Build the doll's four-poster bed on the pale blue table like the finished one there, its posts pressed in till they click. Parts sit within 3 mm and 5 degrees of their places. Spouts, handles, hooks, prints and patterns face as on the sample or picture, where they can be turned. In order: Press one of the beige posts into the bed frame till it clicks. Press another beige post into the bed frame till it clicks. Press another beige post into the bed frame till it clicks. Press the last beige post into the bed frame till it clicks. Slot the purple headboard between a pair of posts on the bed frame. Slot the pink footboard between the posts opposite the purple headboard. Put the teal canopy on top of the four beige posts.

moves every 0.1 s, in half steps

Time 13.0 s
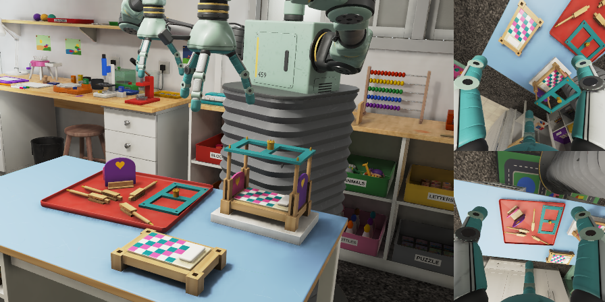C516 R449536577500600500568500427142t500418647i571541647m429541647e423501636 L494536465500600500432500573142t500582647i571459647m429459647e563486479

R501502496t500501500i499500500m501500500 L501504496t500499500i499500500m501500500
R499504494t500509500i492496500m508496500 L500504498t500491500i492505500m508505500
R500508488t500512500i490494500m510494500 L500504502t500488500i490506500m510506500
R498514477500494500500t500511500i491494500m509494500 L498504508502500502500t500489500i490506500m510506500
R499522465500488500500t500508499i491495499m509495499 L497504514504502503500t500492500i491505500m509505500
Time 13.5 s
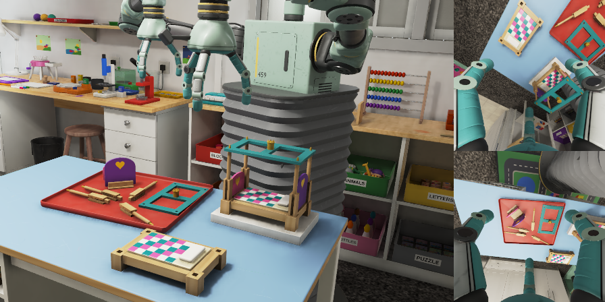C516 R449537576500600500569500427125t500429647i561535647m439535647e423501635 L494536466500600500432500573126t500571647i561465647m439465647e563486479

R497530453500478500500t500506500i491495500m509495500 L496504520507504505500t500494500i490506500m510506500
R496536444500470500500t500505500i491495500m509495500 L497506526511504508500t500495500i490506500m510506500
R494542438500462500500t500506500i490494500m510494500 L496506530512504512500t500495500i491505500m509505500
R494544434500456500500t500507500i490494500m510494500 L496506530514506513500t500493500i490506500m510506500
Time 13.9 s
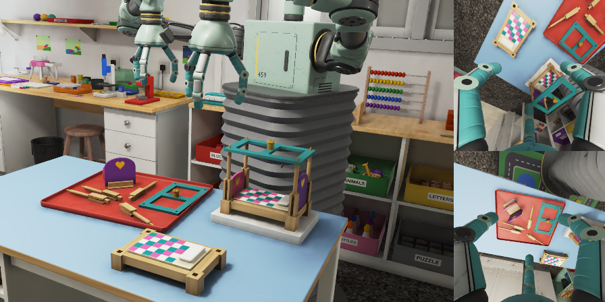C516 R449542569500600500578500438105t500436647i551530647m449530647e424503629 L494536470496600504433494574104t500564647i550471647m450471647e565487478

R494546434500452500500t500508500i490494500m510494500 L496506532515508515500t500492500i490506500m510506500
R496546434500450500500t500508500i490494500m510494500 L496506532515508515500t500492500i490506500m510506500
R494548434500452500500t500508500i490494500m510494500 L496506532515506515500t500492500i490506500m510506500
R494548434500452502500t500508500i490494500m510494500 L496506532513506515500t500492500i490506500m510506500
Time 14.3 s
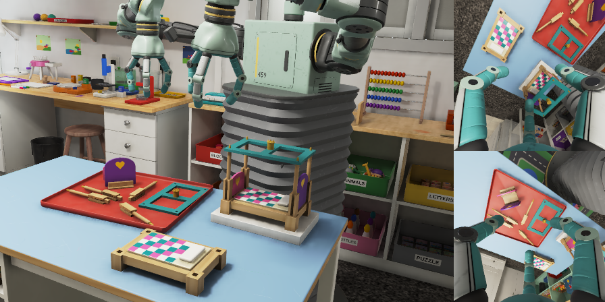C516 R448549558501600500592500460080t500446647i539523647m461523647e425505621 L493537476488599512437483576081t500554647i539477647m461477647e569491476

R494550434500454502500t500508500i489494500m511494500 L496506532513506515500t500491500i489506500m511506500
R496550436500454502500t500511500i489494500m511494500 L496506532513506515500t500490500i489506500m511506500
R496552436500456500500t500512500i489494500m511494500 L494508531513506515500t500488500i489506500m511506500
R496552436500456500500t500512500i495497500m505497500 L494508531514506513500t500488500i489506500m511506500
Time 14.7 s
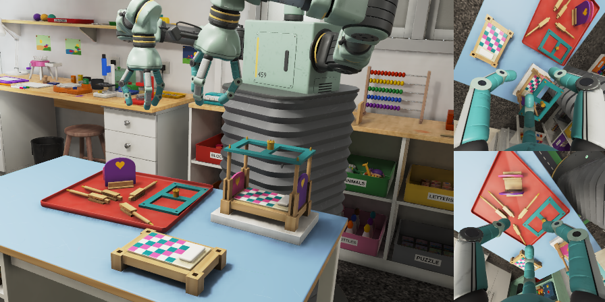C516 R447556549500600500599500485054t500458647i527516647m473516647e426507613 L492537482481596519441473576054t500543647i527484647m473484647e572494474

R496552438500456500500t500512500i495497500m505497500 L494508529514506513500t500487500i493504500m507504500
R496554438500456500500t500512500 L496508532514506513500t500487500i495503500m505503500
R495554440500456500500t500505498i491494497m509494497 L496508530511506514500t500487500i496502500m504502500
R495556440500456500500t500503500i499499500m501499500 L496508532511506514500t500497499i495503498m505503498
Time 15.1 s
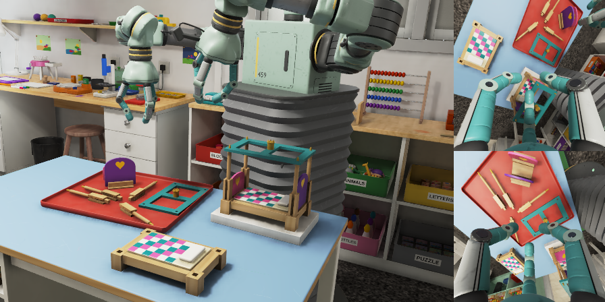C516 R446564539500600501600500509037t500471647i522513647m478513647e429511605 L491538487475593527446464576032t500527647i520489647m480489647e574498473

R495556442498458502500t500502500 L494508529511504514500t500491496i486508493m514508493
R495558442498458502500 L494510531513506515500t500497499i496502499m504502499
R496560444500458500500 L494510531513506515500t500489496i490506495m510506495
R496560444500456500500t500501500i501501500m499501500 L494510531513506515500t500485494i486508491m514508491
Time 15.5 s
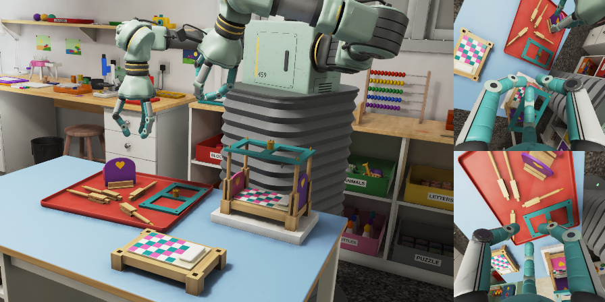C516 R445573530500600500595500532035t500473646i522512647m478512647e432514598 L490539493469589533451455575015t500520645i511493644m489493644e577503472

R496562446500456500500 L494510531511506516500t500502501i503498502m497498502
R496564448500456500500 L492512531511504516500t500506504i511494505m489494505
R495566450500458500500 L492512531511504516500
R497568453500462500500 L492512529513504517500
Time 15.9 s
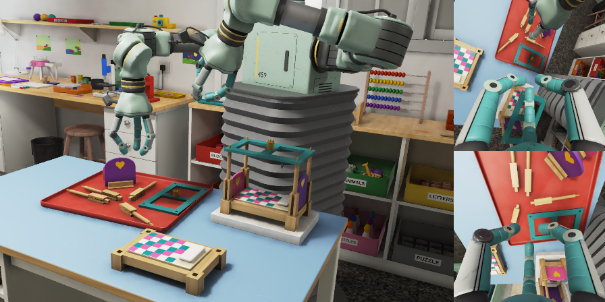C516 R445582523500600501584499554036t500474646i522513647m478513647e437519590 L489540498462584539458447573020t500520646i515492645m485492645e579508471

R496568455498470502500 L492512529513506517500
R498570459500476502500 L492512529513506517500
R497572463 L490514529511506516500
R496574467500492500500 L490516529511504516500
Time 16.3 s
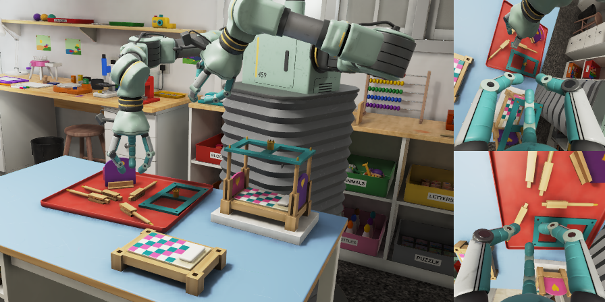C516 R444593516500600500575500566036t500474646i523513647m477513647e441525584 L487541504456577546465438571025t500521647i518490646m482490646e581513470

R497574471 L491518527510504514500
R499574475 L489518526510504512500
R497566481 L490518520
R498558487 L491516517505502505500
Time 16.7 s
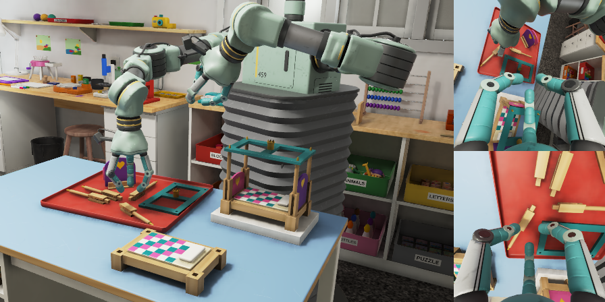C516 R444604512500600500575500567036t500474646i523513647m477513647e446532580 L486543508452572551471433568025t500521647i518490646m482490646e582518470

R498540491 L492514511
R501526494
R501514496
hold
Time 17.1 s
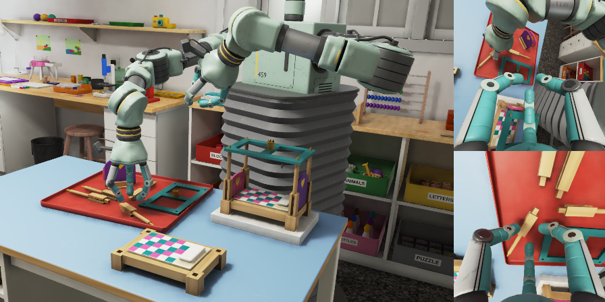C516 R444609511500600500575500567036t500474646i523513647m477513647e448535579 L485544510452571552472432567025t500521647i518490646m482490646e581519470

hold
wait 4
R499506496 L501506494
hold
hold
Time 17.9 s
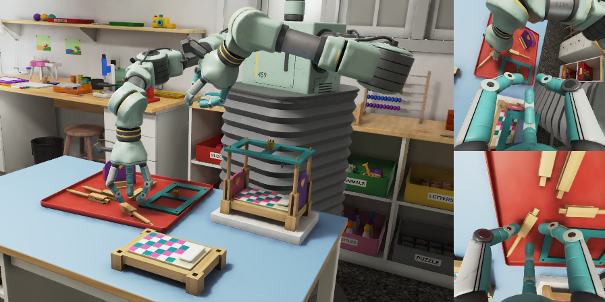C516 R444609511500600500575500566036t500474646i523513647m477513647e448536579 L485544510452571552472432567025t500521647i518490646m482490646e581519470

hold
L499504496
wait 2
R500512498500498500500
R500522498
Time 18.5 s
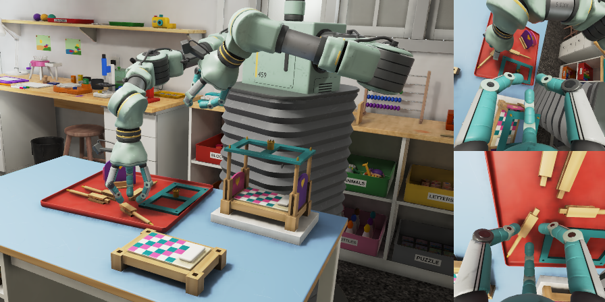C516 R444610511500600500574500567036t500474646i523513647m477513647e448536579 L485545510452571552472432567025t500521647i518490646m482490646e581519470

R502534498
R500540498t500504500i496498500m504498500
R500540498t500505500i495497500m505497500
R500538498
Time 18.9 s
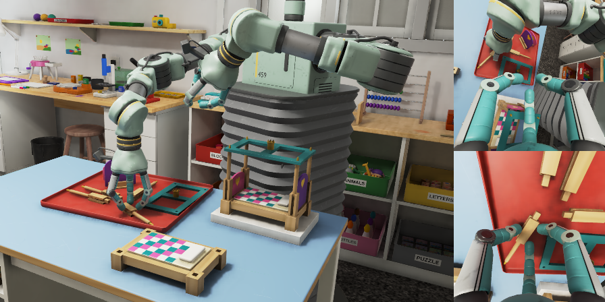C516 R444615512500600500574500567029t500477646i519511647m481511647e450539578 L485545510452571552472432567025t500521647i518490646m482490646e581519470

R500528498t500505500i495497500m505497500
Rt500501499i498499499m502499499
Rt500508496i489494494m510494494
Rt500516492i481488488m519488488
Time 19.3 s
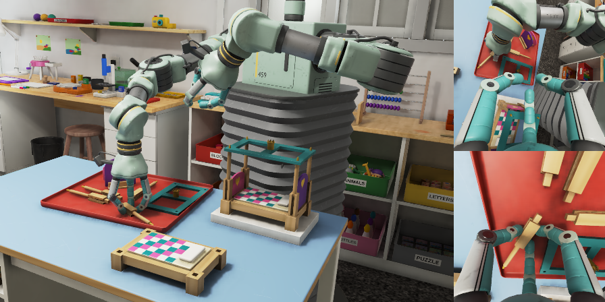C516 R444617512500600500574500567020t500480646i514509645m486509645e450541578 L485545510452571552472432567025t500521647i518490646m482490646e581519470

Rt500521490i476485484m524485484
Ri481487487m519487487
Rt500521489i488487490m513487490
Ri487487489m513487489
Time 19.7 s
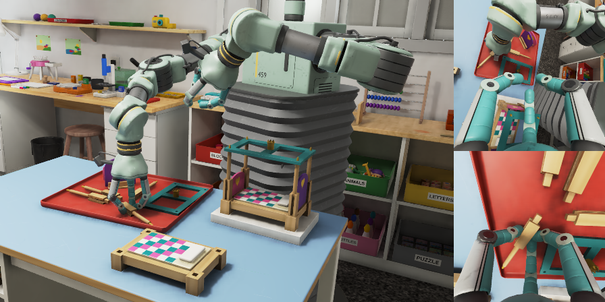C516 R444618512500600500574500567011t500480646i505508642m494508642e450541578 L485545510452571552472432567025t500521647i518490646m482490646e581519470

R500498498t500520490
R500488498
R500466500498500498500
R502440502496500497500
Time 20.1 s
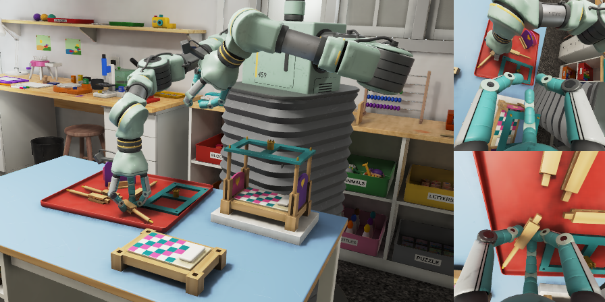C516 R444615512500600500574500567011t500480646i505508642m494508642e450540578 L485545510452571552472432567025t500521647i518490646m482490646e581519470

R508410510490498490500
R518384524481498482500e424454579
R533372541469498470500
R548368560455498457500
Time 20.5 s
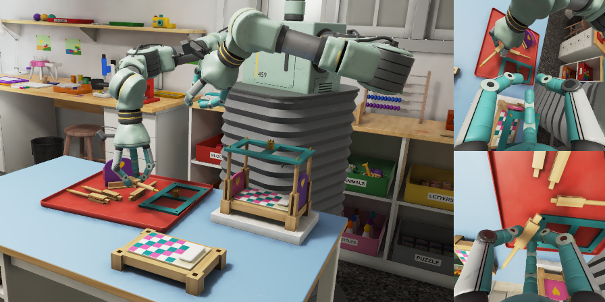C516 R448597515510599488574500568011t500480646i505508642m494508642e440533588 L485545510452571552472432567025t500521647i518490646m482490646e581519470

R563372573447498449500
R576378580441498444500 L500504498
R581392575443498444500
R578408560450498452500
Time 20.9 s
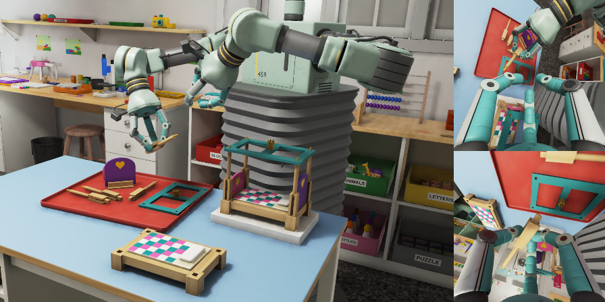C516 R460577527536584460573501568011t500480646i505508642m494508642e428537615 L485545510452571552472432567025t500521647i518490646m482490646e581519470

R563432541460498462500
R545454521474498475500
R527474507487498483500
hold
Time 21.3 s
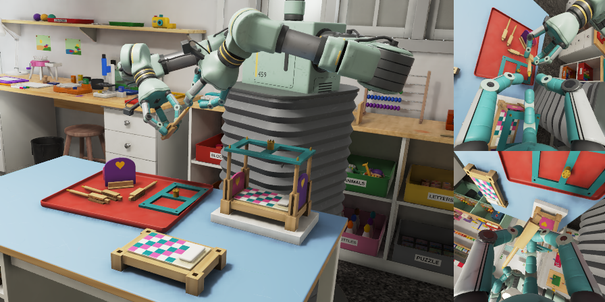C516 R467569531548571449573501569011t500480646i505508642m494508642e427544626 L485545510452571552472432567025t500521647i518490646m482490646e581520470

R505498497499500496500
hold
hold
hold
L496508501
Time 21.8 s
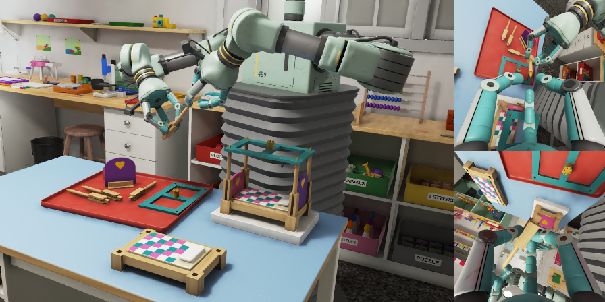C516 R468568531548571448573500569011t500480646i505508642m494508642e427545626 L485545510452571552472432567025t500521647i518490646m482490646e581519470

R501504496 L490514508
L480528519502500502500
L468542530
L460556541
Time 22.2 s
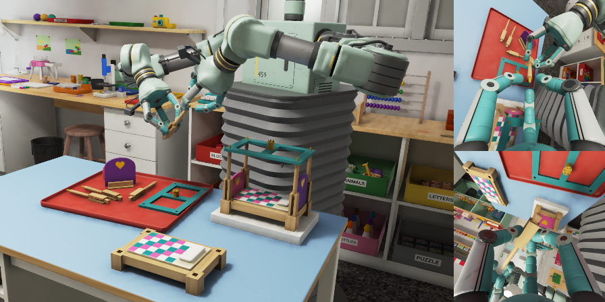C516 R468569531548571448573500569011t500480646i505508641m494508642e427545626 L481549513451570552473431567025t500521647i518490646m482490646e579521470

L452566548t500496500i497501500m503501500
L452568548t500495500i496502500m504502500
L457566543t500495500
L468550530t500495500i496502500m504502500
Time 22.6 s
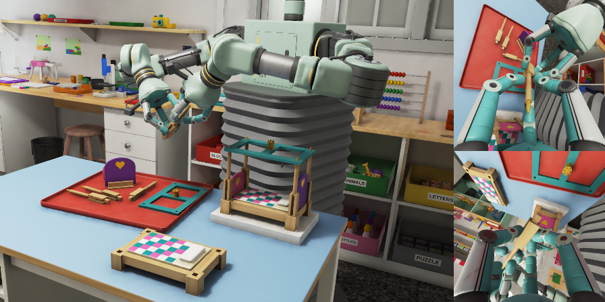C516 R468569531548571448573500569011t500480646i505508641m494508642e427545626 L474559521451570552473431567017t500516647i514492646m486492646e571527472

L480532519t500495500i496502500m504502500
L491516506t500495500i496502500m504502500
Lt500495500i496502500m504502500
Lt500495500i496502500m504502500
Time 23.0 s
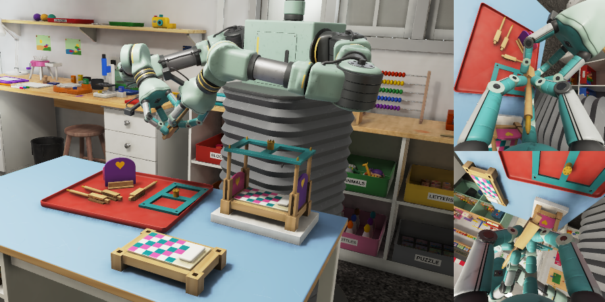C516 R468569531548571448573500569011t500480646i505508641m494508642e427545626 L473561523451570552473431567008t500511647i511494647m489494647e569529472

Lt500499500i496502500m500501500
Lt500495497i494504496m506504496
Lt500490494i488507492m513508492
Rt500511495i493493495m507493495 Lt500488493i486508490m516509490
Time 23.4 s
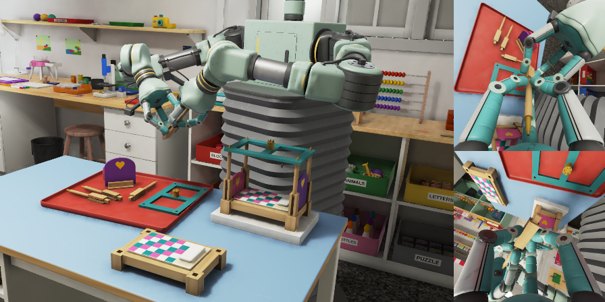C516 R468568531549571448573500569011t500480646i505508641m494508642e427545626 L473561523451570552473431567005t500509646i509495646m490494646e569529472

R501502496t500499500i499500500m501500500 L501502496t500491495i489506493m512507493
R503500494t500498500i501501500m499501500 L501500494t500491495
R503498493t500498500i502501500m498501500 L503498493i489507493m512507493
R505494493t500497500i503502500m497502500 L506496491t500490495
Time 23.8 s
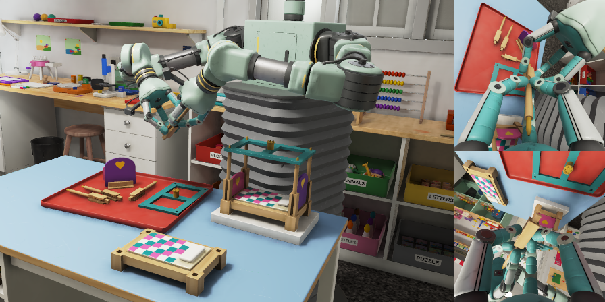C516 R468568530549571448573500569016t500477646i507510642m492510642e427545626 L473561523451570552473431567005t500509646i509495646m490495646e569529472

R503492493t500497500i503502500m497502500 L506494489i488507492m513507492
R498486498 L507490485500500498500
R489478504500500502500t500499500i508502502m492502502 L508484479t500490494i487507492
R467474514505498507500i510502503m490502503 L506476460496498491500t500489494m514508491
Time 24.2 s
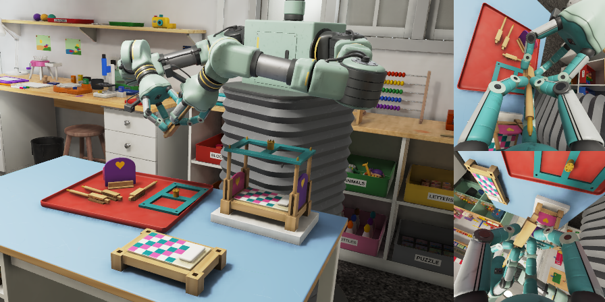C516 R468565530548571448573501569024t500474646i512512643m487512643e427543625 L474559521451570552472431567005t500509646i509495646m490494646e570528472

R441474523511494516500i510502503m490502503 L502468435489494484500
R414492526521490528500i508501503m493501503 L494464405481490470500i486508492
R388516523529486540500 L481466376473486458500i486508491m515508491
R377548513539482552500m497500501 L468480357467482451500t500488494
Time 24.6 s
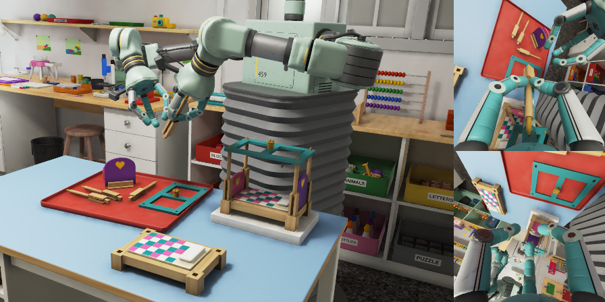C516 R454564535539582459568504573034t500474646i521513646m479513646e424534626 L473554506461582542459444572004t500509646i509495646m491494646e567518472

R373580504544478557500 L458502347462478446500t500487493i484509490m516509490
R383606496548476558500 L453534351457476447500
R396630490546476556500i501500500 L453568361455476449500m516510489
R412644489542480549500 L457600382458476453500
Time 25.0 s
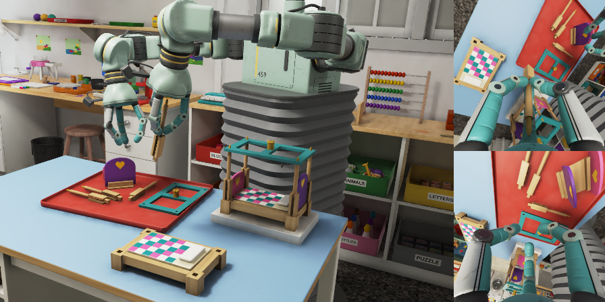C516 R435581536515598485557504582035t500474646i522513646m477513646e426524615 L466559483483597519438475574004t500509646i509495646m491494646e549505479

R431652489535482539500 L464628403463480460500
R449644492525488527500 L473638430471484470500
R467628494515492517500 L481636452477490479500
R481596494 L489614471
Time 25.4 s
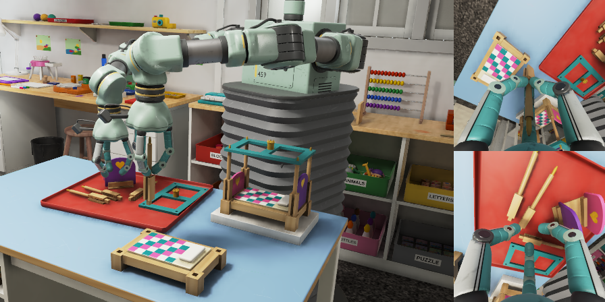C516 R426603535501600500551500586036t500474646i523513646m477513646e430530603 L462579471499600503429497570004t500509646i509495646m491494646e531512489

R493564497 L495584485
R496536497 L498554491496498499500
hold
R500508498
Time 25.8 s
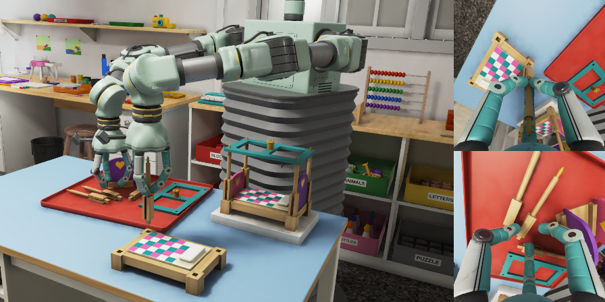C516 R426609535500600500551500586036t500474646i523513646m477513646e432534602 L462587470500600500428499570004t500509646i509495646m491494646e528518492

hold
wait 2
R500512498 L500508498
R498520498 L500514498
R498532498 L500522498502500498500
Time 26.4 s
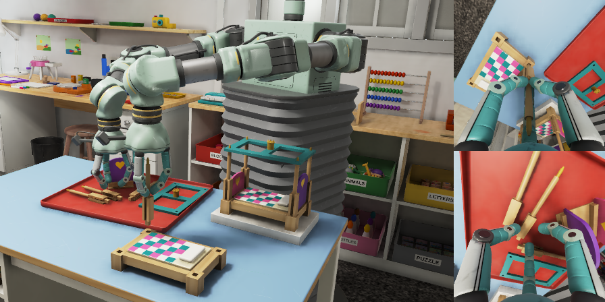C516 R426610535500600500551500586036t500474646i523513646m477513646e432535602 L462588470500600500428500570004t500509646i509495646m491494646e528519492

R500538498502500500500 L500526500502498498500
R502538500 L498526500
R502534500t500503500i497498500m503498500 L498522498
R502528500t500504500i496498500m504498500 L501520496
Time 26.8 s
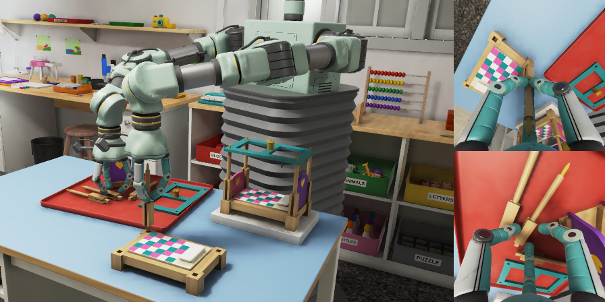C516 R426615535500600501551500586035t500475646i522513646m478513646e433538601 L462591470500600501428499569004t500509646i509495646m491494646e527521493

R500522498i496498500m504498500 L500518498
Rt500504500i496498500m504498500 L500518498
R500510498t500504500i496498500m504497500 L500516498
Rt500499500i499499500m501499500 L500514498
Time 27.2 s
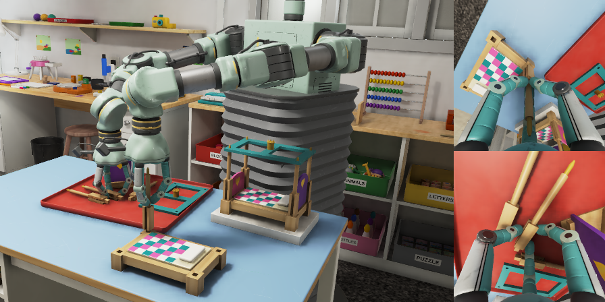C516 R426617535500600500551500586026t500479646i518511647m482511647e434539601 L462594471500600501428499569004t500509646i509495646m491494646e527522493

Rt500507497i490494495m510494495
Rt500515492i481489488m519489488
Rt500521489i476486483m524486483
Rt500519490i481487486m519487486
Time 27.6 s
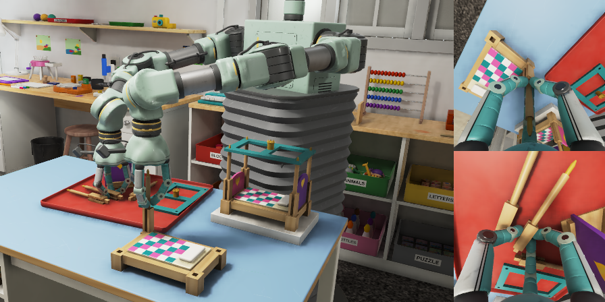C516 R426618535500600500551500586012t500480645i507509642m493509642e434540601 L462594471500600501428499569004t500509646i509495646m491494646e527523493

Rt500520490i488487491m512487491
R500496498i487487491m512487491 L499504496t500482489i478512484m523513484
R500482498i487487490 L499510496t500481488i476513482m524514482
R498462498m513487489 L498516498
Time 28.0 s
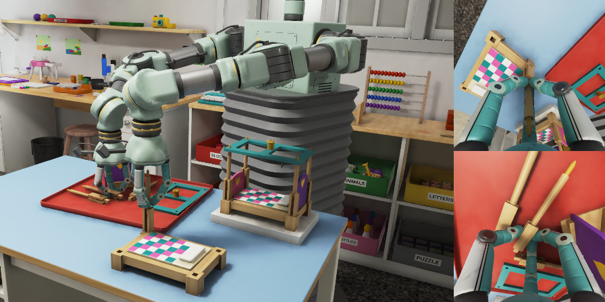C516 R426617535500600500551500586011t500480645i506509642m494509642e433539601 L462594470500600501428499569004t500508646i509495646m491495646e526523493

R498442498 L500522498
R498434498 L500524498
R500440498 L500526498
R501456496
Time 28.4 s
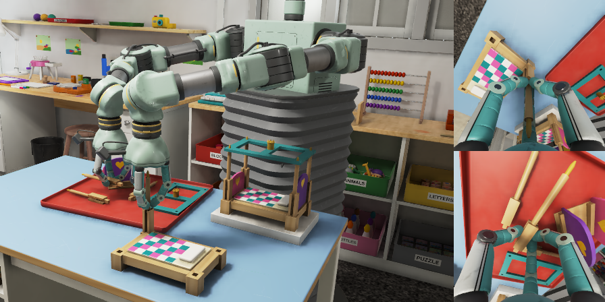C516 R426607536500600500551500586011t500480645i506509642m494509642e432533602 L462595470500600501428499569003t500508645i508495645m491494645e526524494

L500524498
hold
hold
hold
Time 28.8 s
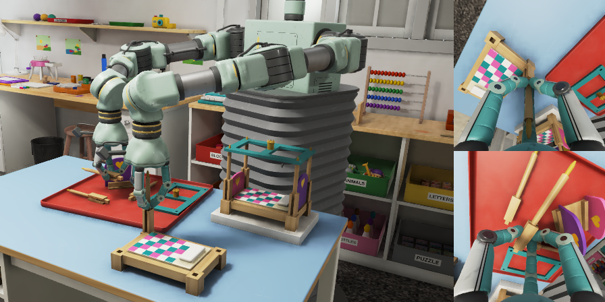C516 R426604536500600500551500586011t500480645i506509642m494509642e431531602 L462595470500600501428499569003t500508645i508495645m491494645e526524494

hold
hold
R497504495
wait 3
R499494496 L500522498t500486492i482511488m519511488
R499480496 L500518498t500495498i494504497m507504497
R501454496500498500500 L500514498t500501500i501500500m499500500
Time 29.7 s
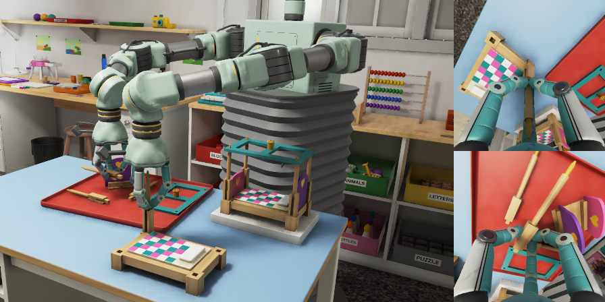C516 R426602535500600500551500586011t500480645i506509642m494509642e431530602 L462595470500600501428499569004t500508646i509494645m490494646e526524494

R503434496498494498500 L500510500t500502500i502499500m499499500
R507416495495480495500 L500506498t500503500i502498500m498499500
R515408497491462494500 L500498500t500504500i503498500m497498500
R523414498485438491500 L500492498t500510500i508496500m493496500
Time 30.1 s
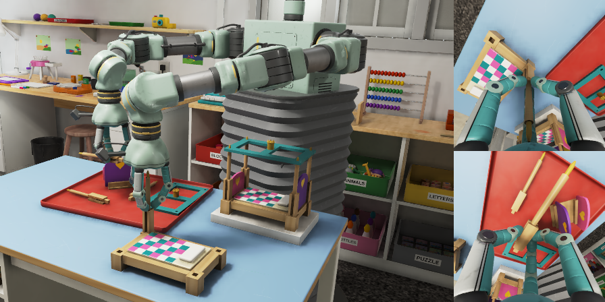C516 R427589535502600497540502591011t500480645i506509642m494509642e429523604 L462596470500600501428499569012t500512646i512493645m487493646e526524493

R529428499480418490500 L500484500i506497501m493496501
R535446497474400489500 L500468498t500506501m496498501
R542460496469392492500 L500446498i502499501
R548468495464386495500 L501416496
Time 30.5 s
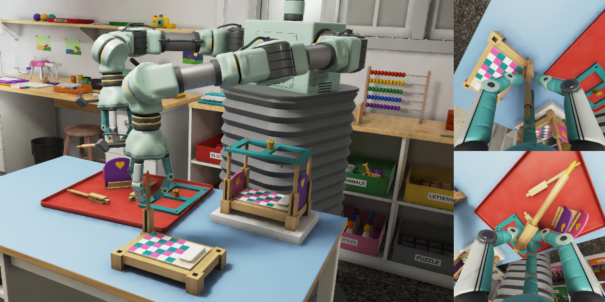C516 R433579535511598487490515598011t500480645i506509642m494509642e427518610 L462590471500600501428499569024t500520647i517490646m482490647e527521493

R552474496462386499500 L502390498
R554478494457386502500e487522548 L507368505505502505500t500501500
R556482494455388504500e487526544 L517356518510506510500
R556486492450390507500e489528545 L532358535521512520500
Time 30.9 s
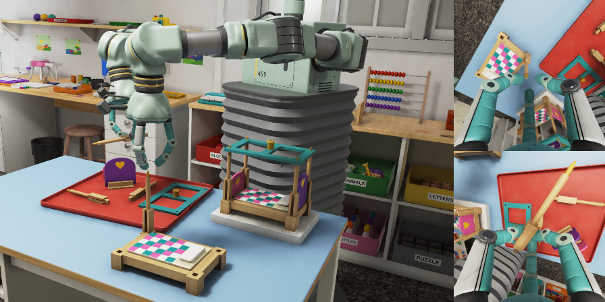C516 R442575534522594474436534568011t500480645i506509642m494509642e425520617 L463569472497600503429495570025t500521647i517490646m482490647e531509490

R559488491447392510500e492530541 L549366554529518530500
R557488491444394516500e493526537 L565382576537522542500
R559488489439396519500 L575398596543526551500
R557494491437400522500 L584426614546526556500
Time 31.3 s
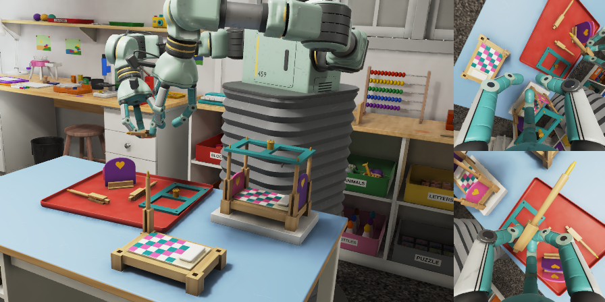C516 R451573532533587462409539510011t500480645i506509642m494509642e424524622 L472550485477595524442468574025t500521647i517490646m482490647e552501479

R557492489434402524500 L584444624546528560500
R554488486434406526500 L572466622540524555500
R552488483434412528500 L558486611535520550500
R548486483440426525500 L537500584526514535500
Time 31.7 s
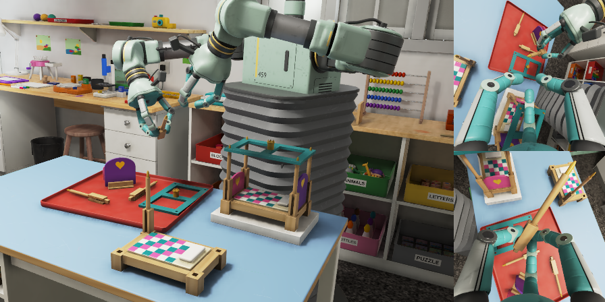C516 R460570530543577452414519452011t500480645i506509642m494509642e424529626 L483543504457578546465439571025t500521647i517490646m482490647e575511471

R540486483451442521500 L521508559518510524500
R529488485466460516500 L508510530
R521490488478476508500 L504508513505502505500
R514496490489488504500 L500506502504500503500
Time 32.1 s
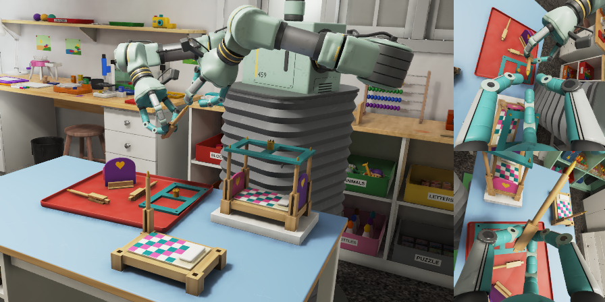C516 R465568528548571448426501432011t500480645i506509642m494509642e424532626 L485544510452572551472433568025t500521647i517490646m482490647e581517470

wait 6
R500502498
hold
hold
hold
L496508501
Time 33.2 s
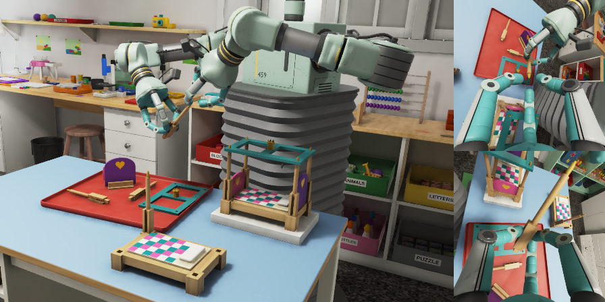C516 R466568528548570448427500432011t500480645i506509642m494509642e424532626 L485544511452571552472432568025t500521647i517490646m482490647e581518470

L491516506502500502500
L481532517
L470548527
L460562537502500502500
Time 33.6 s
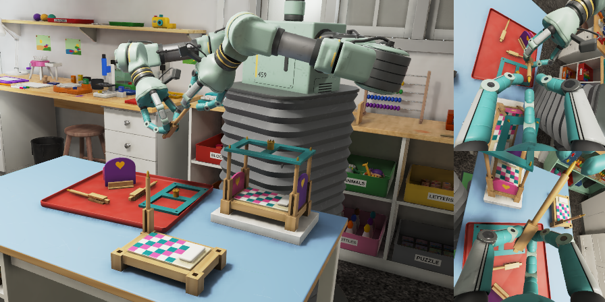C516 R466567528548570448427500432011t500480645i506509642m494509642e424532626 L482547513451570552473431567025t500521647i517490646m482490647e579520470

L453570544t500495500i497502500m504502500
L453570546i496502500m505503500
L458562541t500494500
L470546529t500494500i496503500m505503500
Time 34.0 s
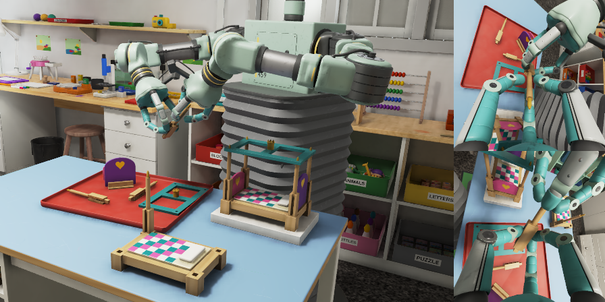C516 R466568528548570448427500432011t500480645i506509642m494509642e424532626 L475558520451570552473431567017t500516647i514491647m486492647e572526472

L483528515t500495500i496503500m505503500
L493514505t500495500i496503500m505503500
Lt500494500i495502500m505503500
L498504498t500500499i495502500m501500499
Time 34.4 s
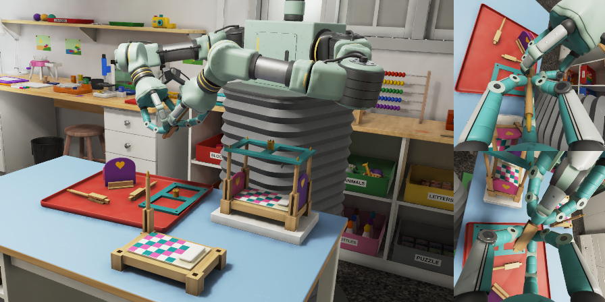C516 R466568528548570448427500432011t500480645i506509642m494509642e424532626 L473561523451569552473431567007t500511647i511494647m490494648e569528472

Lt500497498i497502498m505503497
Lt500492495i491506494m511507493
Lt500488494i488507491m515509491
Rt500510496i493493495m507493495 Li488507493
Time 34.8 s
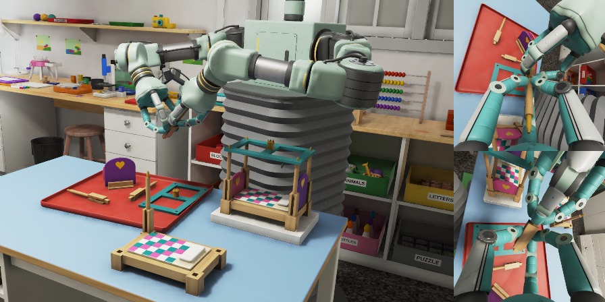C516 R466567528548570448427500432011t500480645i506509642m494509642e424532626 L473561523451570552473431567005t500510646i509495646m491495647e569528472

R501502496t500499500i499500500m501500500 L501502496
R503500494t500498500i501501500m499501500 L503500494m513508492
R503498493t500498500i502501500m498501500 L503498493
R505496493t500497500i503501500m497502500 L506496491
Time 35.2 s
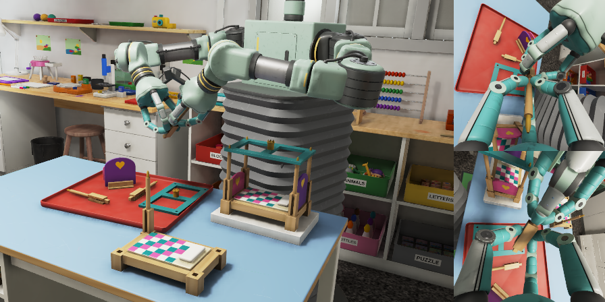C516 R466567528548570448427500432016t500478646i507510642m492510642e424532625 L473560522451570552473431567005t500510646i509495646m491495647e569528472

R503492493t500497500i503501500 L506494491
R498486498i503501500 L509490485
R489478504502500500500t500501500 L512486478500500498500
R475472514507506497500i502501500m498501500 L522478461497498493500
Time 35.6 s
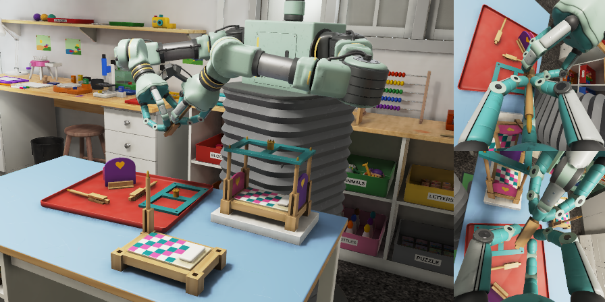C516 R466564528548571448427500432020t500476646i510511642m490511643e424531625 L475558520451570552473431567005t500510646i509495646m491495647e571527472

R459468521516516493500t500501500i507502502m492502502 L532472439493494484500
R447472522529532487500t500499500i509502503m490502503 L542466410488490475500
R439482519542550482500t500498500i510501503m491501503 L551466382482484466500
R437496512556566476500t500498501m494501503 L558472358477480459500
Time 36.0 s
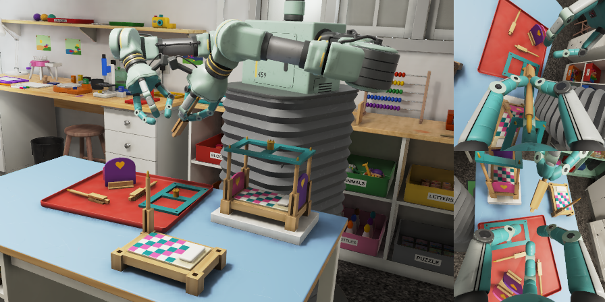C516 R458560532545575451417515447031t500475646i519513645m481513645e423526628 L481553507458579544461440569005t500510646i509495646m491495647e575519471

R436510504564580474500i504500502m496500502 L560482345474478454500i487507492m513509492
R437520498568590472500 L561498339473476452500t500488494i485508491m515510490
R438528494568596474500i502500501 L559516338470474454500t500486493i484509489m517511489
R436534492565600478500i501500500m499500500 L556538344468472455500i483509489m518512488
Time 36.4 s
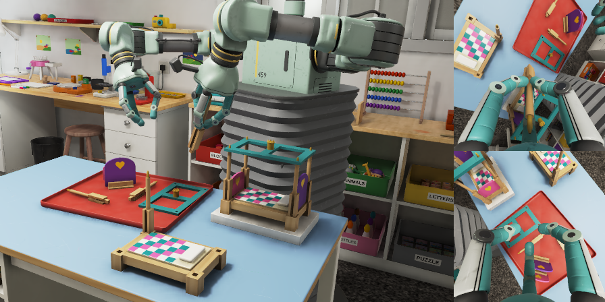C516 R448563532536585461408539500035t500474647i522513647m478513647e423520624 L491553481475593527439463570004t500510646i509495646m491495647e576507471

R439540490561602481500 L551562351466472457500
R439546490558604485500 L546586366467474459500
R441552489555608488500 L539612383468476463500
R443556487552610492500 L531628404475482471500
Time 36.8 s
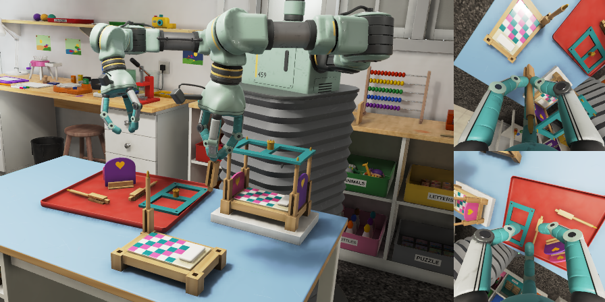C516 R438570531525593472430537561036t500474647i523513647m478513647e425517617 L499566460493599508424489564004t500510647i509495646m491495647e572505472

R446558486550612495500 L522636429480486478500
R450562486545612498500 L516622450486492487500
R452566487542614502500 L510600471
R455572489538614505500 L505570485t500488494i486508491m515510490
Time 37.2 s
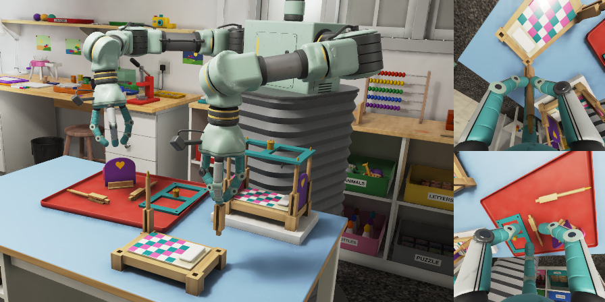C516 R429579530513598485480517597036t500474647i523513647m478513647e427518609 L501584452500600501421500561004t500510647i509495646m491495647e567513472

R458576488533612508500 L502540492t500490495i489507493m513509492
R461588489528602512500
R464602487522586512500
R467610490517564509500
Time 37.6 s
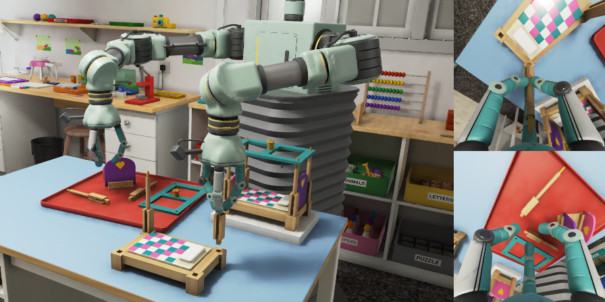C516 R423593529503600497533502594036t500474647i523513647m478513647e432523599 L501587452500600500421500561005t500510647i509495646m491495647e567516472

R473610491509540506500
R481594494505522505500
R489570496 L500504498
R494542497
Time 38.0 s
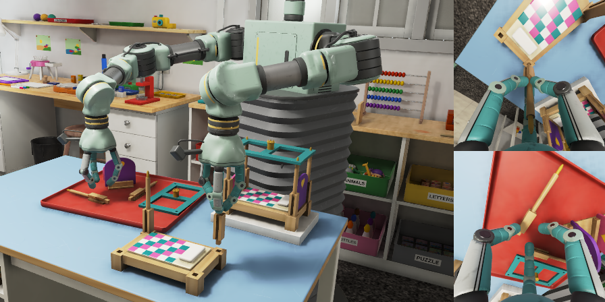C516 R419607528500600500546500589036t500474647i523513647m478513647e436532594 L501587452500600500421500561005t500510647i509495646m491495647e567516472

hold
hold
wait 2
R499512496 L501510496502500500500
R499522496 L501514496
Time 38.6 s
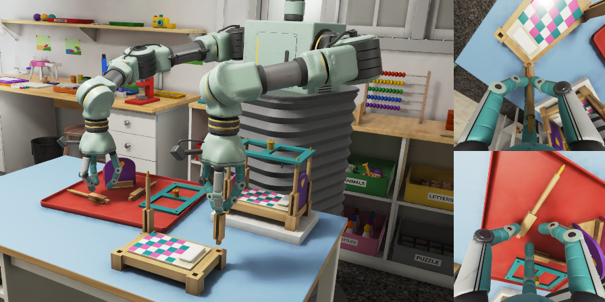C516 R419609528500600499546501589036t500474647i523513647m478513647e436533594 L502587452500600500421500561005t500510647i509495646m491495647e567516472

R499536494500502500500 L501520496504500499500
R499542494 L499524496504500499500
R499544496 L499524496
R498540498t500505500i496498500m504498500 L501522496
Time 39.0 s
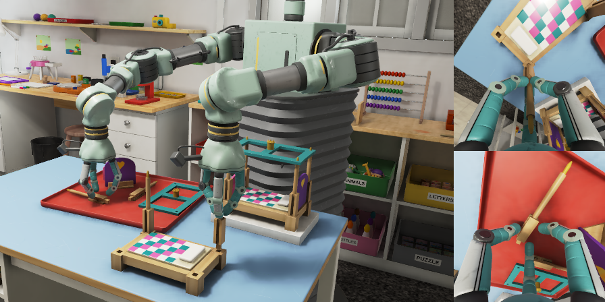C516 R419614528500600499546500589036t500474647i523513647m478513647e438537592 L502590452501600502421499561005t500510647i509495646m491495647e566518472

R500530498502500500500m505497500 L500520498
R500520498t500505500i496498500 L500520498
R500512498t500505500i496498500m505497500 L500518498
Rt500501500i496497500 L499516496
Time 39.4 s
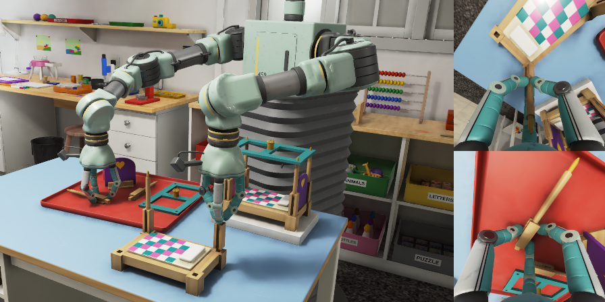C516 R419617528500600500546500589026t500479647i519511647m482511647e439539591 L502593452500600502421499561005t500510647i509495646m491495647e566519472

Rt500505498i494497498m506496497
Rt500513494i485491492m516490491
Rt500521489i477486484m524486484
Rt500521488i478486484m522486484 L500504498
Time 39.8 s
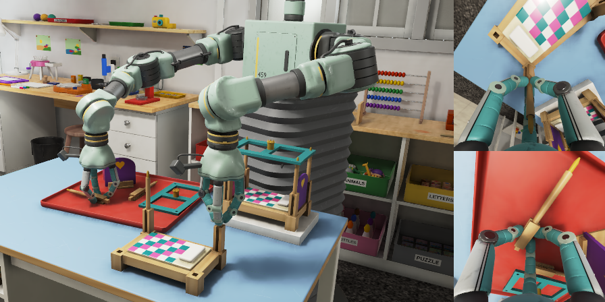C516 R419617528500600500546500589014t500481646i509509643m491509643e439539591 L502594452500600502421499561005t500510647i509495646m491495647e566520472

Rt500522488i483486487m518486486
Rt500522489i487486490m514485489
R500496498i486486489 L500506498t499486492i484509489m517512488
R500484498 L500510498t499485492i483510489m518513487
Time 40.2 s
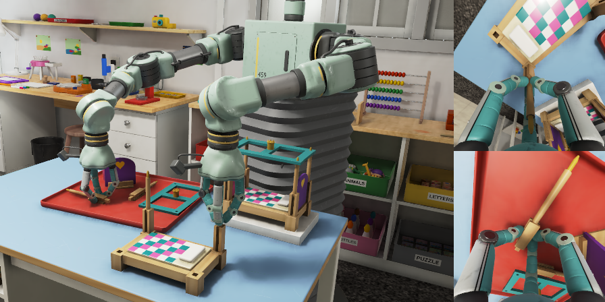C516 R419618528500600500546500589011t500481646i506509642m495509642e439539591 L502594452500600502421499561004t500510647i509495646m491495647e566520472

R500464498m514485488 L500516498502500500500i483510488
R500442498 L501522496m519513486
R500434498 L501524496t499484491i482511487m520513485
R499438496 L500526498t499482489i480512485m522514483
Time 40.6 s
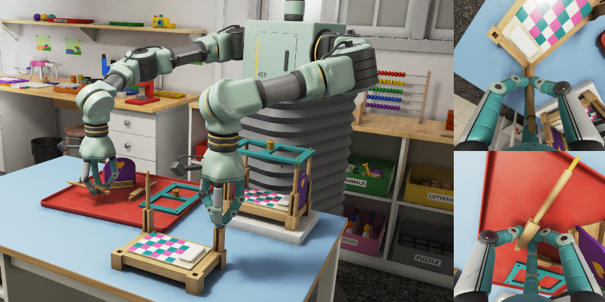C516 R419610528500600500546500589011t500481646i506509642m495509642e437534593 L502595452500600503421498561004t500510646i509496645m491496646e566521472

R499456496 L500524498t499480488i478513483m524516481
Lt499479487i477513482m525516480
Lt499480488
Lt499480488i477513483
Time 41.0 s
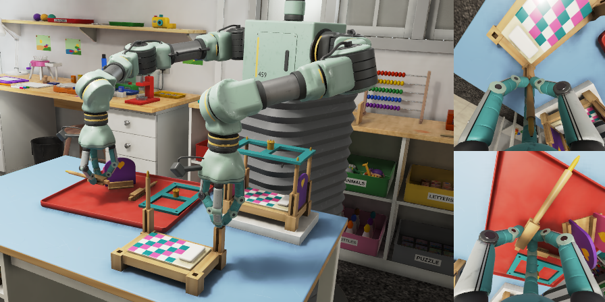C516 R419604528500600500546500589011t500481646i506509642m495509642e436530593 L502595452500600503421498561003t500509646i508496645m491495646e565521472

hold
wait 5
R499494494 L500520498t500489495i488507493m514509492
R499480496 L500518498t500501500i499500500m501500500
R501454496500498498500 L500514498t500502500i501499500m499499500
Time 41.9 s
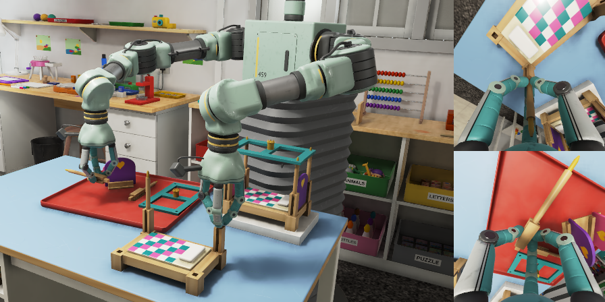C516 R419602528500600500546500589011t500481646i506509642m495509642e436530593 L501595452500600503421498561006t500511646i509495646m490495647e565521472

R503434496498494498500 L500508498t500503500i502499500m498499500
R510414500495480495500 L500500498t500503500i503498500m497499500
R518408501491462494500 L500494498t500508500i507496500m493496500
R527414505485438491500 L500490498i508496501m492495500
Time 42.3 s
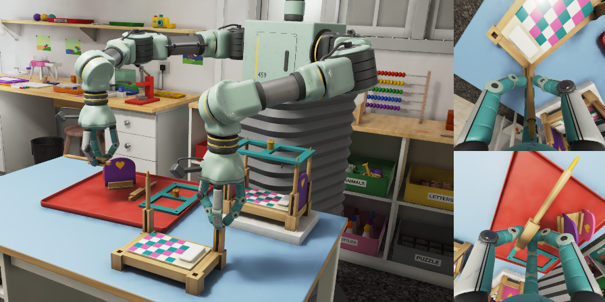C516 R421589528502600497535502593011t500481646i506509642m495509642e433522596 L502595452500600503421498561016t500516646i513492645m486493646e565521472

R538428505480418490500 L500484498t500506500i505497501m494496500
R544446506473400491500 L500470498i503498501m497498500
R550460505467392492500 L500448498
R556470507463388493500 L498416498
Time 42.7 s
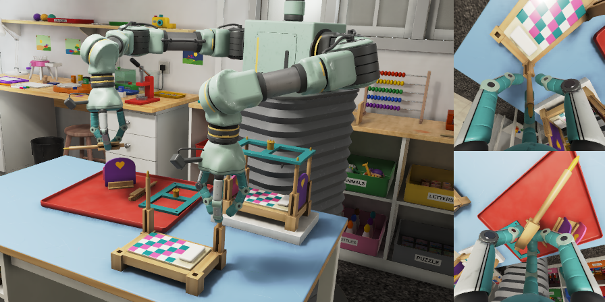C516 R428580529511598486484516597011t500481646i506509642m495509642e429517604 L502589452500600503421498561025t500520647i517490646m482490646e566518472

R560474505460386496500 L500388502
R564480506457388500500 L496368511503504505500
R566484505452388505500 L495360526508506510500
R566488505449390509500 L489364549517512518500
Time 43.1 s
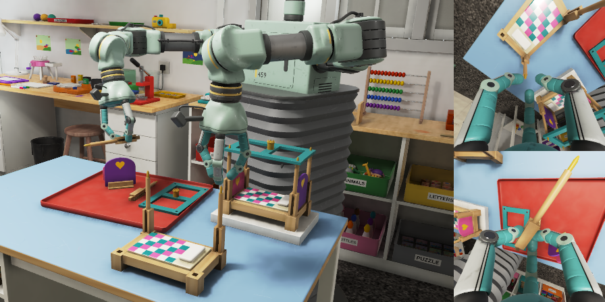C516 R438576530523594474432535565011t500481646i506509642m495509642e426518613 L501569454497600505422495563025t500520647i518490646m482490646e568507472

R566490505447392512500 L484372574524518525500
R567490503442394515500 L476390601530524534500
R569492503440398517500 L470406623534528543500
R567492501437400521500 L467428638536530548500
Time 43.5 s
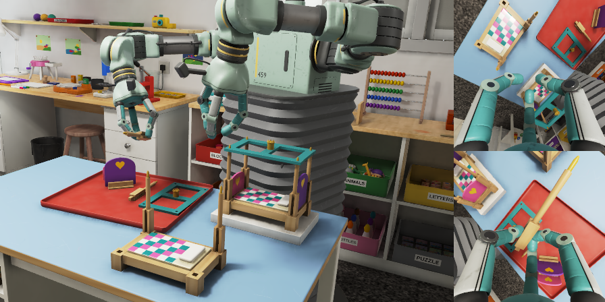C516 R449574530534586462408539505011t500481646i506509642m495509642e424523620 L497551471481596521434471569025t500520647i518490646m482490646e575501472

R565492498434404524500 L464444648535530551500
R564490496434408528500 L458462653533528553500
R560486493434416528500 L455478650533526553500
R555486490443430524500 L458492636528522546500
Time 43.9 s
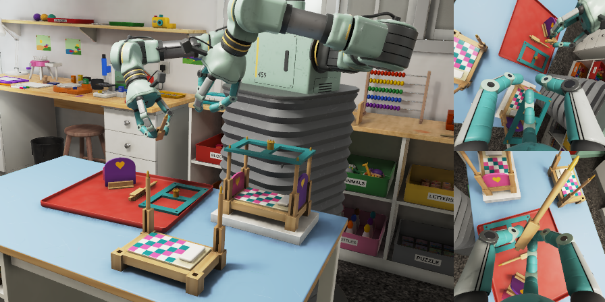C516 R460571530543576452415516449011t500481646i506509642m495509642e424528625 L490543496461582541457444571025t500520647i518490646m482490646e582508470

R545486488453446520500 L462504615523518539500
R533488488469464512500 L470510580517512528500
R522492490482480507500 L478512551511508518500
L487510524
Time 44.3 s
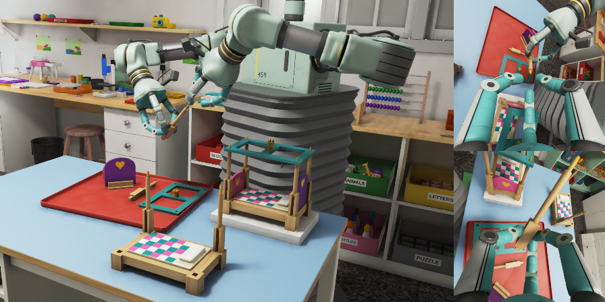C516 R465569528548571448427500432011t500481646i506509642m495509642e424531626 L485544509452572551471432568025t500520647i518490646m482490646e582517470

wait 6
R500502498
hold
hold
hold
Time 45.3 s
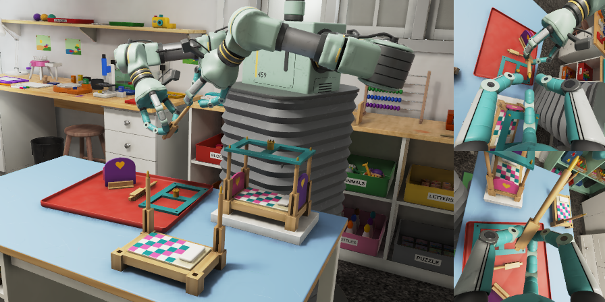C516 R466568528549570448427500432011t500481646i506509642m495509642e424532626 L485544510452571552472432567025t500520647i518490646m482490646e581518470

B500499499
B502495491
B505487475
B508477456
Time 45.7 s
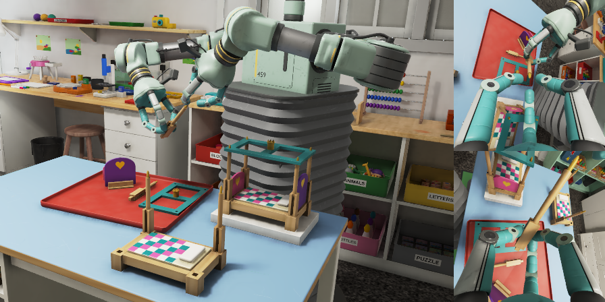C516 R463568531547571447425500433011t500481646i506509642m495509642e423532630 L481544512453570553474431568025t500520647i518490646m482490646e576518470

R491504502500500500500 B510468441
B511462432
B512460428
B511462430
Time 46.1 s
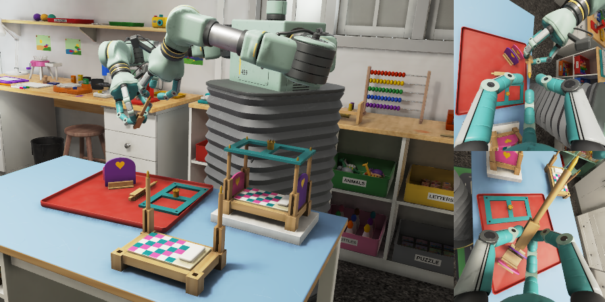C516 R437568558537571440415500448011t500481646i506509642m495509642e416531662 L452544536463571560486432572025t500520647i518490646m482490646e539518477

B510467437
B508474450
B506483467
B503492485
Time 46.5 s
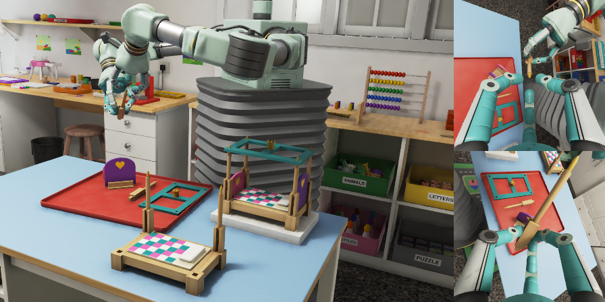C516 R421568582528570435408500460011t500481646i506509642m495509642e416531687 L433544558473571565496432573025t500520647i518490646m482490646e511518487

hold
L502502492
hold
hold
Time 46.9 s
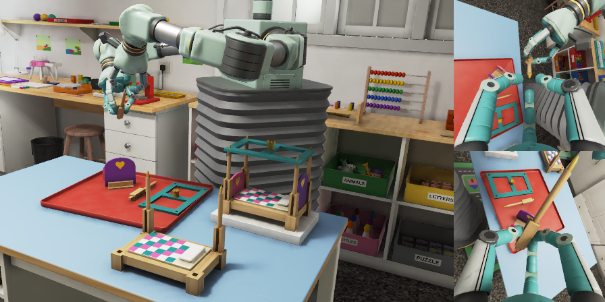C516 R421568581527571435408500461011t500481646i506509642m495509642e416531688 L433544558473571565497431573025t500520647i518490646m482490646e510518487

hold
hold
hold
hold
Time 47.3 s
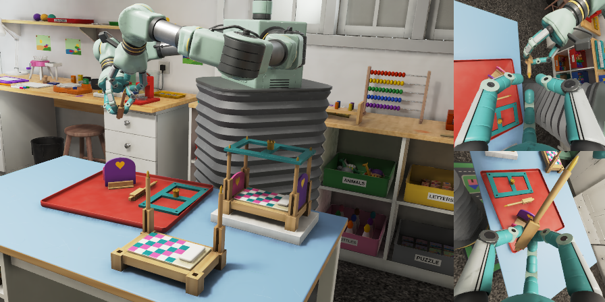C516 R421568582527571435408500461011t500481646i506509642m495509642e416531688 L433544559473571565497432573025t500520647i518490646m482490646e509518487

hold
hold
hold
L497508504
L494516509502498502500
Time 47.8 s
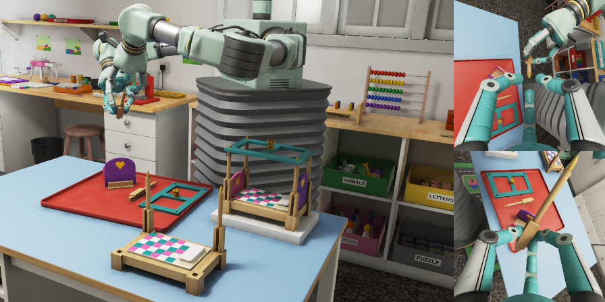C516 R421568582527571435408500461011t500481646i506509642m495509642e416531688 L433544559473571565497432573025t500520647i518490646m482490646e509518487

L488532522
L481546535502498502500
L476560550
L471570558t500496500i497502500m503502500
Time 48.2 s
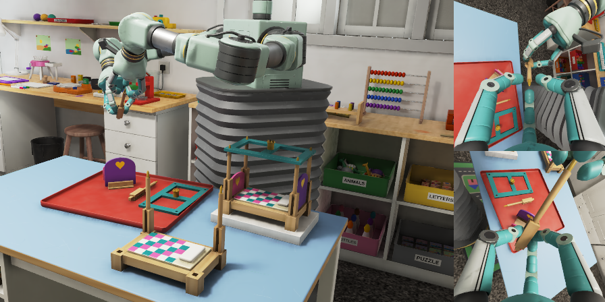C516 R421568582527571435408500461011t500481646i506509642m495509642e416531688 L430550564471570565497431573025t500520647i518490646m482490646e506521489

L470570559t500495500i496502500m504502500
L473564554t500495500m504502500
L480548539t500495500i496502500m504502500
L488530522t500495500i496502500m504502500
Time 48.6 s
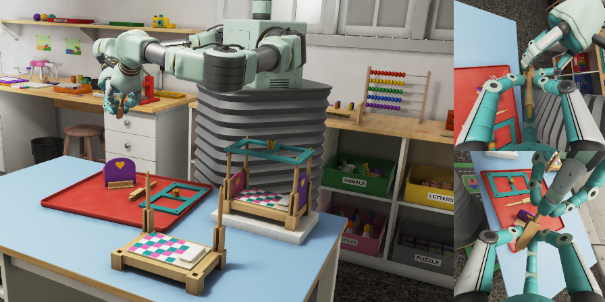C516 R421568582527571435408500461011t500481646i506509642m495509642e416531688 L426559573471570565497431572016t500515647i514492647m486492647e500527493

Lt500495500i496503500m504502500
L498508500t500495500i496503500m504502500
Lt500495500i496503500m504503500
Lt500501500i495503500m501500500
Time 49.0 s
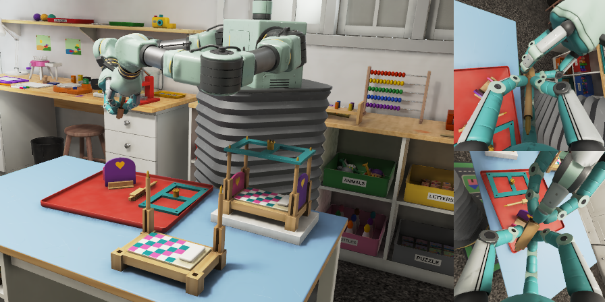C516 R421568582527571435408500461011t500481646i506509642m495509642e416531688 L426561574471570565497431572007t500510647i510494647m489493647e499528493

Lt500497498i495503497m505503497
Lt500491495i489506493m512507493
Rt500511495i493493495m507492495 Lt500486493i485508490m516509490
R499502496t500501500i499500500m500500501 L498502498t500489494i488506492m512507492
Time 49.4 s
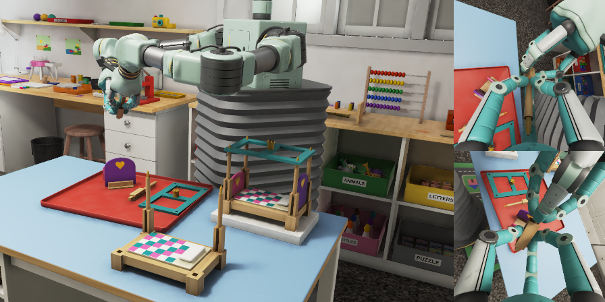C516 R421568582527571435408500461011t500481646i506509642m495509642e416531688 L426561574471570565497431572005t500509646i509495647m490494646e499528493

R499500494t500499500i501501500m499501500 L499500496t500491495m512507493
R502498492t500497500i502501500m498501500 L502498492t500491495
R502494492t500497499i503501499m497501499 L502496490i488507492m512508492
R502492492t500494499i508503501m491503501 L502494488
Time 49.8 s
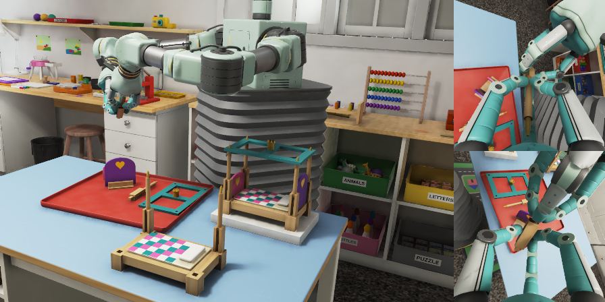C516 R421568581527571435408500461017t500478647i508511642m493511643e415531688 L426560574471570565497431573005t500509646i509495646m490494646e499527493

R501486494t500495500i510502503m488503503 L505490483t500490495i487507492m513508492
R500480500502502498500t500498500i511502503m488502503 L507486475500498500500
R503476494511506498500i508501503 L511482455498496498500m514508492
R510476481523514496500i505501502m495500501 L517476430495494493500t500489494i486507491m514509491
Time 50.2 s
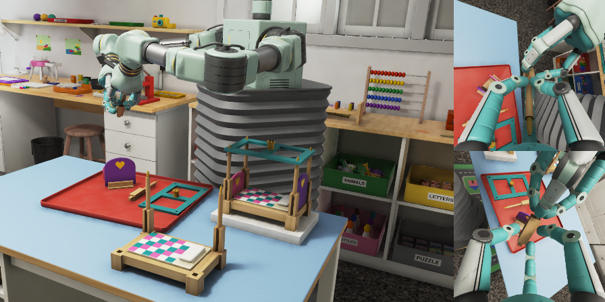C516 R421565581527571435408501462032t500474646i519513645m481513646e415529687 L427558571471570565496431573004t500509646i509495646m490494646e501526492

R522490451538524495500i503500501m497500501 L524472399490490486500i486508491
R536512417552538494500 L529470369486484477500m515509491
R550540389564548496500 L531472347481478472500t500488494
R559564371569554499500i501500500 L534478335480476468500t500488493i485508490m515509490
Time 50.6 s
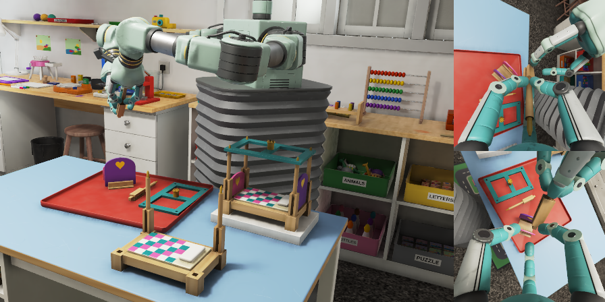C516 R426565572521584450403511479035t500474646i522513646m478513646e413519670 L431554553473577558484437576004t500509646i509495646m490494646e509519487

R562584365571558503500 L535482329477474469500t500487493i484509490m516510490
R562602367568560507500 L535490328477472469500i484509489m517510489
R558616377561558510500 L533494327475472471500
R552630388551552512500 L533500327475472471500
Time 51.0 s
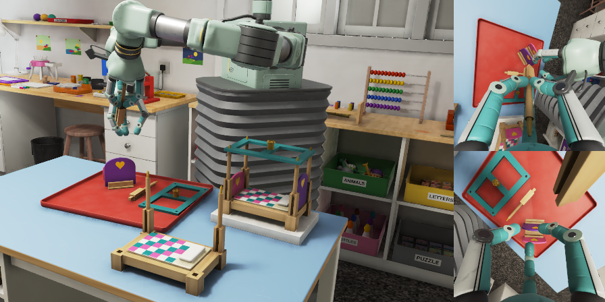C516 R435580552508598481402511514035t500474646i522513646m478513647e422515632 L437551526479587544464451579004t500509646i508495646m490494646e516511485

R544634407540540512500 L533506329475472473500
R535634425526528511500 L533512329474470475500
R525618446517516507500 L533520329474470477500
R515596466 L531528329472468476500
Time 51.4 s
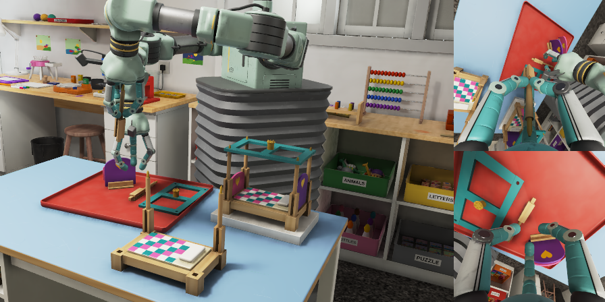C516 R441600540501600499406501534036t500474646i522513646m478513647e439525608 L442552498486595529445468577004t500509646i508495646m490494646e519506484

R508568481502504502500 L530540333472468478500
R502540490 L529550337469468480500
L528566342471468482500
L527582350473470483500
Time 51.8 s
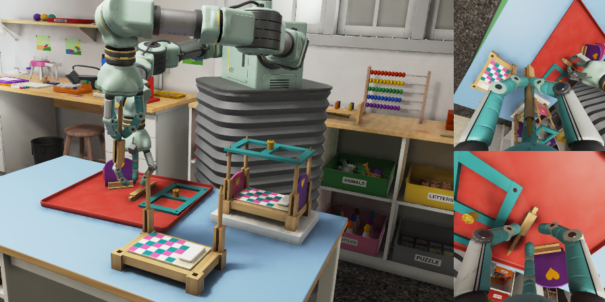C516 R442608538500600500407500536036t500474646i522513646m478513647e443531604 L447559472493599513430486570004t500509646i508495646m490494646e517505485

L524602366476474485500
L520618386481480490500
R498504498 L515622411485488493500
L510614435
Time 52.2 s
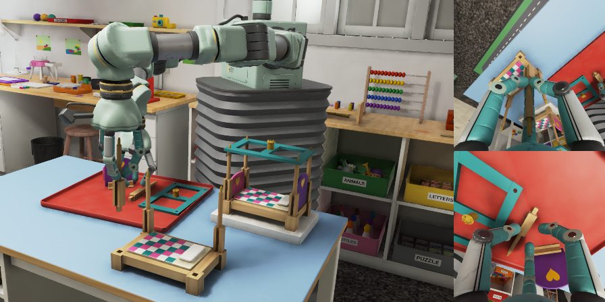C516 R442608538500600500407500536036t500474646i522513646m478513647e443531604 L451575453499600502421498561004t500509646i508495646m490494646e511512487

L504592458
L501564476
L500538488
L499518496
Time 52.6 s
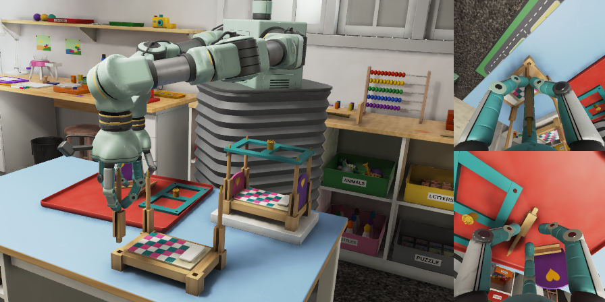C516 R442608538500600500407500536036t500474646i522513646m478513647e443531604 L452587447500600500420500561004t500509646i508495646m490494646e507519488

hold
hold
hold
R500512498 L496508497
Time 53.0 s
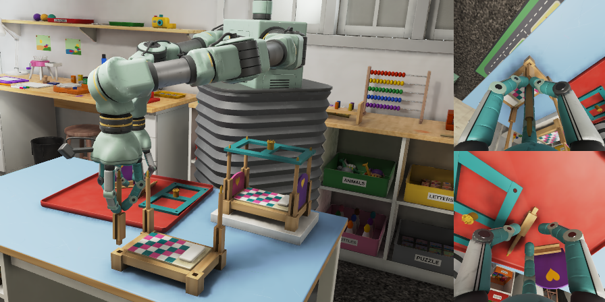C516 R442608538500600500407500536036t500474646i522513646m478513647e443531604 L452587447500600499420500561004t500509646i508495646m490494646e508520488

R501522496502498500500 L496514497502500498500
R501536496 L496522497504500499500
R499542496 L496526497505500497500
R498544498500498500500 L499526496i484509490m516511489
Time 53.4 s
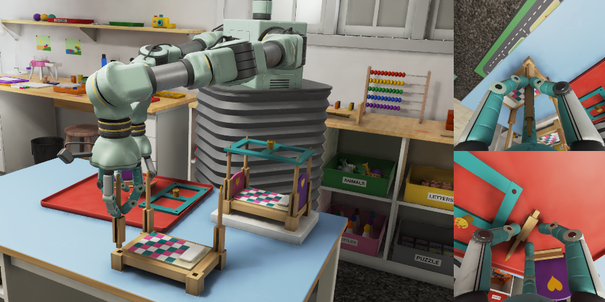C516 R442613537500600501406500535036t500474646i522513646m478513647e444533603 L451590447501600501420500561004t500509646i508495646m490494646e505521489

R498540498t500503500i497498500m503498500 L496522497
R498530498t500504500i496498500m504497500 L499520496
R500522498 L498518498
Rt500504500i496498500m504497500 L498520498
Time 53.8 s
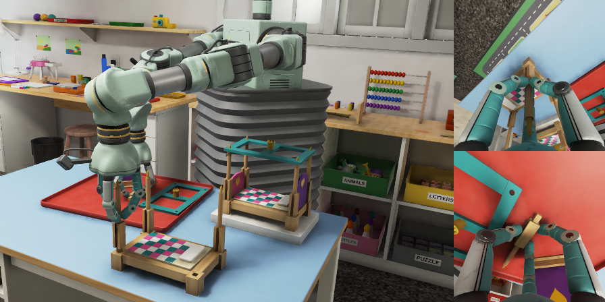C516 R442617537500600500406500534028t500478646i519511646m481511647e446537603 L451592447501600501420500561004t500509646i508495646m490495646e503523490

Rt500504500i496498500m504498500 L498518498
Rt500502500i496498500
Rt500506497i491495495m509495495
Rt500514493i482489489m518489489
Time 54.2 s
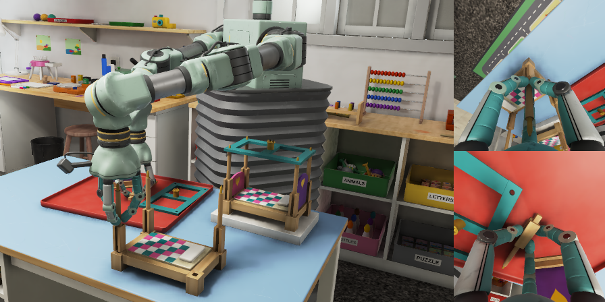C516 R442617538500600500406500534020t500479646i514510645m486509645e446537603 L451594447501600501420500561004t500509646i508495646m490495646e503524491

Rt500520489i477485483m524485483
Ri481487487m520487486
Rt500521489i488487490m514486489
R498496498t500519491i491488493m510487492 L498506498t499486491i483510488m519512487
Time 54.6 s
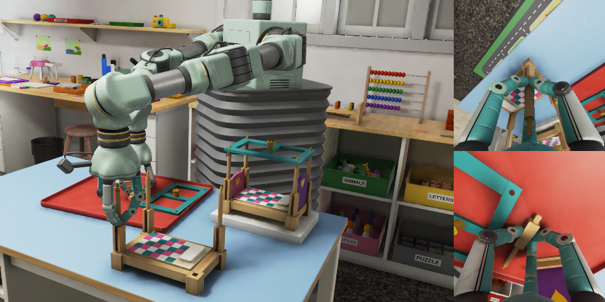C516 R442618537500600500406500534011t500480645i506509641m494509642e446537603 L451594447501600501420500561004t500509646i508495646m490495646e503524490

R498484498t500518492i492488494m509487493 L498510498t499485491i482510488
R498462498t500517492i493488494m508487493 L498518498t499485491
R498442498i494488494m507487493 L498524498
R498434498t500517492m506487493 L498524498
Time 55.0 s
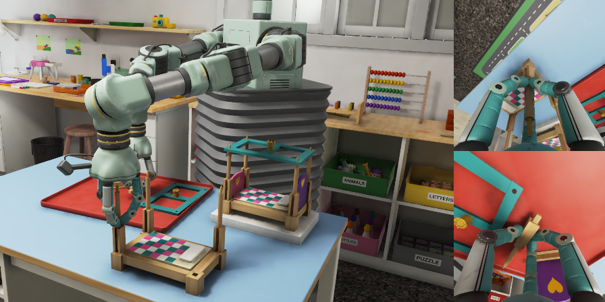C516 R442611538500600500406500534011t500480646i506508642m494508642e444534604 L451595448501600501420500561004t500508646i508495646m490495646e503525491

R499440496i495488495m506487494 L501524496
R499458496m505487494 L499524496
R499478496t500517492i496488495
Rt500516492i491491493m509490492
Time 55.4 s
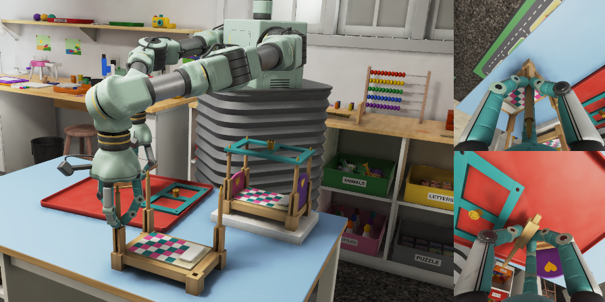C516 R442604538500600500406500534011t500480646i506508642m494508643e442528604 L451595447501600501420500561003t500508645i508495646m490495646e502526491

hold
hold
hold
L500522498
R497506493 Lt499487492m520510487
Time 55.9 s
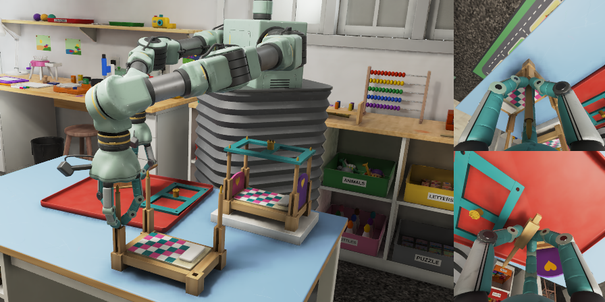C516 R442604538500600500406500534011t500480646i506508642m494508642e442527604 L451595447501600501420500561003t500508645i508495646m490495646e502526491

hold
hold
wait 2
R499494496t500516493i492491494m509490493 L501518496t500493497i491506495m511505495
R499480496 L501516496502500498500t500500501i499500500m501500500
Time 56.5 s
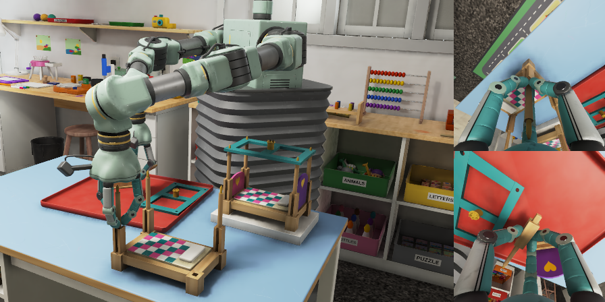C516 R442604537500600500406500534011t500480646i506508642m494508642e443527604 L451595447501600501420500561004t500508645i508495646m490495646e502526491

R499456496500504498500 L501512496t500502500i501499500m499499500
R497436495498510498500e481458517 L498508498t500503500i502499500m498499500
R498420500493526495500e466458528 L498500498t500504499i503498500m497498500
R498416502487544491500e456456540 L500494498t500508500i507496500m494496500
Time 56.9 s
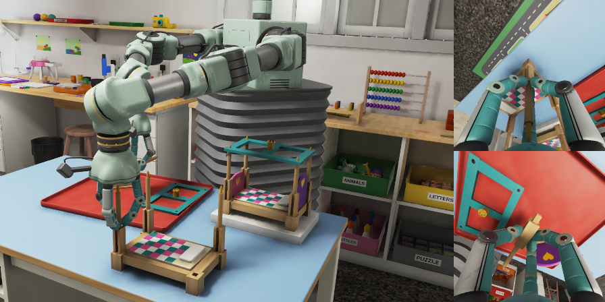C516 R442595537501600499408501539011t500480646i506508642m494508642e440522605 L451596447501600502420500561010t500511645i511494646m487494646e502525491

R497424506483568484500e447470553 L500492498t500508501i507496500m493495500
R495436505479588480500e444486567 L501484496t500507501m496497500
R495450505477602473500e441508572 L499468496i503498501
R495460507478608467500e442524580 L499448496
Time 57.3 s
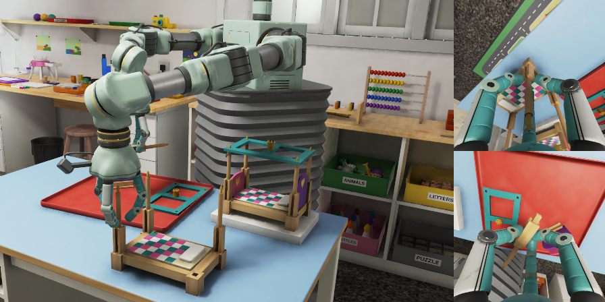C516 R442583538507599487432514572011t500480646i506508642m494508642e432519614 L451593447501600502420500561024t500519646i517490646m482490646e503524490

R494466509477610461500e446540579 L498416500e514440492
R496470509480610455500 L500390502
R496472509483610450500 L500368512506506503500
R496476509484608446500 L501360527511512506500
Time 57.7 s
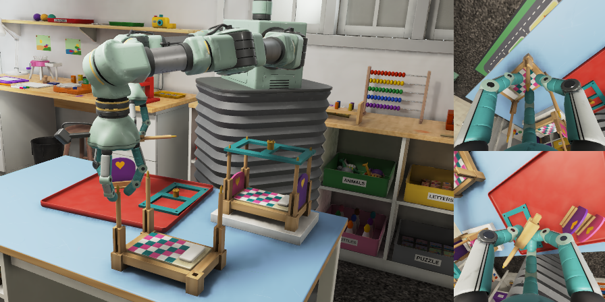C516 R441577539515594468488534593011t500480646i506508642m494508642e425525626 L451577448501600502421500561025t500520646i518489647m482490646e505514489

R496480509487606440500 L502366551520522510500
R497482507488604435500 L504374576528532515500
R497482504491600429500 L504392605536542523500
R498484500494596427500 L504408627543550531500
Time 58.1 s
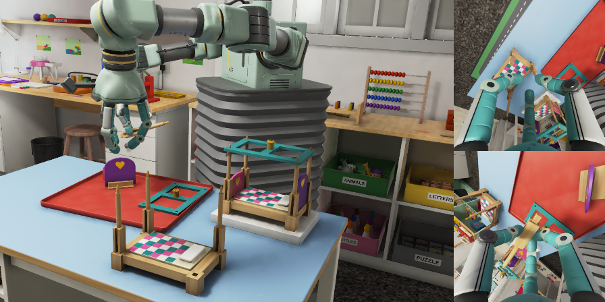C516 R441574540522584451551533579011t500480646i506508642m494508642e421537637 L451556459495599514431486571025t500520646i518489647m482490646e513503487

R501484494495586430500 L505428644546552537500
R502484490496574434500 L505444654547554542500
R505486487496556446500 L502460661544552547500
R505486487497540461500 L501474663544550549500
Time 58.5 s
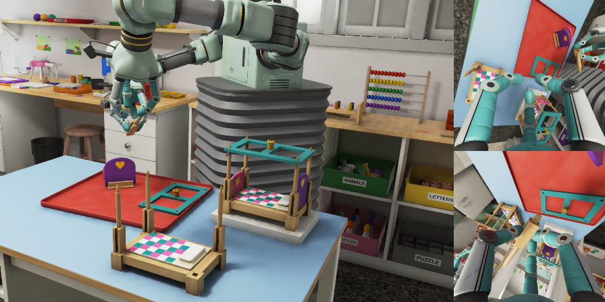C516 R442570539527573438587509548011t500480646i506508642m494508642e423548642 L452545483483590541459456580025t500520646i518489647m482490646e527503483

R502492488498524477500 L497488654540544548500
L496498640534538543500
R501500494501504496500 L493508609526528534500
L493514580518518524500
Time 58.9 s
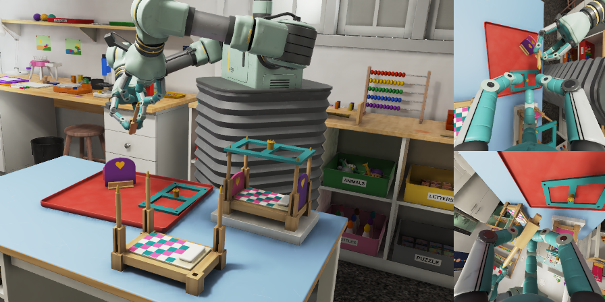C516 R442568538527570434592500538011t500480646i506508642m494508642e424550642 L452543507474575561490435576025t500520646i518489647m482490646e535511480

L493512546
R498504498
hold
L498506498502500500500
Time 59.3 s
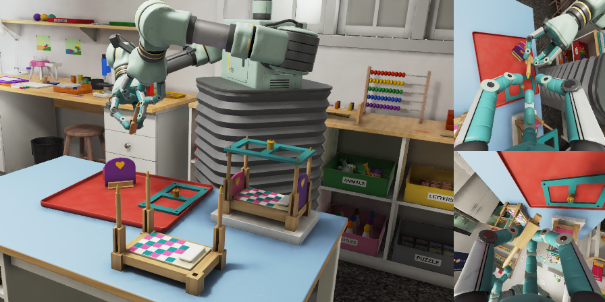C516 R442568538527570434592500538011t500480646i506508642m494508642e424550642 L451544513473571565497432573025t500520646i518489647m482490646e536513480

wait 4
R500502498
hold
hold
hold
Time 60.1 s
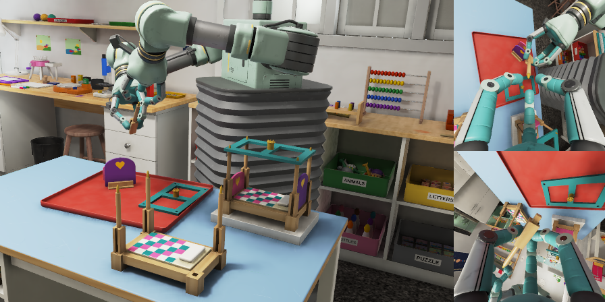C516 R442568538527570434592500538011t500480646i506508642m494508642e424550642 L451544513473571565497432573025t500520646i518489647m482490646e536513480

L496510501
L493518507502500500500
L488534520504502501500
L483548533
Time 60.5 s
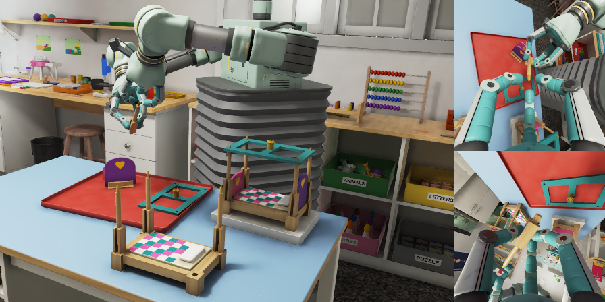C516 R443568538527570434592500538011t500480646i506508642m494508642e424550642 L450546515473570566497431572025t500520646i518489647m482490646e535514480

L477562546504502501500
L473568556t500497501i496502500m503501501
L472570560t500496501i496503500m503502501
L475564556t500496500i496503500m504502500
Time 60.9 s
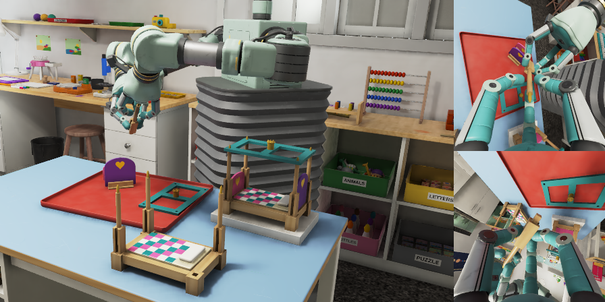C516 R442568538527570434592500538011t500480646i506508642m494508642e424550642 L446556524473569567498430571020t500517647i515491647m484491647e532519480

L480550543t500494500i495503500m505503500
L487534526t500494500i495503500m505503500
L492518511t500495500i495503500m505503500
Lt500494500i495503500m505503500e498492500
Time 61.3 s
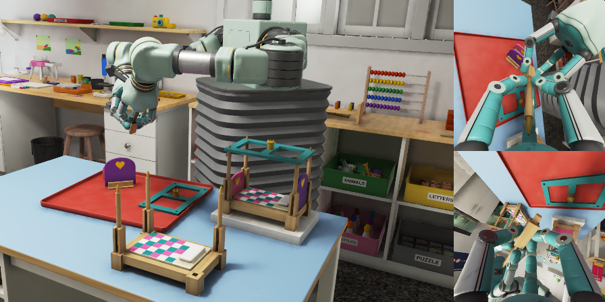C516 R442568538527570435592500538011t500480646i506508642m494508642e424550642 L444561529473569567498430571008t500511647i510494647m489494647e530522481

Lt500496500i495503500m505503500
L498504498t500497498i496502497m504502497
Lt500492495i489506493m511506493
Lt500487492i483510488m517510488
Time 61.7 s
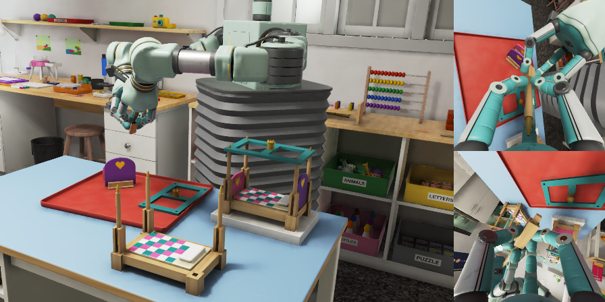C516 R443568538527570434592500538011t500480646i506508642m494508642e424550642 L444561529473569567498430571004t500510646i508495646m490495646e530521481

Lt500486492i483510488m518510488
Rt500508497i496495497m504495497
Rt500499500i499500500m501500500 L499502496
R499500496t500498500i501501500m499501500 L501500494
R501498494t500497500i502501500m498501500 L502498492
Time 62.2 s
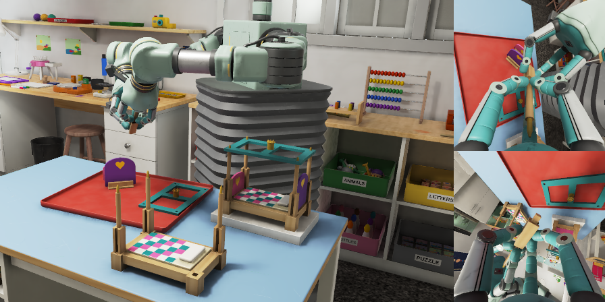C516 R443568538527570434592500539015t500477647i507509643m493509643e424550642 L444561529473569567498430571004t500509646i508495646m490495646e530521481

R502496492t500497500i503502500m497502500 L502496490
R502492492t500495500i508503501m492503501 L502494488
R498486498t500497500i511503503m489503503 L505492483
R494478511t500499500i511502503m489502503 L509488475500498500500
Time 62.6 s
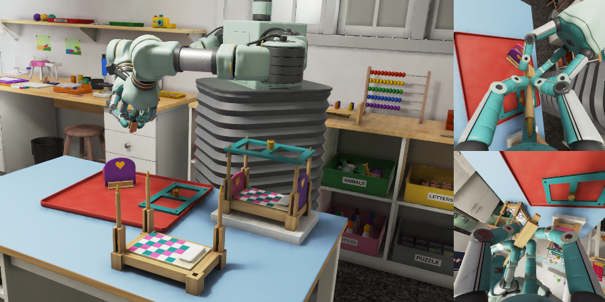C516 R443566537527570434592500539028t500473647i515512644m485512644e424549641 L445560527473569567498430571004t500509646i508495646m490495646e530520481

R487470534502500500500i508501503m492501503 L516482458496496497500
R480460563506500501500i505501502m495501502 L527474436494494491500
R474456595511500504500m497501501e467462575 L540470406487490483500
R470458625519500508500 L554468380482484476500
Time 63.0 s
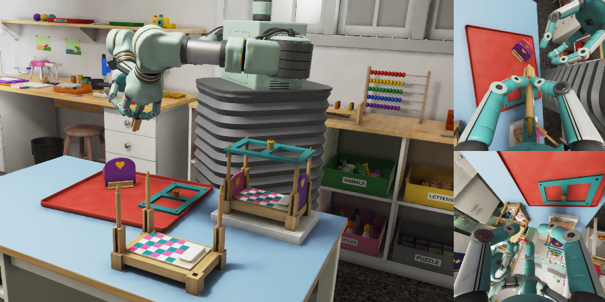C516 R440560548526573437592500538035t500474647i521513647m479513647e420545647 L449556517474573563492433574004t500509646i508495646m490495646e534517480

R468464647524500511500i501500500 L564472359477480471500
R468470659530498512500i501500500m499500500 L570478348473476468500
R468478665534498513500 L573486343470474468500
R470482667536498513500 L573492341469472470500
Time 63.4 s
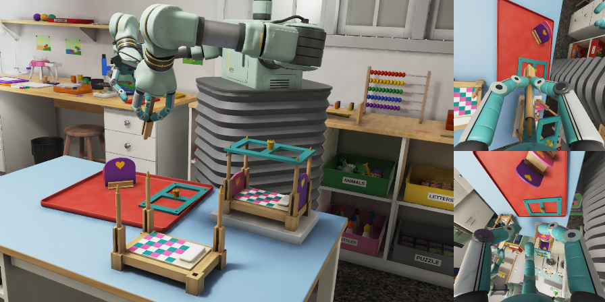C516 R435555573521583449592501539036t500474647i522513647m478513647e415535664 L460552494479585549472447580004t500509646i508495646m490495646e539511480

R472486670536500513500 L573500341469472470500
R472488670536500515500 L574508339469472472500
R472490670536500515500 L573520341466472473500
R472492670538498513500 L573530343466470475500
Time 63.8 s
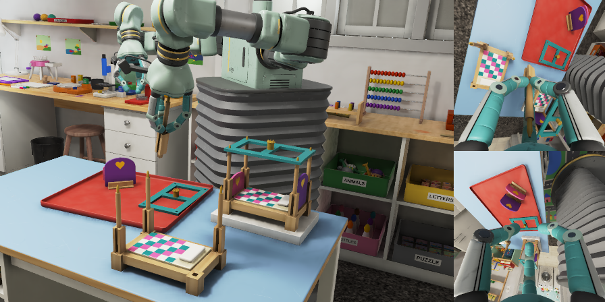C516 R431553601514593465592501538036t500474647i522513647m478513647e414524683 L472553468486594531453466582004t500509646i508495646m490495646e542507480

R472494670538498513500 L572544345466470475500
R472494670538500513500 L570558348466468477500
R474496666536500513500 L564578357465470479500
R475496662536500513500 L557600370467474481500
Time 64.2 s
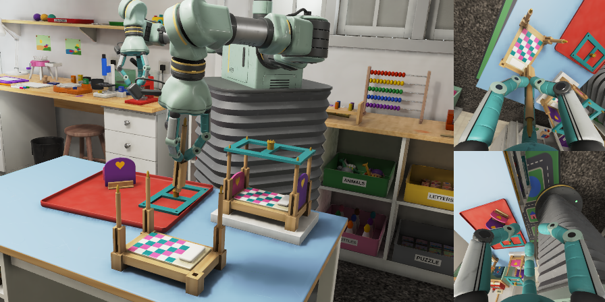C516 R426552628506598484592500539036t500474647i522513647m478513647e418514702 L483561445494599512437487576004t500509646i508495646m490495646e542508480

R478498646532500512500 L550616389472478485500
R480498625528500512500 L540628410480484488500
R485500591521500508500 L527622432487490493500
R489500557 L517606454
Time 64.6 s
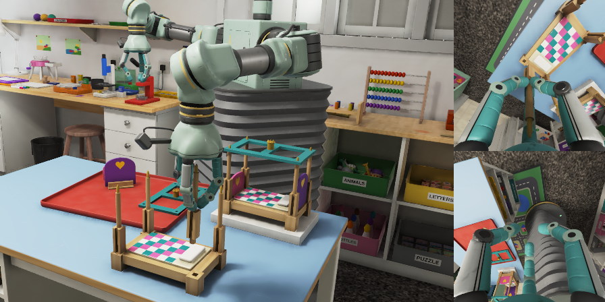C516 R423551649501600498592500539036t500474647i522513647m478513647e425508716 L490580431500600501430499571004t500509646i508495646m490495646e538515480

R494502529 L507578473496498499500
L505548485
L500526492
hold
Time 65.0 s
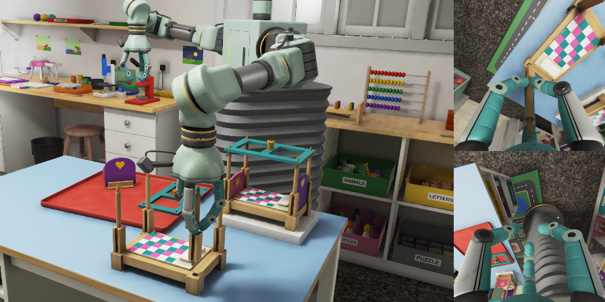C516 R423551651500600499592500539036t500474647i522513647m478513647e427507719 L491587429500600500430500571004t500509646i508495646m490495646e536519480

hold
L498504498
hold
hold
hold
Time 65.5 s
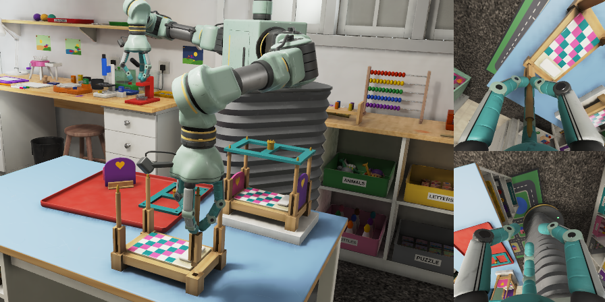C516 R423551651500600500592500539036t500474647i522513647m478513647e427507719 L491587429500600500430500571004t500509646i508495646m490495646e536519480

L499510496
L499516496500498498500
L499522494501498496500
L497526493
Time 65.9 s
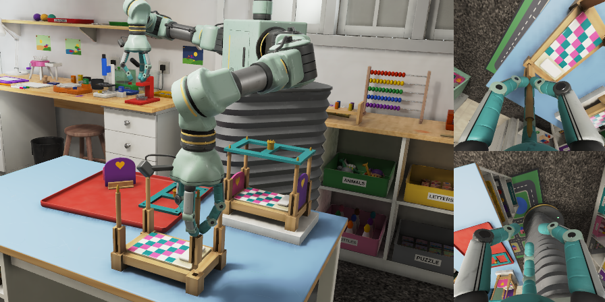C516 R423551651500600500592500539036t500474647i522513647m478513647e427507718 L491589429501600500429500570004t500509646i508495646m490495646e536520480

L497524495501498496500
L497524495
R498502498 L499520496
L499520496
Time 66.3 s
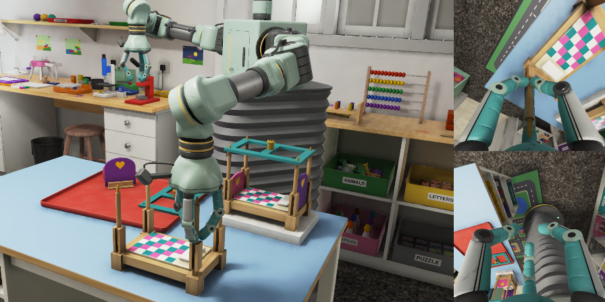C516 R423551651500600500592500539036t500474647i522513647m478513647e427507719 L491592429502600500428501570004t500509646i508495646m490495646e534522480

L499520496
L499518496
L499514496
hold
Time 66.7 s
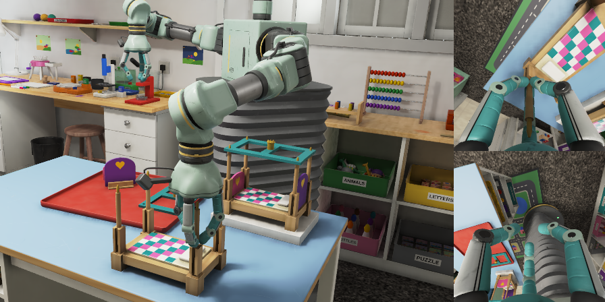C516 R423551651500600500592500539036t500474647i522513647m478513647e427507719 L491594429502600500428501570004t500509646i508495646m490495646e533523480

hold
hold
L499510496t500485491i481510487m520512486
L499514496t500481488i477513482m524515481
L499522496t500480488i476513482m525515481
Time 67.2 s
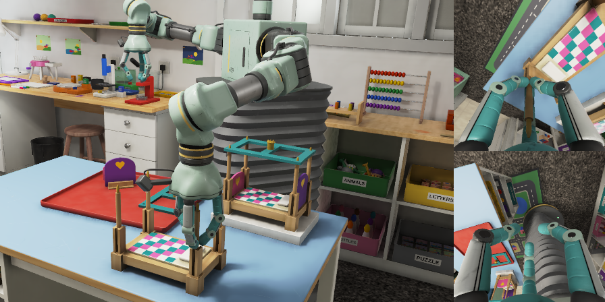C516 R423551652500600500592500539036t500474647i522513647m478513647e427507719 L491595429502600500428501570004t500509646i508495646m490495646e533523480

L498524498m525515480
L498524498i476513482
L499524496
L499524496
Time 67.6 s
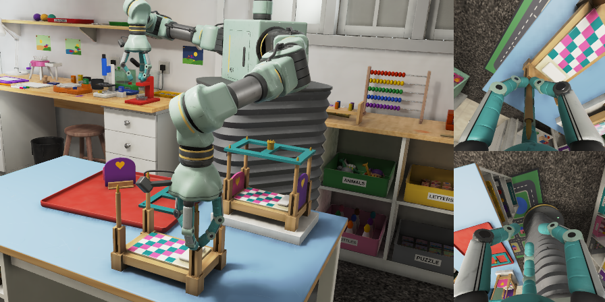C516 R423551652500600499592500539036t500474647i522513647m478513647e427507718 L491595429501600500428501570003t500509646i508495646m491495646e533524481

hold
Lt500481488i476514481m525514481
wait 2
L501520496t500490495i487508492m514508492
L501516496t500500501i500500501m500501500
L501512496t500502500i501500500m499500500
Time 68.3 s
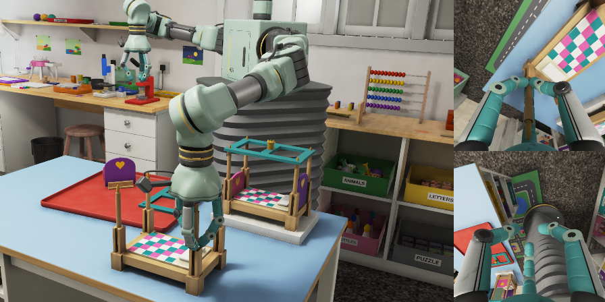C516 R423551652500600499592500539036t500474647i522513647m478513647e427507718 L491595429501600500428501570004t500509646i508495646m490494646e532524481

L501508496t500503500i502499500m498499500
L501502496t500504499i503498500m497498500
L499496496t500509500i508495500m493496500
L499492496i509495500m492495500
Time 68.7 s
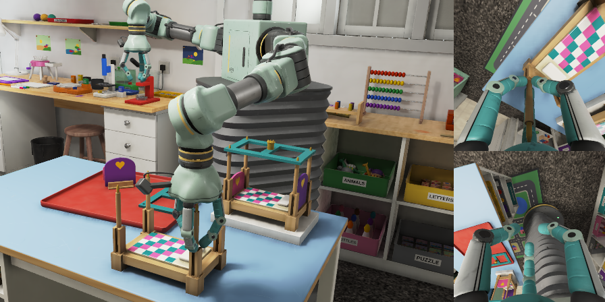C516 R423551651500600500592500539036t500474647i522513647m478513647e427507718 L491596429502600500428501570013t500514646i512493646m486492646e533524480

L498486498i506497501m495497501
L498470498m498499501
L499448496t500501501
L499416496
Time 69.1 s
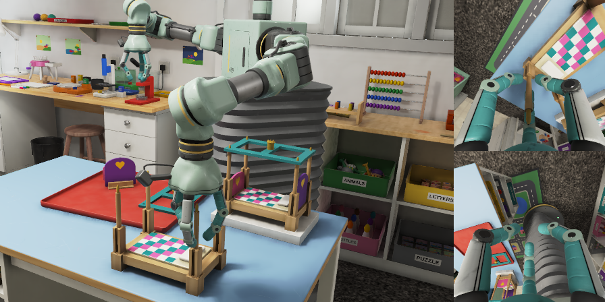C516 R423551652500600500592500539036t500474647i522513647m478513647e427507719 L491591429502600500428501570025t500520646i518490647m482490647e534521480

L498392502
L489376516502496500500
L479376537502490500500t500499500i499501500m501500500
L463390564500476500500
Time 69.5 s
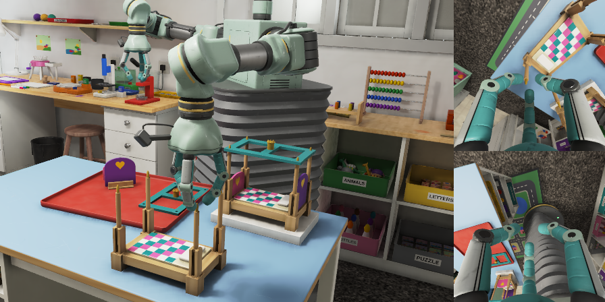C516 R423551652500600500592500539036t500474647i522513647m478513647e427507719 L490573431501600500427501569025t500520647i517490647m482490647e537512480

L450410590500458498500e532448504
L439436617500434498500
L429456635500414498500
L423474648500400500500
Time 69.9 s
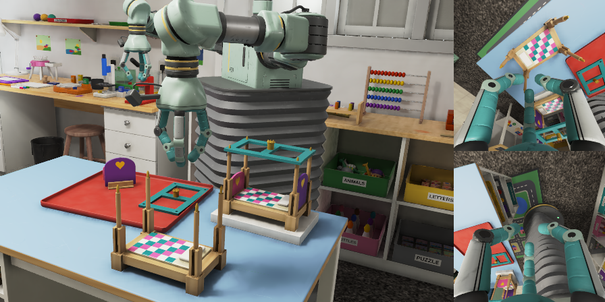C516 R423551652500600500592500539036t500474647i522513647m478513647e427507719 L481560448502600500411501545023t500519647i517490647m483490647e541506480

L420486652500392500500
L419494656502390500500
L419502656502390500500
L419508656502392500500
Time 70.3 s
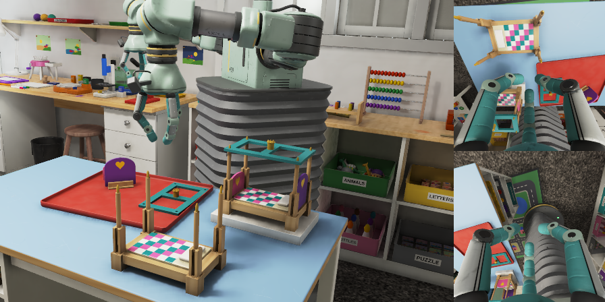C516 R423551652500600500592500539036t500474647i522513647m478513647e427507718 L469557473501600500401501489023t500519647i517490647m483490647e537506480

L419514656500392500500
L420518654502394500500
L420522654502394500500
L420528654502394500500
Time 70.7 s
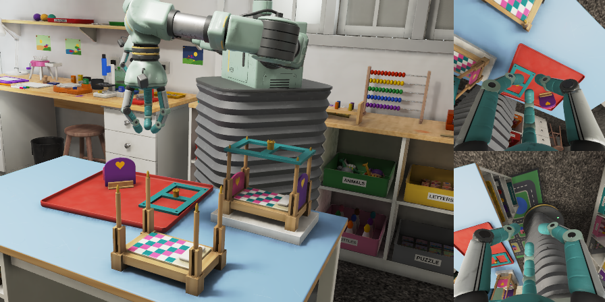C516 R423551652500600500592500539036t500474647i522513647m478513647e427507718 L456559497500600501423501437023t500519647i517490647m483490647e524509482

L420532654502392500500
L420540652502392500500
L422546652502390500500
L423554648502392500500
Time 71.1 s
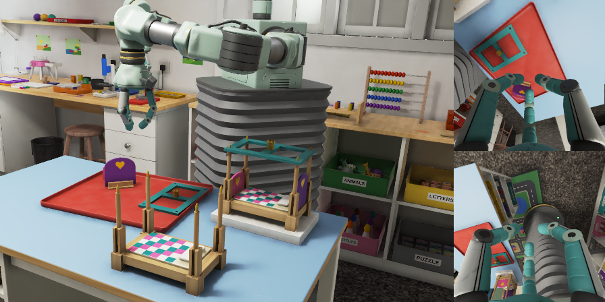C516 R423551652500600500592500539036t500474647i522513647m478513647e427507718 L444564522500600501470501405023t500519647i517490647m483490647e506516489

L425564645502396500500
L429578635502410500500
L435590624502426500500
L446596604502450500500
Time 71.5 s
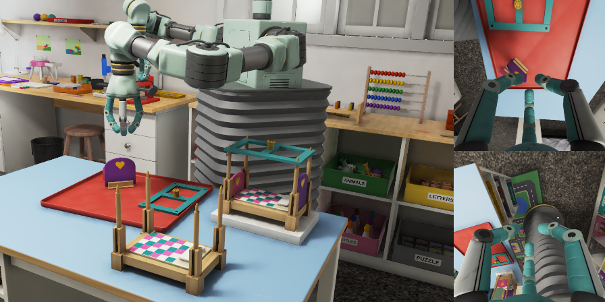C516 R423551652500600500592500539036t500474647i522513647m478513647e427507718 L433575544499600501521501402023t500519647i517490647m483490647e488527501

L458594582502470500500
L471578554
L482560529502494500500
L491536513
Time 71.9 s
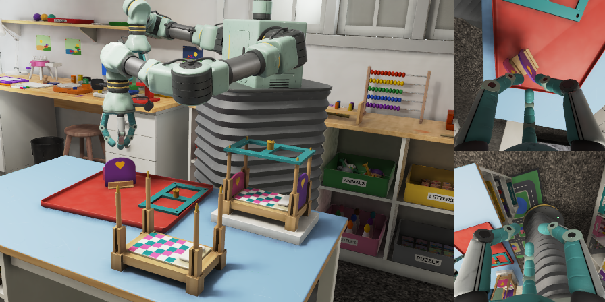C516 R423551652500600500592500539036t500474647i522513647m478513647e427507718 L427587556499600502534502406023t500519647i517490647m483490647e481537509

hold
hold
L498504498
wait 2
L498512498498500500500
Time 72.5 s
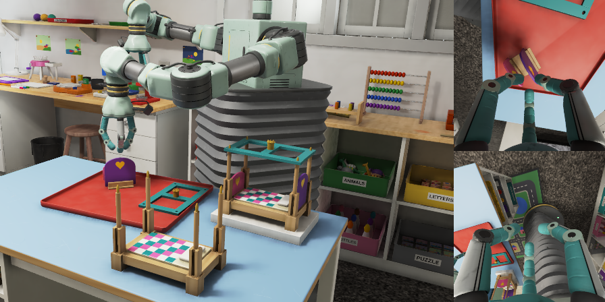C516 R423551652500600500592500539036t500474647i522513647m478513647e427507718 L427590556499600502534502406023t500519647i517490647m483490647e481539510

L498520498
L500534500496500499500
L500542500t500495500i496502500m504502500
L500546500t500494500i495503500m504503500
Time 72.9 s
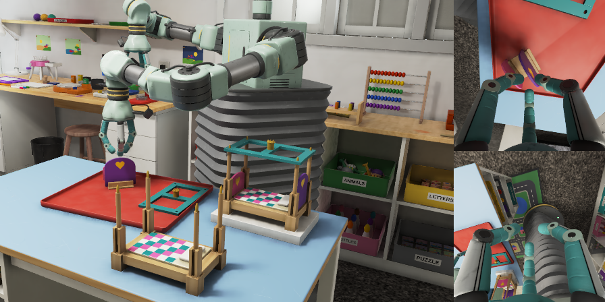C516 R423551652500600500592500539036t500474647i522513647m478513647e427507718 L427593557499600500534501406022t500519647i516491647m483490647e481540511

L498546500t500494500m505503500
L498538498t500494500i495503500m505503500
L498528498t500494500i495503500m505503500
L498516498t500496500i495503500m505503500
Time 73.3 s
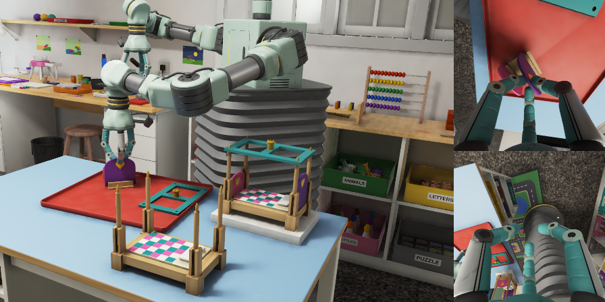C516 R423551652500600500592500539036t500474647i522513647m478513647e427507718 L427599557499600500534500406009t500512647i511493647m489493647e482544512

Lt500500499i495504499m501501499
Li494504499
Lt500492496i494505496m506504496
Lt500483492i485510489m516510490
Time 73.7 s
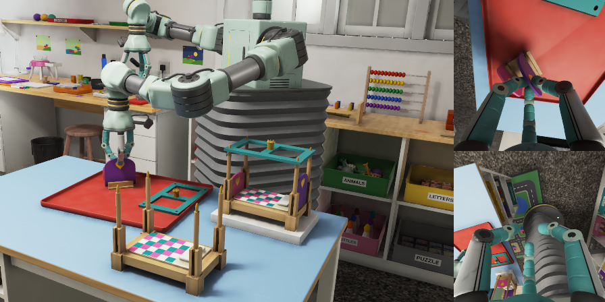C516 R423551652500600500592500539036t500474647i522513647m478513647e427507718 L427600557499600500534500406005t500512647i506495647m490494646e482544512

Lt500476488i477515481m524515483
L498500498t500476487i476517479m524516482
L498494498t500477486
L501480496t500478486
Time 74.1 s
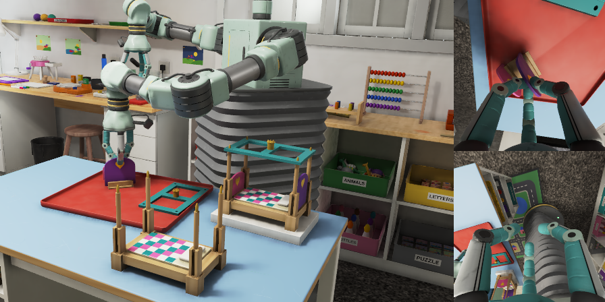C516 R423551651500600500592500539036t500474647i522513647m478513647e427507718 L427600557499600500534500406000t500509647i505494646m494494645e482544512

L503462493i478517480
L510440481
L517418465500504500500
L532406441500514498500
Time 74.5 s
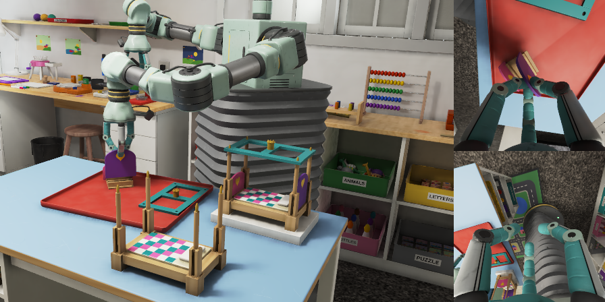C516 R423551652500600500592500539036t500474647i522513647m478513647e427507718 L428591555499600500534500406000t500509647i505494646m494494645e482539509

L547400415500528498500
L561406392500548498500
L573414375500568500500
L579426364500584500500
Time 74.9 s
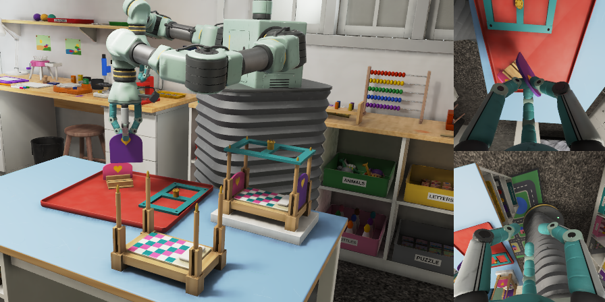C516 R423551651500600500592500539036t500474647i522513647m478513647e427507718 L436576540499600500513500401000t500509647i505494646m494494645e492526498

L584436359500594500500
L585446355498600498500
L585452353498600498500
L585458351500602498500
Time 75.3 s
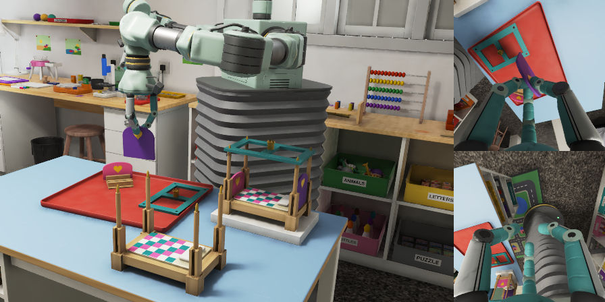C516 R423551651500600500592500539036t500474647i522513647m478513647e427507718 L450566518500600500462499407000t500509647i505494646m495494645e512515486

L586464349500600500500
L588470348500600500500
L588476348500600500500i478516481m522515482
L589482346500602500500
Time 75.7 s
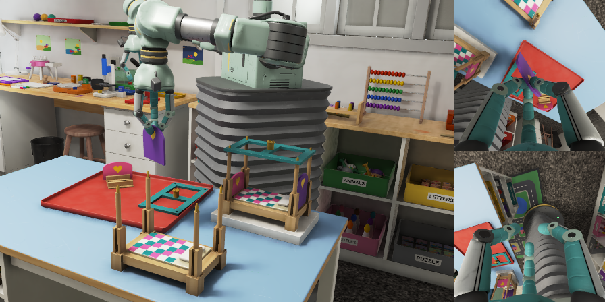C516 R423551651500600500592500539036t500474647i522513647m478513647e427507718 L463560494499600500420499440000t500509647i505494646m495494645e532509481

L589490346500604500500
L591500346498604500500
L591510346498606500500
L588526350498602500500
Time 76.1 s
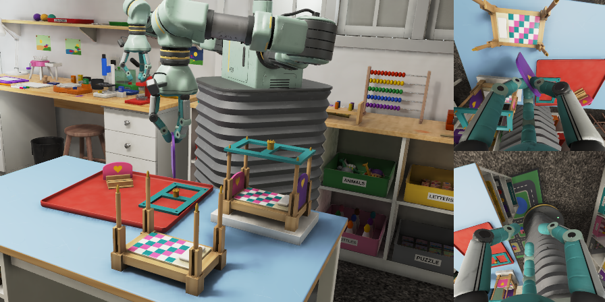C516 R423551651500600500592500539036t500474647i522513647m478513647e427507718 L477559470499600500400499491000t500509647i505494646m495494645e546508480

L583544355498592500500
L574562368498576500500
L565580386498556500500
L549584412498536500500
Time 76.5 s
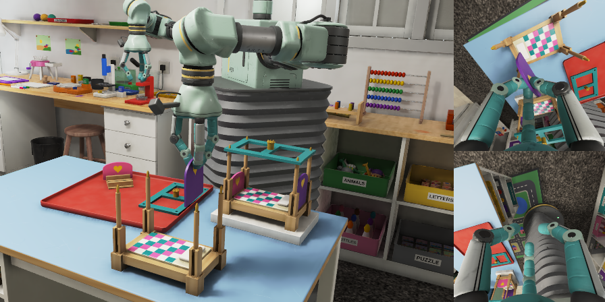C516 R423551651500600500592500539036t500474647i522513647m478513647e427507719 L490566449499600500406499535000t500509647i505494646m495494645e552511480

L534580439
L519562463
L510540481500502500500
hold
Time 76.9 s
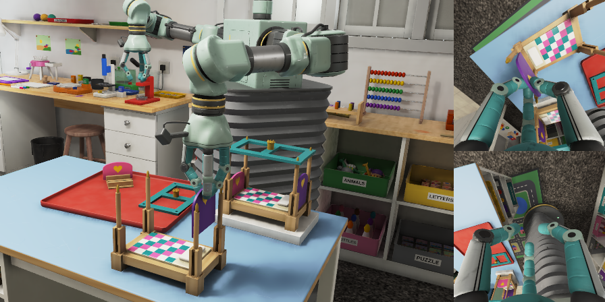C516 R423551651500600500592500539036t500474647i522513647m478513647e427507719 L494577442500600500409500542000t500509647i505494646m495494645e552514479

hold
L499504496t501477486i479516482
hold
Lt500478486i477516480
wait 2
L501504496502500502500
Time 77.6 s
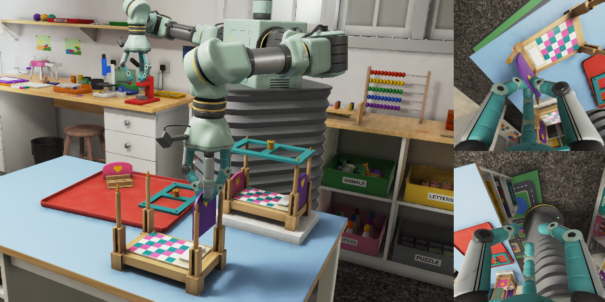C516 R423551651500600500592500539036t500474647i522513647m478513647e427507719 L495577441500600500409500542000t500509647i505494646m495494645e552514479

L505504493504500503500
L510506490505500505500
L514510489
L512512490
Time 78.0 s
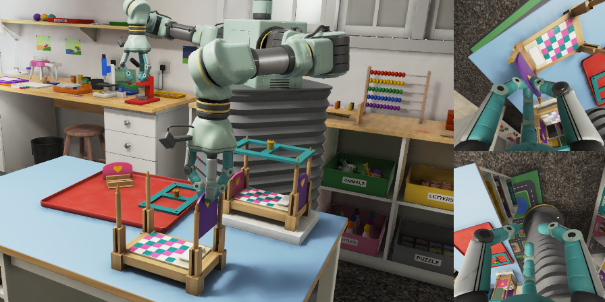C516 R423551651500600500592500539036t500474647i522513647m478513647e427507719 L496577440497600502409497542000t500509647i505494646m495494645e553515480

L507516493
L501516496
L498518498
L498518498
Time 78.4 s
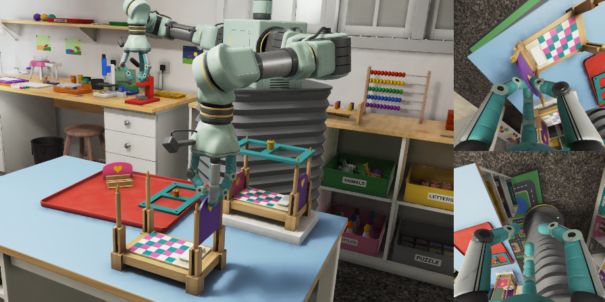C516 R423551651500600500592500539036t500474647i522513647m478513647e427507719 L497579440497600502409497542000t500509647i505494646m495494645e554515480

L498518498
hold
L499510496
hold
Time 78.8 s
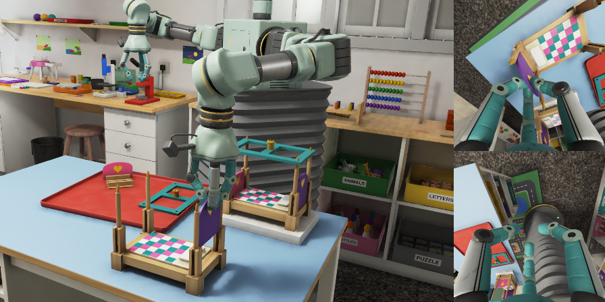C516 R423551651500600500592500539036t500474647i522513647m478513647e427507719 L497581440497600502409496542000t500509647i505494646m495494645e553516480

hold
hold
L498514498
L498526498
L498542498
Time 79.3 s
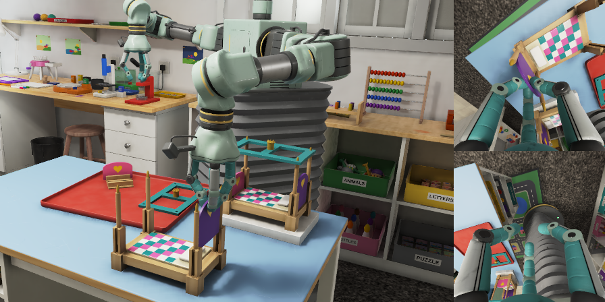C516 R423551652500600500592500539036t500474647i522513647m478513647e427507719 L497582440497600502409497542000t500509647i505494646m495494645e553516480

L499554496
L499558496
L499554496
L498542498
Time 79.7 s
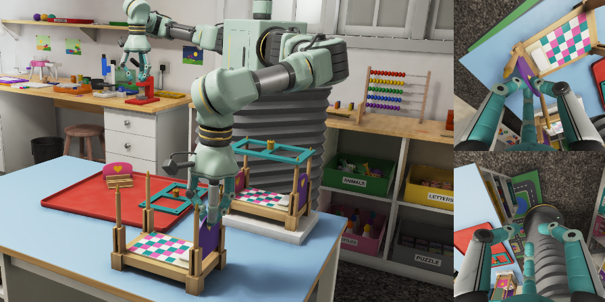C516 R423551651500600500592500539036t500474647i522513647m478513647e427507719 L497590440497600502409497542000t500509647i505494646m495494645e552519479

L498530498
L498520498
hold
hold
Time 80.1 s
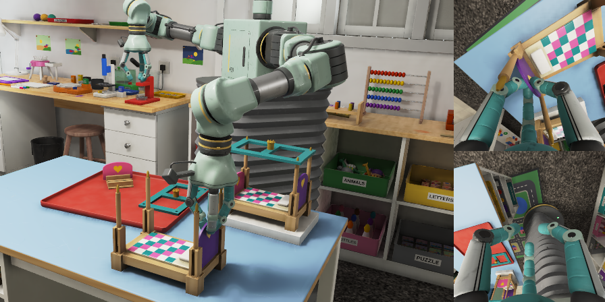C516 R423551652500600500592500539036t500474647i522513647m478513647e427507719 L497593440497600502409496542000t500509647i505494646m495494645e552520479

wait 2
L499506496t500488494i487509491m512508492
L499504496t500501500i499500500m501500500
Lt500502500i501499500m499499500
L499502496t500503500i502499500m498499500
Lt500503499i503499499m497499499
L498500498t500507499i507497499m493497500
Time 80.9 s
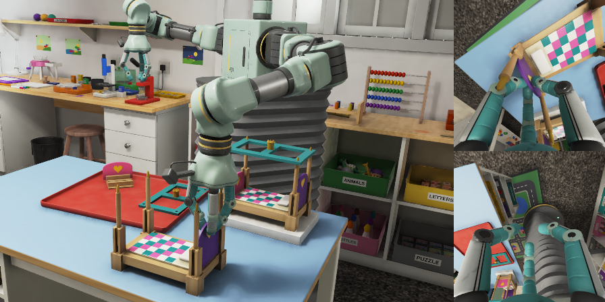C516 R423551651500600500592500539036t500474647i522513647m478513647e427507718 L497593440497600502409497542007t500513647i508492647m492492646e552520479

L500494498t500508500i509497500m492498501
L500484498t500506500m493498501
L501462496i505499501
L498440498m497500500
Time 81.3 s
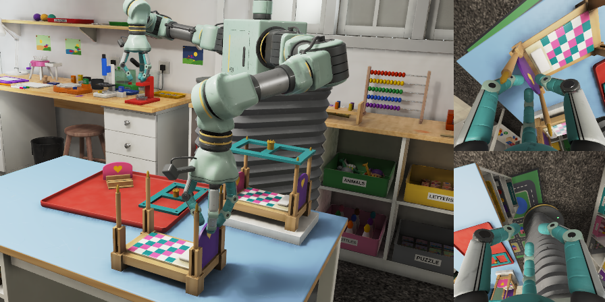C516 R423551652500600500592500539036t500474647i522513647m478513647e427507719 L497590440497600502409497542022t500520647i516490647m485490646e552519479

L496412501
L492394509
L481386527500502500500
L468392549500504500500
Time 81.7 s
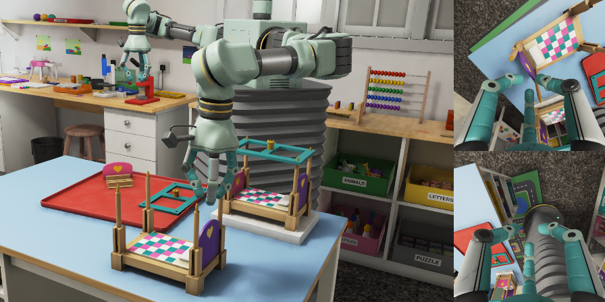C516 R423551651500600500592500539036t500474647i522513647m478513647e427507719 L496575441497600502410496542023t500520647i516490647m483490646e554514480

L450410580500510500500
L435432606500516498500
L423456628500522498500
L414474640500526498500e462478499
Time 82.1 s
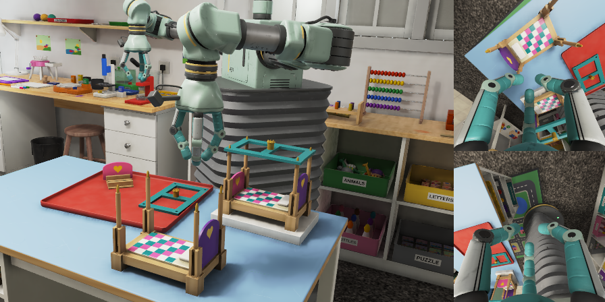C516 R423551652500600500592500539036t500474647i522513647m478513647e427507719 L487561456497600502413497549024t500520647i516490647m483490646e553510480

L411490646500530498500e447476500
L410500650500530500500
L410510650500530500500
L410514650500530500500
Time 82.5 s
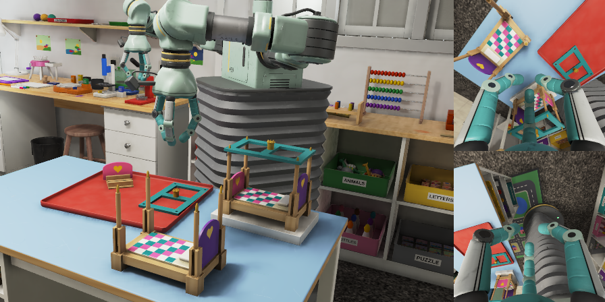C516 R423551652500600500592500539036t500474647i522513647m478513647e427507718 L473560480498600501422498562024t500520647i516490647m483490646e544507480

L408518649500530500500
L408524649500530498500
L410528650500530500500
L410532650500530498500
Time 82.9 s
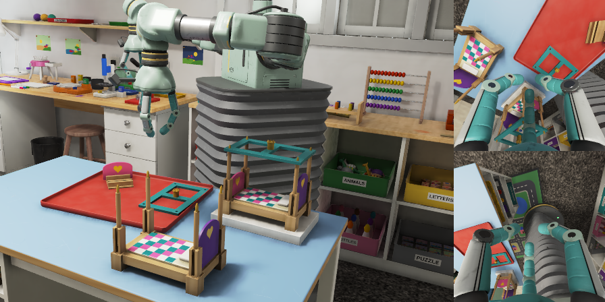C516 R423551651500600500592500539036t500474647i522513647m478513647e427507718 L459563504499600501433499574024t500520647i516490647m483490646e526507482

L413536648500530500500
L411540646500528500500
L413548644500528500500
L411552644500530500500
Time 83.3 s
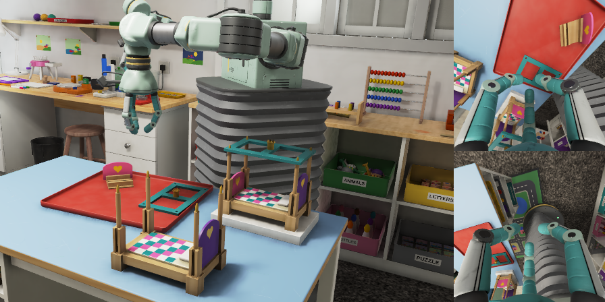C516 R423551652500600500592500539036t500474647i522513647m478513647e427507718 L446568528500600500445500584024t500520647i516490647m483490646e505508490

L414560642500530500500
L416568639500530500500
L422582632500526500500
L426592622500520500500
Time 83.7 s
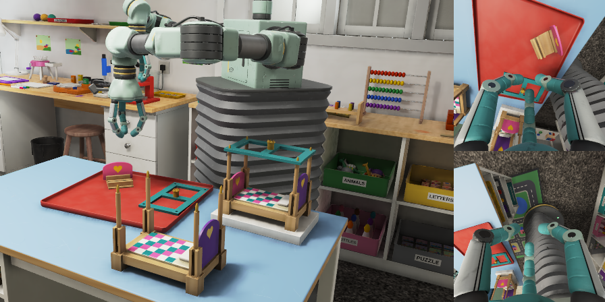C516 R423551652500600500592500539036t500474647i522513647m478513647e427507718 L433578550500600500460500592024t500520647i516490647m483490646e485513503

L437600604500514500500
L449600584
L465586556
L478568532502502502500
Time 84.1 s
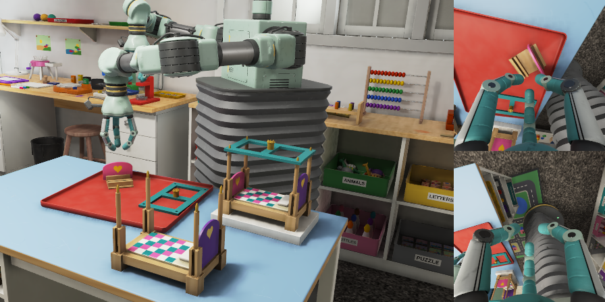C516 R423551652500600500592500539036t500474647i522513647m478513647e427507718 L424593566501600499465501594024t500520647i516490647m483490646e473523517

L487542514
hold
L498510500
hold
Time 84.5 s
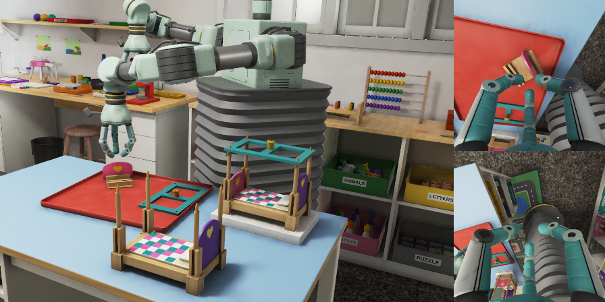C516 R423551651500600500592500539036t500474647i522513647m478513647e427507718 L422598568500600500466500594024t500520647i516490647m483490646e472527519

hold
hold
L498510500500500498500
L498518502
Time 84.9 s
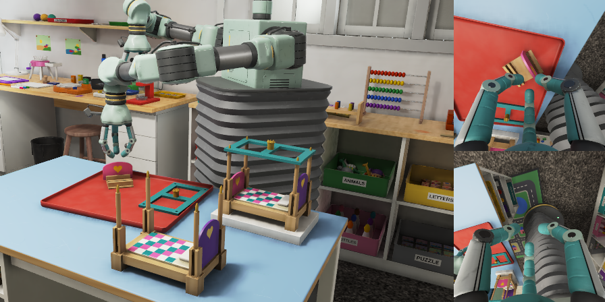C516 R423551652500600500592500539036t500474647i522513647m478513647e427507718 L423598568500600500466500594024t500520647i516490647m483490646e472527519

L497532504
L497540504500500498500t500496500i496503500m503501501
L498546502t500495500m503502501
L498546500t500495500i495503500m504502500
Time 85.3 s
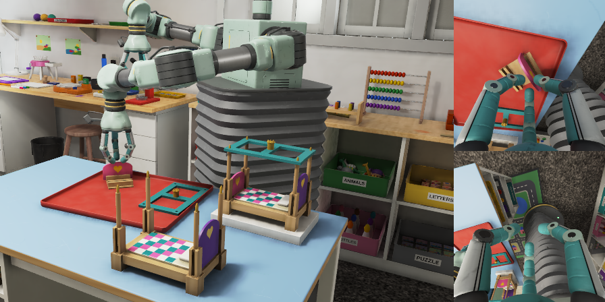C516 R423551652500600500592500539036t500474647i522513647m478513647e427507718 L422604569501600500466501594017t500516647i514492647m485491647e471530520

L500538498t500495500i495503500m505503500
L500528498t500495500i495503500m505503500
Lt500495500i495503500m505503500
Lt500499500i495503500m505503500
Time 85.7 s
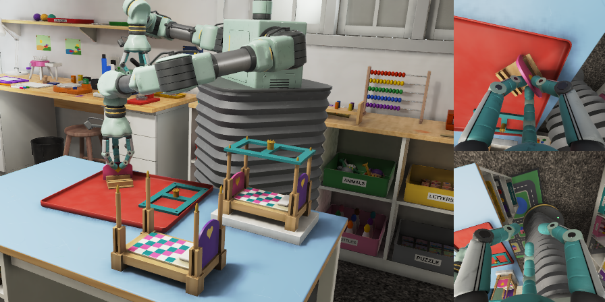C516 R423551652500600500592500539036t500474647i522513647m478513647e427507718 L422608569501600500466500594007t500512647i509494648m490494647e471533521

L498506498t500501499i495504499m501501499
Lt500494497i494505496m506504496
Lt500485493i486510489m515509490
Lt500478489i477514481m523514483
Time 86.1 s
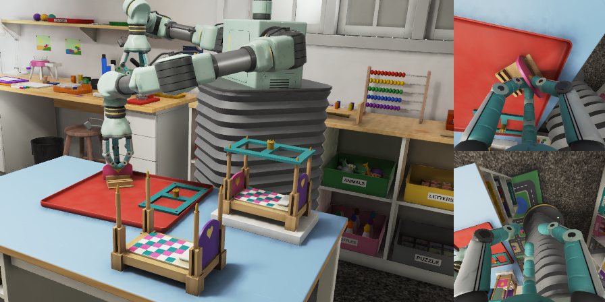C516 R423551652500600500592500539036t500474647i522513647m478513647e427507718 L422608569501600500466500594002t500511646i505495646m493495645e471533521

L498500498t500478487i476515479m524514481
L498492498
L499478496
L501460494
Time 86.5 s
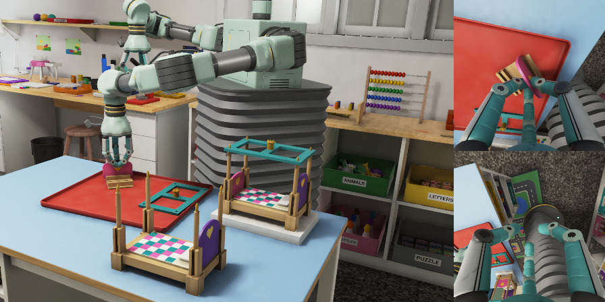C516 R423551652500600500592500539036t500474647i522513647m478513647e427507718 L422606569501600500466500594000t500510646i505495646m494495645e471532521

L505440483
L511418465502498500500
L518402438500494500500
L525396411500488500500
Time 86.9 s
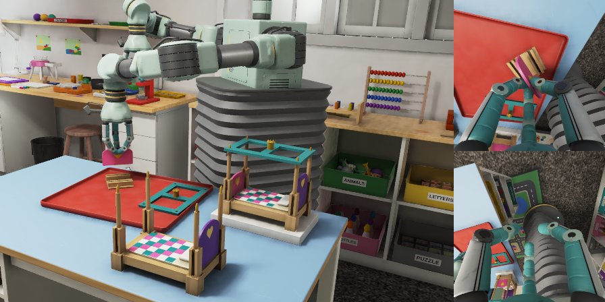C516 R423551652500600500592500539036t500474647i522513647m478513647e427507718 L424593563501600500464500593000t500510646i505495646m494495645e473524516

L534400384500480498500e563434425
L540408365500472498500
L542420353500466498500
L546430346500464500500
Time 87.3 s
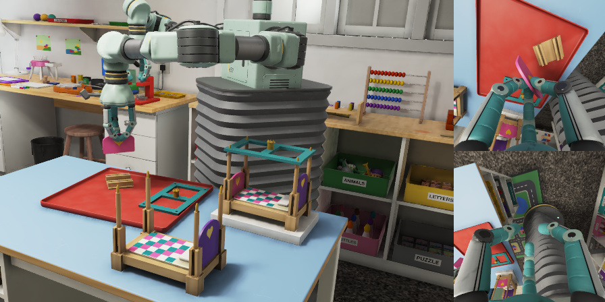C516 R423551651500600500592500539036t500474647i522513647m478513647e427507718 L430578543501600500451500587000t500510646i505495646m494495645e485515503

L547440340500462500500
L550450336500462500500
L550458334500462500500
L550468332500462500500
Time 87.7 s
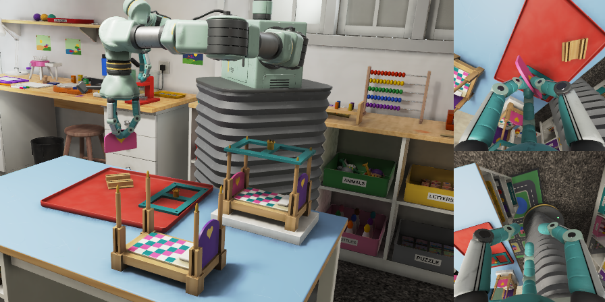C516 R423551651500600500592500539036t500474647i522513647m478513647e427507718 L438569517500600500434500575000t500510646i505495646m494495645e501509492

L550476332500462500500
L551484331500462500500
L551496331500462500500
L551510331500462500500
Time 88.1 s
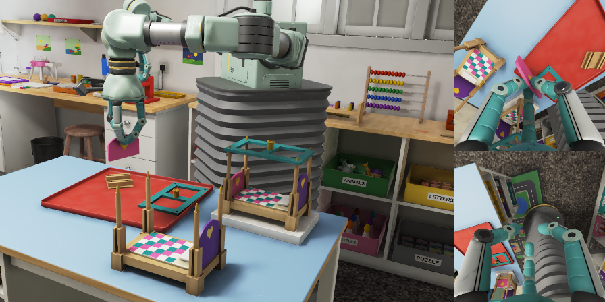C516 R423551651500600500592500539036t500474647i522513647m478513647e427507718 L446567491500600501420499560000t500510646i505495646m494495645e514507486

L548530336498464500500
L546554346498468500500
L540574367498474500500
L531586392500482500500
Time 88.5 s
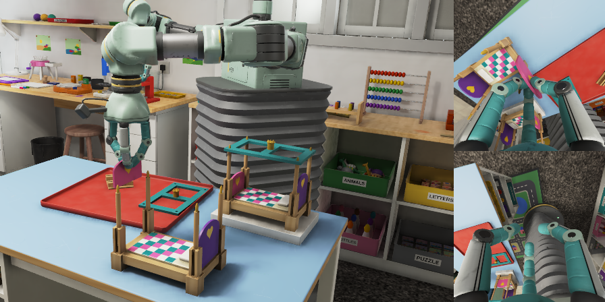C516 R423551651500600500592500539036t500474647i522513647m478513647e427507718 L453574468500600501411500545000t500510646i505495646m494495645e520511483

L521582423
L514570450
L505550473
L503530486
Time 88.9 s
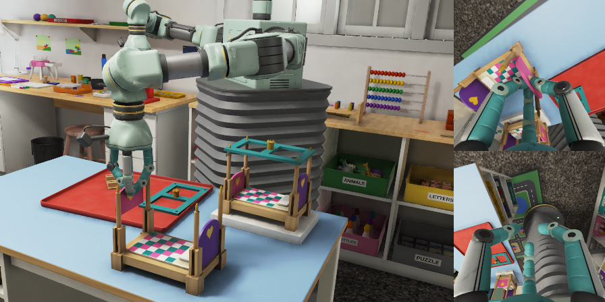C516 R423551651500600500592500539036t500474647i522513647m478513647e427507719 L455584460500600501410499543000t500510646i505495646m494495645e520517483

hold
hold
hold
L503504496500500502500
L505506493499500504500
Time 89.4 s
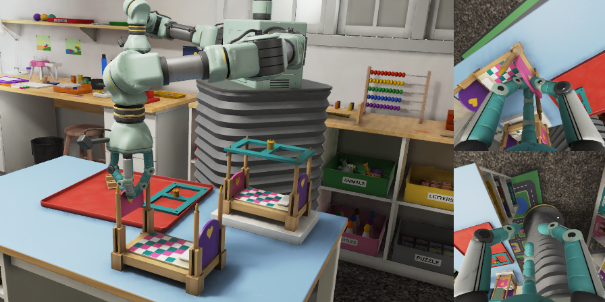C516 R423551652500600500592500539036t500474647i522513647m478513647e427507719 L455585460499600501410499543000t500510646i505495646m494495645e520518483

L512508492499502506500
L514510490
L512512492
L507514493
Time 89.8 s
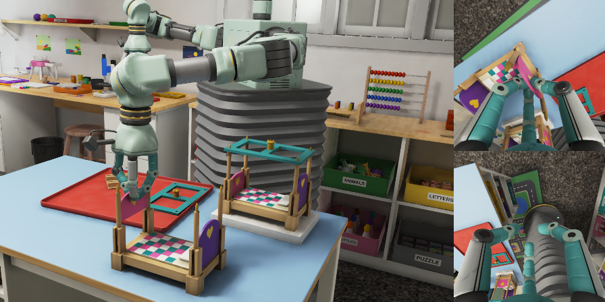C516 R423551651500600500592500539036t500474647i522513647m478513647e427507718 L458586459497600500410497544000t500510646i505495646m494495645e523518482

L503518494
L501520496
L498520498
L498518498
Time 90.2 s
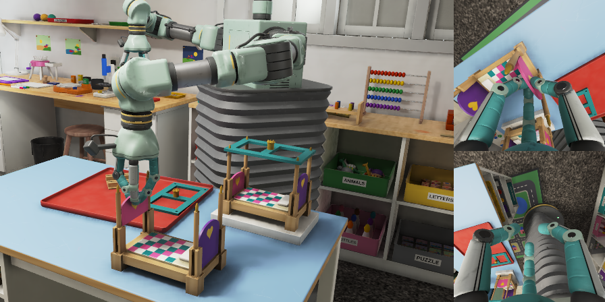C516 R423551651500600500592500539036t500474647i522513647m478513647e427507718 L458588458497600500410497544000t500510646i505495646m494495645e524519482

Li477515480
hold
hold
L498512498
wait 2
L500506498
L500502498
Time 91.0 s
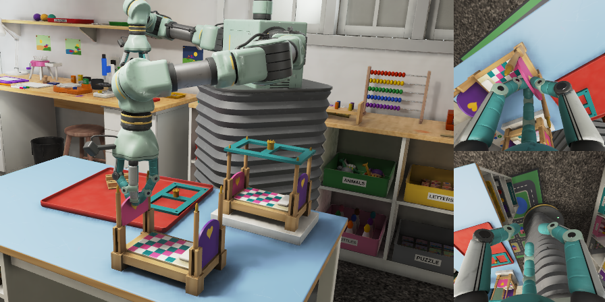C516 R423551652500600500592500539036t500474647i522513647m478513647e427507718 L458588458497600500410497544000t500510646i505495646m495495645e523520482

L500496498
L498492498
hold
L498496498
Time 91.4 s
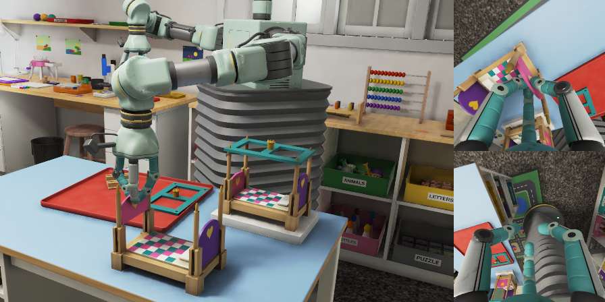C516 R423551651500600500592500539036t500474647i522513647m478513647e427507718 L458587458497600500410497544000t500510646i505495646m494495645e524519482

hold
hold
hold
L498506498502500502500
L500508500
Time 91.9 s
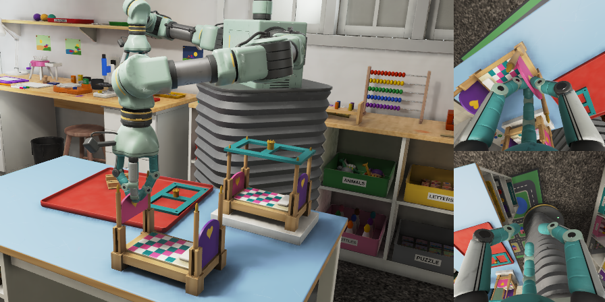C516 R423551651500600500592500539036t500474647i522513647m478513647e427507719 L458587458497600500410497544000t500510646i505495646m494495645e524519482

L500510500502498502500
L500510500
L500512498
L498514498
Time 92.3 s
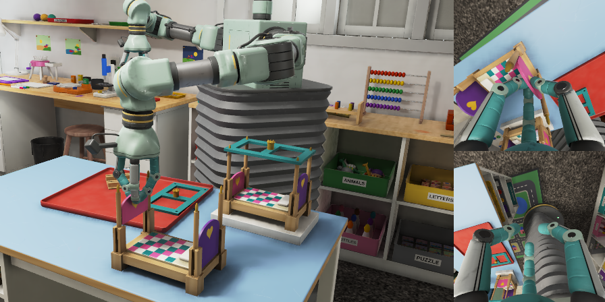C516 R423551651500600500592500539036t500474647i522513647m478513647e427507718 L458588459496600501410496543000t500510646i505495646m495495645e525519482

L498516498
L498516498
L498514498
L500512498500500500500
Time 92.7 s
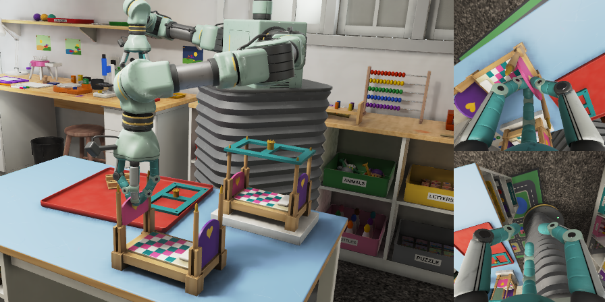C516 R423551652500600500592500539036t500474647i522513647m478513647e427507718 L458589459496600501410496543000t500510646i505495646m495495645e525520482

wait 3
L500506498
L500502498
L500496498
L498492498
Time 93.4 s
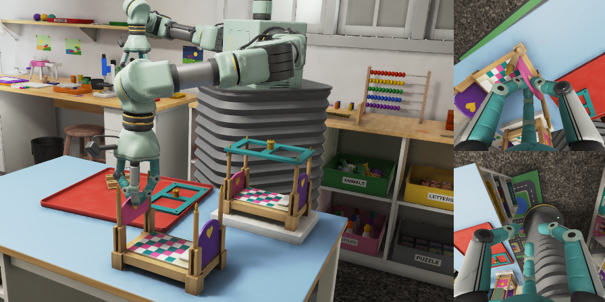C516 R423551651500600500592500539036t500474647i522513647m478513647e427507718 L458588459496600501410496543000t500510646i505495646m495495645e525520482

L498492498
hold
hold
hold
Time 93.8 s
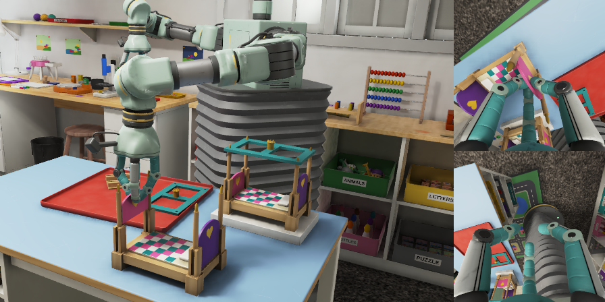C516 R423551651500600500592500539036t500474647i522513647m478513647e427507719 L458587459496600500410496543000t500510646i505495646m494495645e525519482

L499504496
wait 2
L498504498502502498500
L500506498
L500510498
L500512498
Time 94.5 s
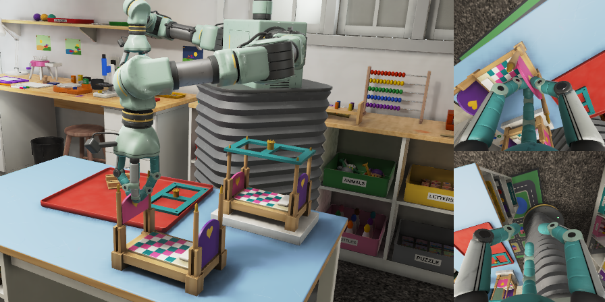C516 R423551652500600500592500539036t500474647i522513647m478513647e427507718 L458587459496600501410496544000t500510646i505495646m494495645e525519482

L498514498
L498516498
L499518496
L499516496
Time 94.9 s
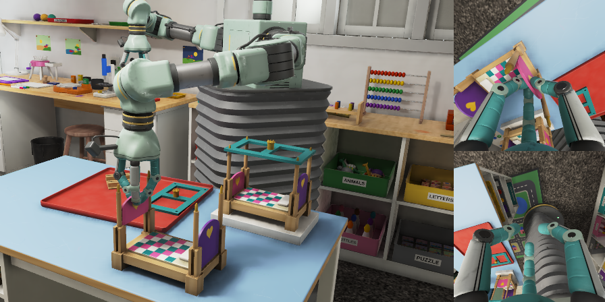C516 R423551652500600500592500539036t500474647i522513647m478513647e427507718 L458589459496600501410496544000t500510646i505495646m494495645e524520482

hold
hold
hold
L498516498
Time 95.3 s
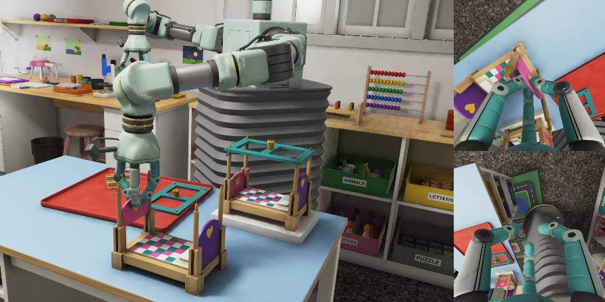C516 R423551651500600500592500539036t500474647i522513647m478513647e427507718 L458589459496600501410496544000t500510646i505495646m494495645e524520482

L498526498
L498544498
L499554496
L499558496
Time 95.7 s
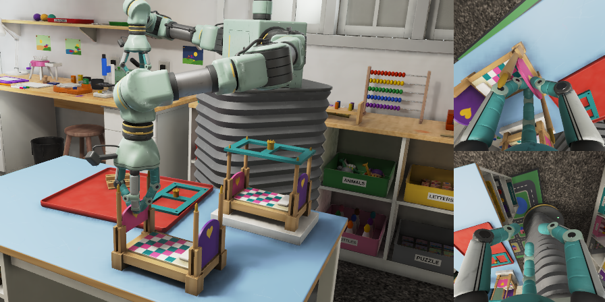C516 R423551652500600500592500539036t500474647i522513647m478513647e427507719 L458594459496600501410496544000t500510646i505495646m494495645e524523482

L499554496
L501542496
L500532498
hold
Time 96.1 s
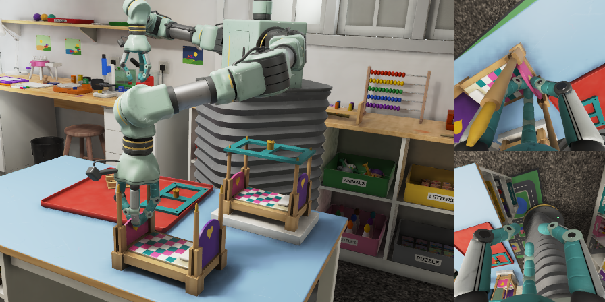C516 R423551651500600500592500539036t500474647i522513647m478513647e427507719 L458601459496600501410496544000t500510646i505495646m494495645e523526483

L498512498
hold
hold
hold
Lt500489494i488508491m512508492
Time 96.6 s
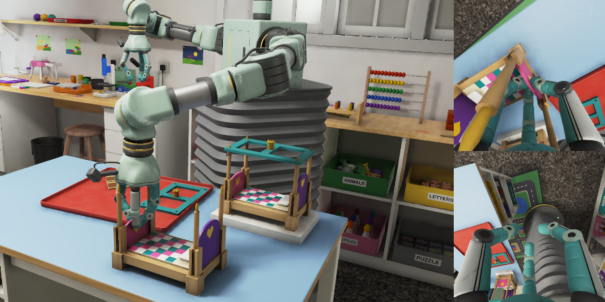C516 R423551652500600500592500539036t500474647i522513647m478513647e427507718 L458601459496600501410496543000t500510646i505495646m494495645e523526483

L498506498t500501500i499500500m501500500
Lt500502500i501499500m499499500
Lt500502500i502499500m498499500
L499504496t500503499i503499499m497499499
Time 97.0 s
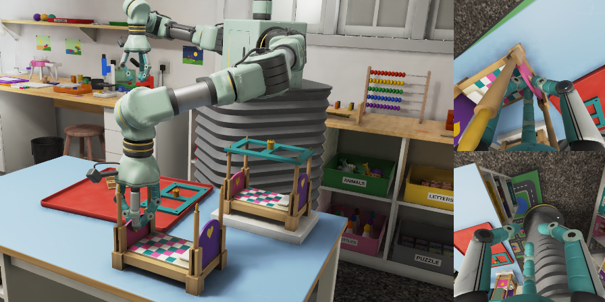C516 R423551651500600500592500539036t500474647i522513647m478513647e427507718 L458602459496600501410496544006t500513646i507493646m492493645e523526483

L498500498t500507500i508496500m493497500
L498492498t500509500i509497500m492497501
L498482498t500505501
L498462498m496499501
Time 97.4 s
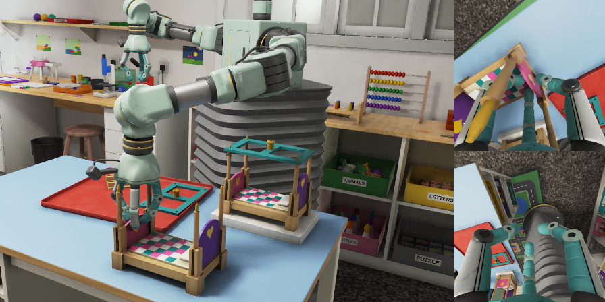C516 R423551652500600500592500539036t500474647i522513647m478513647e427507719 L458600459496600501410496544022t500521646i515491646m485491646e523526483

L499440496i502499501
L499412496t500499500m498500501
L500392498
L499376504
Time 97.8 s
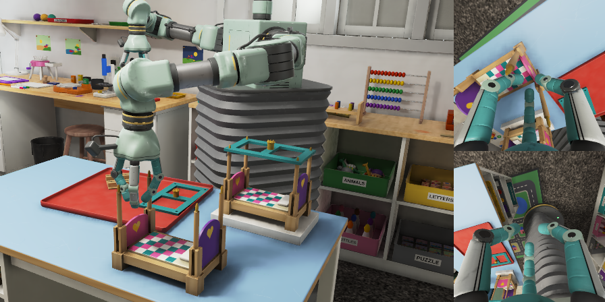C516 R423551651500600500592500539036t500474647i522513647m478513647e427507719 L458586459496600501410496544023t500520647i517490647m483491647e525520482

L501372515500498500500t500504500i504498500m496498500
L505380538500490498500
L510398565502478498500m497498500
L515428603503462496500
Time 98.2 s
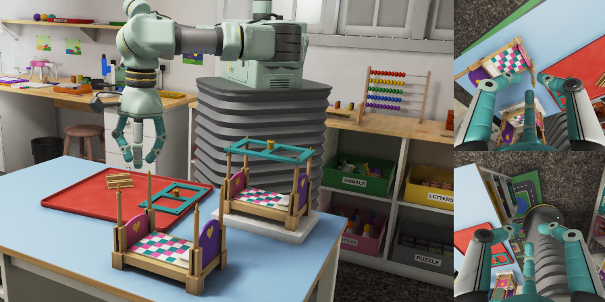C516 R423551652500600500592500539036t500474647i522513647m478513647e427507719 L459567466496600501408496538031t500523647i520488647m480489647e528510481

L520458630503448496500
L522492651501438496500
L524518661501432496500
L524544663503430496500
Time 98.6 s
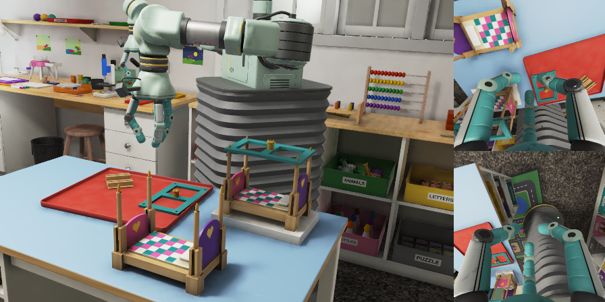C516 R423551652500600500592500539036t500474647i522513647m478513647e427507718 L463564489498600500400498506031t500524647i521488647m480489647e533509481

L524560661503430496500
L523574655503430496500
L522586651503430496500
L522600643503432496500
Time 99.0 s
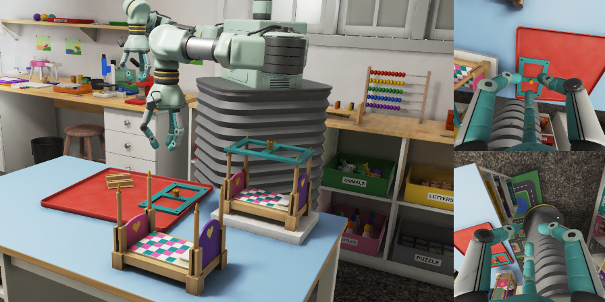C516 R423551652500600500592500539036t500474647i522513647m478513647e427507718 L467575514499600500405499469031t500524647i521488647m480489647e530516481

L520612630502436498500
L517624611500446498500
L513628592500458498500
L510618567502472498500
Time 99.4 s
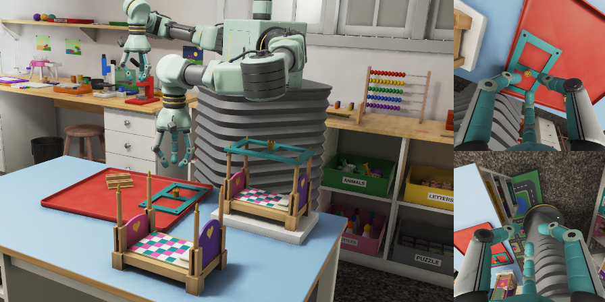C516 R423551652500600500592500539036t500474647i522513647m478513647e427507718 L470594532501600499417500443031t500524647i521488647m480489647e522528483

L505600546502484500500
L504570523
L502544511
L500522502
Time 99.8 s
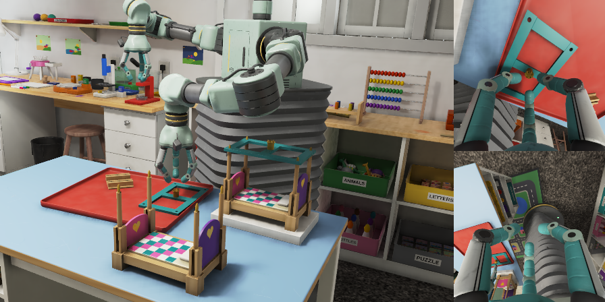C516 R423551651500600500592500539036t500474647i522513647m478513647e427507718 L471604537500600500420500440031t500524647i521488647m480489647e519537486

L498512500
hold
hold
hold
L499510496
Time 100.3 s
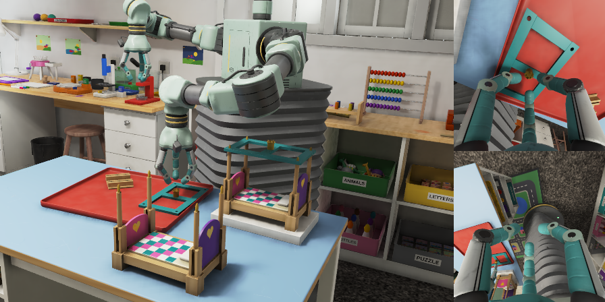C516 R423551651500600500592500539036t500474647i522513647m478513647e427507718 L470605537500600500420500440031t500524647i521488647m480489647e519538486

L500520498
L500532498
L500542498t500495500i496503500m504502500
L498546498t500491500i492505500m507504500
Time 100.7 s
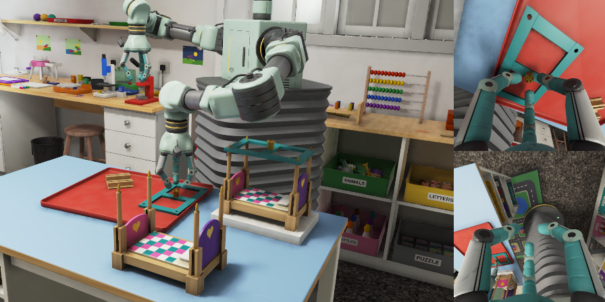C516 R423551652500600500592500539036t500474647i522513647m478513647e427507718 L471610537500600500420500440028t500521647i519489647m481489647e519540486

L498546498t500494498i492505497m508504497
L498538498t500497500i497502500m503502500
L500528498t500498499i497502499m503502499
Lt500494498i493504497m507504497
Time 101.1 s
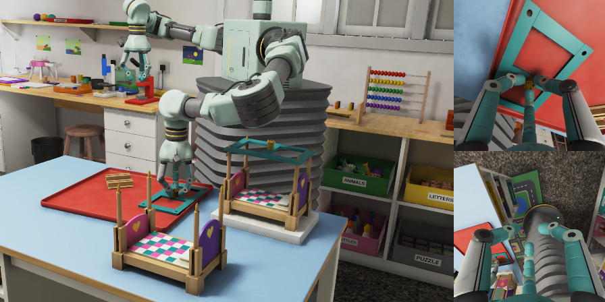C516 R423551652500600500592500539036t500474647i522513647m478513647e427507718 L471615537500600500420500440016t500516646i514492646m486492646e519543487

Lt500493497i491505496m509505496
L498506498t500493498i492505496m508505496
Lt500493497i492505495m508505495
Lt500492497i491505495m509505495
Lt500492496i490506494m510506494
L499500496t500491496i489506494m511506494
L499494496t500490495i488507493m512507493
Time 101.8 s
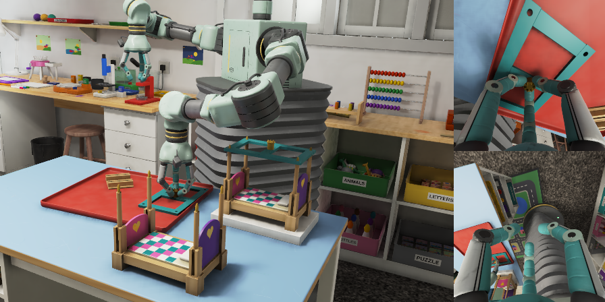C516 R423551652500600500592500539036t500474647i522513647m478513647e427507718 L471615537500600500420500440012t500514646i512493645m488493645e519543487

L499480496i487508493m513508493
L499460496t500489495i486508492m514509492
L499434494t500488494i485509491m515509491
L501406486500498500500t500487493i484509490m516510490
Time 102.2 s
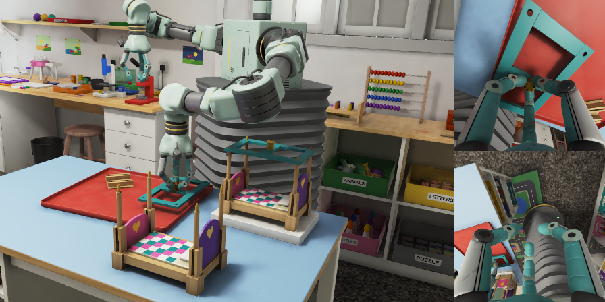C516 R423551651500600500592500539036t500474647i522513647m478513647e427507718 L471608536500600500420500440011t500514646i511493645m488493645e519541486

L501378474500494500500
L504360460500486500500t500486492i482510489m517511489
L505350442500474500500t500485492i482511488m518511488
L506350426500458498500t500484491i481512487m519512487
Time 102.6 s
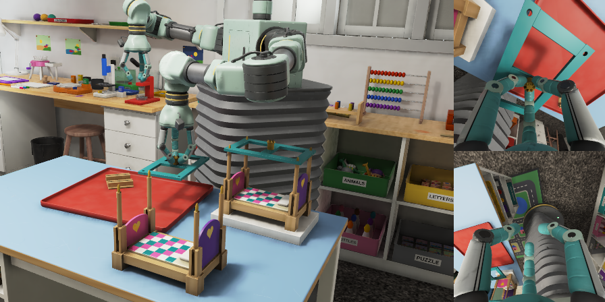C516 R423551652500600500592500539036t500474647i522513647m478513647e427507718 L471586530499600500426499433011t500513645i511493645m488493645e523529483

L506356407500446498500i480512486m520512486
L506364393500434498500t500483490i479513485m521513485
L508374381500428500500t500482489i478513484m522513484
L510384372500426500500
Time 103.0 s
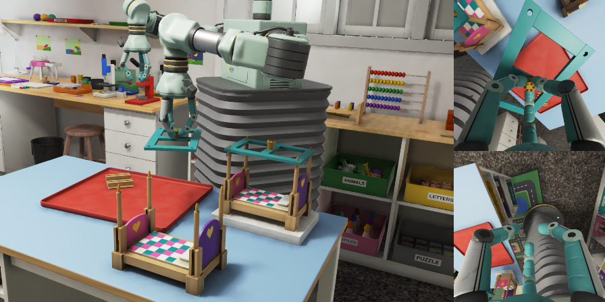C516 R423551651500600500592500539036t500474647i522513647m478513647e427507718 L472564514500600500453500412010t500513645i511493645m489493645e532517480

L510396361500424500500
L510408351500424500500
L512424343500422500500
L513440338500420500500
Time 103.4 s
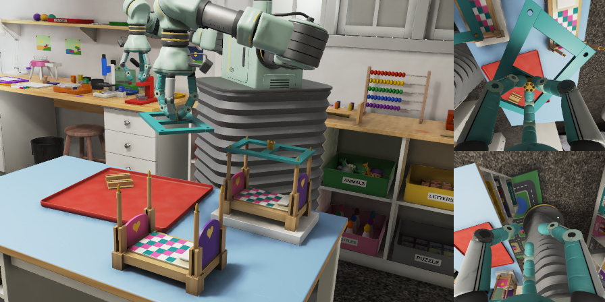C516 R423551652500600500592500539036t500474647i522513647m478513647e427507718 L474549491500600500494500400010t500513645i511493645m489493645e540510480

L514464334500418500500
L512490331500416500500
L510526339500422498500
L510564353498430498500
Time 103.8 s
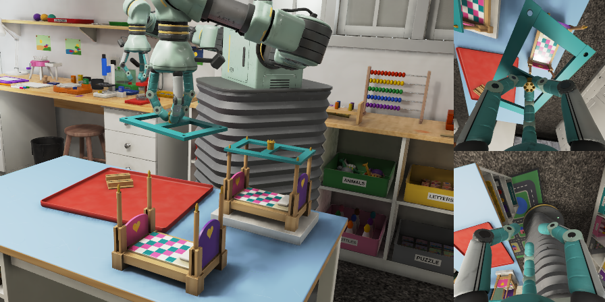C516 R423551651500600500592500539036t500474647i522513647m478513647e427507718 L476547466500600502537502407010t500513645i511493645m489493645e541508480

L509594380498446498500
L506614407496464499500
L504610438498480500500
L501596464
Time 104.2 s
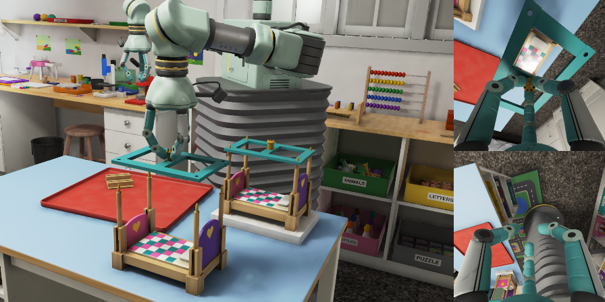C516 R423551651500600500592500539036t500474647i522513647m478513647e427507719 L477563451500600501555500417010t500513645i511493645m489493645e539514480

L500566480
L498540491
hold
hold
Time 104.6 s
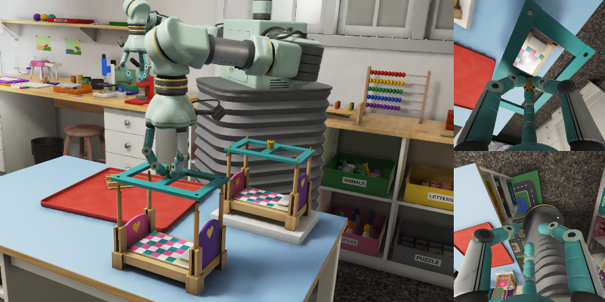C516 R423551652500600500592500539036t500474647i522513647m478513647e427507719 L477569450500600500556500417010t500513645i511493645m489493645e539518480

L498504498
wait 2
L499506496500498502500
L499510496
L501516496
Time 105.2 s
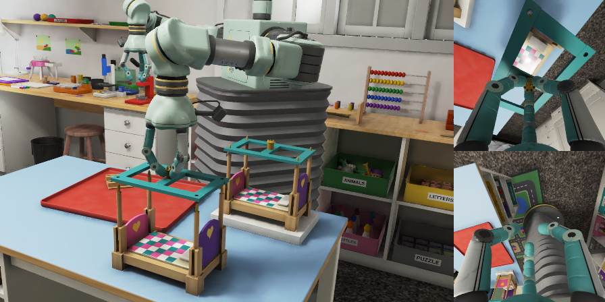C516 R423551651500600500592500539036t500474647i522513647m478513647e427507719 L477570450499600500556500417010t500513645i511493645m489493645e539518480

L501520496
L501522496
L499524496
L499524496
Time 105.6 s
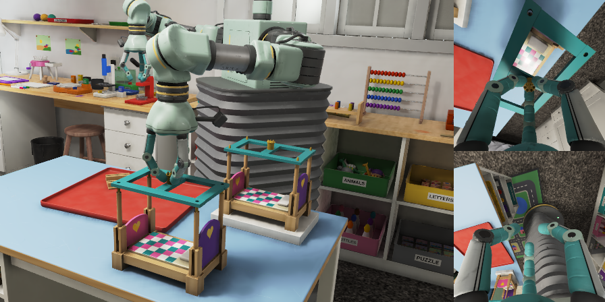C516 R423551651500600500592500539036t500474647i522513647m478513647e427507719 L477573450499600500557500418010t500513645i511493645m489493645e539520480

L498524498
L498522498
L498520498
hold
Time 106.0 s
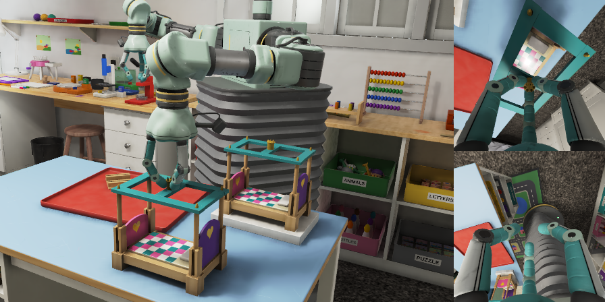C516 R423551651500600500592500539036t500474647i522513647m478513647e427507719 L477575450499600500557500418010t500513645i511493645m489493645e540521480

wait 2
Lt500487493i483511489m517511489
L498504498t500495498i494504497m506504497
Lt500501500i501500500m499500500
L499504496t500502500i502499500m498499500
L499504496t500503500i502498500m498498500
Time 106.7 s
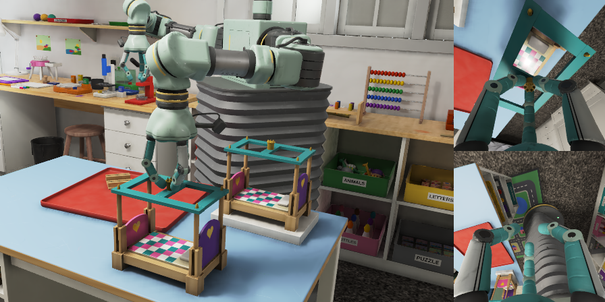C516 R423551651500600500592500539036t500474647i522513647m478513647e427507718 L477575450499600500557500418015t500516645i513492645m487492645e539521480

L499500496t500504500i503498500m497498500
L498494498t500509500i508495500m492495500
L500482498t500508501i508496501m493496501
L501462504m494497501
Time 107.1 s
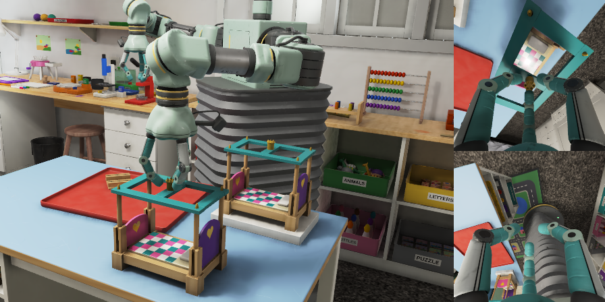C516 R423551651500600500592500539036t500474647i522513647m478513647e427507719 L477574450499600500557500418031t500524646i520488646m480488646e539521480

L505442515
L511422537
L518414556t500501500
L523420574
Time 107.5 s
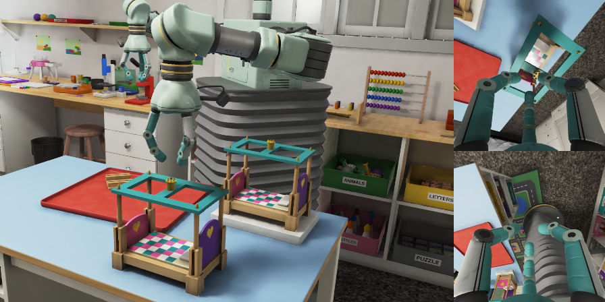C516 R423551651500600500592500539036t500474647i522513647m478513647e427507719 L479561456499600500557500418034t500525646i522488646m479488646e543516479

L526436578
L522460567
L517478548
L509492526
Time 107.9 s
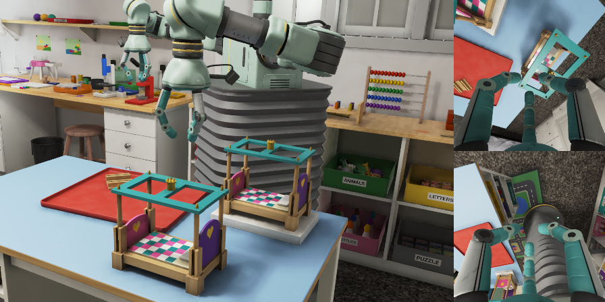C516 R423551652500600500592500539036t500474647i522513647m478513647e427507718 L483554467499600500557500418034t500526646i522488646m479488646e549513479

hold
hold
hold
hold
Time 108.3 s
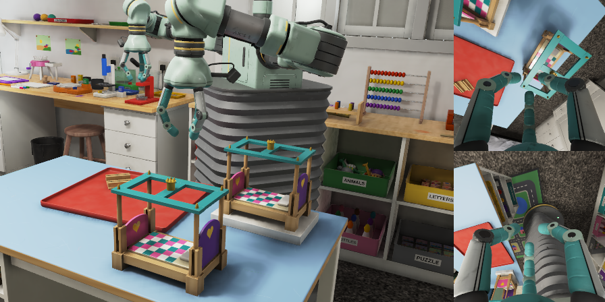C516 R423551651500600500592500539036t500474647i522513647m478513647e427507718 L483553467499600500557500418034t500526646i522488646m479488646e549513479

hold
hold
hold
hold
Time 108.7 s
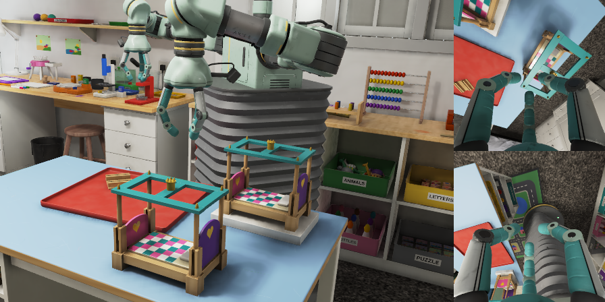C516 R423551651500600500592500539036t500474647i522513647m478513647e427507718 L483553467499600500557500418034t500526646i522488646m479488646e549513479

done
